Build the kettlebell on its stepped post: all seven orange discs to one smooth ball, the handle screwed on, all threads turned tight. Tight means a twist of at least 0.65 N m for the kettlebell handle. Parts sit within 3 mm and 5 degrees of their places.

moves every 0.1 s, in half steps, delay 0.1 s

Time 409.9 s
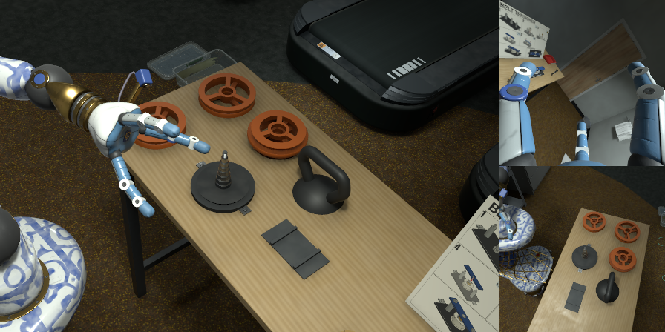C548 R484667401584506447452463420142t500418647i571541647m429541647e354678455

hold
R500498500t500506500i495497500m505497500
Rt500512500i490494500m510494500
R500498500t500511500i490494500m510494500
Rt500509499i491495499m509495499
Rt500506500i491495500m509495500
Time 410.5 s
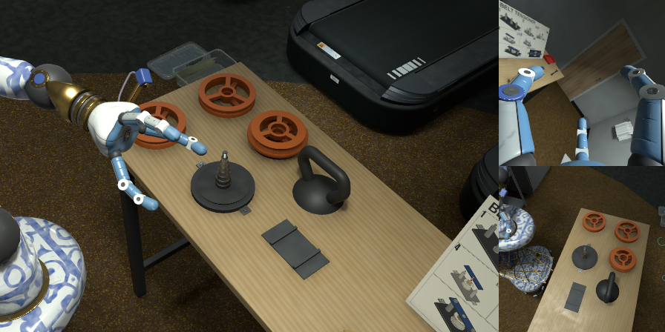C548 R484667401584506447452463420121t500431647i559534647m441534647e354677455

Rt500505500i490495500m510495500
Rt500506500i490494500m510494500
Rt500507500i490494500m510494500
Rt500508500i490494500m510494500 B503501500
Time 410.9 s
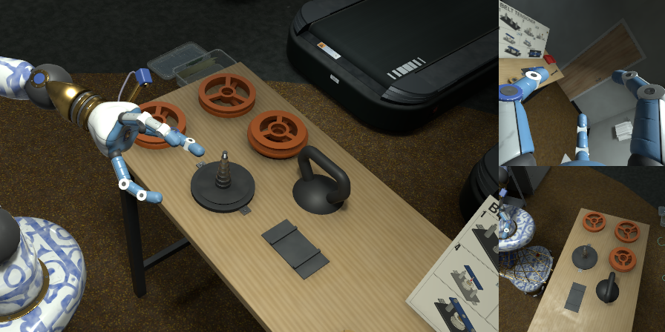C548 R484667401584506447452463420097t500439647i547527647m453527647e354677455

Rt500508500i490494500m510494500 B510502500
Rt500508500i490494500m510494500 B519504500
Rt500508500i491495500m509495500 B528507500
Rt500508500i496497500m504497500 B536509500
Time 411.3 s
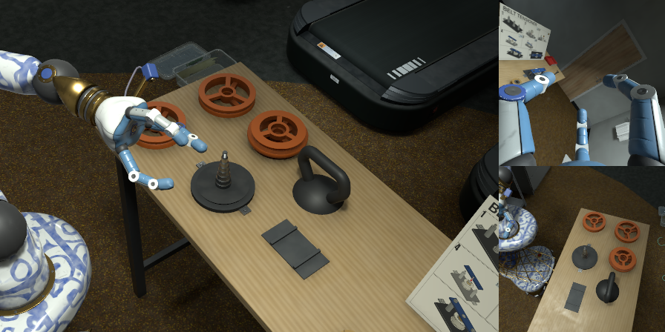C548 R488667407584507447452463420073t500449647i536521647m464521647e358677462

Rt500511500i496498500m504498500 B542510500
Rt500511500 B545511500
Rt500505499i490494498m510494498 B546511501
Rt500502500i499499500m501499500 B544510501
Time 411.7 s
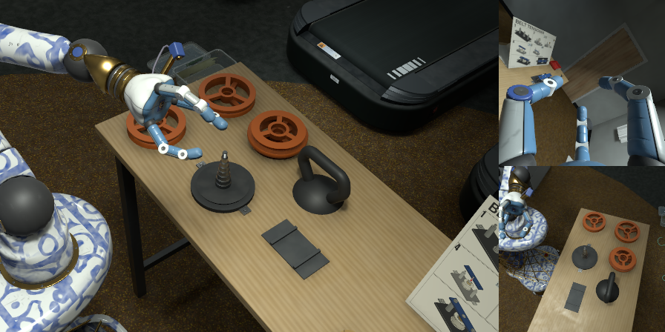C548 R498667424584506447452463420057t500461647i531518647m469518647e367677477

Rt500504499i497498499m503498499 B541509500
Rt500503500i504502500m496502500 B535508500
Ri503502500m497502500 B527507500
B517505500
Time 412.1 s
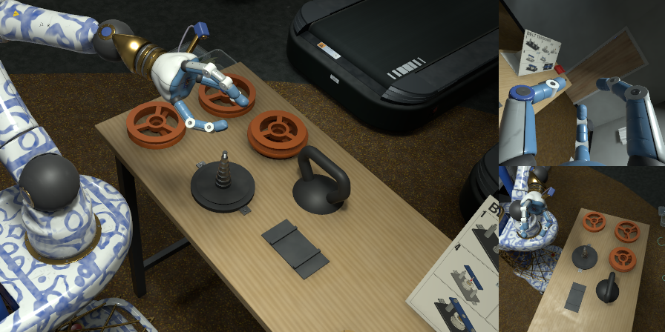C548 R506667437584506447452463420055t500464646i531517646m469517646e375677490

B508502500
hold
hold
hold
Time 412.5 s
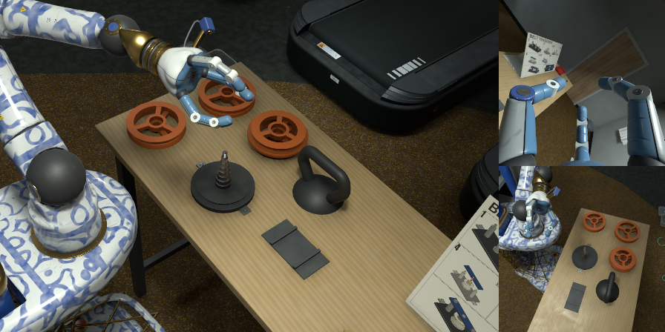C548 R507667438584506447452463420057t500464646i532518646m468518646e376677492

hold
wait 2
R502498499499500503500
R504498500498498505500
R509496500497498511500
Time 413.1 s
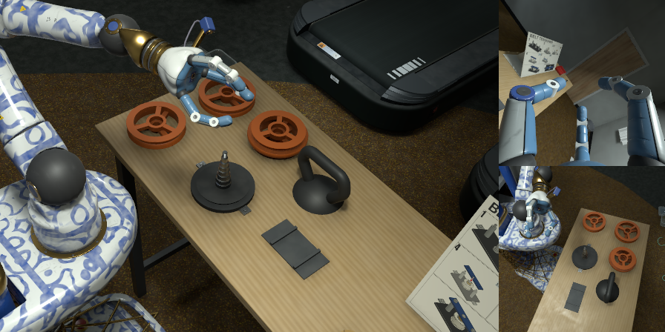C548 R507667438585508447454462420057t500464646i532518646m468518646e376676491

R515494499493496517500e508470473
R521492500490494524500
R527492499487492530500
R533494498485490535500e527440437
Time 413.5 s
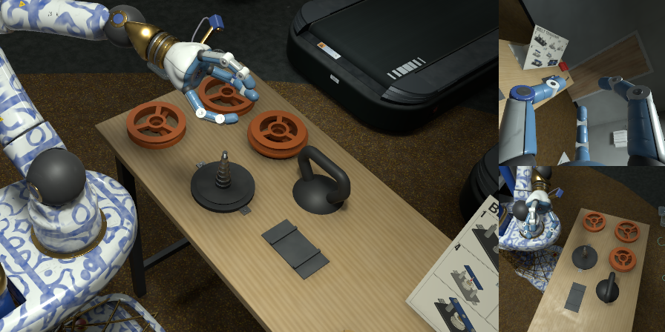C548 R511666438584518449464449422057t500464646i532518646m468518646e379668482

R539498497483486544500e539438433
R546504500481480549500e550436425
R555510509479472553500e562436414
R566516530476460552500e575440407
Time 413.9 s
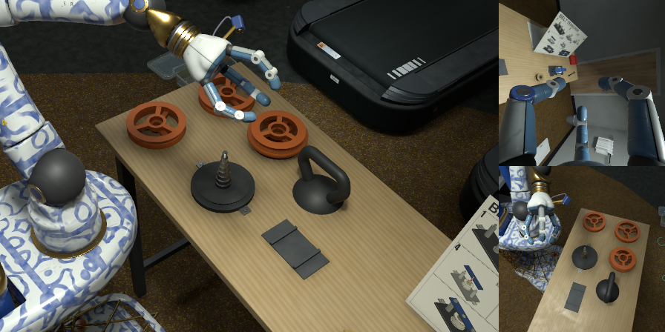C548 R521667439581540457496431428057t500464646i532518646m468518646e389654467

R576522556474448553500e589446408
R580530577471438552500
R581542590470430553500
R577556599467424552500
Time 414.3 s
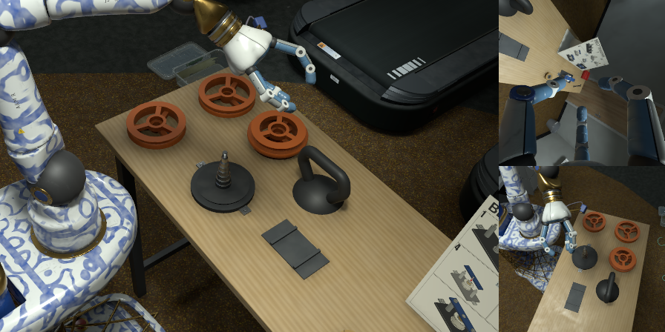C548 R537674454574564479550427454057t500464646i532518646m468518646e412645450

R572570611468420549500
R563582620468416547500
R552592629469414544500e643524507
R536600633470412541500e633538530
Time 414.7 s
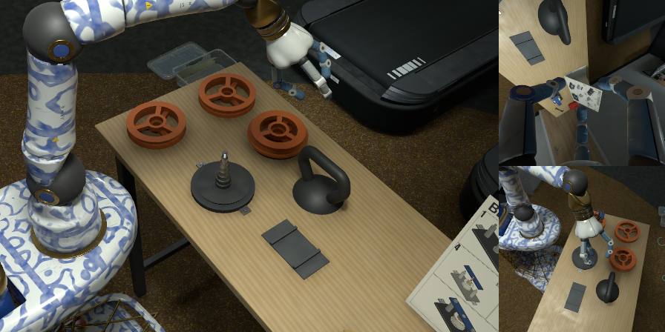C548 R549692479554584499584447511057t500464646i532518646m468518646e442646446

R520606637471410539500e622548550
R505608631475414534500e608556557
R493608625479418532500e592560564
R481606615481422528500e577564570
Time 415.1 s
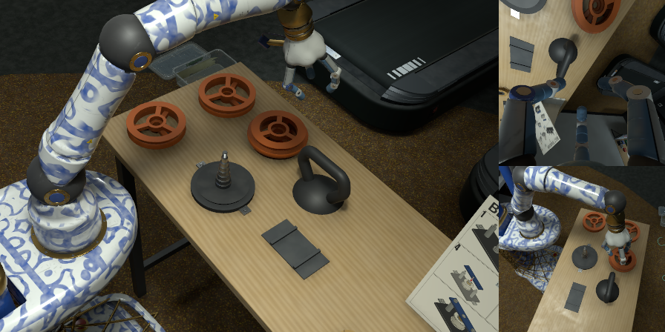C548 R550715507527596506568477569057t500464646i532518646m468518646e465658458

R473600606484428525500e561562570
R468590592487436523500e545560566
R465578578490444519500e532554560
R465566562492452515500e522546549
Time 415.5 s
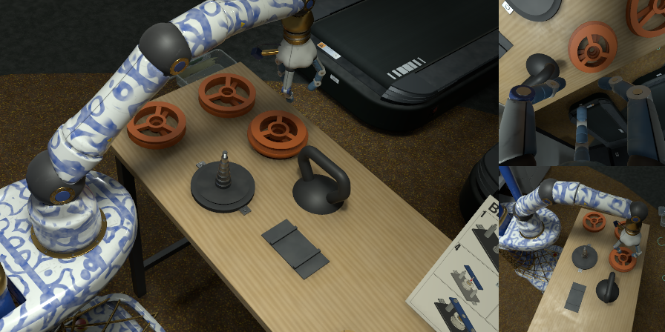C548 R543735527508600503531495595057t500464646i532518646m468518646e476671473

R471554548493464513500e515540540
R477538533496474509500e512530530
R485522519498484505500e507516517
R493508508
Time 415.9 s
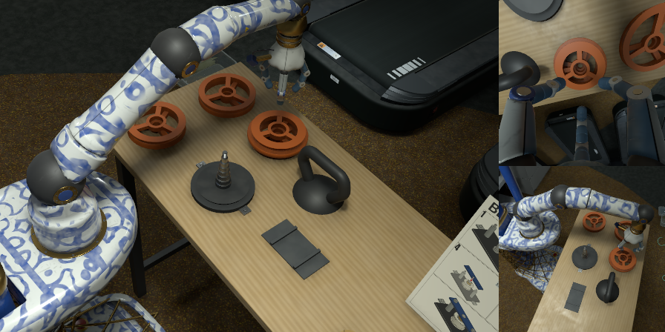C548 R538743535500600500510500599057t500464646i532518646m468518646e478678479

hold
R500500500500500500500
hold
R502500499
R504514498
R503534496
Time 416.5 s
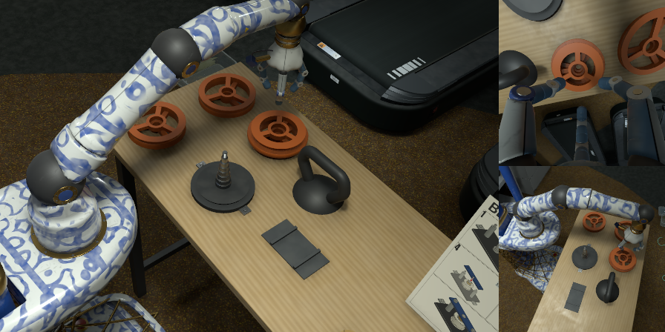C548 R538744535500600500509500600057t500464646i532518646m468518646e478678479

R504558495
R506574494
R508580493501500502500
R508576493
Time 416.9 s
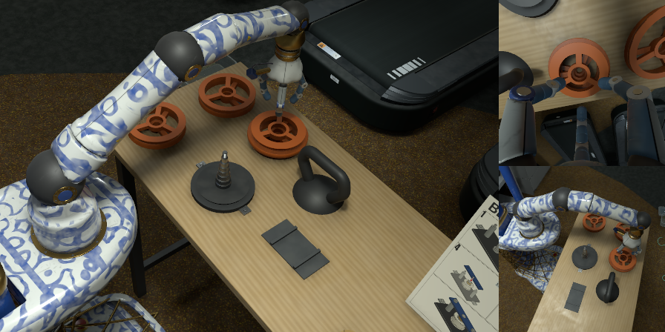C548 R539757534500600500510500600057t500464646i532518646m468518646e481681479

R506562494
R504544495
R503522496
hold
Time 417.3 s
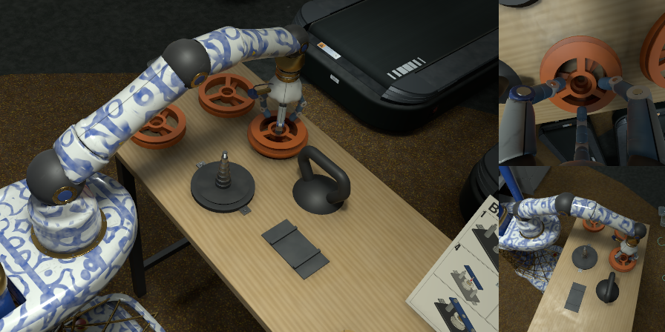C548 R540769533499600500510500600057t500464646i532518646m468518646e483684480

hold
hold
hold
R500512500
R497524499
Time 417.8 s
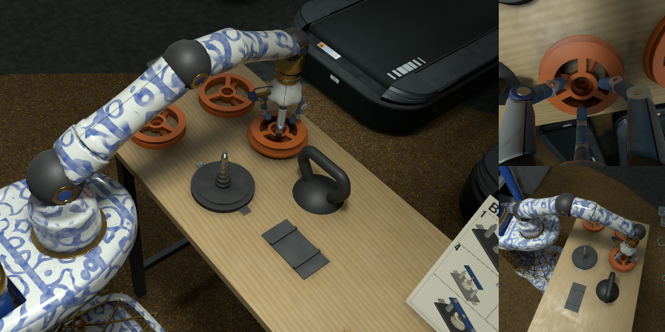C548 R540770533499600500510500600057t500464646i532518646m468518646e483684480

R497526499
R500518500
R500512500
R500506500t500502500i498499500m502499500
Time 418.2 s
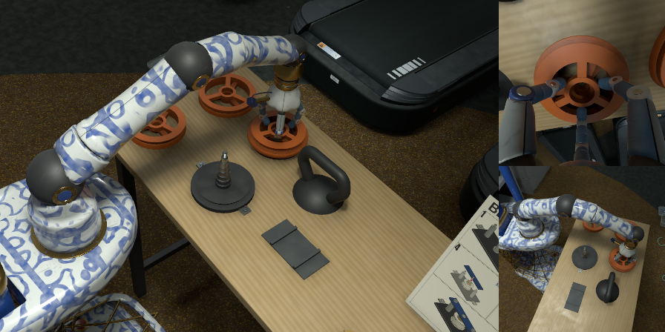C548 R540774533499600500510500600057t500464646i532518646m468518646e484686480

R500504500t500504500i496498500m504498500
Rt500504500
Rt500501500i499500500m501499500
Rt500509498i489493497m511493497
Rt500517494i478487491m522487491
Rt500523491i472484486m529484486
R500496500
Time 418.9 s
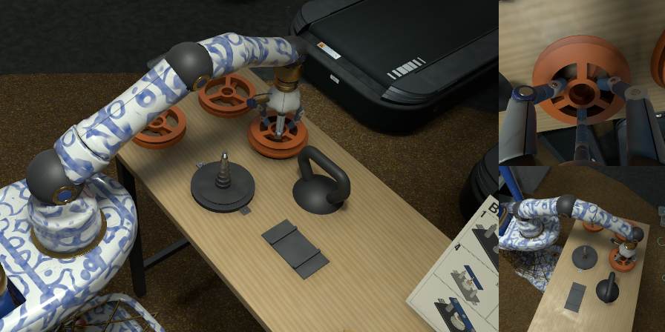C548 R540775533499600500510500600051t500467646i529517646m471517646e484686480

R500476500500502500500i473485487m527484487
R499450498
R493418490500506500500
R485396481500510500500
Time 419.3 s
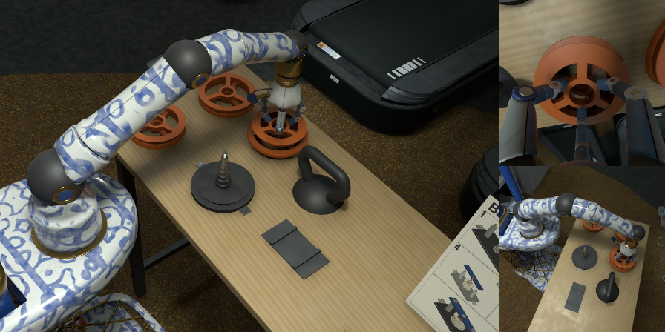C548 R539767533499600500512500599051t500467646i529517646m470517646e482682479

R475394466500512500500
R462406450500512500500
R450426436500512500500
R439446426500512500500
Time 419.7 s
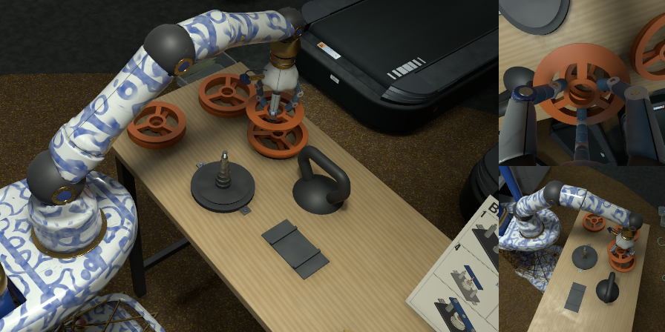C548 R532748523500600501521499598051t500467646i529517646m470517646e472667470

R436466419498512501500
R433478414498512501500
R433488414498510501500
R431492415498508501500
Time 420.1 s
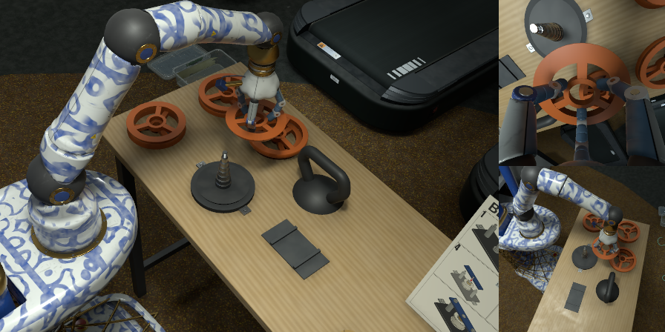C548 R519744506501600501529499596051t500467646i529517646m470517646e457654459

R435498417498508501500
R439502426499508503500
R454506445499506503500
R472510465498506501500
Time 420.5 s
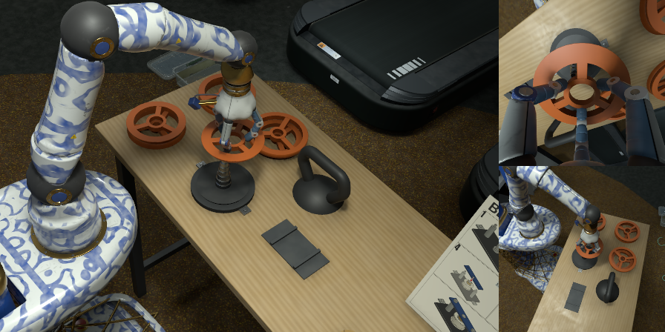C548 R507746491500600501534499594051t500467646i529517646m470517646e444648451

R488506482
hold
hold
hold
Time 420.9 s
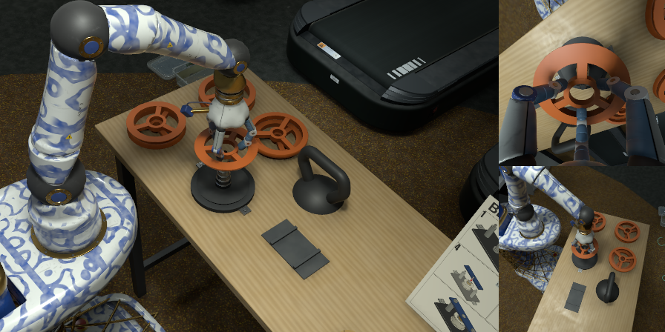C548 R505747488500600500535500594051t500467646i529517646m470517646e443647451

hold
R496514500
R496538500
R496560500
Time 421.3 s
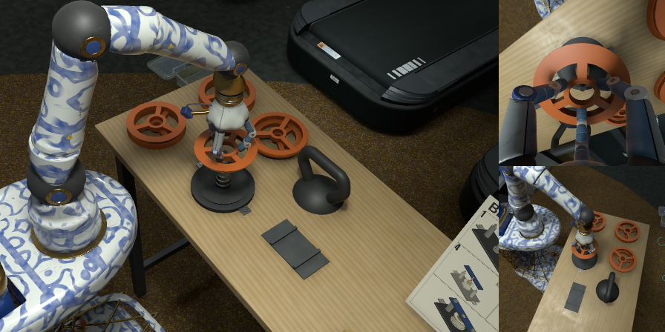C548 R505752489500600500535500594051t500467646i529517646m470517646e445648452

R497568499
R497572499
R498570501
R498554501
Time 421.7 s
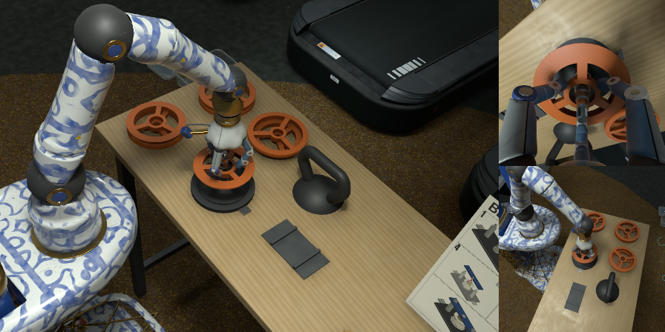C548 R505768489500600500535500594051t500467646i529517646m470517646e454651455

R499536498m528485487
R499522498
R497514499
R498504501
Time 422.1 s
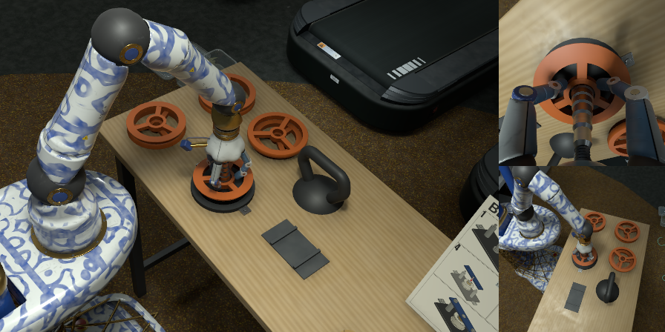C548 R505775489500600500535500594051t500467646i529517646m471517646e458653457

hold
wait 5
R498498501t500511497i486492495m515492495
R498500501t500499500i499500500m501500500
Ri501500500m499500500
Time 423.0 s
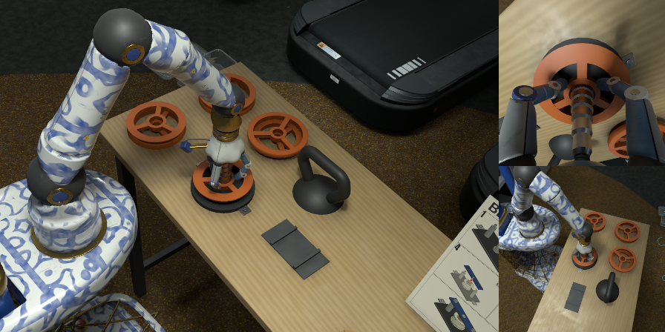C548 R505776489500600500535500594052t500467646i529517646m470517646e458654457

Rt500499500i501500500m499500500
hold
R499496498
R499476498501498502500
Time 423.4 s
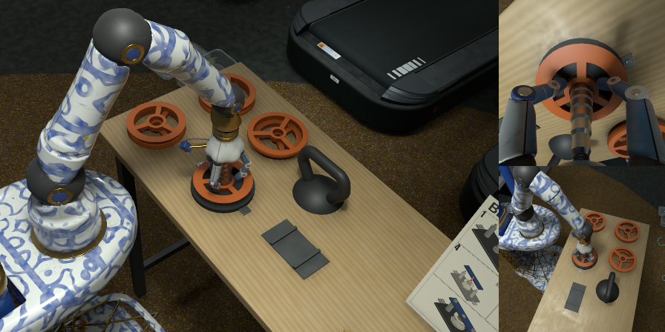C548 R505775489500600500535500594054t500465646i530517646m468518647e458653457

R500448500t500498500i502501500m499501500
R502420499500496500500t500496500i504502500m498502500
R500402500500494500500t500496500i504502500
R497394504498492501500m498501500
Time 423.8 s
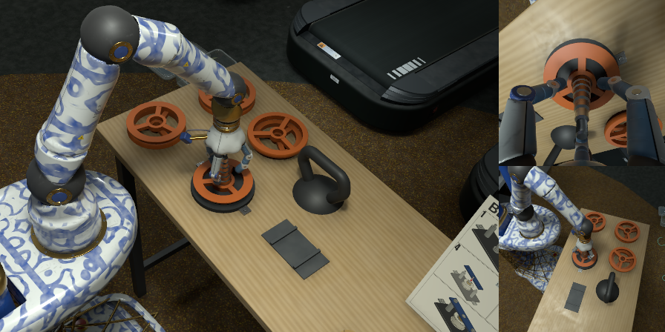C548 R504763489500600500533500594059t500463646i532518646m467519647e449649453

R491398512498490501500i501501500
R469422535498490501500t500499500
R446450559500490500500
R432476576500490500500
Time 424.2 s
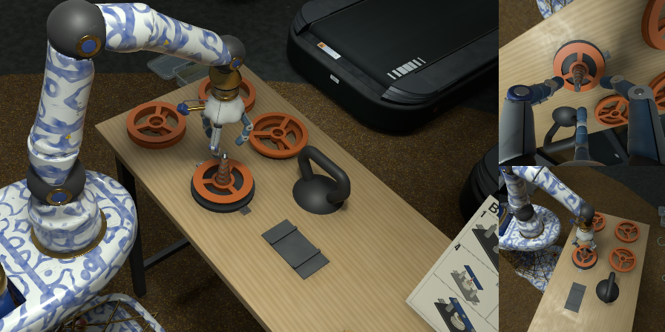C548 R500744493500600500527500596063t500461646i534519646m466520647e439646451

R428492580501490502500
R426500581499490503500
R426502581499492503500
R426502581501492502500
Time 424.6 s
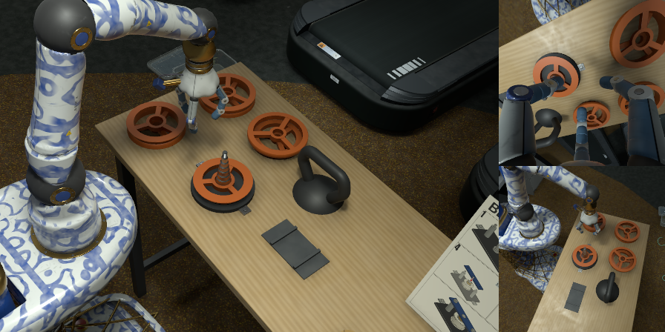C548 R484742510500600499520501598063t500460646i534519646m466520647e437646454

R426504581503490501500
R428518580503490501500
R432534576500490500500
R440556565501488502500
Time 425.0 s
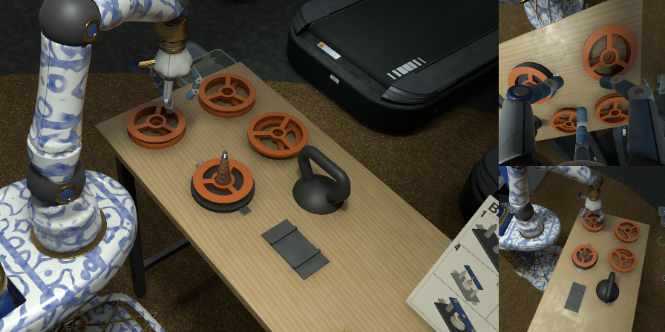C548 R469745527500600500513500599063t500460646i534519646m466520647e439648462

R450574554503488501500
R465586537503488501500e538526550
R478590523503490501500e539528547
R491574509503494501500e528524535
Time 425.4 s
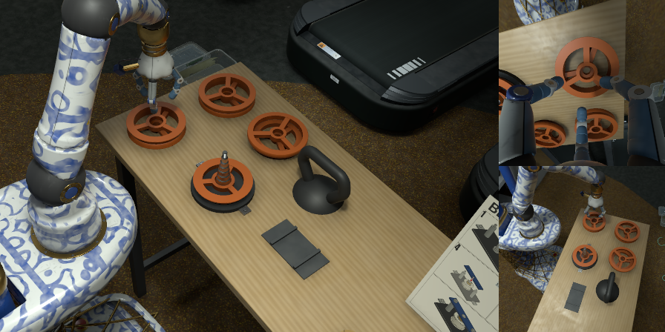C548 R459761537500600499505501600063t500460646i534519646m466520647e446654473

R496552502502496499500e517518523
R499526498e508508511
hold
hold
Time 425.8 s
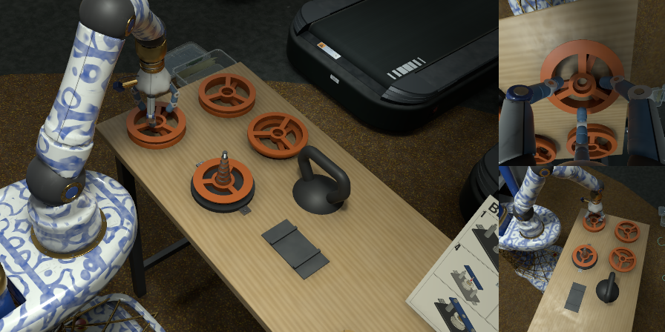C548 R458770538500600500502500600063t500460646i534519646m466520647e449656476

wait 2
R500500500
hold
R503500501
R503500501
hold
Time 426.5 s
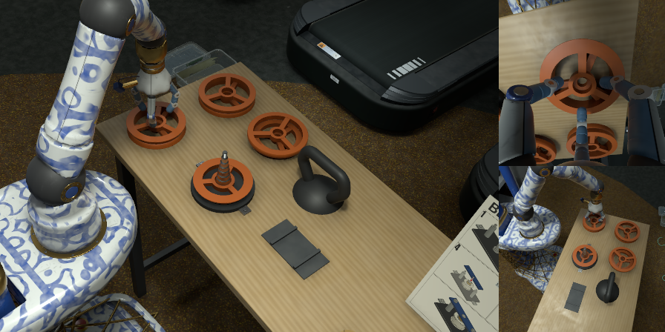C548 R459770538500600500503500600063t500460646i534519646m466520647e449656476

hold
R501516502
R504532503
R504534503
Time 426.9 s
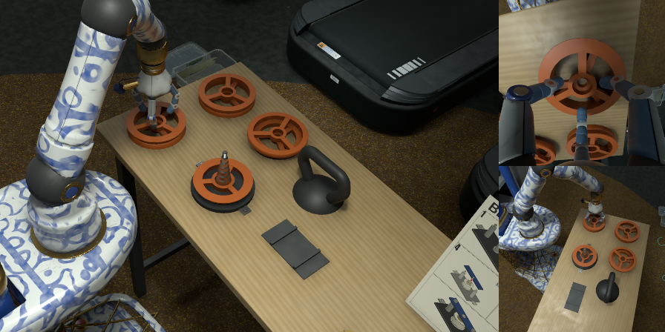C548 R459774539500600500502500600063t500460646i534519646m466520647e450657478

R500526500t500502500i498499500m503498500
R497516499t500508500i493496500m507496500
R500510500t500511500i490494500m510494500
Rt500502500i497498500m504498499
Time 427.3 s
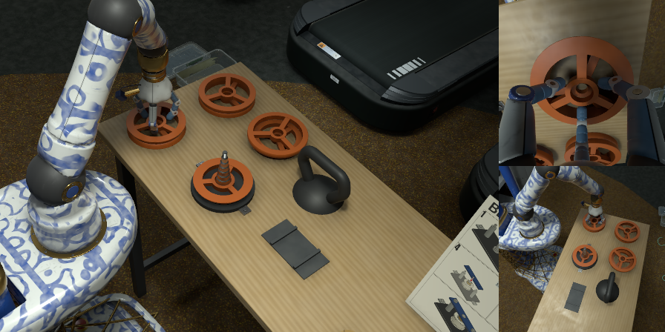C548 R459778539500600500502500600051t500466647i529517647m472516647e451659480

Rt500509497i488493495m512493495
Rt500517493i477487489m522487489
Rt500523491i472484485m527485486
R500494500i473484486m526485487
R499474498t500521492
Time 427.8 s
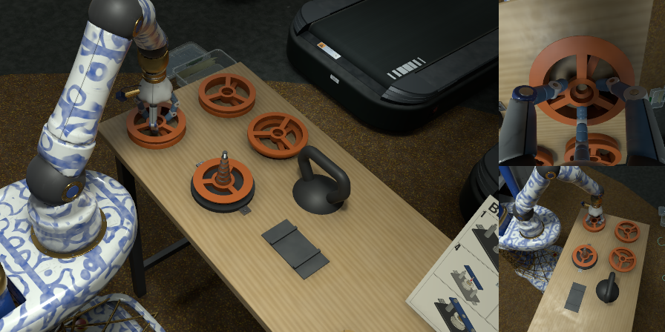C548 R459778539500600500502500600047t500468646i528516646m474515646e451659480

R501448497500504500500
R507416492500508500500
R515394485500510500500
R528390471500512500500
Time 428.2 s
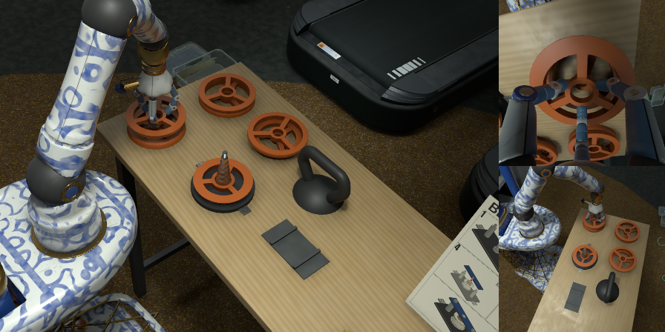C548 R460767538500600500506500600047t500468646i528516646m474515646e447653472

R539398458500514500500
R552416445500516500500
R559434434498514501500
R568456424498514501500
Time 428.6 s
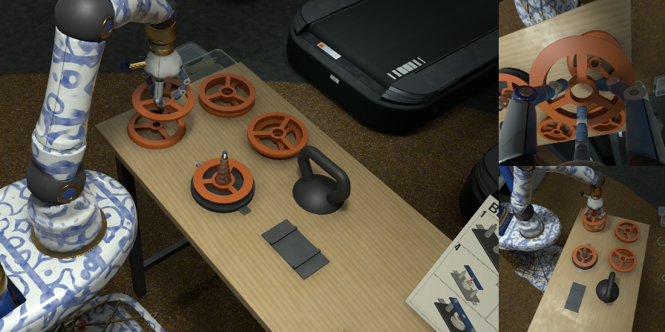C548 R469748528500600501516499599047t500468646i528516646m474515646e439648460

R573472421498512501500i474483487m524486488
R574484419500512500500
R573490417499510498500
R573494417497510499500
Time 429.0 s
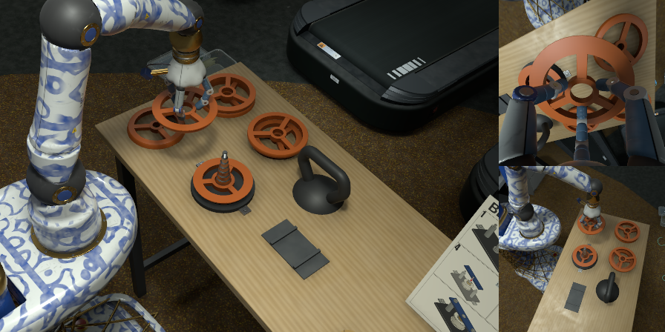C548 R484744512499600501525499597047t500468646i528516646m474515646e438646454

R572496420497510499500
R572498422500510500500
R565500426500508500500i474482486
R549506444499508498500
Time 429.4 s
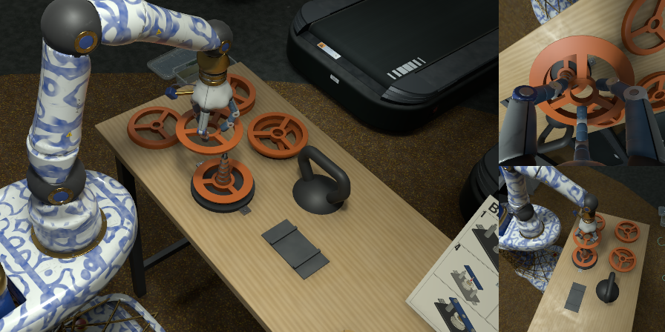C548 R499744495499600501531500595047t500468646i528516646m474515646e441646451

R529512466499508498500
R513506486
hold
R500494500
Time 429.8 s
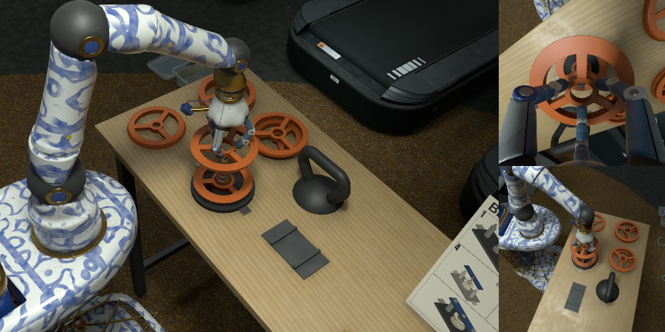C548 R505747489499600501535500594047t500468646i528516646m474515646e443647451

hold
hold
hold
R500518500
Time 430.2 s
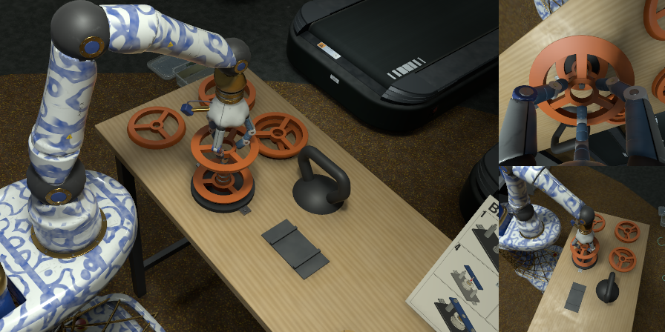C548 R505747489500600500535500594047t500468646i528516646m474515646e443647451

R500546500500502500500
R500570500
R497578499
R497572499
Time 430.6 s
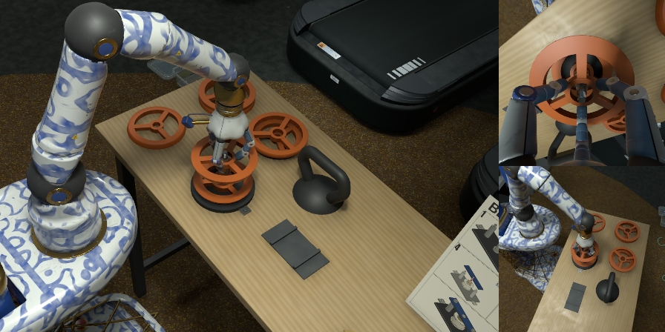C548 R505761489499600500536500593047t500468646i528516646m474515646e450650453

R497556499
R497536499
R500520500i474481486
R500514500
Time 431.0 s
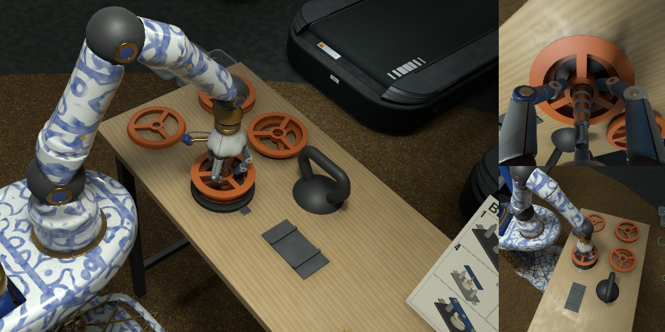C548 R505771489500600500536500593047t500468646i528516646m474515646e456652456

R497512499
R497506499
hold
hold
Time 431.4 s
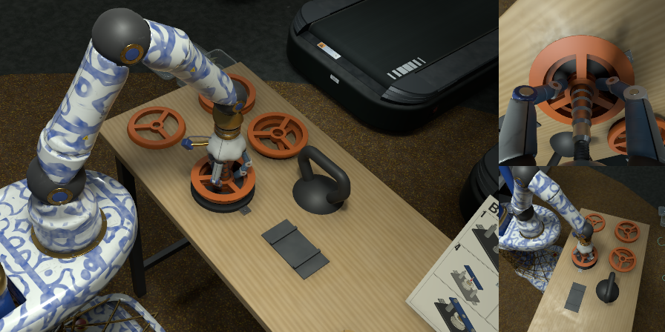C548 R505774489500600500536500593047t500468646i528515646m474515646e458653456

R499500498t500511496i486490494m512492495
R499498498t500501500i499500500m501500500
Rt500499500i501500500m499500500
Rt500498500i501500500m499501500
Rt500498500i501500500m499500500
R498496501t500498500i502501500m498501500
R500476500t500498500i502501500
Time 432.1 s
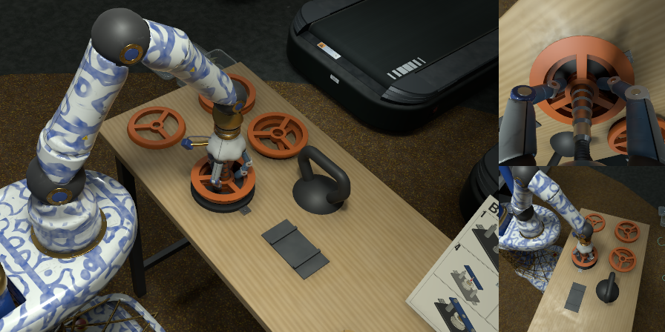C548 R505773489500600500536500593053t500465646i531517646m472517646e457653456

R500452500500498500500t500499500
R500422500500496500500m498501500
R501402502500494500500m497501500
R500394513498492501500t500499500i500501500
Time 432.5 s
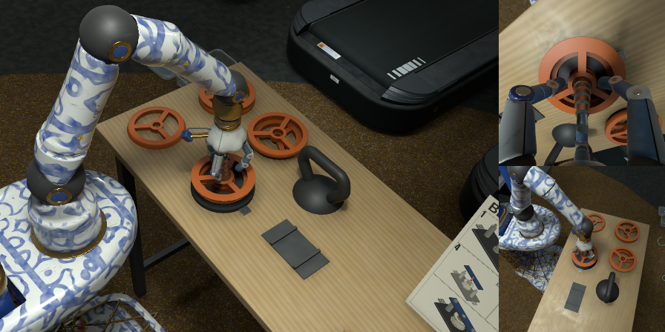C548 R505761489500600500534500594056t500463646i532518646m470518646e449649453

R502402529498490501500m498501500
R502432563500490500500
R502466592501490502500
R501490611499492503500
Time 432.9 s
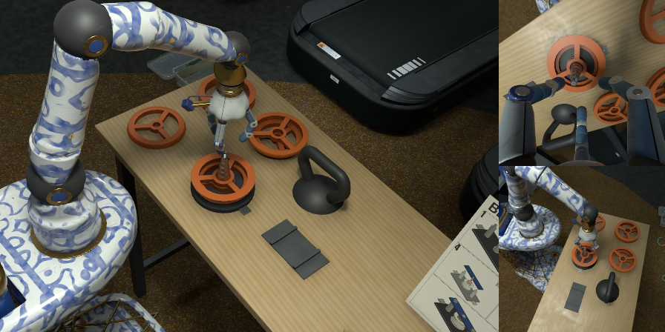C548 R505744498501600500528500596059t500463646i532519646m468519646e446648454

R502498613500492500500
R500500614502492499500i501500500e548530547
R500500614502492499500
R502502613502492499500
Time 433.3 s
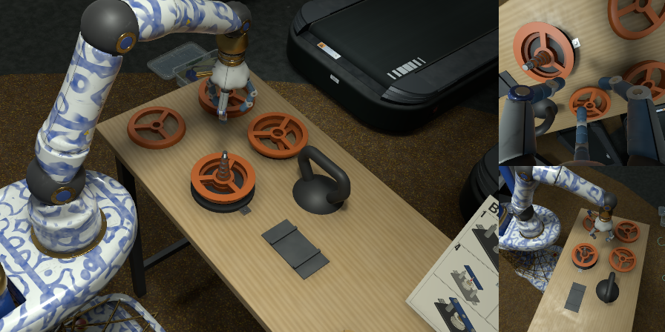C548 R505743521499600499522501597059t500463646i532519646m467519646e456655465

R500502614502492499500
R502502613502492499500
R502504613502492499500
R503516610502492499500
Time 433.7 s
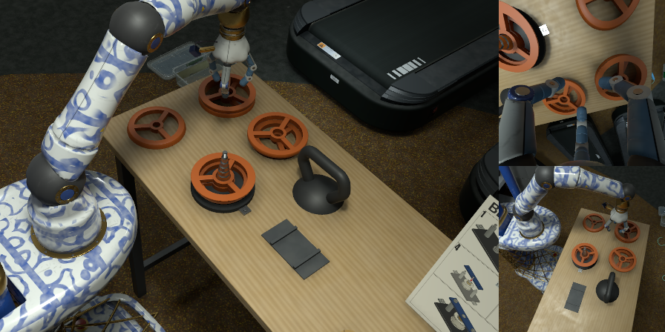C548 R505744545499600499516501599059t500463646i533519646m467519646e464666480

R503530606502490499500
R502554592502490499500
R502574579504490498500
R501588556504490498500
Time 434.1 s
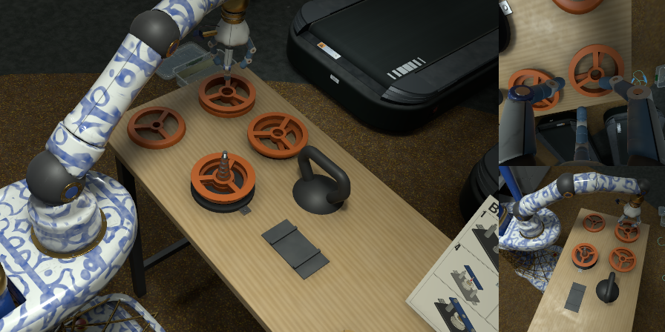C548 R505752566499600499510501600059t500463646i533519646m467519646e468683497

R501590536502490499500
R501574518
R501554506502496499500
R500528500
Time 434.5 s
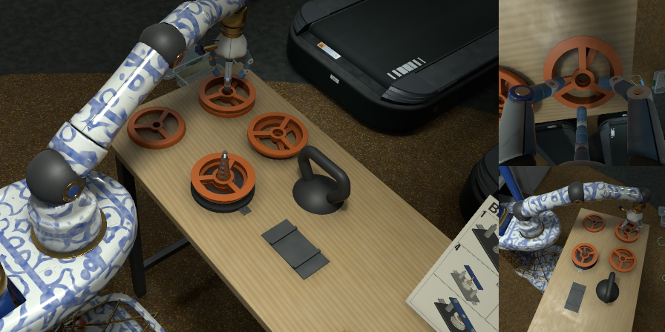C548 R505769573499600499504501600059t500462646i533519646m467519646e469692502

hold
hold
hold
hold
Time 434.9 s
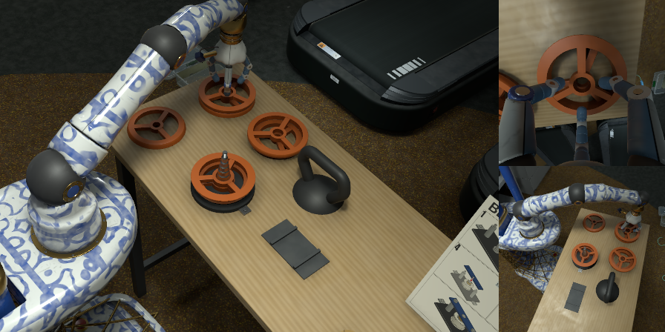C548 R505771572500600499504501600059t500462646i533519646m467519646e469692502

R499516498502498499500
R499530498
R499532498
R500524500t500502500i498499500m502499500
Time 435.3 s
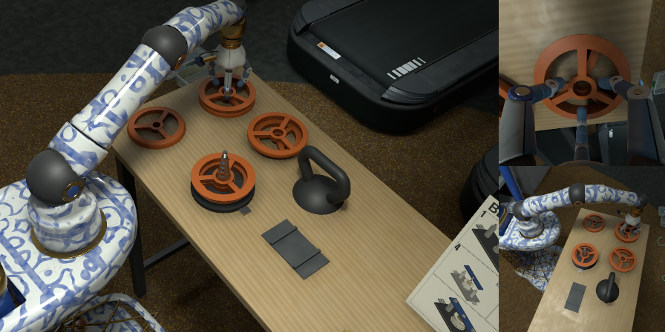C548 R505776572500600500503500600059t500462646i533519646m467519646e470692502

R500516500t500507500i493496500m507496500
R500508500t500511500i490494500m510494500
Rt500501500i497499500m502499500
Rt500508498i489494496m510494496
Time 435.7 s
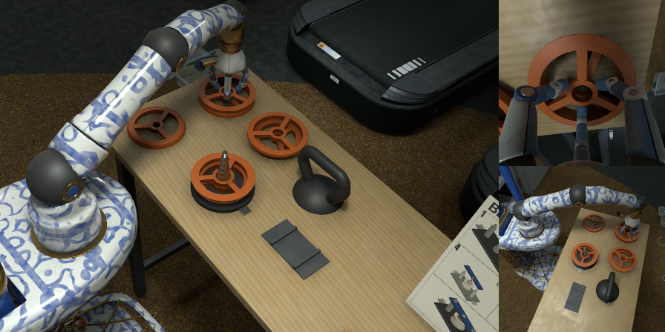C548 R505778572500600500503500600047t500469647i528516647m473515647e470693502

Rt500516493i478488489m520488490
R500500500t500522491i472484485m527485486
R500496500m525486487
R499476498t500520492i474484486
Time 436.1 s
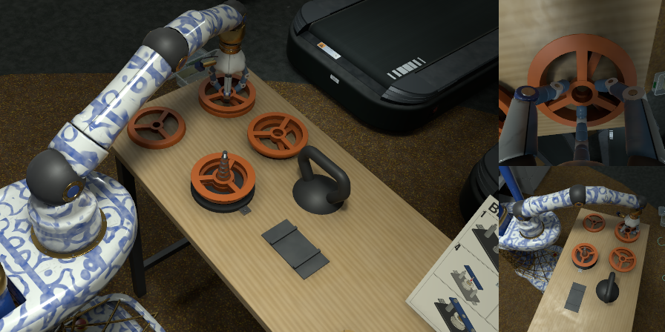C548 R505778572500600500503500600043t500471646i526515646m475514645e470693502

R499452498500502500500
R500420491500506500500
R499398482500508500500
R500392466500510500500
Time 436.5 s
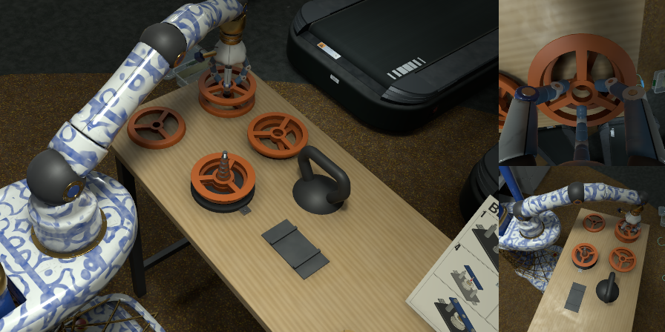C548 R505765571500600500506500600043t500471646i526515646m475514645e468687499

R498400451500512500500
R500416434500512500500
R499430419500512500500
R500450407498510501500
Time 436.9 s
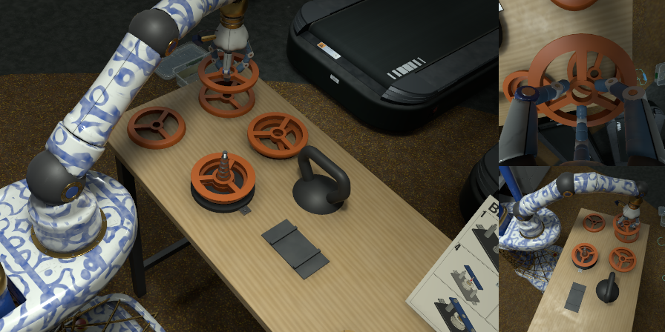C548 R505748558500600501515499599043t500471646i526515646m475514645e465672487

R497464399498510501500
R498478396498510501500
R499484394498510501500i474483486m525487487
R499490394498508501500
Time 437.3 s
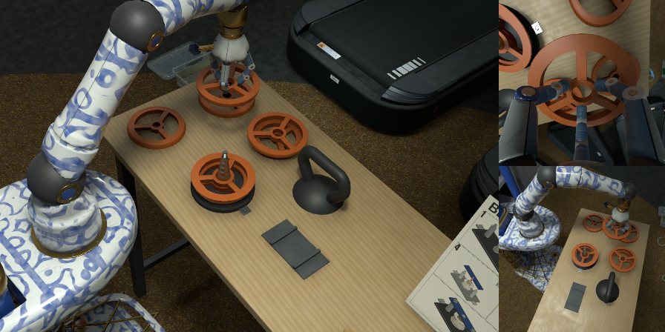C548 R505744537500600501522499598043t500471646i526515646m475514645e459659472

R499494394498508501500
R497494394498508501500
R498494396498508501500
R498492396498508501500
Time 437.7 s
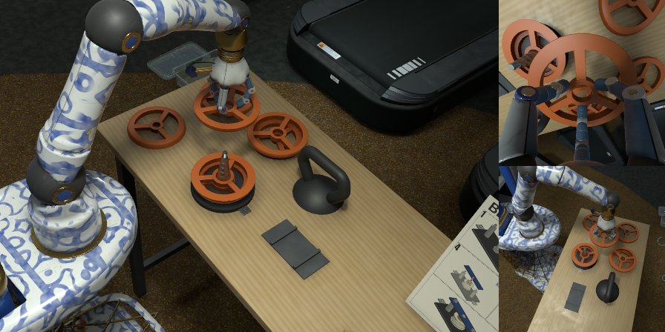C548 R505744515500600501527499596043t500471646i527514646m476515645e452651460

R498494396498508501500
R498496401498508501500
R499500410498508501500m523486488
R499506435498506501500
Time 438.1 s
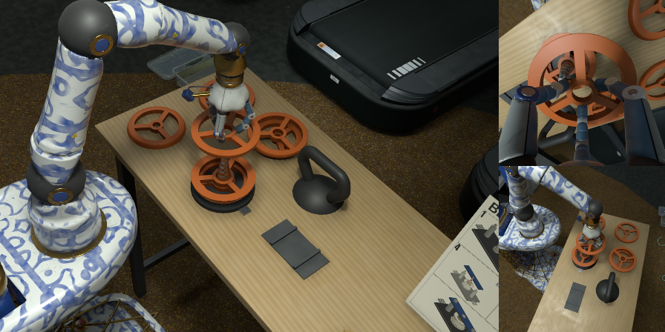C548 R505745494500600501533499594043t500470646i527514646m476515645e444647452

R499510460498506501500
R499506482
hold
hold
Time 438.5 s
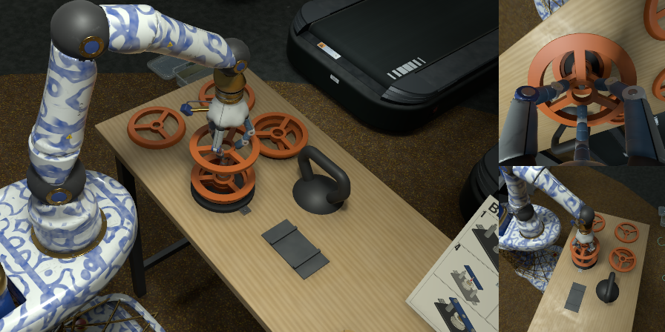C548 R505747489500600500535500593043t500470646i527514646m476515645e443647451

R500494500
hold
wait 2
R500508500500506500500
R502526499500512500500
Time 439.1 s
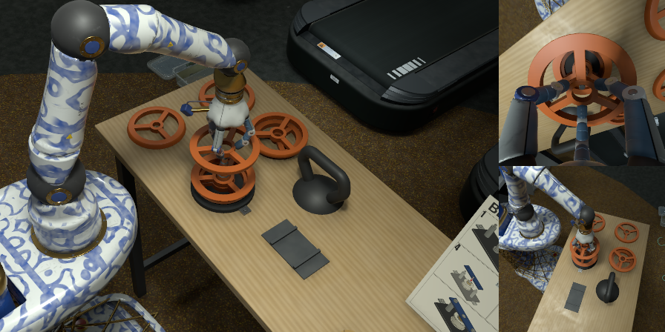C548 R505747489500600500535500594043t500470646i527514646m476515645e443647451

R502552499t500520491i473485486m522485488
R500568500
R497568499
R497552499e534514504
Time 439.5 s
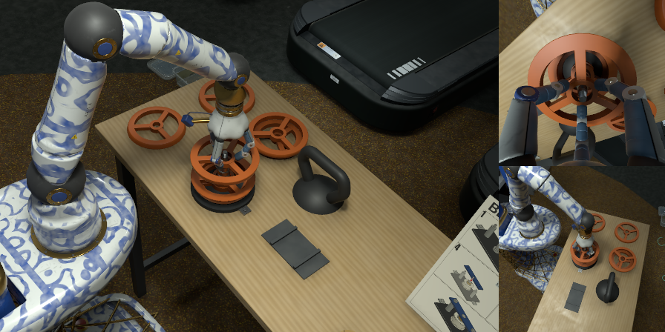C548 R505760489499600500540501591043t500470646i526515646m475514645e451650454

R497534499502500499500
R498520501
R498514501
R500512500
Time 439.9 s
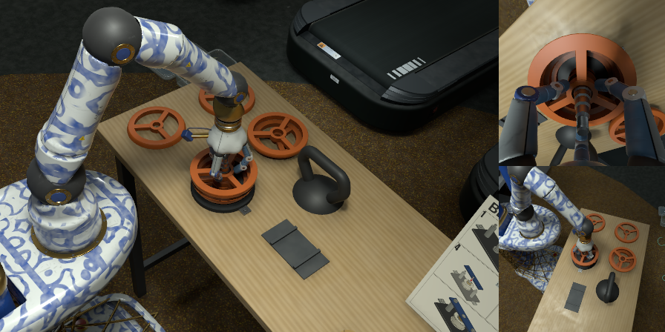C548 R505768489500600500540500591043t500470646i526515646m475514645e455652454

hold
hold
R499500498t500515494i480487490m518490492
R499498498t500505499i493495498m506496498
Rt500499500i501500500m499500500
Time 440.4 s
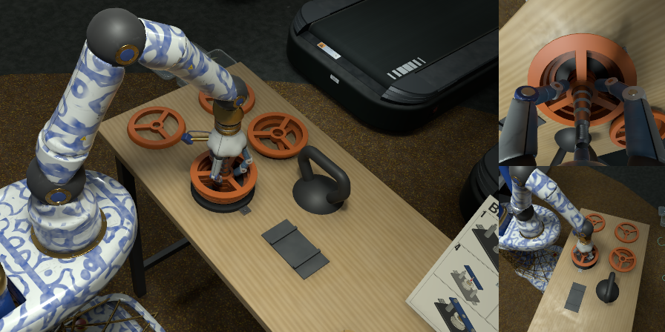C548 R505770489500600500540500591044t500470646i527515646m475514646e456652454

Rt500499500i501501500m499500500
Rt500498500i501501500m499500500
R500496500t500498500i501501500m499501500
R498480501t500497500i502501500m498501500
R500458500t500499500i501500500
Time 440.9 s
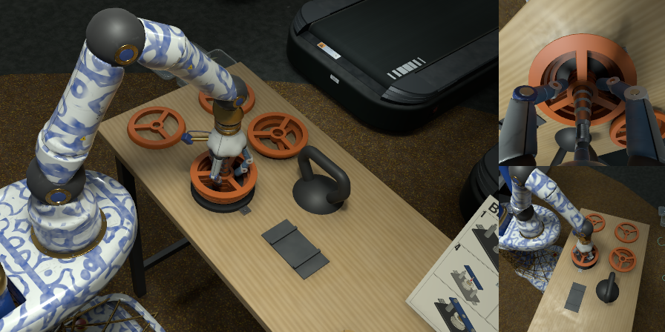C548 R505769489500600500540500591049t500467646i529517646m473515646e455651454

R500430500m498501500
R504412503t500499500m498501500
R512408514500502500500i501501500m498501500
R525418530
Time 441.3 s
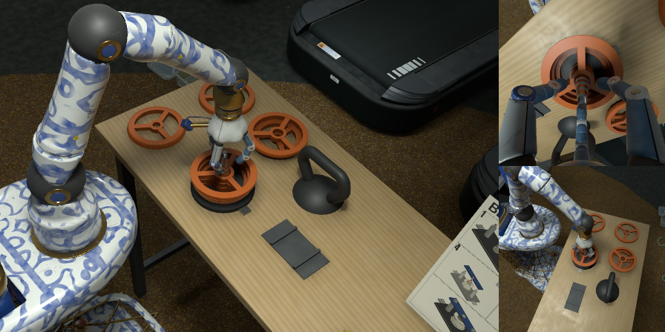C548 R506754489500600501540499591053t500466646i530517646m471517646e447648451

R545450553m499501500
R559480570
R566498580498502501500t500499501
R565500583500502500500
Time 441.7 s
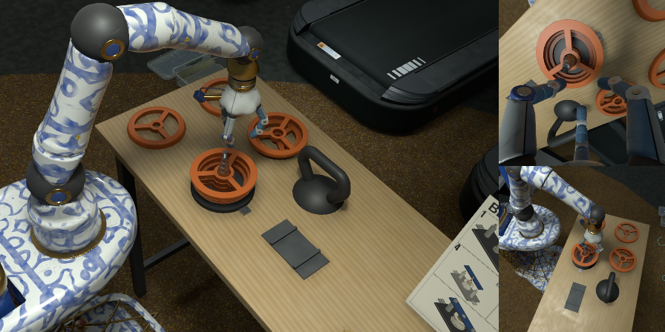C548 R515745501500600500541500591055t500465646i531518647m469517646e456653457

R565502583
R565508583
R564520579
R562534576501502497500
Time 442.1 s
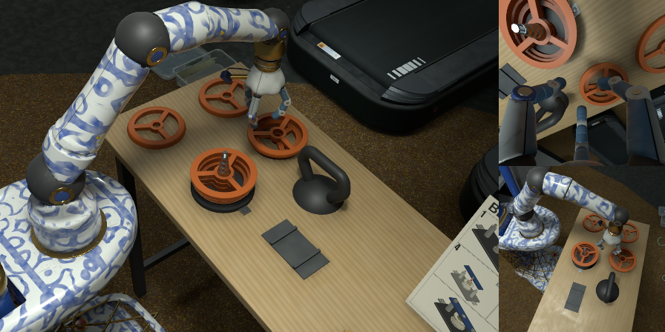C548 R528746518499600499542501591055t500464647i531518647m469518646e470665469

R554554566
R546572555502502499500
R532584537
R520586523
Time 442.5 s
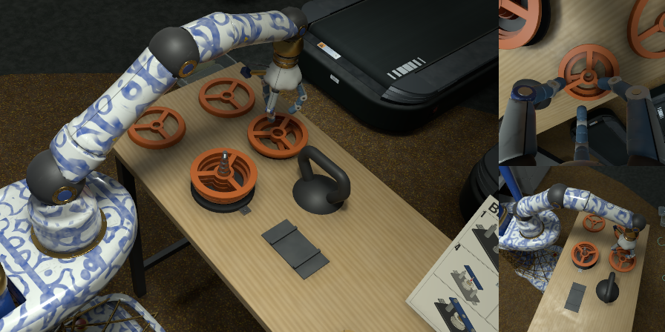C548 R539757531499600499543501590055t500464647i531518647m469518646e480680479

R508570511
R503548505
R501524502
R500508500
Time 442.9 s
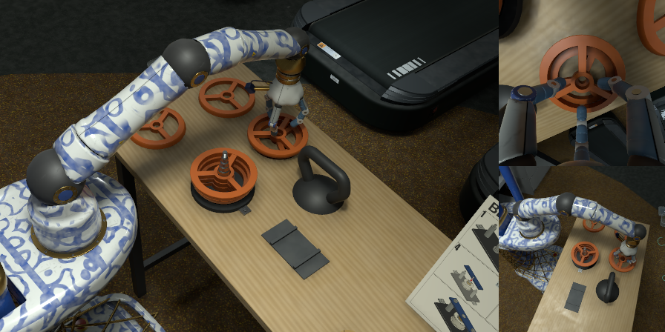C548 R540770533499600500543501590055t500464647i531518647m469518646e483685481

hold
hold
hold
R497516499502502499500
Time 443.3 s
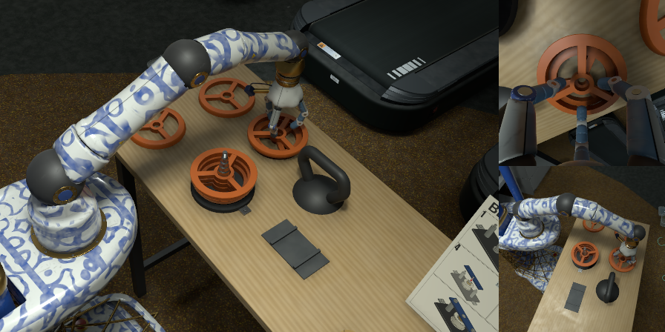C548 R540771533499600500543500590055t500464647i531518647m469518646e483685481

R497530499
R497532499
R499526498t500504500i498499500m502499501
R499516498t500509500i493496500m506496501
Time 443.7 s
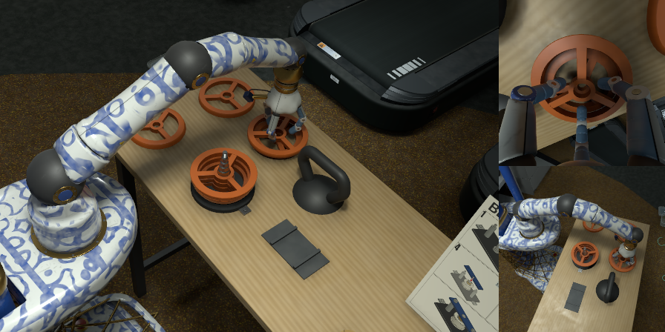C548 R540777533500600500544500590055t500465647i531518647m469517646e484686481

R500508500t500512500i490494500m510494500
Rt500504499i495497499m505497499
Rt500510496i487493495m513493495
Rt500519491i477487488m523487488
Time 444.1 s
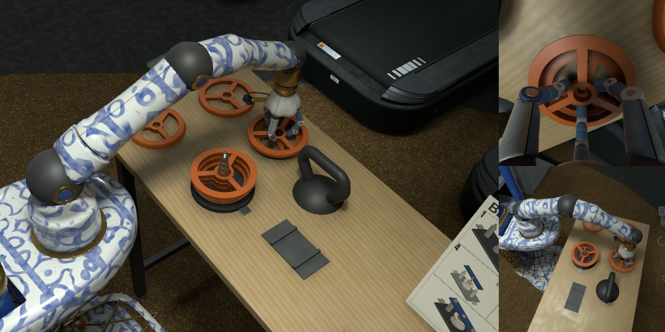C548 R540778533500600501544500590041t500472647i525514646m475514647e484686481

Rt500523489i473484484m527485484
R500496500t500522490i473485485m527486485
R500474500
R499448498500498500500m526486486
R493414492
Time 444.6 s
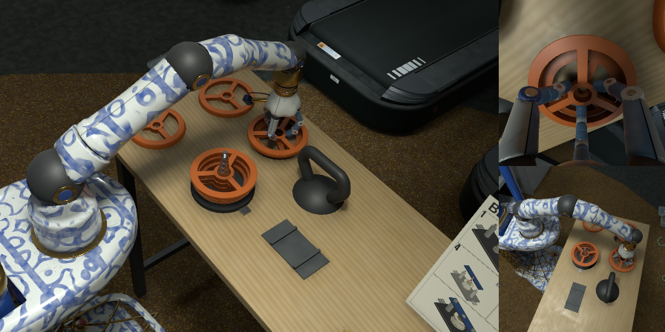C548 R540776533500600500544500590039t500474646i525514646m476513646e483685481

R486392483500496500500
R477388469
R464400456500496500500
R453418439500496500500
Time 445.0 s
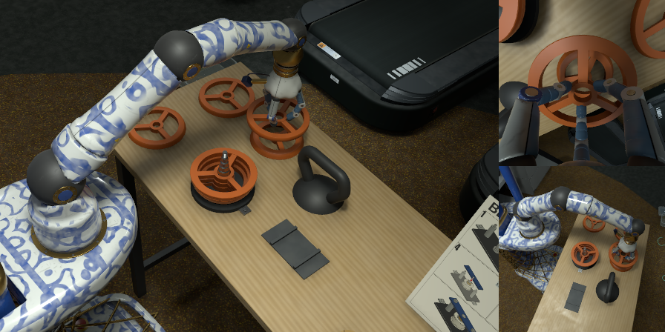C548 R536756529500600501542499591039t500474646i524514646m476513646e476672474

R442434427498496501500
R436454419498496501500
R432470416498496501500
R430484413498496501500
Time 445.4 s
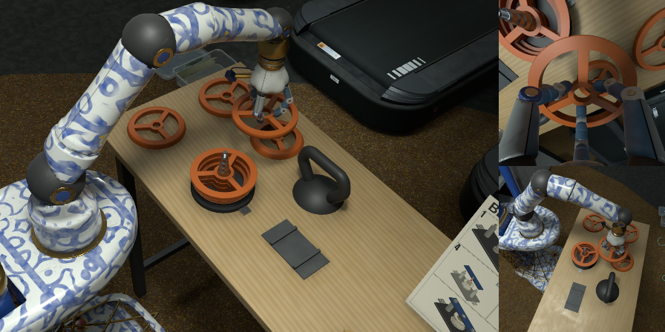C548 R525745513501600501539499592039t500474646i524514646m476513646e462657462

R430490413
R431496415498498501500
R437502422498498501500
R452508442499498503500t500520491i474484485m527487485
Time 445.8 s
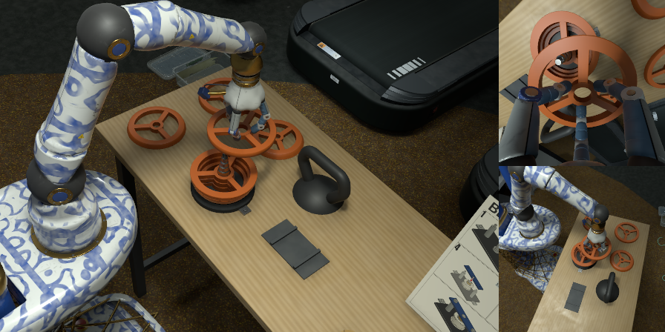C548 R510745496501600501537499593039t500474646i524514646m476513646e446648452

R470512462499498503500
R488506482
R496498493
hold
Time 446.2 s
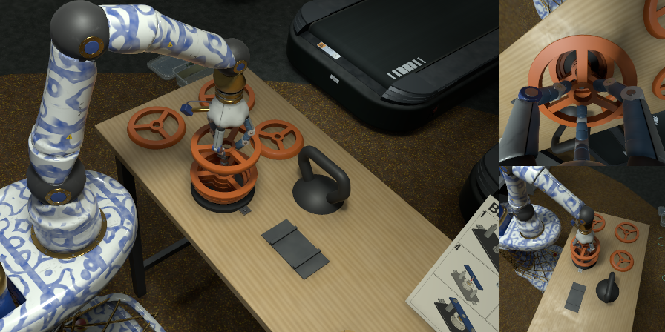C548 R505747489500600501536499593039t500474646i525513646m476514646e443647451

hold
hold
R497514499
R497536499500502500500
R499554498
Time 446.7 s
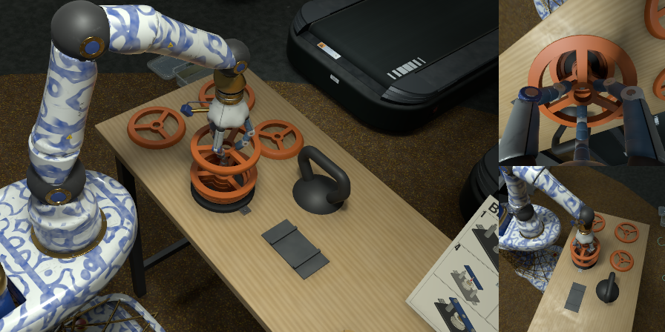C548 R505750489500600500536500593039t500474646i525513646m476514646e445648451

R499558498500502500500
R499548498
R499534498
R499520498i473486485m526485485
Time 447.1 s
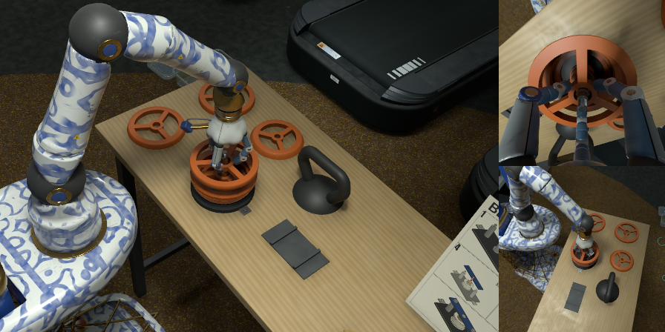C548 R505762489500600500537500593039t500474646i525513646m476514646e451650453

R497514499
R498510501e511504496
R500510500e511506496
hold
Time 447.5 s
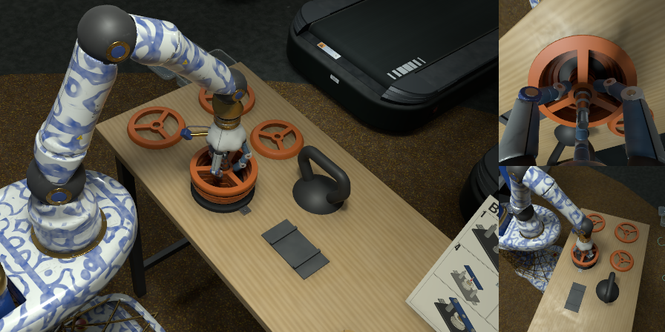C548 R505766488500600500537500593039t500474646i524514646m476513646e454651453

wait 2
R500500500t500515494i479489490m521490490
Rt500505498i492496497m507496497
Rt500499500i501500500m499500500
Rt500499500i501500500m499500500
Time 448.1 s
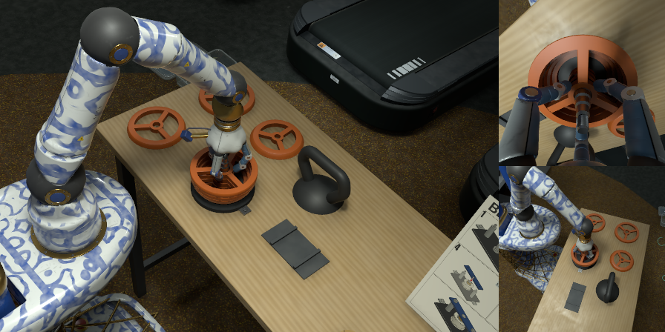C548 R505767488500600500537500593043t500472646i526515646m474514646e454651453

Rt500499500i501501500m499501500
R499496498t500498500i501501500m499501500
R499478498t500497500i503502500m497502500
R500454500i502501500m498501500
R500426500t500498500
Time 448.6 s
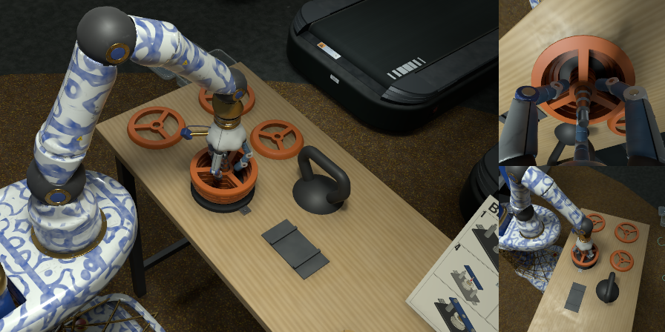C548 R505762488500600500537500593048t500469646i529516646m472516646e451650452

R501410506t500498500m500501500
R499418532m500501500
R500438564
R501466590t500499500m499501500
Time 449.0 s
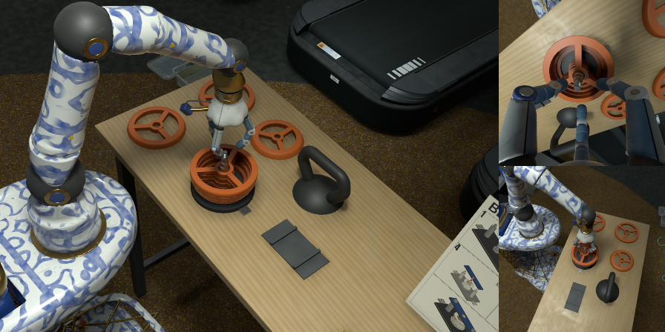C548 R505747493500600500537500593050t500467646i529517646m472516646e445648451

R502490604
R502500608
R502500608
R500500609
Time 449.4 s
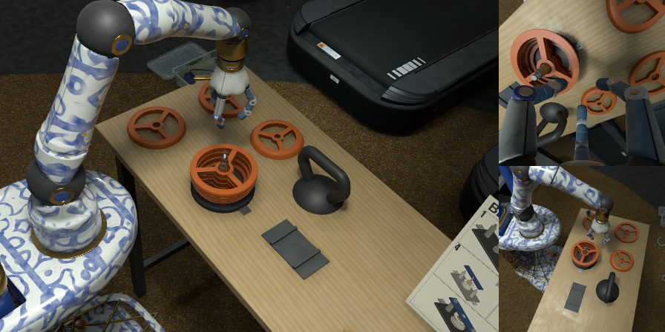C548 R505744517500600499537501593051t500466646i529517646m471517646e454653461

R500502609
R500500609
R502500608
R502506608
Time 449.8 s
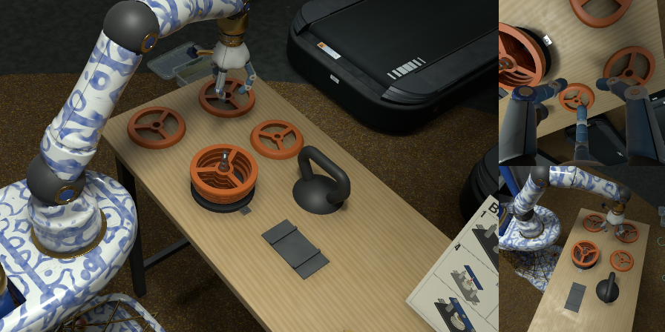C548 R505744540499600499537501593051t500466646i529517646m471517646e461661475

R501514606
R502528604
R502542597
R502564583
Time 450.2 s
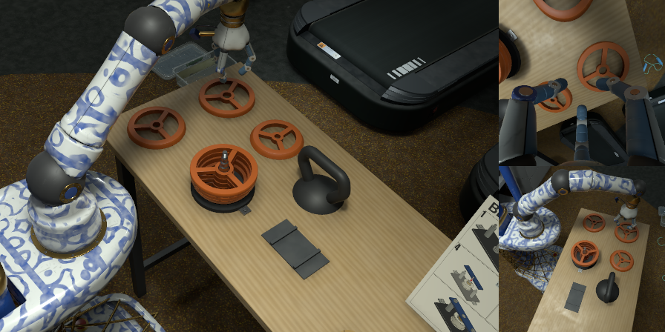C548 R505749561499600499537501593051t500466646i529517646m471517646e466676491

R501582565
R502590545
R501590527
R502574512
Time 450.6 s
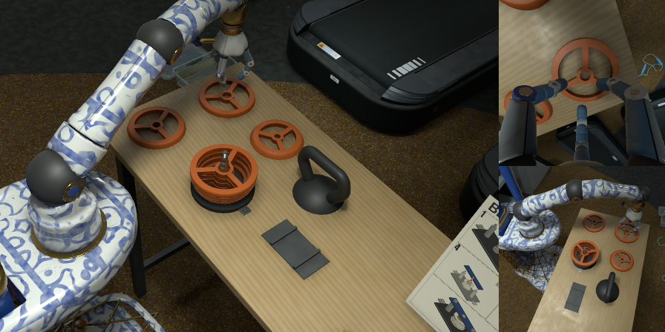C548 R505767572499600499537501593051t500466646i529517646m471517646e468690501

R502552504
R500524500502498499500
R500508500
hold
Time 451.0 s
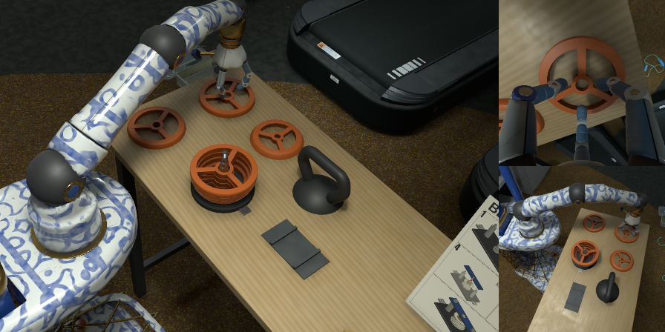C548 R505774572500600500536500593051t500466646i529517646m471517646e469692502

hold
hold
R500516500
R500532500
R500534500
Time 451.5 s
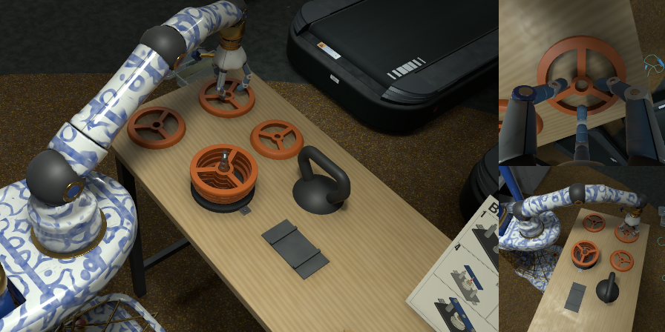C548 R505778572500600500536500593051t500466646i529517646m471517646e469693503

R500524500t500502500i498499500m502499500
R499516498t500508500i493496500m507496500
R500510500t500511500i490495500m510494500
Rt500501500i498499500m502499500
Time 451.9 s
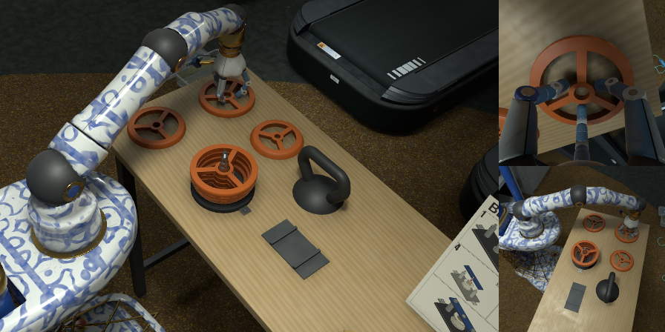C548 R505782572500600500536500593039t500473646i524514646m476514647e470695503

Rt500507497i490494496m510494496
Rt500516492i480488489m520489489
Rt500522490i474485485m526485485
R500494500m524486486
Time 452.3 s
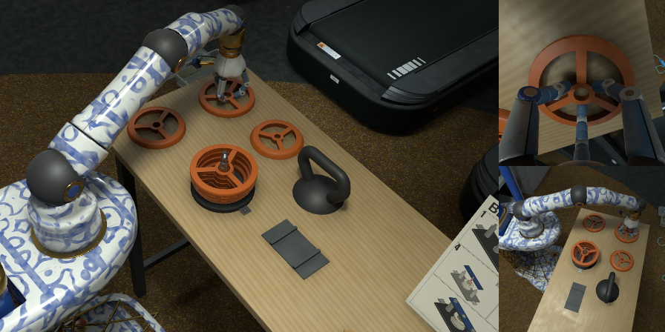C548 R505782573500600500536500593035t500474645i522513645m478513645e470695503

R500476500
R501450497i476485486
R500418491
R499394482
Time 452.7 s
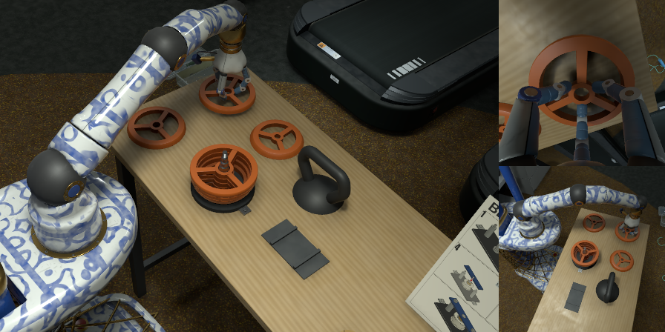C548 R505774572500600500536500593035t500474645i522513645m479513645e469691502

R499390469
R500396454
R500410436500498500500e493428440
R499422423
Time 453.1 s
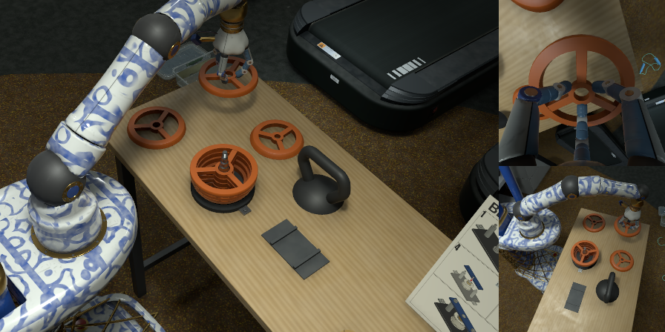C548 R505754563500600500536499593035t500474645i522513645m479513645e466677492

R499440410
R497454402i476484486m523485487
R498470396
R499480394
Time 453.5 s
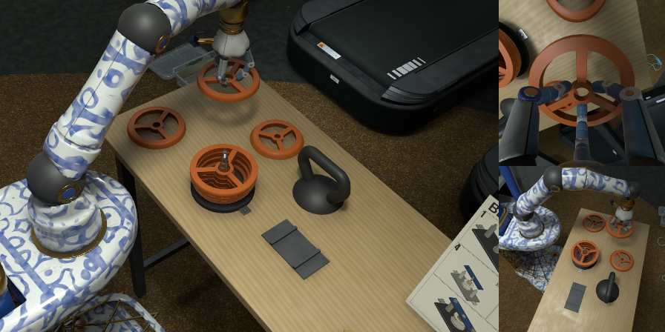C548 R505745544500600501536499593035t500474645i522513645m478513645e462662476

R498488392
R498492392
R498494392
R498494392
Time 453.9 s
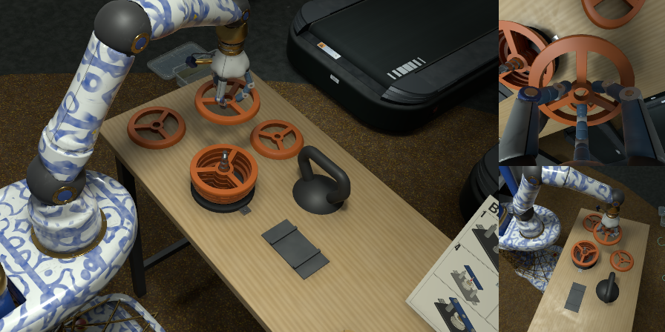C548 R505744521500600501536499593035t500474645i522513646m478512646e455653463

R499494394i477483486
R497494394
R497496399
R498500408
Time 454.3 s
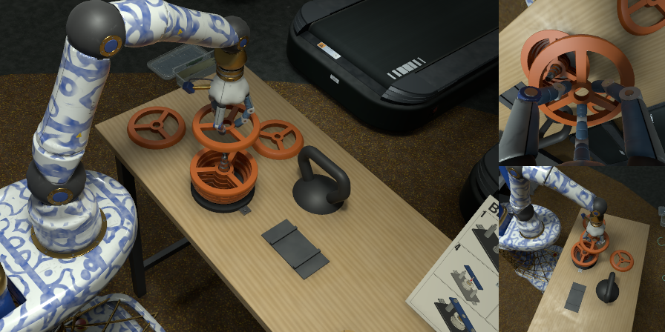C548 R505744499500600501536499593035t500474646i522512646m479513646e446648453

R499506432
R500510459
R501506481
hold
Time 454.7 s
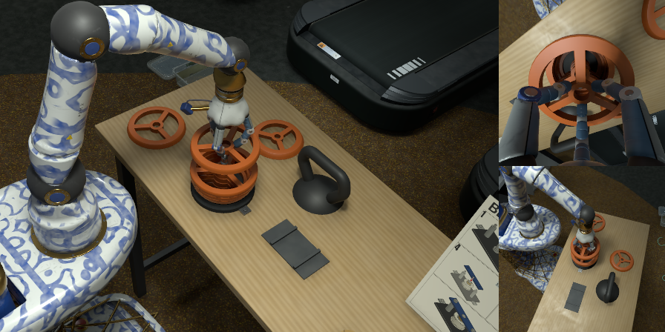C548 R505747489500600501536499593035t500474646i523512646m479513646e443647450

R499494498
Rm522484487
hold
hold
R499516503500504500500
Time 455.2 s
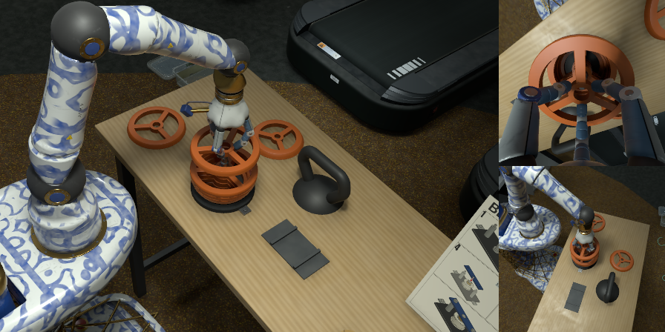C548 R505747489500600500536500593035t500474646i522512646m478512646e443647450

R499538503500506500500
R500550500
R499548498
R497536499
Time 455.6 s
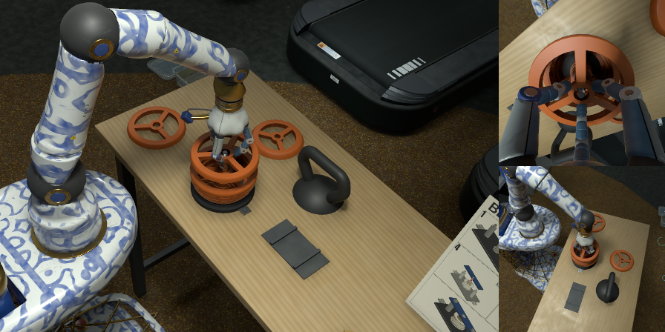C548 R505756489500600500538500592035t500474646i522512646m478512646e449649452

R498524501
R500514500
R499512498
R499506498
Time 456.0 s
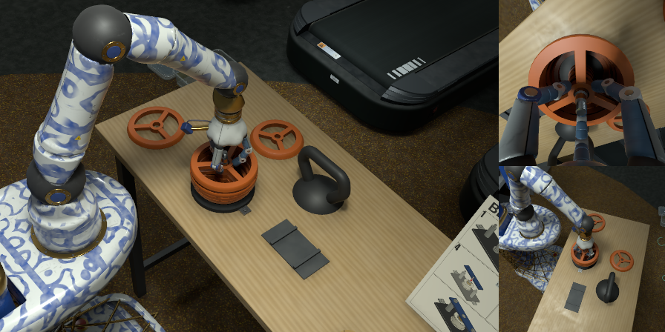C548 R505763489500600500538500592035t500474646i522512646m478512646e452650453

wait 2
R500500500t500511496i487492494m512492494
Rt500501500i499500500m500500501
Rt500499500i501500500m499500500
Rt500499500i501500500m499500500
Rt500498500i501500500m499501500
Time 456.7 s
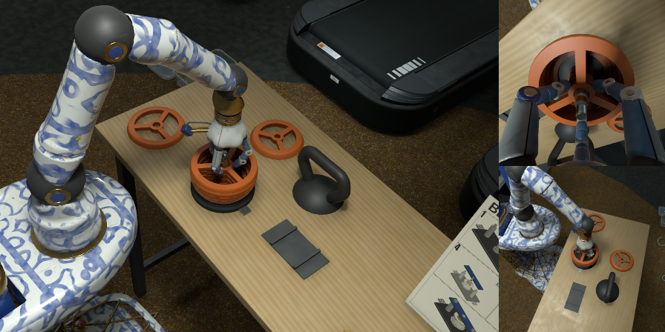C548 R505763489500600500538500592040t500471646i524513646m477513646e452650453

R500496500t500498500i502501500m498501500
R500478500
R498454501t500500499
R495426503t500500499i501501500m498501500
R487414514t500499500i501501500
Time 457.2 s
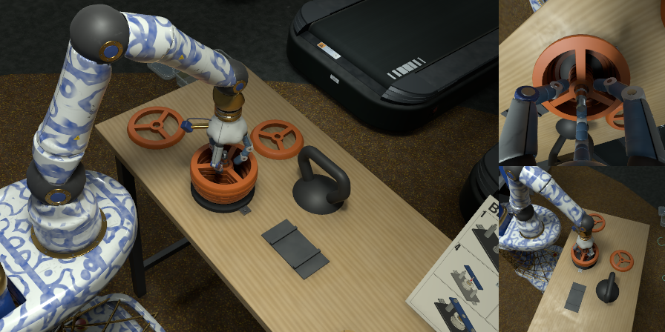C548 R505757489500600500538500592043t500470646i526514646m475514646e447648451

R465438540t500499501i501502500m498501500
R441472566t500499501
R429492579m499501500
R426498581
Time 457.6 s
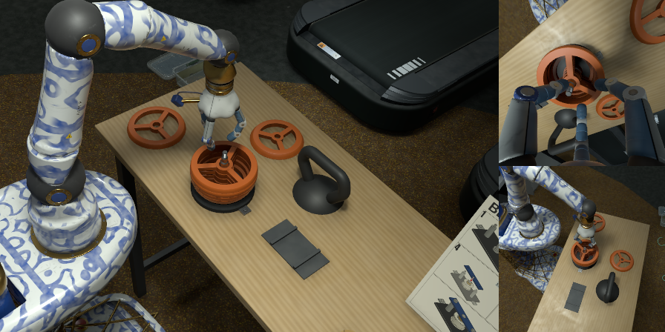C548 R496746499500600500538500592046t500469646i527516646m473515646e439646452

R426500581
R426500581
R428502580500498500500
R428508578
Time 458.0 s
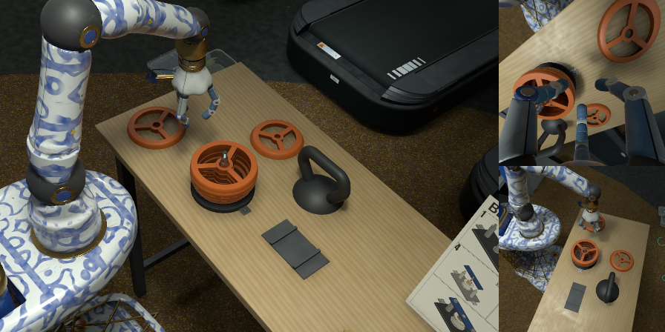C548 R480746516500600500538500592047t500469646i527516646m473516646e439647457

R428520578
R433536573
R442558565e533522548
R453576553
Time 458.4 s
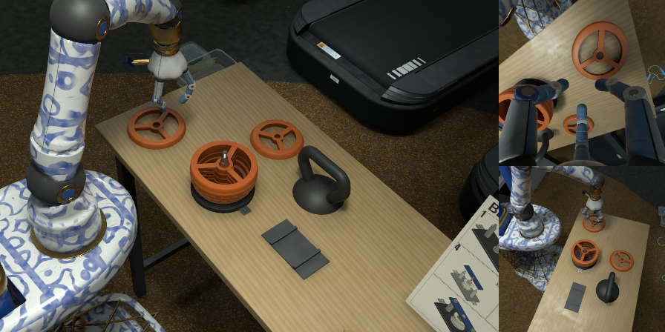C548 R467750530501600499538501593047t500469646i527516646m473516646e441649463

R469588535503498501500
R480590522
R490574510
R497550504
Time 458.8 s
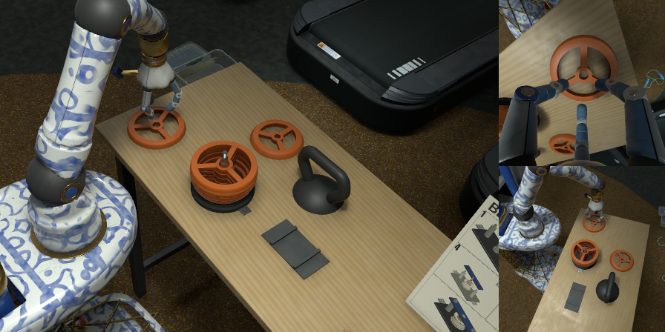C548 R459770539500600499537501593047t500469646i527516646m473516646e449657477

R501524497
R502508499
hold
hold
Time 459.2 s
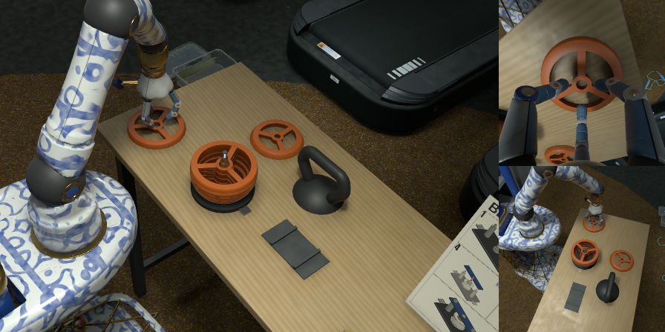C548 R459775539500600500537500593047t500469646i527516646m473516646e450658479

hold
R499516498
R497530499
R497532499
R499524498t500502500i499499500m502499500
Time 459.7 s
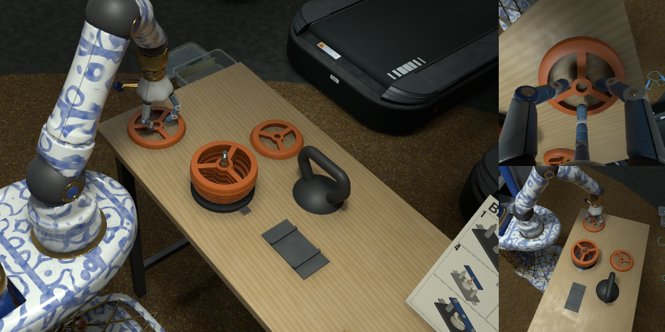C548 R459779539500600500537500593047t500469646i527516646m473516646e451659481

R499516498t500508500i494496500m507496500
R500510500t500511500i491494500m510494500
Rt500502500i498499500m502499500
Rt500505498i494497497m506496497
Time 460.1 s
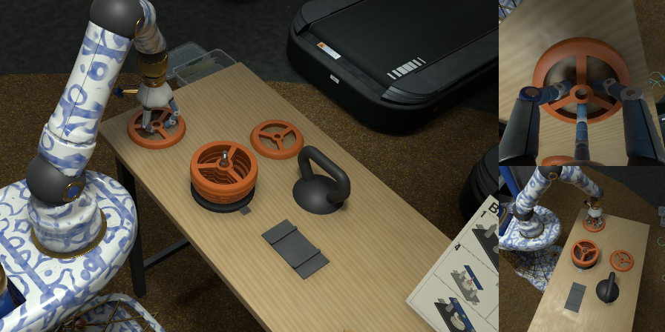C548 R459782539500600500537500593034t500475647i522512647m478513647e452660482

Rt500513494i484491492m516490491
Rt500521489i475486485m525485484
R500496500t500521490i476486486m525486485
R500474500
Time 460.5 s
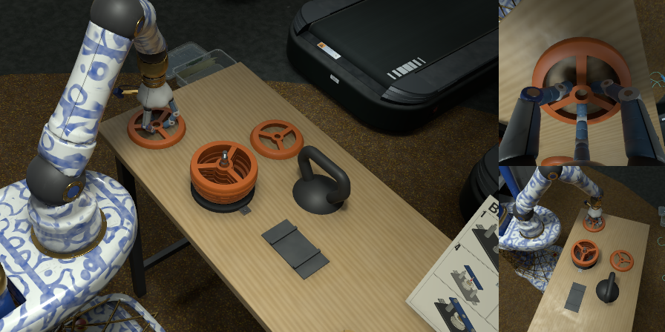C548 R459782539500600500537500593031t500476646i520512645m480512645e452661482

R502446499500498500500m524486486
R507414492
R514390483m523485486
R524384473
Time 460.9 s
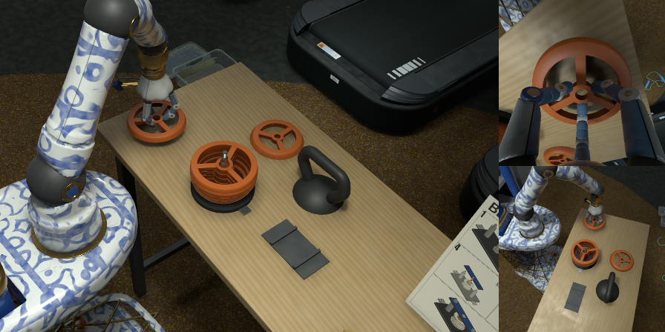C548 R460770538500600500536500593031t500476646i520512645m480512645e447654473

R535394463
R549412448
R560426435
R566446425
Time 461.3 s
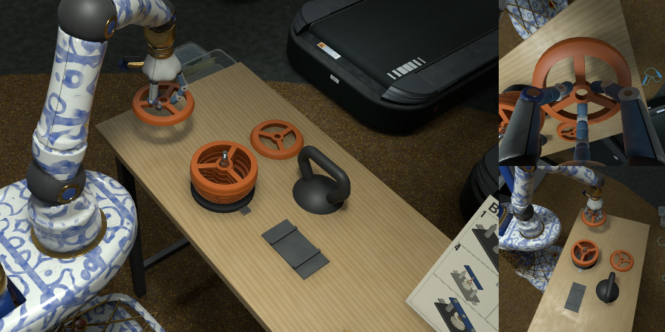C548 R468750529500600501536499593031t500476646i521511645m480512645e440648460

R571462421
R576476418
R578486417m522484486
R577494415
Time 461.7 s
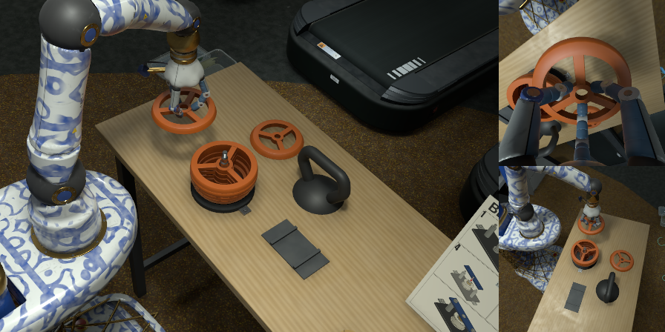C548 R483744512500600501536499593031t500476646i521511645m480512645e438646454

R575496416
R572498420
R566500425
R551506443
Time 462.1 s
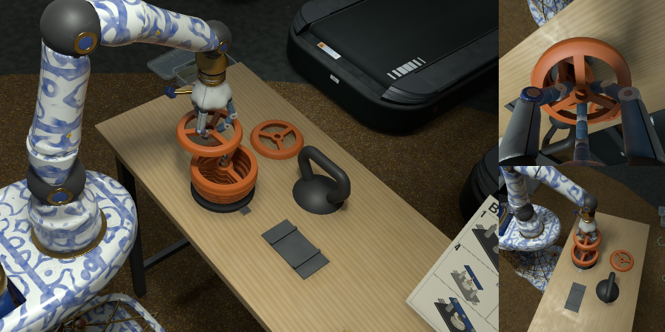C548 R499745495500600501536499593031t500476646i521511645m480512645e441647451

R533510464
R515506485
hold
R500494500500500500500
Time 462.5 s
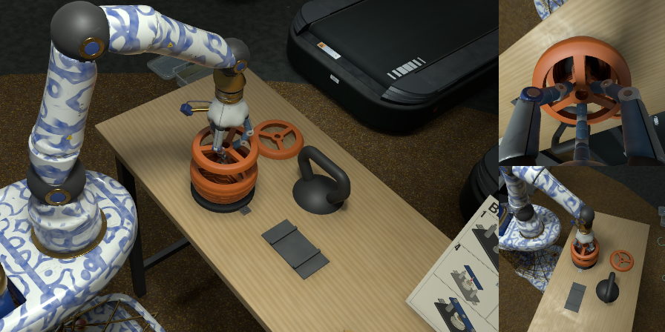C548 R505747489500600500536500593031t500476646i520511645m480512645e443647450

R498494501
hold
hold
hold
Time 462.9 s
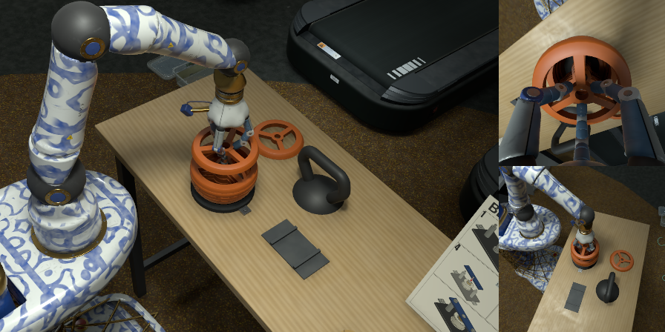C548 R505747489500600500536500593031t500476646i520511645m480512645e443647450

R500506500500506500500
R500520500500512500500
R499534498
R499538498
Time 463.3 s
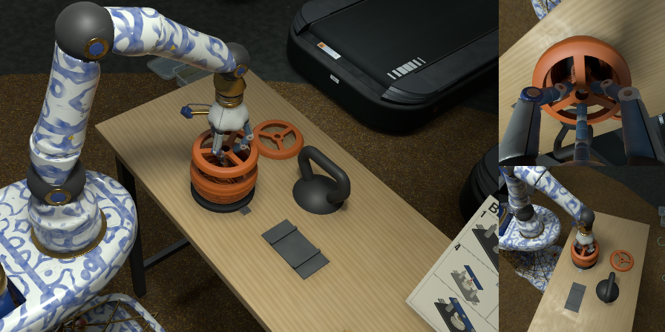C548 R505752489500600500541500591031t500476646i520511645m480512645e446648451

R499532498
R500520500t500520490m522484486
R497514499
R497514499
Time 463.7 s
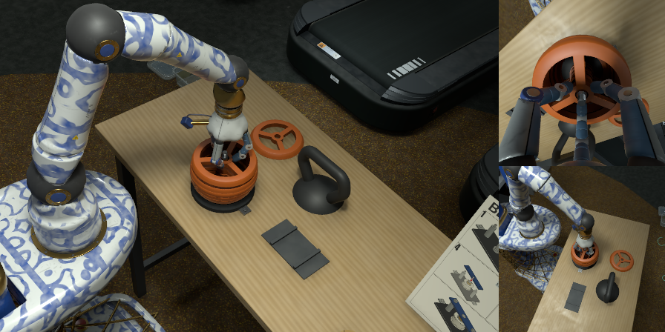C548 R505759489500600500541500591031t500476646i520511645m480511645e449649452

R500506500
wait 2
R500502500t500510495i488493494m512491494
R500500500t500501500i499500500m501500500
Rt500499500i501501500m499500500
Rt500499500i501501500m499500500
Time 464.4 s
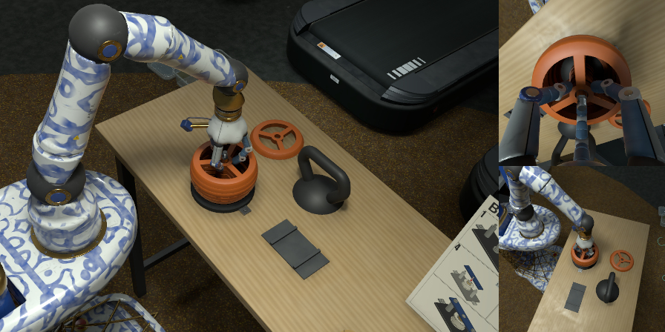C548 R505760489500600500541500591035t500474646i522512646m478512646e450649453

Rt500499500i501501500m498500500
R500496500t500498500i501501500m498501500
R500478500500502500500
R501456502500504500500
R509436513500508500500i501501500m499501500
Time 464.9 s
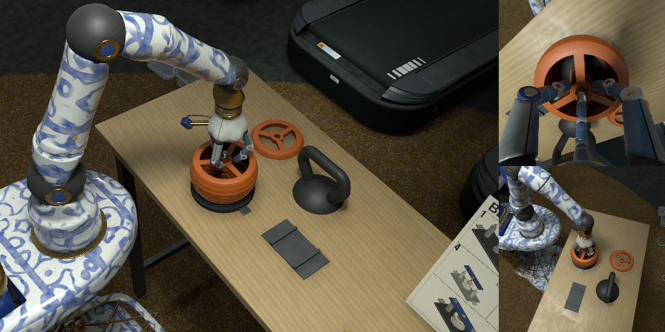C548 R505755489500600500542500591039t500472646i523513646m476513646e447649452

R522430529500510500500t500499500m499501500
R543450554500512500500i502501501m498501501e533512511
R560478572500512500500
R569496581500512500500t500499501
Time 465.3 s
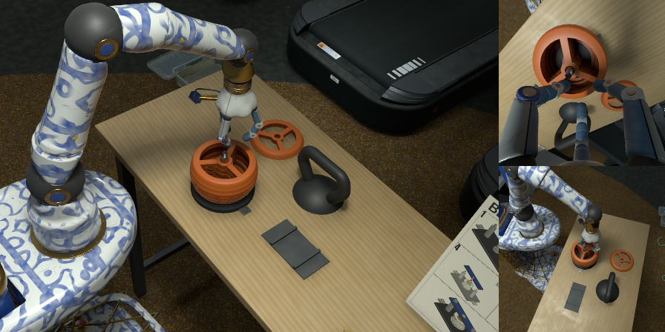C548 R513745499500600500549500587042t500471646i525514646m475514646e452651454

R566502585500512500500
R566506585500512500500
R568514584502514499500
R564528581502514499500
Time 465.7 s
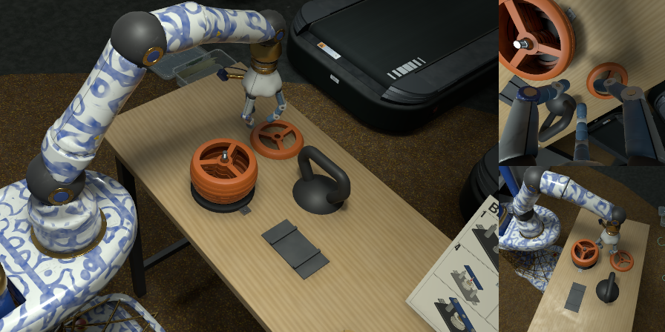C548 R527746516499600499557501582043t500470647i525514647m474514647e468662466

R559544575501516497500
R550566564501516497500
R541582551501516497500
R528590535502514499500
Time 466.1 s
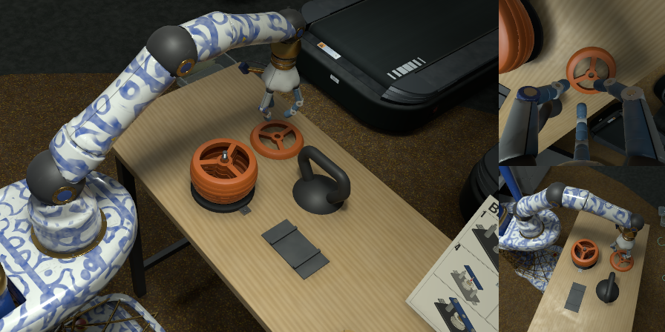C548 R536756529499600499565501576043t500470647i525514647m474514647e477673475

R519590522502512499500
R508574511503510496500
R502550504501506497500
R500524500
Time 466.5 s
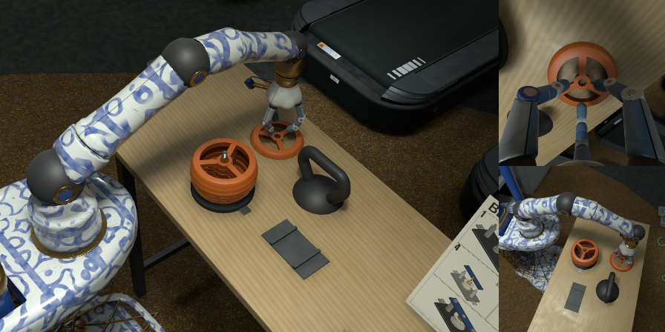C548 R540773533500600499571501571043t500470647i525514647m474514647e482685482

hold
R502502499502500499500
hold
hold
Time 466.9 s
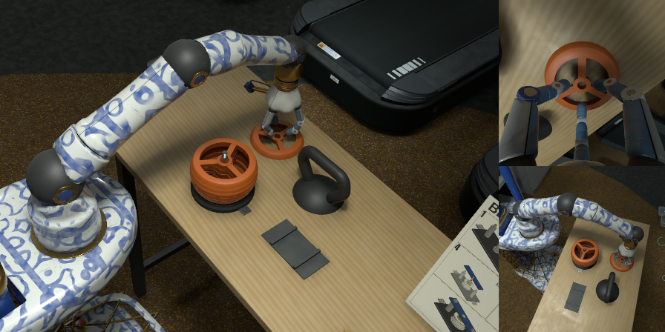C548 R540774533500600500571500571043t500470647i525514647m474514647e483685482

hold
R500516500
R500532500500502500500
R500534500
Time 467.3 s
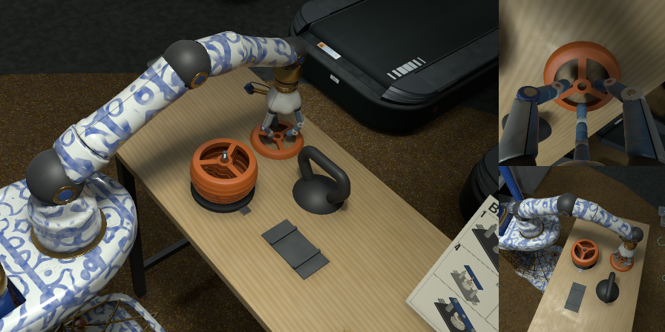C548 R540778533500600500571500570043t500470647i525514647m474514647e483686482

R500524500t500504500i498499500m503499500
R500516500t500509500i493496500m508496500
R500510500t500505500i497498500m503498500
R500504500t500507497i491495496m509495496
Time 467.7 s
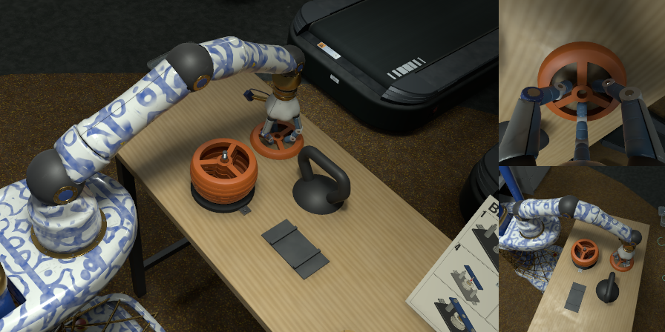C548 R540782533500600500571500570032t500476647i521512647m479512647e484688483

Rt500514493i482490491m518490491
Rt500522489i474485484m526485484
Ri474485484
Rt500518491i477487487m522488487
Rt500514494i482489491m517491491
hold
R500496500
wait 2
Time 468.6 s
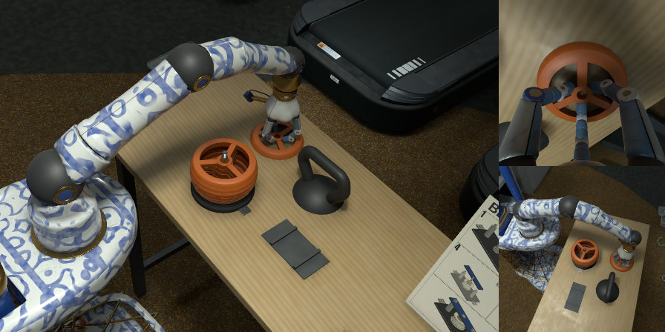C548 R540782533500600500571500570028t500478646i520511646m482510645e484688483

R500472500500498500500t500518491i477487487m521489488
R499444498500494500500t500520490i475486485m524487486
R494412494500490500500t500521490i474485484m525486485
R487388484500486500500t500520490
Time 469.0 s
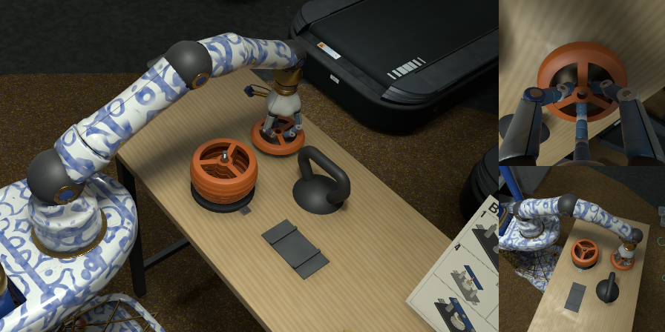C548 R540773533500600500569500573027t500479646i519511646m482510645e482684481

R477382469500482500500
R465392457500480500500
R453410443500478500500
R444426430498478501500
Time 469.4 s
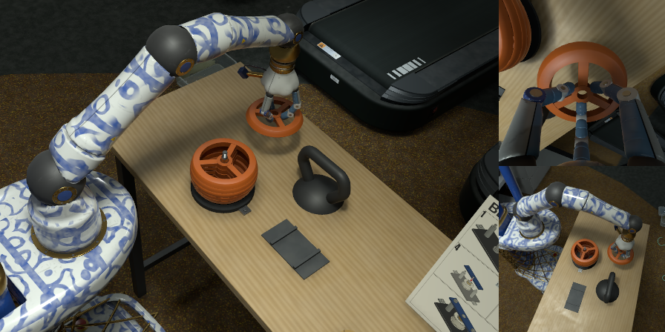C548 R533752525501600501558499582027t500479646i519511646m482510646e473669472

R436446419498480501500i474484483m526488484
R431462415498482501500
R430476413499484503500
R427486412499484503500
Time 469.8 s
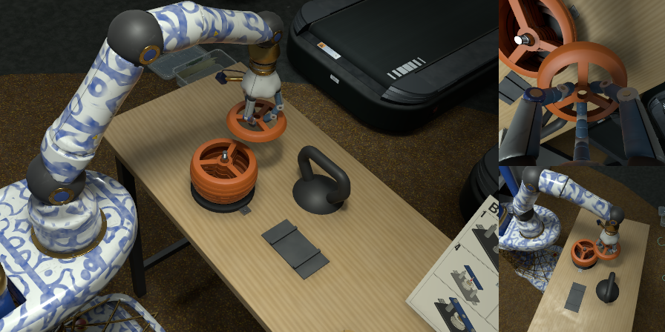C548 R520744507501600501546499589027t500479646i520511646m482510646e459654459

R430496413498486501500
R435500417498488501500
R451506440499490503500
R468512463499490503500
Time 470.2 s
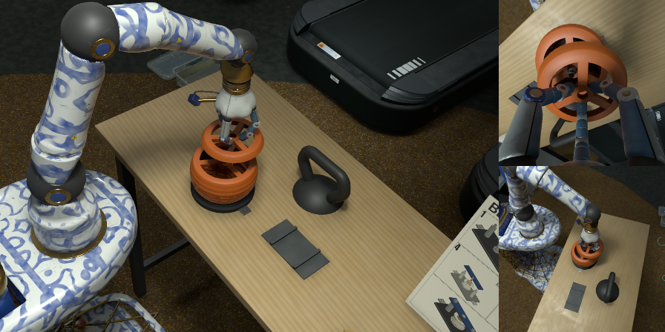C548 R507745491501600501538499592027t500479646i520511646m482510646e444647451

R486508483
R496500493498498501500
R499494498
hold
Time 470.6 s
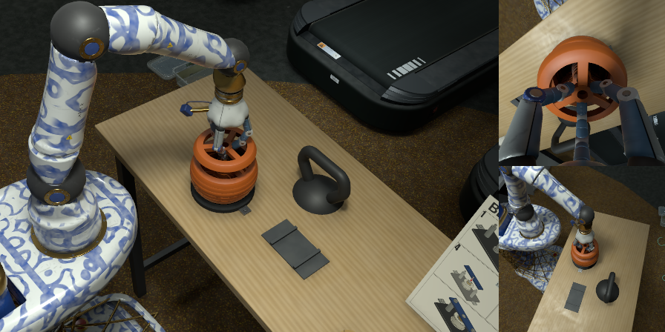C548 R505747489500600500535500594027t500479646i520511646m482510646e443647450

hold
R499510498
R501524497
R501526497
R500518500
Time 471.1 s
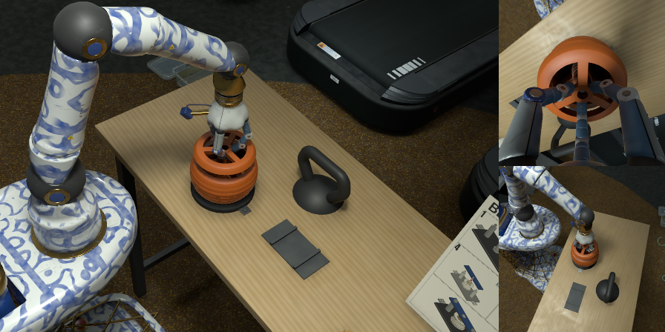C548 R505751489500600500536500593027t500479646i520511646m482510646e446648451

R497512499
R500510500
R500510500
R500508500
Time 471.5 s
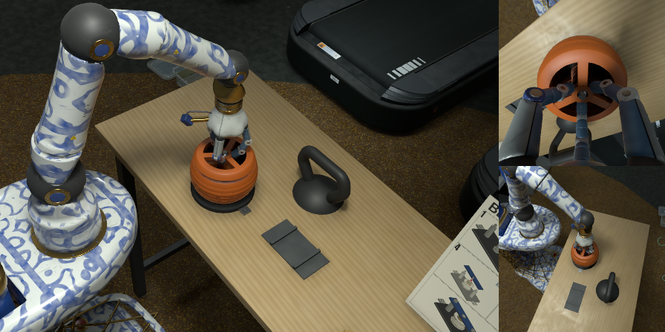C548 R505755489500600500536500593027t500479646i520511646m482510646e448648451

R499504498
hold
R497496499
hold
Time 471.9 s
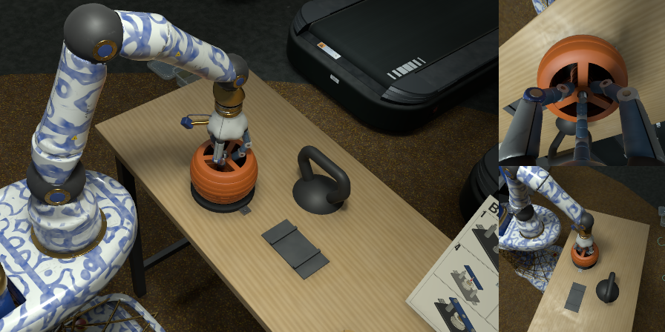C548 R505756489500600500536500593027t500479646i520511646m482510646e448649452

R500500500t500515493i479488488m520490489
R500500500t500505498i492496497m507496497
R500498500t500499500i501500500m499500500
Rt500499500i501500500m499501500
Rt500499500i501500500m499501500
Rt500498500i501501500m499501500
R500496500t500497500i502501500m498501500
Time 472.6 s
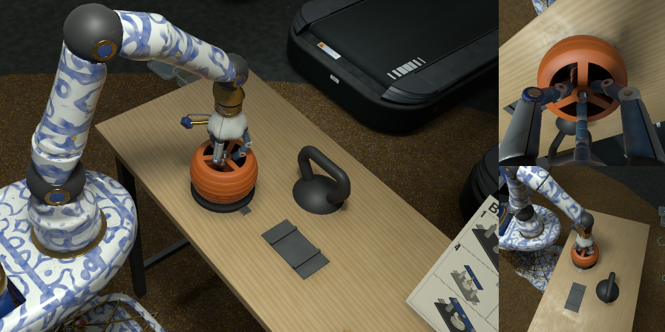C548 R505756489500600500536500593033t500476646i522512646m480512646e448649452

R500478500500502500500i502501500
R502458499500504500500m498501500
R520440498500512500500t500493500i506504500m493504500
R543436499500518500500t500487500i511507500m488507500
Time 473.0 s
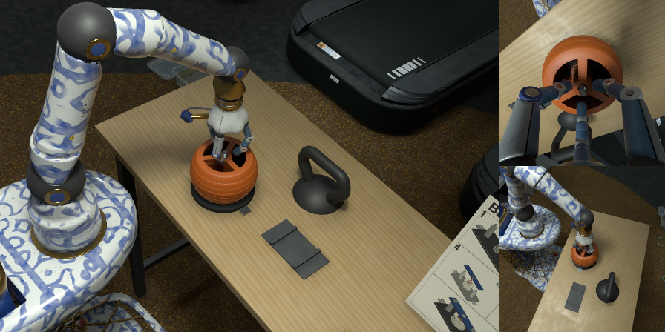C548 R506748488500600500539500592039t500472646i525514646m477513646e445648451

R572456498500522500500t500486500i511507500m487508500
R592482498500522500500i508505500e570526503
R604498498500520500500
R607502496500520500500
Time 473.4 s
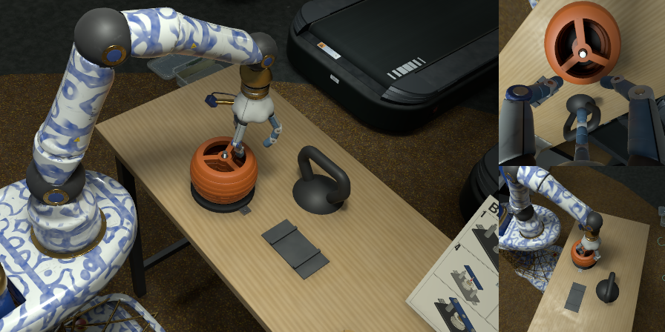C548 R521742488500600500551500586066t500459646i535520646m465521646e452650451

R605500496500520500500
R606500497499520498500
R606502497501518497500
R604504498501518497500
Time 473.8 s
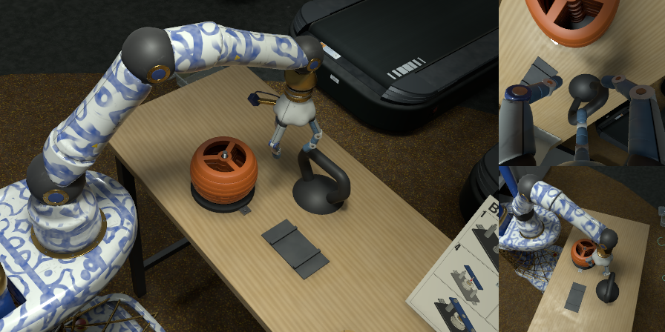C548 R546742488499600500564501577068t500458646i536521646m464521646e474663455

R600506496501518497500
R591510496501516497500
R564514497499516498500
R538518500499514498500
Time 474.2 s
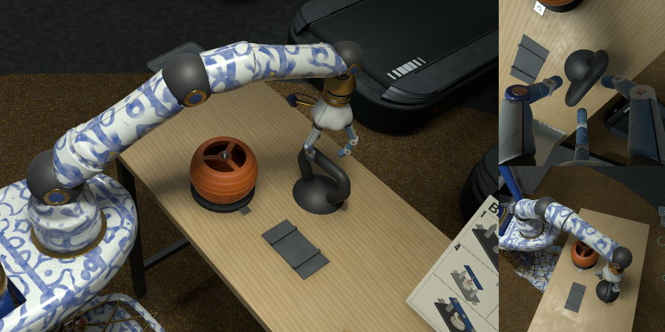C548 R564744487499600500573501568068t500458646i536521646m464521646e488679459

hold
R504504500
hold
hold
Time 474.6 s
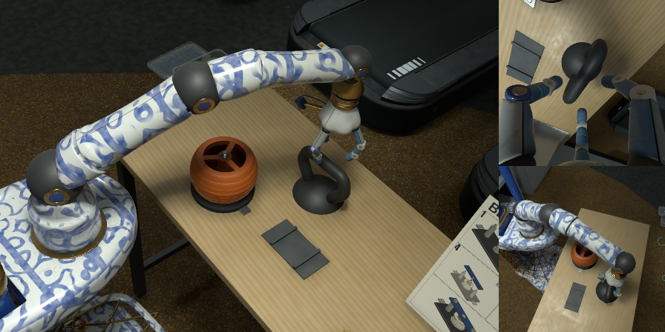C548 R566746487500600500575500566068t500458646i536521646m464521646e489681459

hold
hold
R502514504500502500500
R504532507500504500500
R502542508
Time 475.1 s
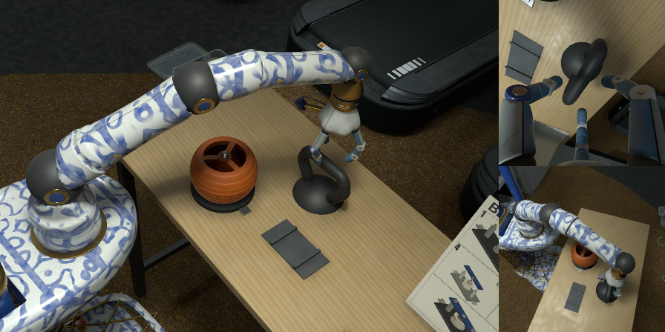C548 R566749488499600500576501565068t500458646i536521646m464521646e490682460

R500542504
R500540500
R500538500t500502500i498499500m502499500
R499530498t500508500i493496500m507496500
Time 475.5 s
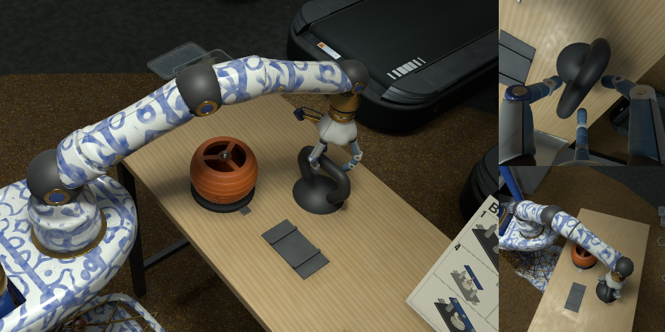C548 R566758488499600500576501565067t500459646i536521646m464521646e491683460

R499522498t500511500i490494500m510494500
R499512498t500512500i490494500m510494500
Rt500511500i490494500m510494500
Rt500511500i490494500m510494500
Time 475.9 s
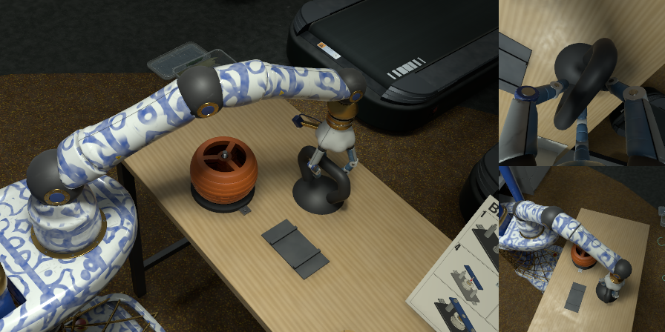C548 R566761488500600500576500565041t500473646i525514647m475515646e491684460

Rt500512500i490494500m510494500
Rt500511500i489494500m510494500
Rt500502499i496498499m503498499
Rt500507495i490494493m509494494
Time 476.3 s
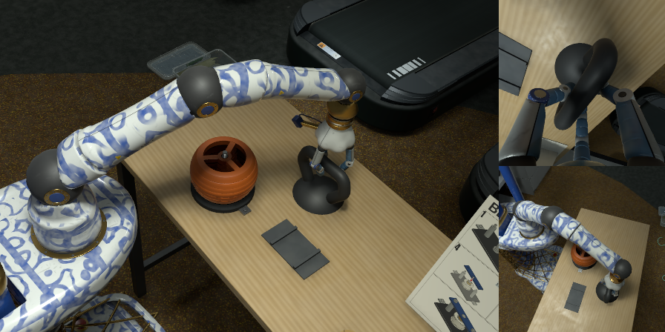C548 R566761488500600500576500565020t500482647i515509647m485509647e491684460

Rt500515490i482489486m518489487
R498494501t500520489i478487484m522487484
R498472501502496499500t500518490i483488487m517489487
R497444499501492497500t500518491i485488489m515489489
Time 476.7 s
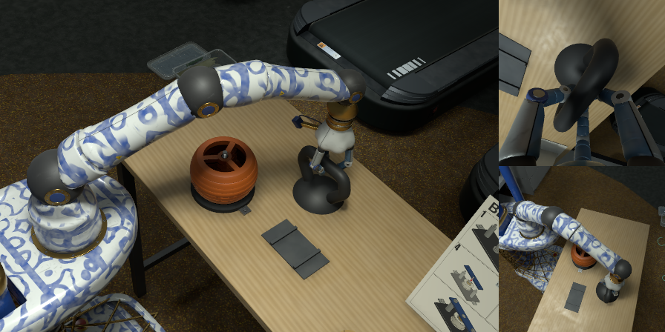C548 R566760488500600500576500566007t500485644i506507641m493507641e491683460

R492416498499484498500
R482392501500476500500
R469386501500470500500
R453392501500466500500
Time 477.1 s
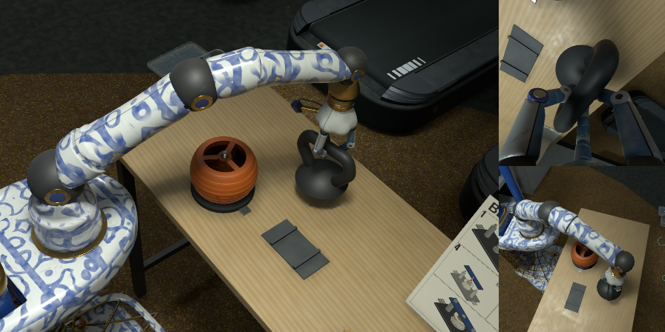C548 R563742488501600500564499577006t500485644i506507641m494507641e486676459

R432410501498466501500
R419424501499466503500
R406442503501466502500
R399458503500468500500
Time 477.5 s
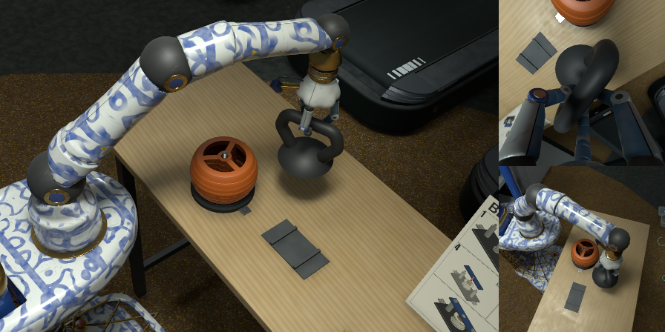C548 R547727489501600500543499590006t500485644i506507641m494507641e472662455

R394472503498472501500
R392480502499474503500
R392488502499474503500
R392492502499476503500
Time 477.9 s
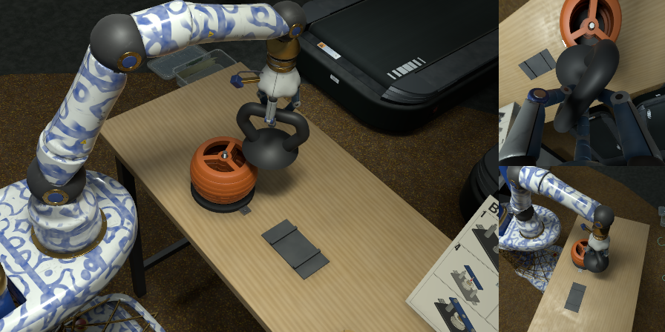C548 R525724489501600500525500597006t500485644i506507641m494507641e453650450

R396498502499478503500
R408502502499480503500
R436506500499482503500
R466506500501486502500
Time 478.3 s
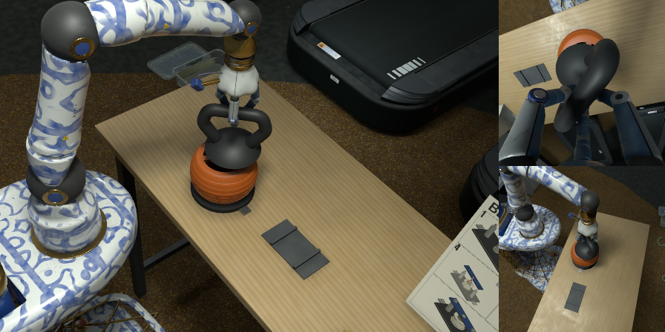C548 R506726489501600500510500600006t500485644i506507641m494507641e438646448

R488504499501492502500
hold
hold
hold
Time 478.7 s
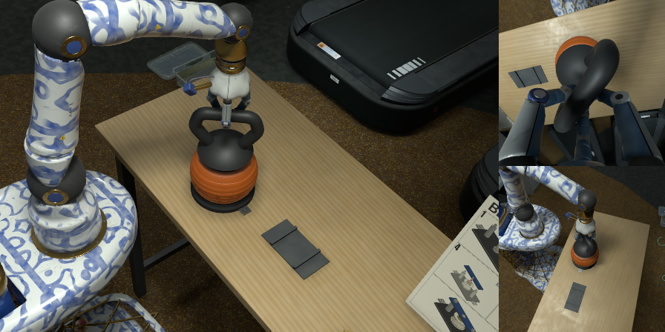C548 R505727489500600500506500600006t500485644i506507641m494507641e437646448

hold
hold
hold
hold
hold
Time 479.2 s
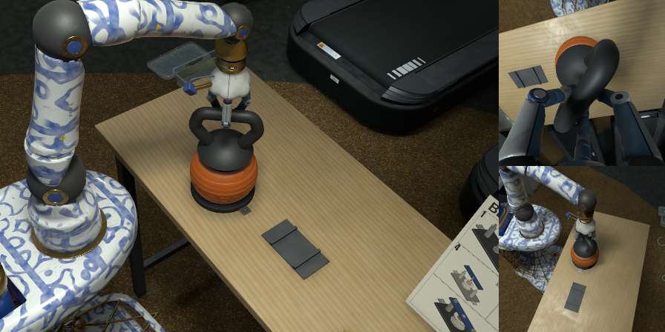C548 R505727489500600500506500600006t500485644i506507641m494507641e437646448

R499496498
R499498498
R501500497
R501500497
R499500498
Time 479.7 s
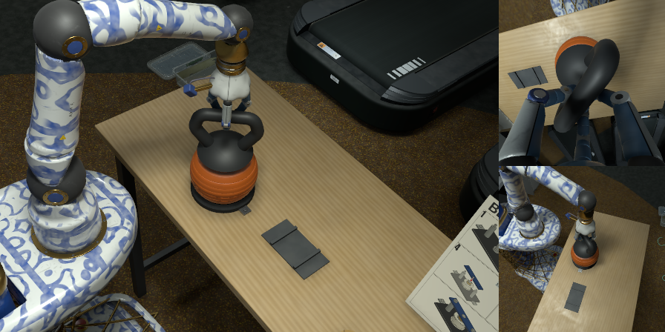C548 R505729489500600500506500600006t500485644i506507641m494507641e437646448

R497498499
R497498499
R500500500
R500500504496500500500
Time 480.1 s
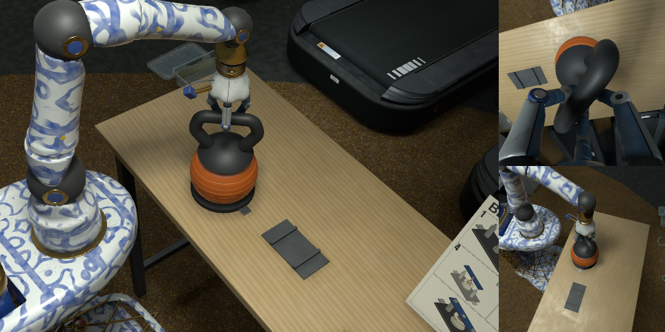C548 R505729489500600500506500600006t500486644i505507641m494507641e437646448

R501500506492500502500t500518491i485487489m515488489
R500500504494500501500
hold
Ri485488488
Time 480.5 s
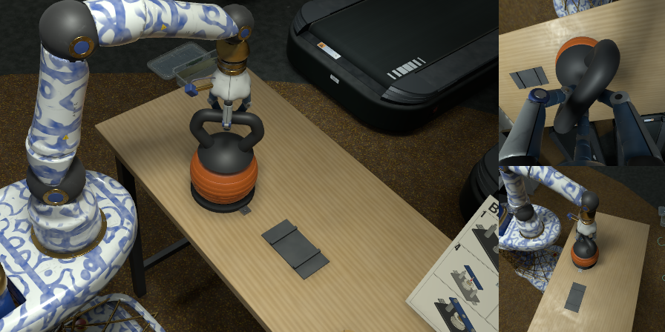C548 R505730490499600497506503600004t500487644i505507642m494507641e439646449

hold
R500498500
R500492500
R500486500
R498484501
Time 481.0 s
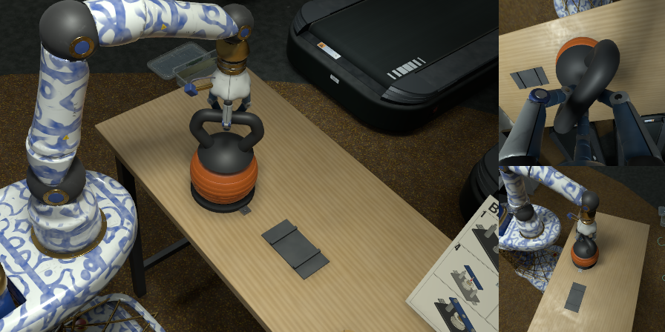C548 R505729490499600497506504600005t500487644i505507642m494507642e439646449

R496484500
hold
hold
R500490500
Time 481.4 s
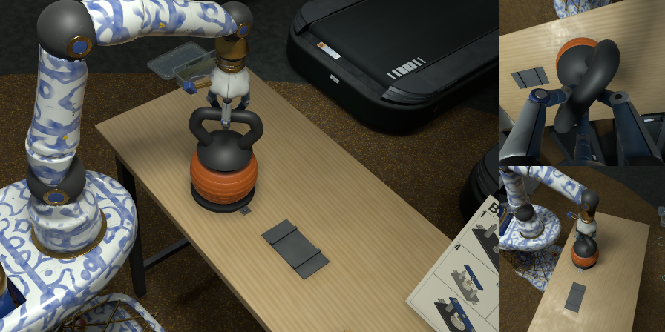C548 R505728490499600497506503600005t500487644i505507642m494507642e438646449

hold
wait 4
R499494498
hold
hold
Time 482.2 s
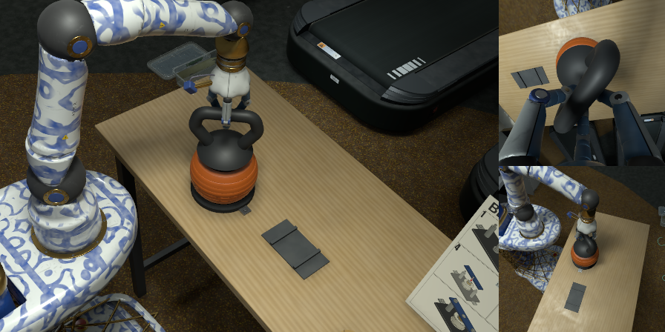C548 R505728490499600497506503600005t500487644i505507642m494507642e439646449

hold
R498496496
R498500496
R498500496
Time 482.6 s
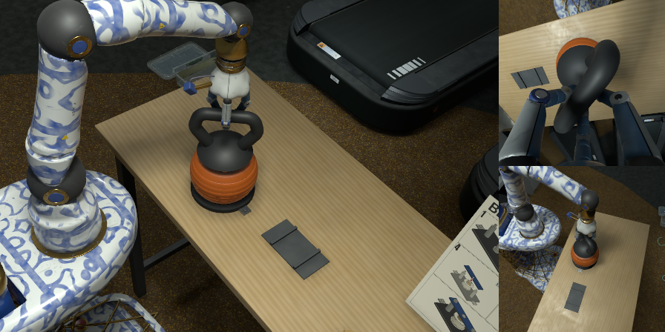C548 R505729489499600497506503600005t500487644i505507642m494507642e438646449

R499500498
R499500498
R500500500
R501496502498500501500
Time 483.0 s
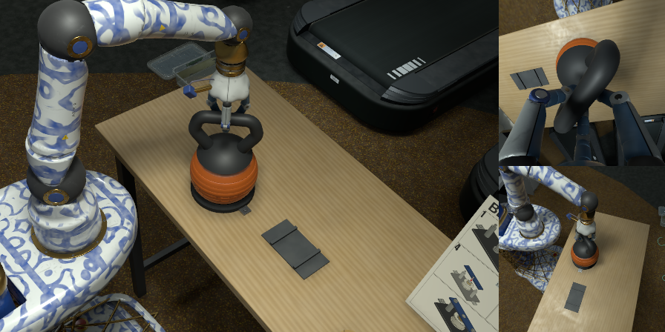C548 R505731489499600497506503600005t500487644i505507642m494507642e439646449

R501494502496500502500
hold
hold
hold
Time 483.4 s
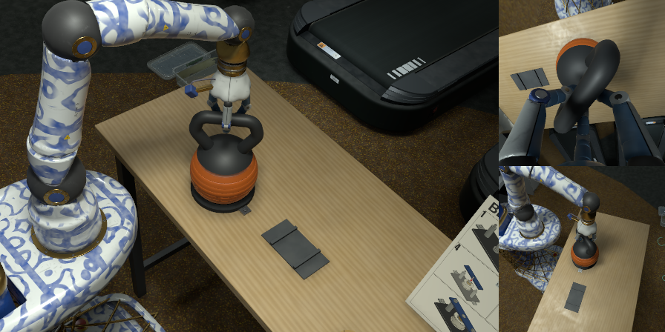C548 R505731489499600495506505600005t500487644i505507642m494507642e440646449

R498496501
R498498501
R500498500500510500500
R499498498500526500500
R501498497500548500500
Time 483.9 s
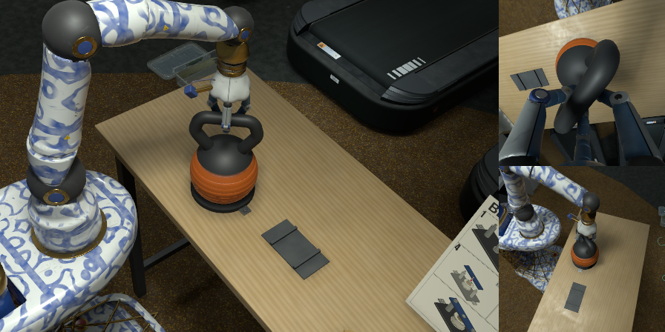C548 R505731490499600495511505599004t500487644i505506642m495507641e440646449

R502498499500566500500
R502498499498574501500
R501498497500576500500
R501498497499576498500
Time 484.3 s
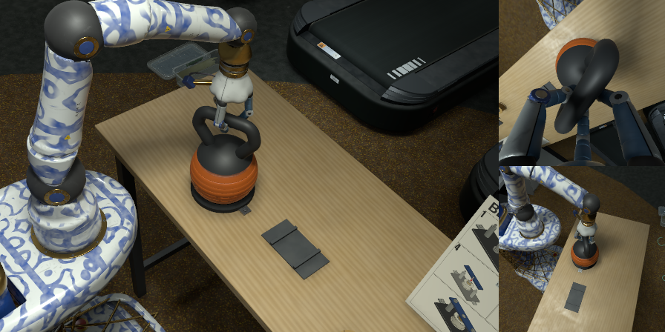C548 R505731489496600496555505583004t500487644i505506642m495507641e441647450

R501504497499570498500t500516491i486489489m514488489
R501504497503546496500t500503497i498496497m501496497
R499500498504522491500t500481504i524511506m476511506
R499494498502508492500t500459504i542522506m458522506
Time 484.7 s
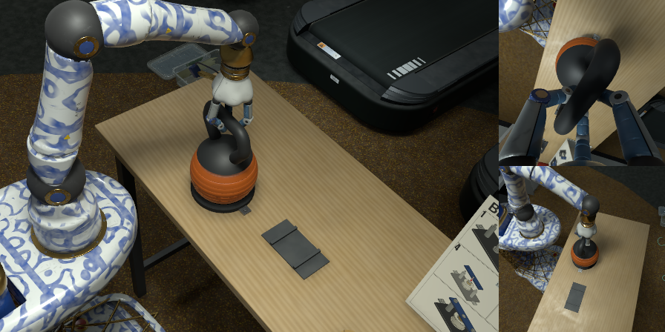C548 R506732489497600499584503555004t500487643i506506641m494506641e440646449

R499488498t500461503i540522504m458522504
R503484501502500499500t500473499i527515500m472515500
R501480502501500502500i512507499m488506499
R496472497506500511500m496502499
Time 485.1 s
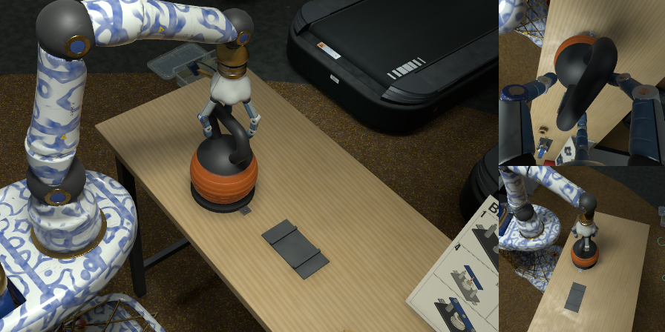C548 R506729489500600500585500553095t500445647i548528647m451528647e438646449

R497468495512500523500
R501472493516500530500
R504478495518500533500
R507482496519500535500
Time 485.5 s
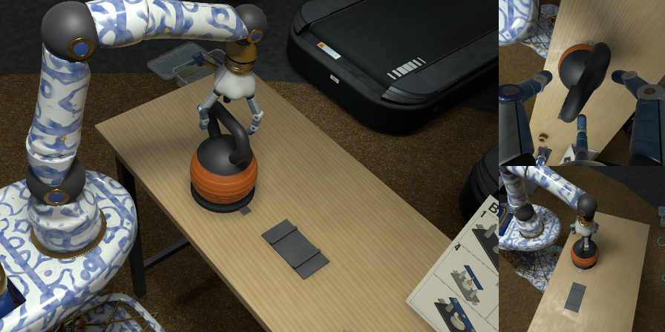C548 R505723488484598508584509553100t500442647i550529647m449529646e444647449

R507484496519500535500e561518490
R505490497512498523500
hold
hold
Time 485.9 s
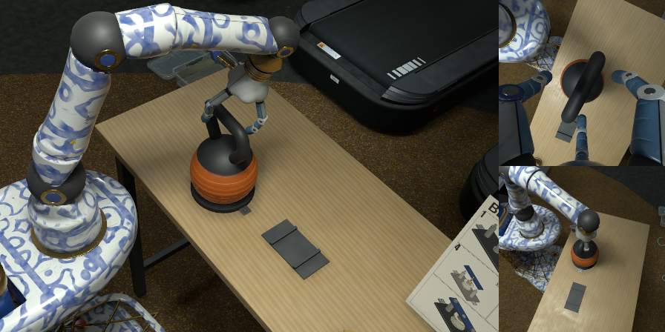C548 R506720488466592518581519555101t500442647i550529647m449529646e452650447

hold
hold
hold
R493500495
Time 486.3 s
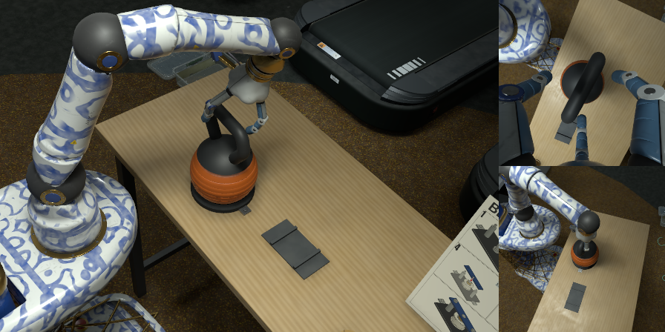C548 R506721488466592518581519555101t500442647i550529647m449529646e452650447

R484500488
R474500478
R461500471
R442500472500498500500m501495501
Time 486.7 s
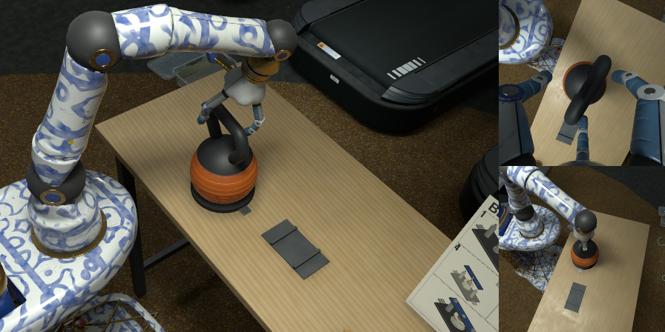C548 R502721485466592518581519555102t500442647i550529647m449533646e446648446

R426500485m501494501
R418500513m502493501
R422500540499498503500m503493501
R443500567m505494501
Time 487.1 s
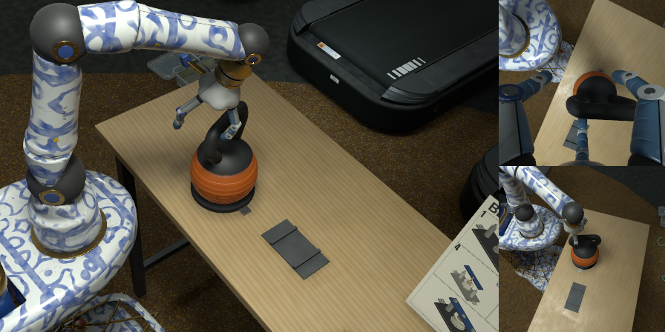C548 R487721484466592518581518556103t500442647i550529647m446531646e432645446

R472500586m506495501
R512500589m507497501
R543500579501498502500m507498501
R573500556m506500500
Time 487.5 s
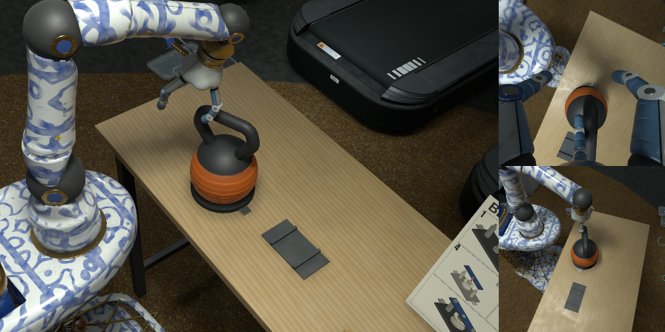C548 R483721501465592517580520556099t500442647i550529647m448521647e440646449

R589502527m503505500
R593502486502498499500m500507500
R580502450m497508500
R553502421502498499500m496509499
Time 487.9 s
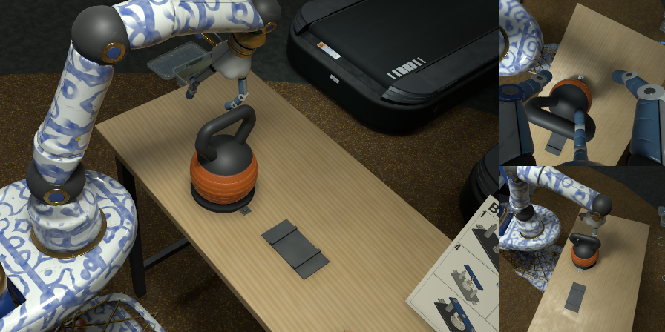C548 R500721504464592516579520558095t500442647i550529647m456523647e454651452

R524502405m494508499
R484500408m493506499
R451500422500498500500m492504499
R423500451
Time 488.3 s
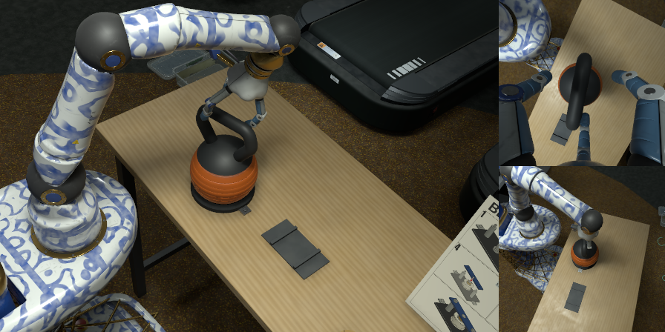C548 R502721486465592517579519559100t500442647i550529647m454535646e447648446

R410500481
R413500520m499496500
R427498553498498501500m502493501
R456500578m505491502
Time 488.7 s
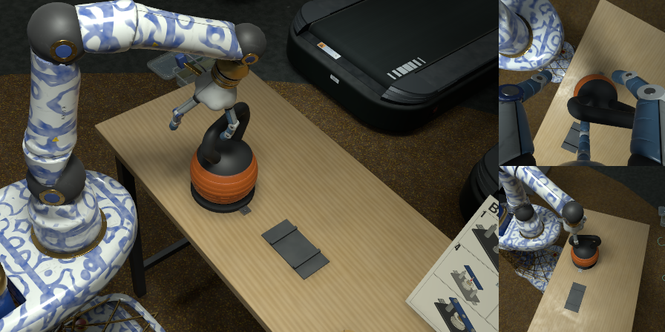C548 R485721485465592517578519559107t500442647i550529647m444537645e432645446

R488500591m507490502
R526500586m509492502
R557500571501498502500m509495501
R582502542503496501500m508502501
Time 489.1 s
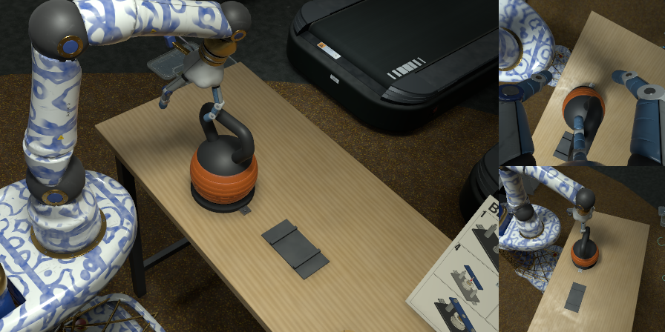C548 R484721502465592515578520559099t500442647i550529647m448521647e442647450

R595504508m504505500e585530506
R588502468m500508500
R573502438m496507499
R540502415502498499500m494506499
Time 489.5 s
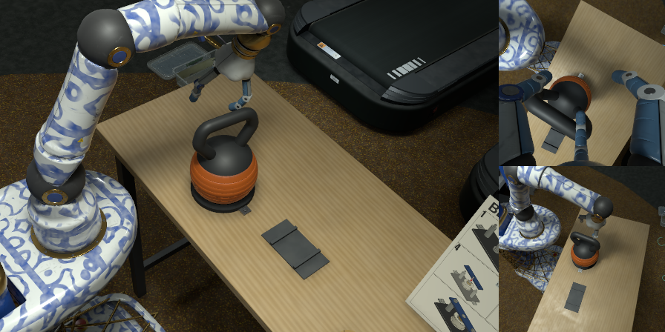C548 R502721502464592515577520561095t500442647i550529647m457525647e456652450

R505502404m493505499
R467500413m491503499
R438500431m491502500
R416498466498498501500m494499500
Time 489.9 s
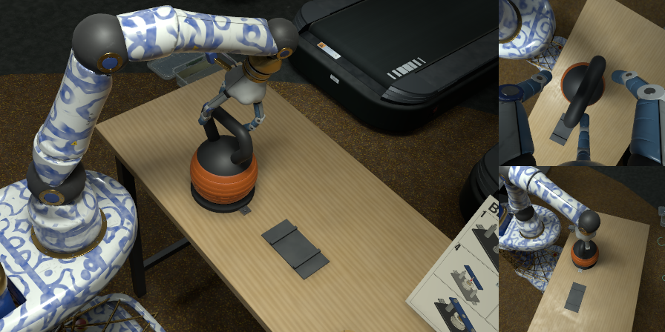C548 R500722484464592516576519562101t500442647i550529647m451534646e446648445

R409498500m497497500
R418500538496498502500m501494501
R438500566m504491501
R472500583m506492501
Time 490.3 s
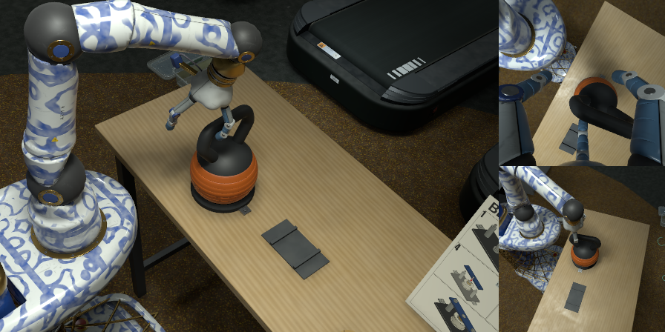C548 R483722486465592515576519562106t500442647i550529647m442534645e433645446

R505500588501498502500m509493501
R541500580m510496501
R570500562m509499501
R589504529m506504501
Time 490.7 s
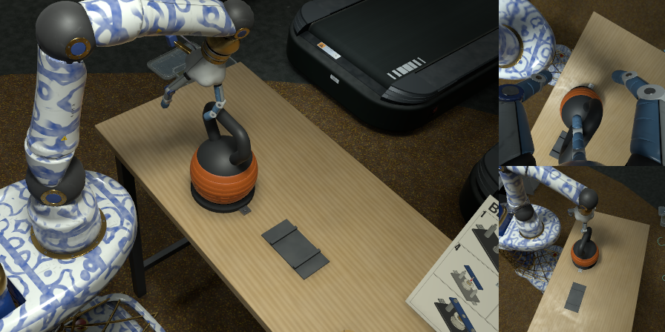C548 R486721503464592514575520562098t500442647i550529647m449520646e445648450

R594504492502496499500m501506501
R582502453m498507500
R559502425502498499500m497509500
R525502407m495508499
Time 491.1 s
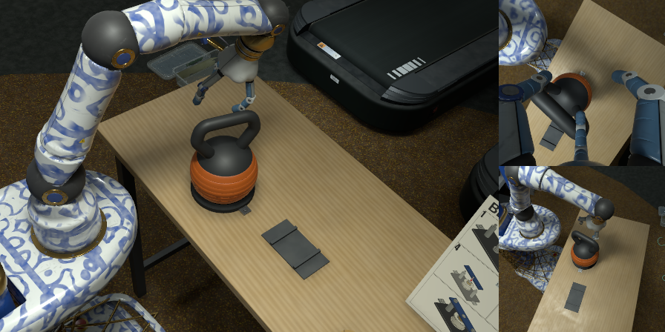C548 R503722500464592513574520564095t500442647i550529647m456525647e456652450

R490502405m493506499
R453500421500498500500m492504499
R427498444m493501499
R413498481m496499500
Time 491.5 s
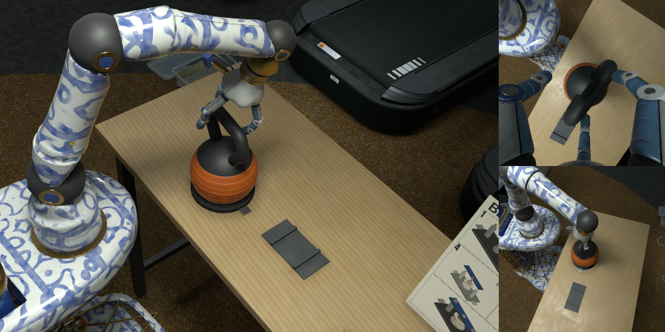C548 R499722483464592514573519565103t500442647i550529647m451537646e444647445

R411500516m499495500
R426500552m502493501
R450500575498498501500m505491502
R486500587m506490502
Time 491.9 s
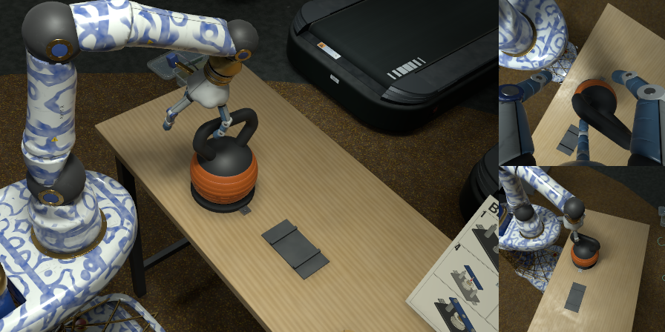C548 R482722488464592514574519565106t500442647i550529647m443534645e433645446

R521500589501498502500m508492501
R555500572m509496501
R580502550503496501500e595528512
R593504511m504507500
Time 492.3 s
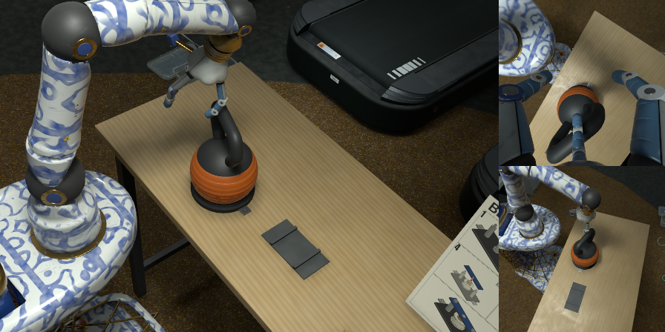C548 R487722504464592512573520565096t500442647i550529647m451520647e448649450

R591504475m500507500
R569502451m496507500
R546502443502498499500m494506500
R524500448m494505499
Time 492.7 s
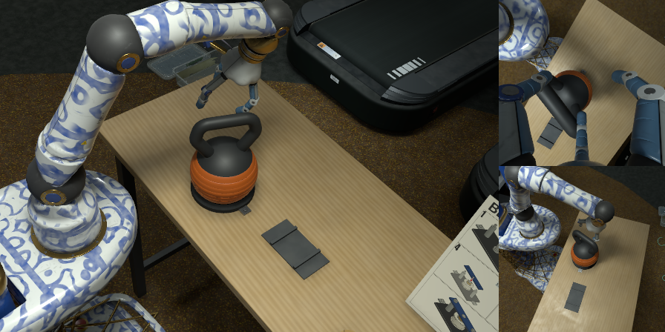C548 R503722499463592512572520567096t500442647i550529647m456527647e458652449

R511502462499500498500m493503499
R500506479494500485500m493501499
R494512489489500472500m491502499
R490514494488500466500m490500499
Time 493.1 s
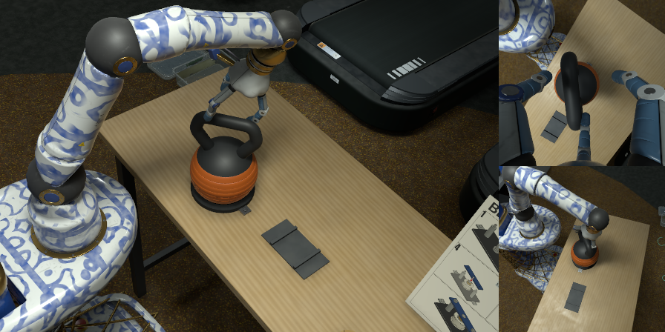C548 R505723493469595511572516568098t500442647i550529647m457533646e452650448

R491516496487502464500m489499499
R492516498487502464500m489497500
R494516497487502468500m489496500
R497510495493502479500m489495500
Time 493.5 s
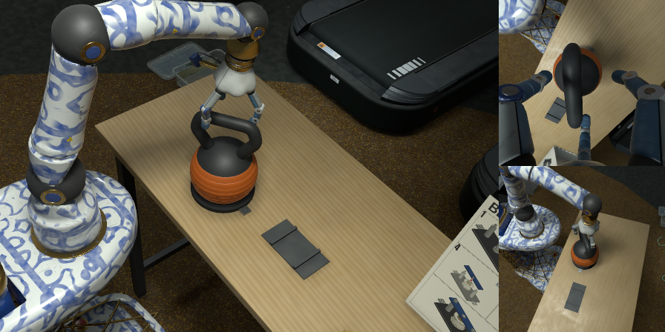C548 R504727493491599504574505567101t500442647i550529647m453535646e442647448

R500502496497502490500m490494500
R500500496m490493500
Rm491492499
Rm491492499
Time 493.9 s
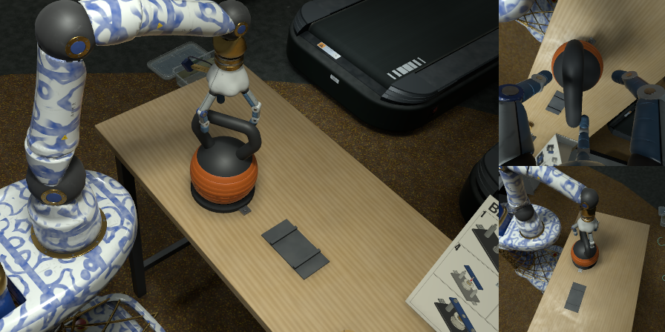C548 R504728493500600501574500567102t500442647i550529647m450533647e438646448

R500498496498504501500m491491499
R501500497498514501500m492490499
R503500501499526498500
R504500503499534498500m493490499
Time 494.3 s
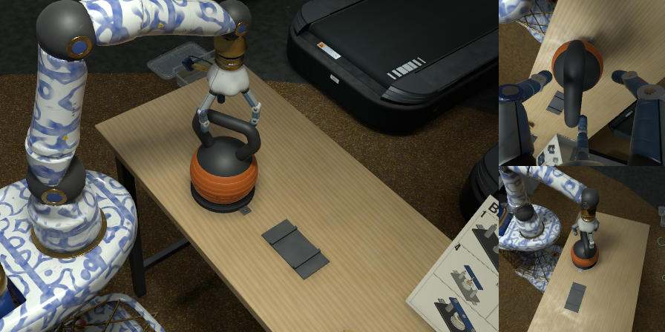C548 R504728493500600500578500563102t500442647i550529647m448531646e439646448

R504498503500538500500
R506498503500540500500
R506498503500540500500m494489500
R505498502498538501500
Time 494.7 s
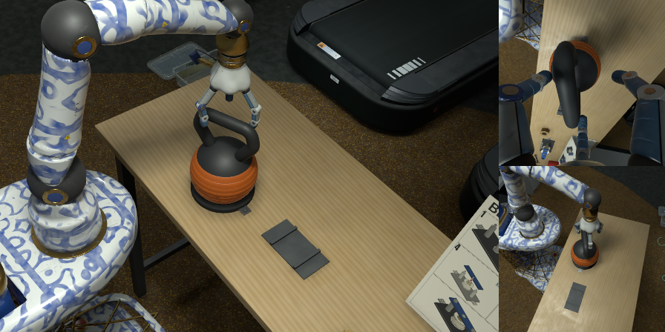C548 R506728495500600500590499543102t500442647i550529647m449531646e441646449

R504500500498536501500m494488499
R504500498500536500500t500503500i497498500m503494500
R504498498500536500500t500508500i492495500m508493500
R504498498500534500500t500511500i489493499m513492500
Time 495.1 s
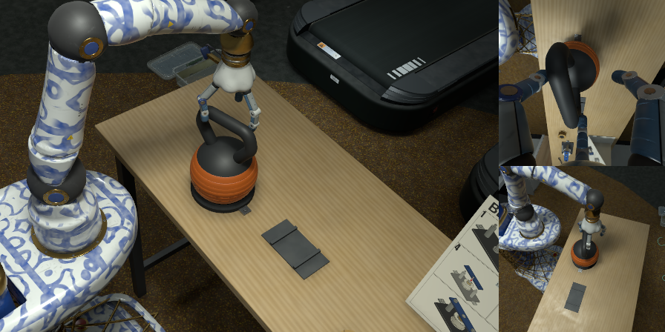C548 R508728495500600500598500521101t500441646i549528647m450531646e442647450

R504500500500534500500t500509500i493496500m508491500
R506500499500534500500i498499500m503494500
R507500501500536500500t500507500i502501500m498494500
R507500501502536499500t500506500i504502500m496495500
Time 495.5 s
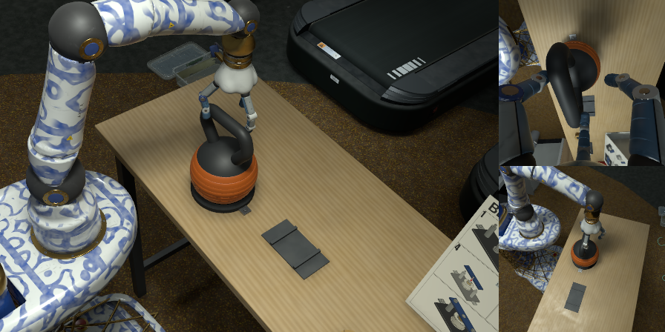C548 R508728494500600500600500499089t500441647i541524647m460531646e443647450

R506500499502534499500t500505500i504503500m495497500
R508498498500534500500t500504500i504502500m495497500
R508500498500536500500t500504500i503502500
R506500499500536500500t500504500m493497500
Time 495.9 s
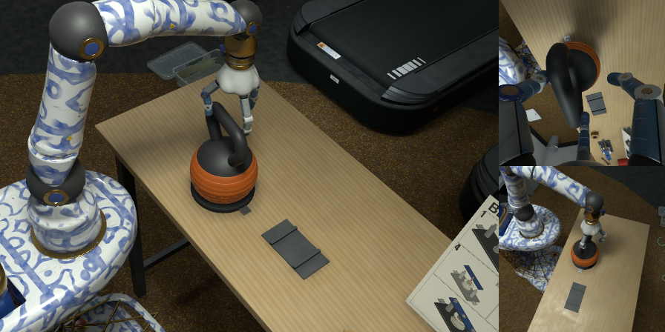C548 R510728493500600500597500478093t500440646i545526647m459530646e443647450

R506498499500536500500i502501500
R506498499500536500500m491497501
R506498499501536497500
R507500501501530497500
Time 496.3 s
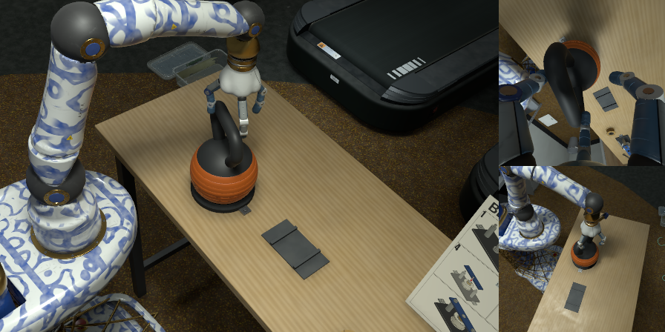C548 R510728492500600499591500458094t500439646i547527647m462531646e443647450

R505500502502522499500t500506501
R501500502500500500500i501501500
Rm487496500
hold
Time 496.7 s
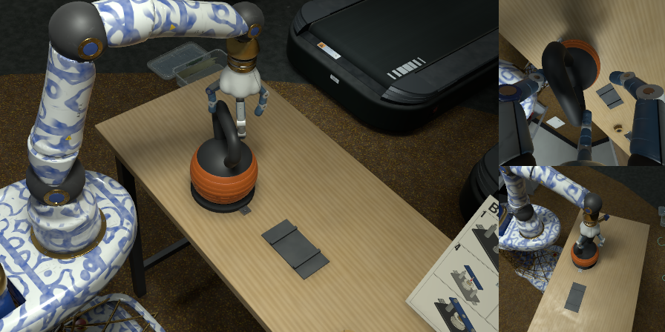C548 R510728492500600499590499457094t500439646i548528647m462531647e443647450

hold
R503500501500506500500
Rm490499500
R501498502500500500500t500504500i502501500m489500500
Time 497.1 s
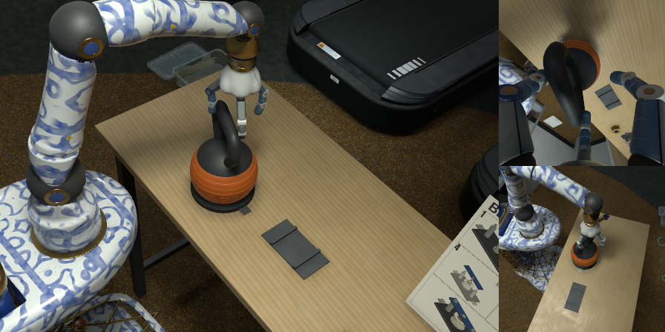C548 R510728492500600499590500456095t500438647i548528647m462531647e443647450

R499494503500492500500t500499500i506504500m485502500
R499472503500488500500t500494500i510505500m482503500
R497446504500490500500t500493500i509505500m484502500
R496432514503494496500m488501499
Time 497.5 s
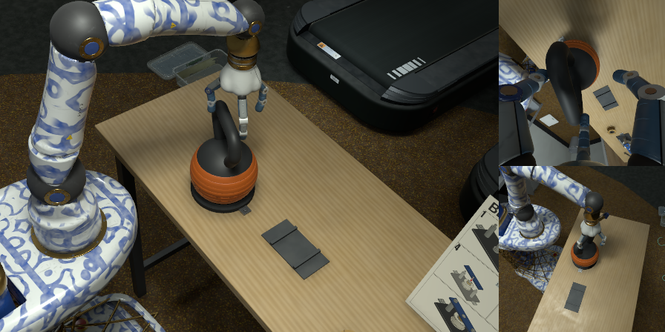C548 R510724492500600499593500463112t500435647i555532647m447534647e442647450

R496428530507496492500m496500500
R492444548516496487500m499500500
R490466562522494481500m501500500
R489480572526494477500
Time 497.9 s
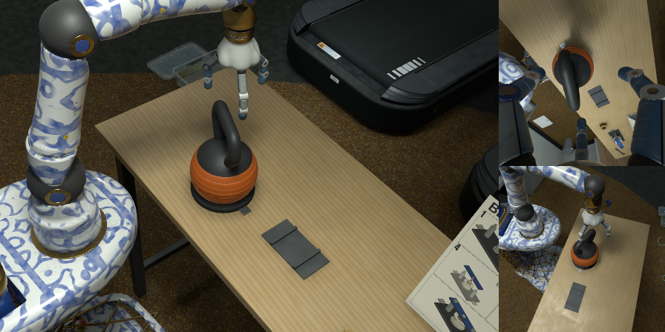C548 R509711500507599507594496466121t500432647i559534647m440534647e436646449

R488486575528494476500
R487490577528494476500
R488490579527494474500
R488490579529494473500
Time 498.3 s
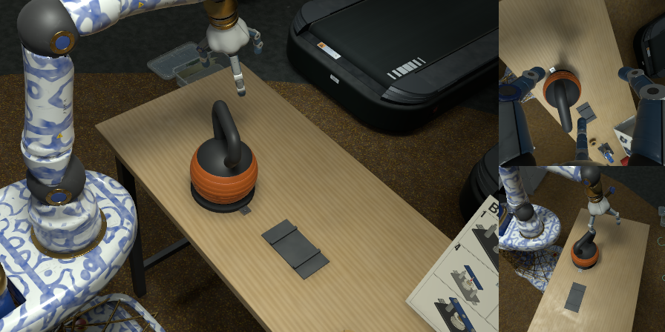C548 R507708516523594526594486469120t500432647i559534647m441534647e429645448

R486490578530494475500
R487490577530494475500
R490490578528494476500
R489490576528494476500
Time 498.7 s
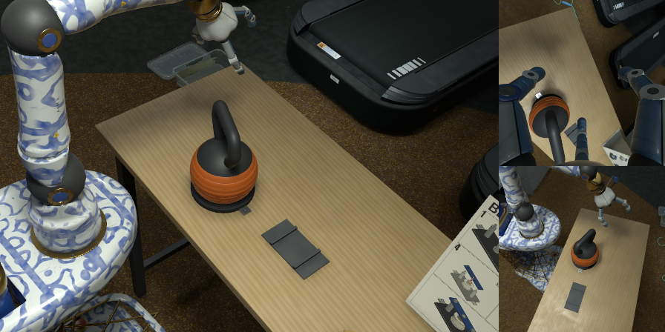C548 R505705533537581545592475468120t500432647i559534647m441534647e425644448

R489492572526494477500
R490492558521494480500
R492496541515496485500
R496498522510498493500
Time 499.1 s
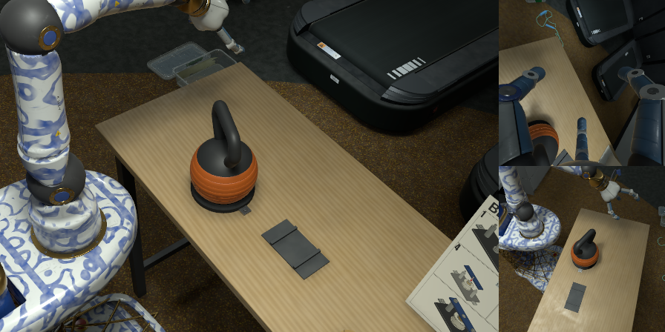C548 R503703547546567558589467467120t500432647i559534647m441534647e425644448

hold
hold
hold
hold
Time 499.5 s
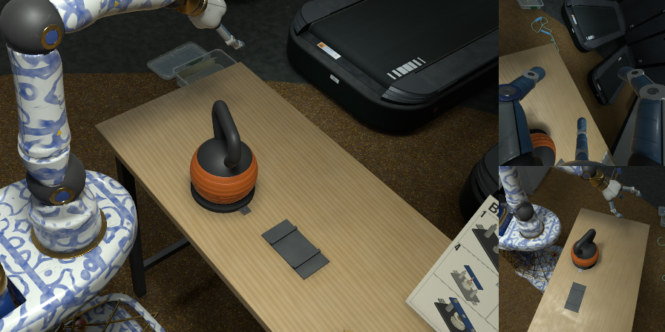C548 R503703549547564560588466467120t500432647i559534647m441534647e425644448

hold
hold
hold
hold
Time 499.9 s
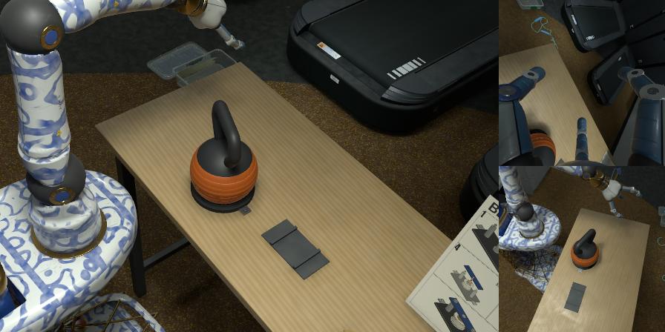C548 R503703549547564560588466467120t500432647i559534647m441534647e425644448

hold
hold
hold
hold
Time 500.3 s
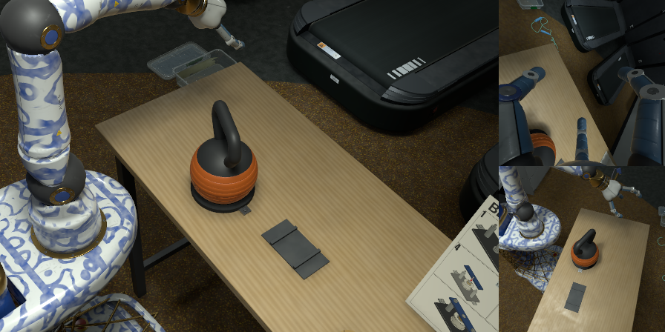C548 R503703549547564560588466467120t500432647i559534647m441534647e425644448

done
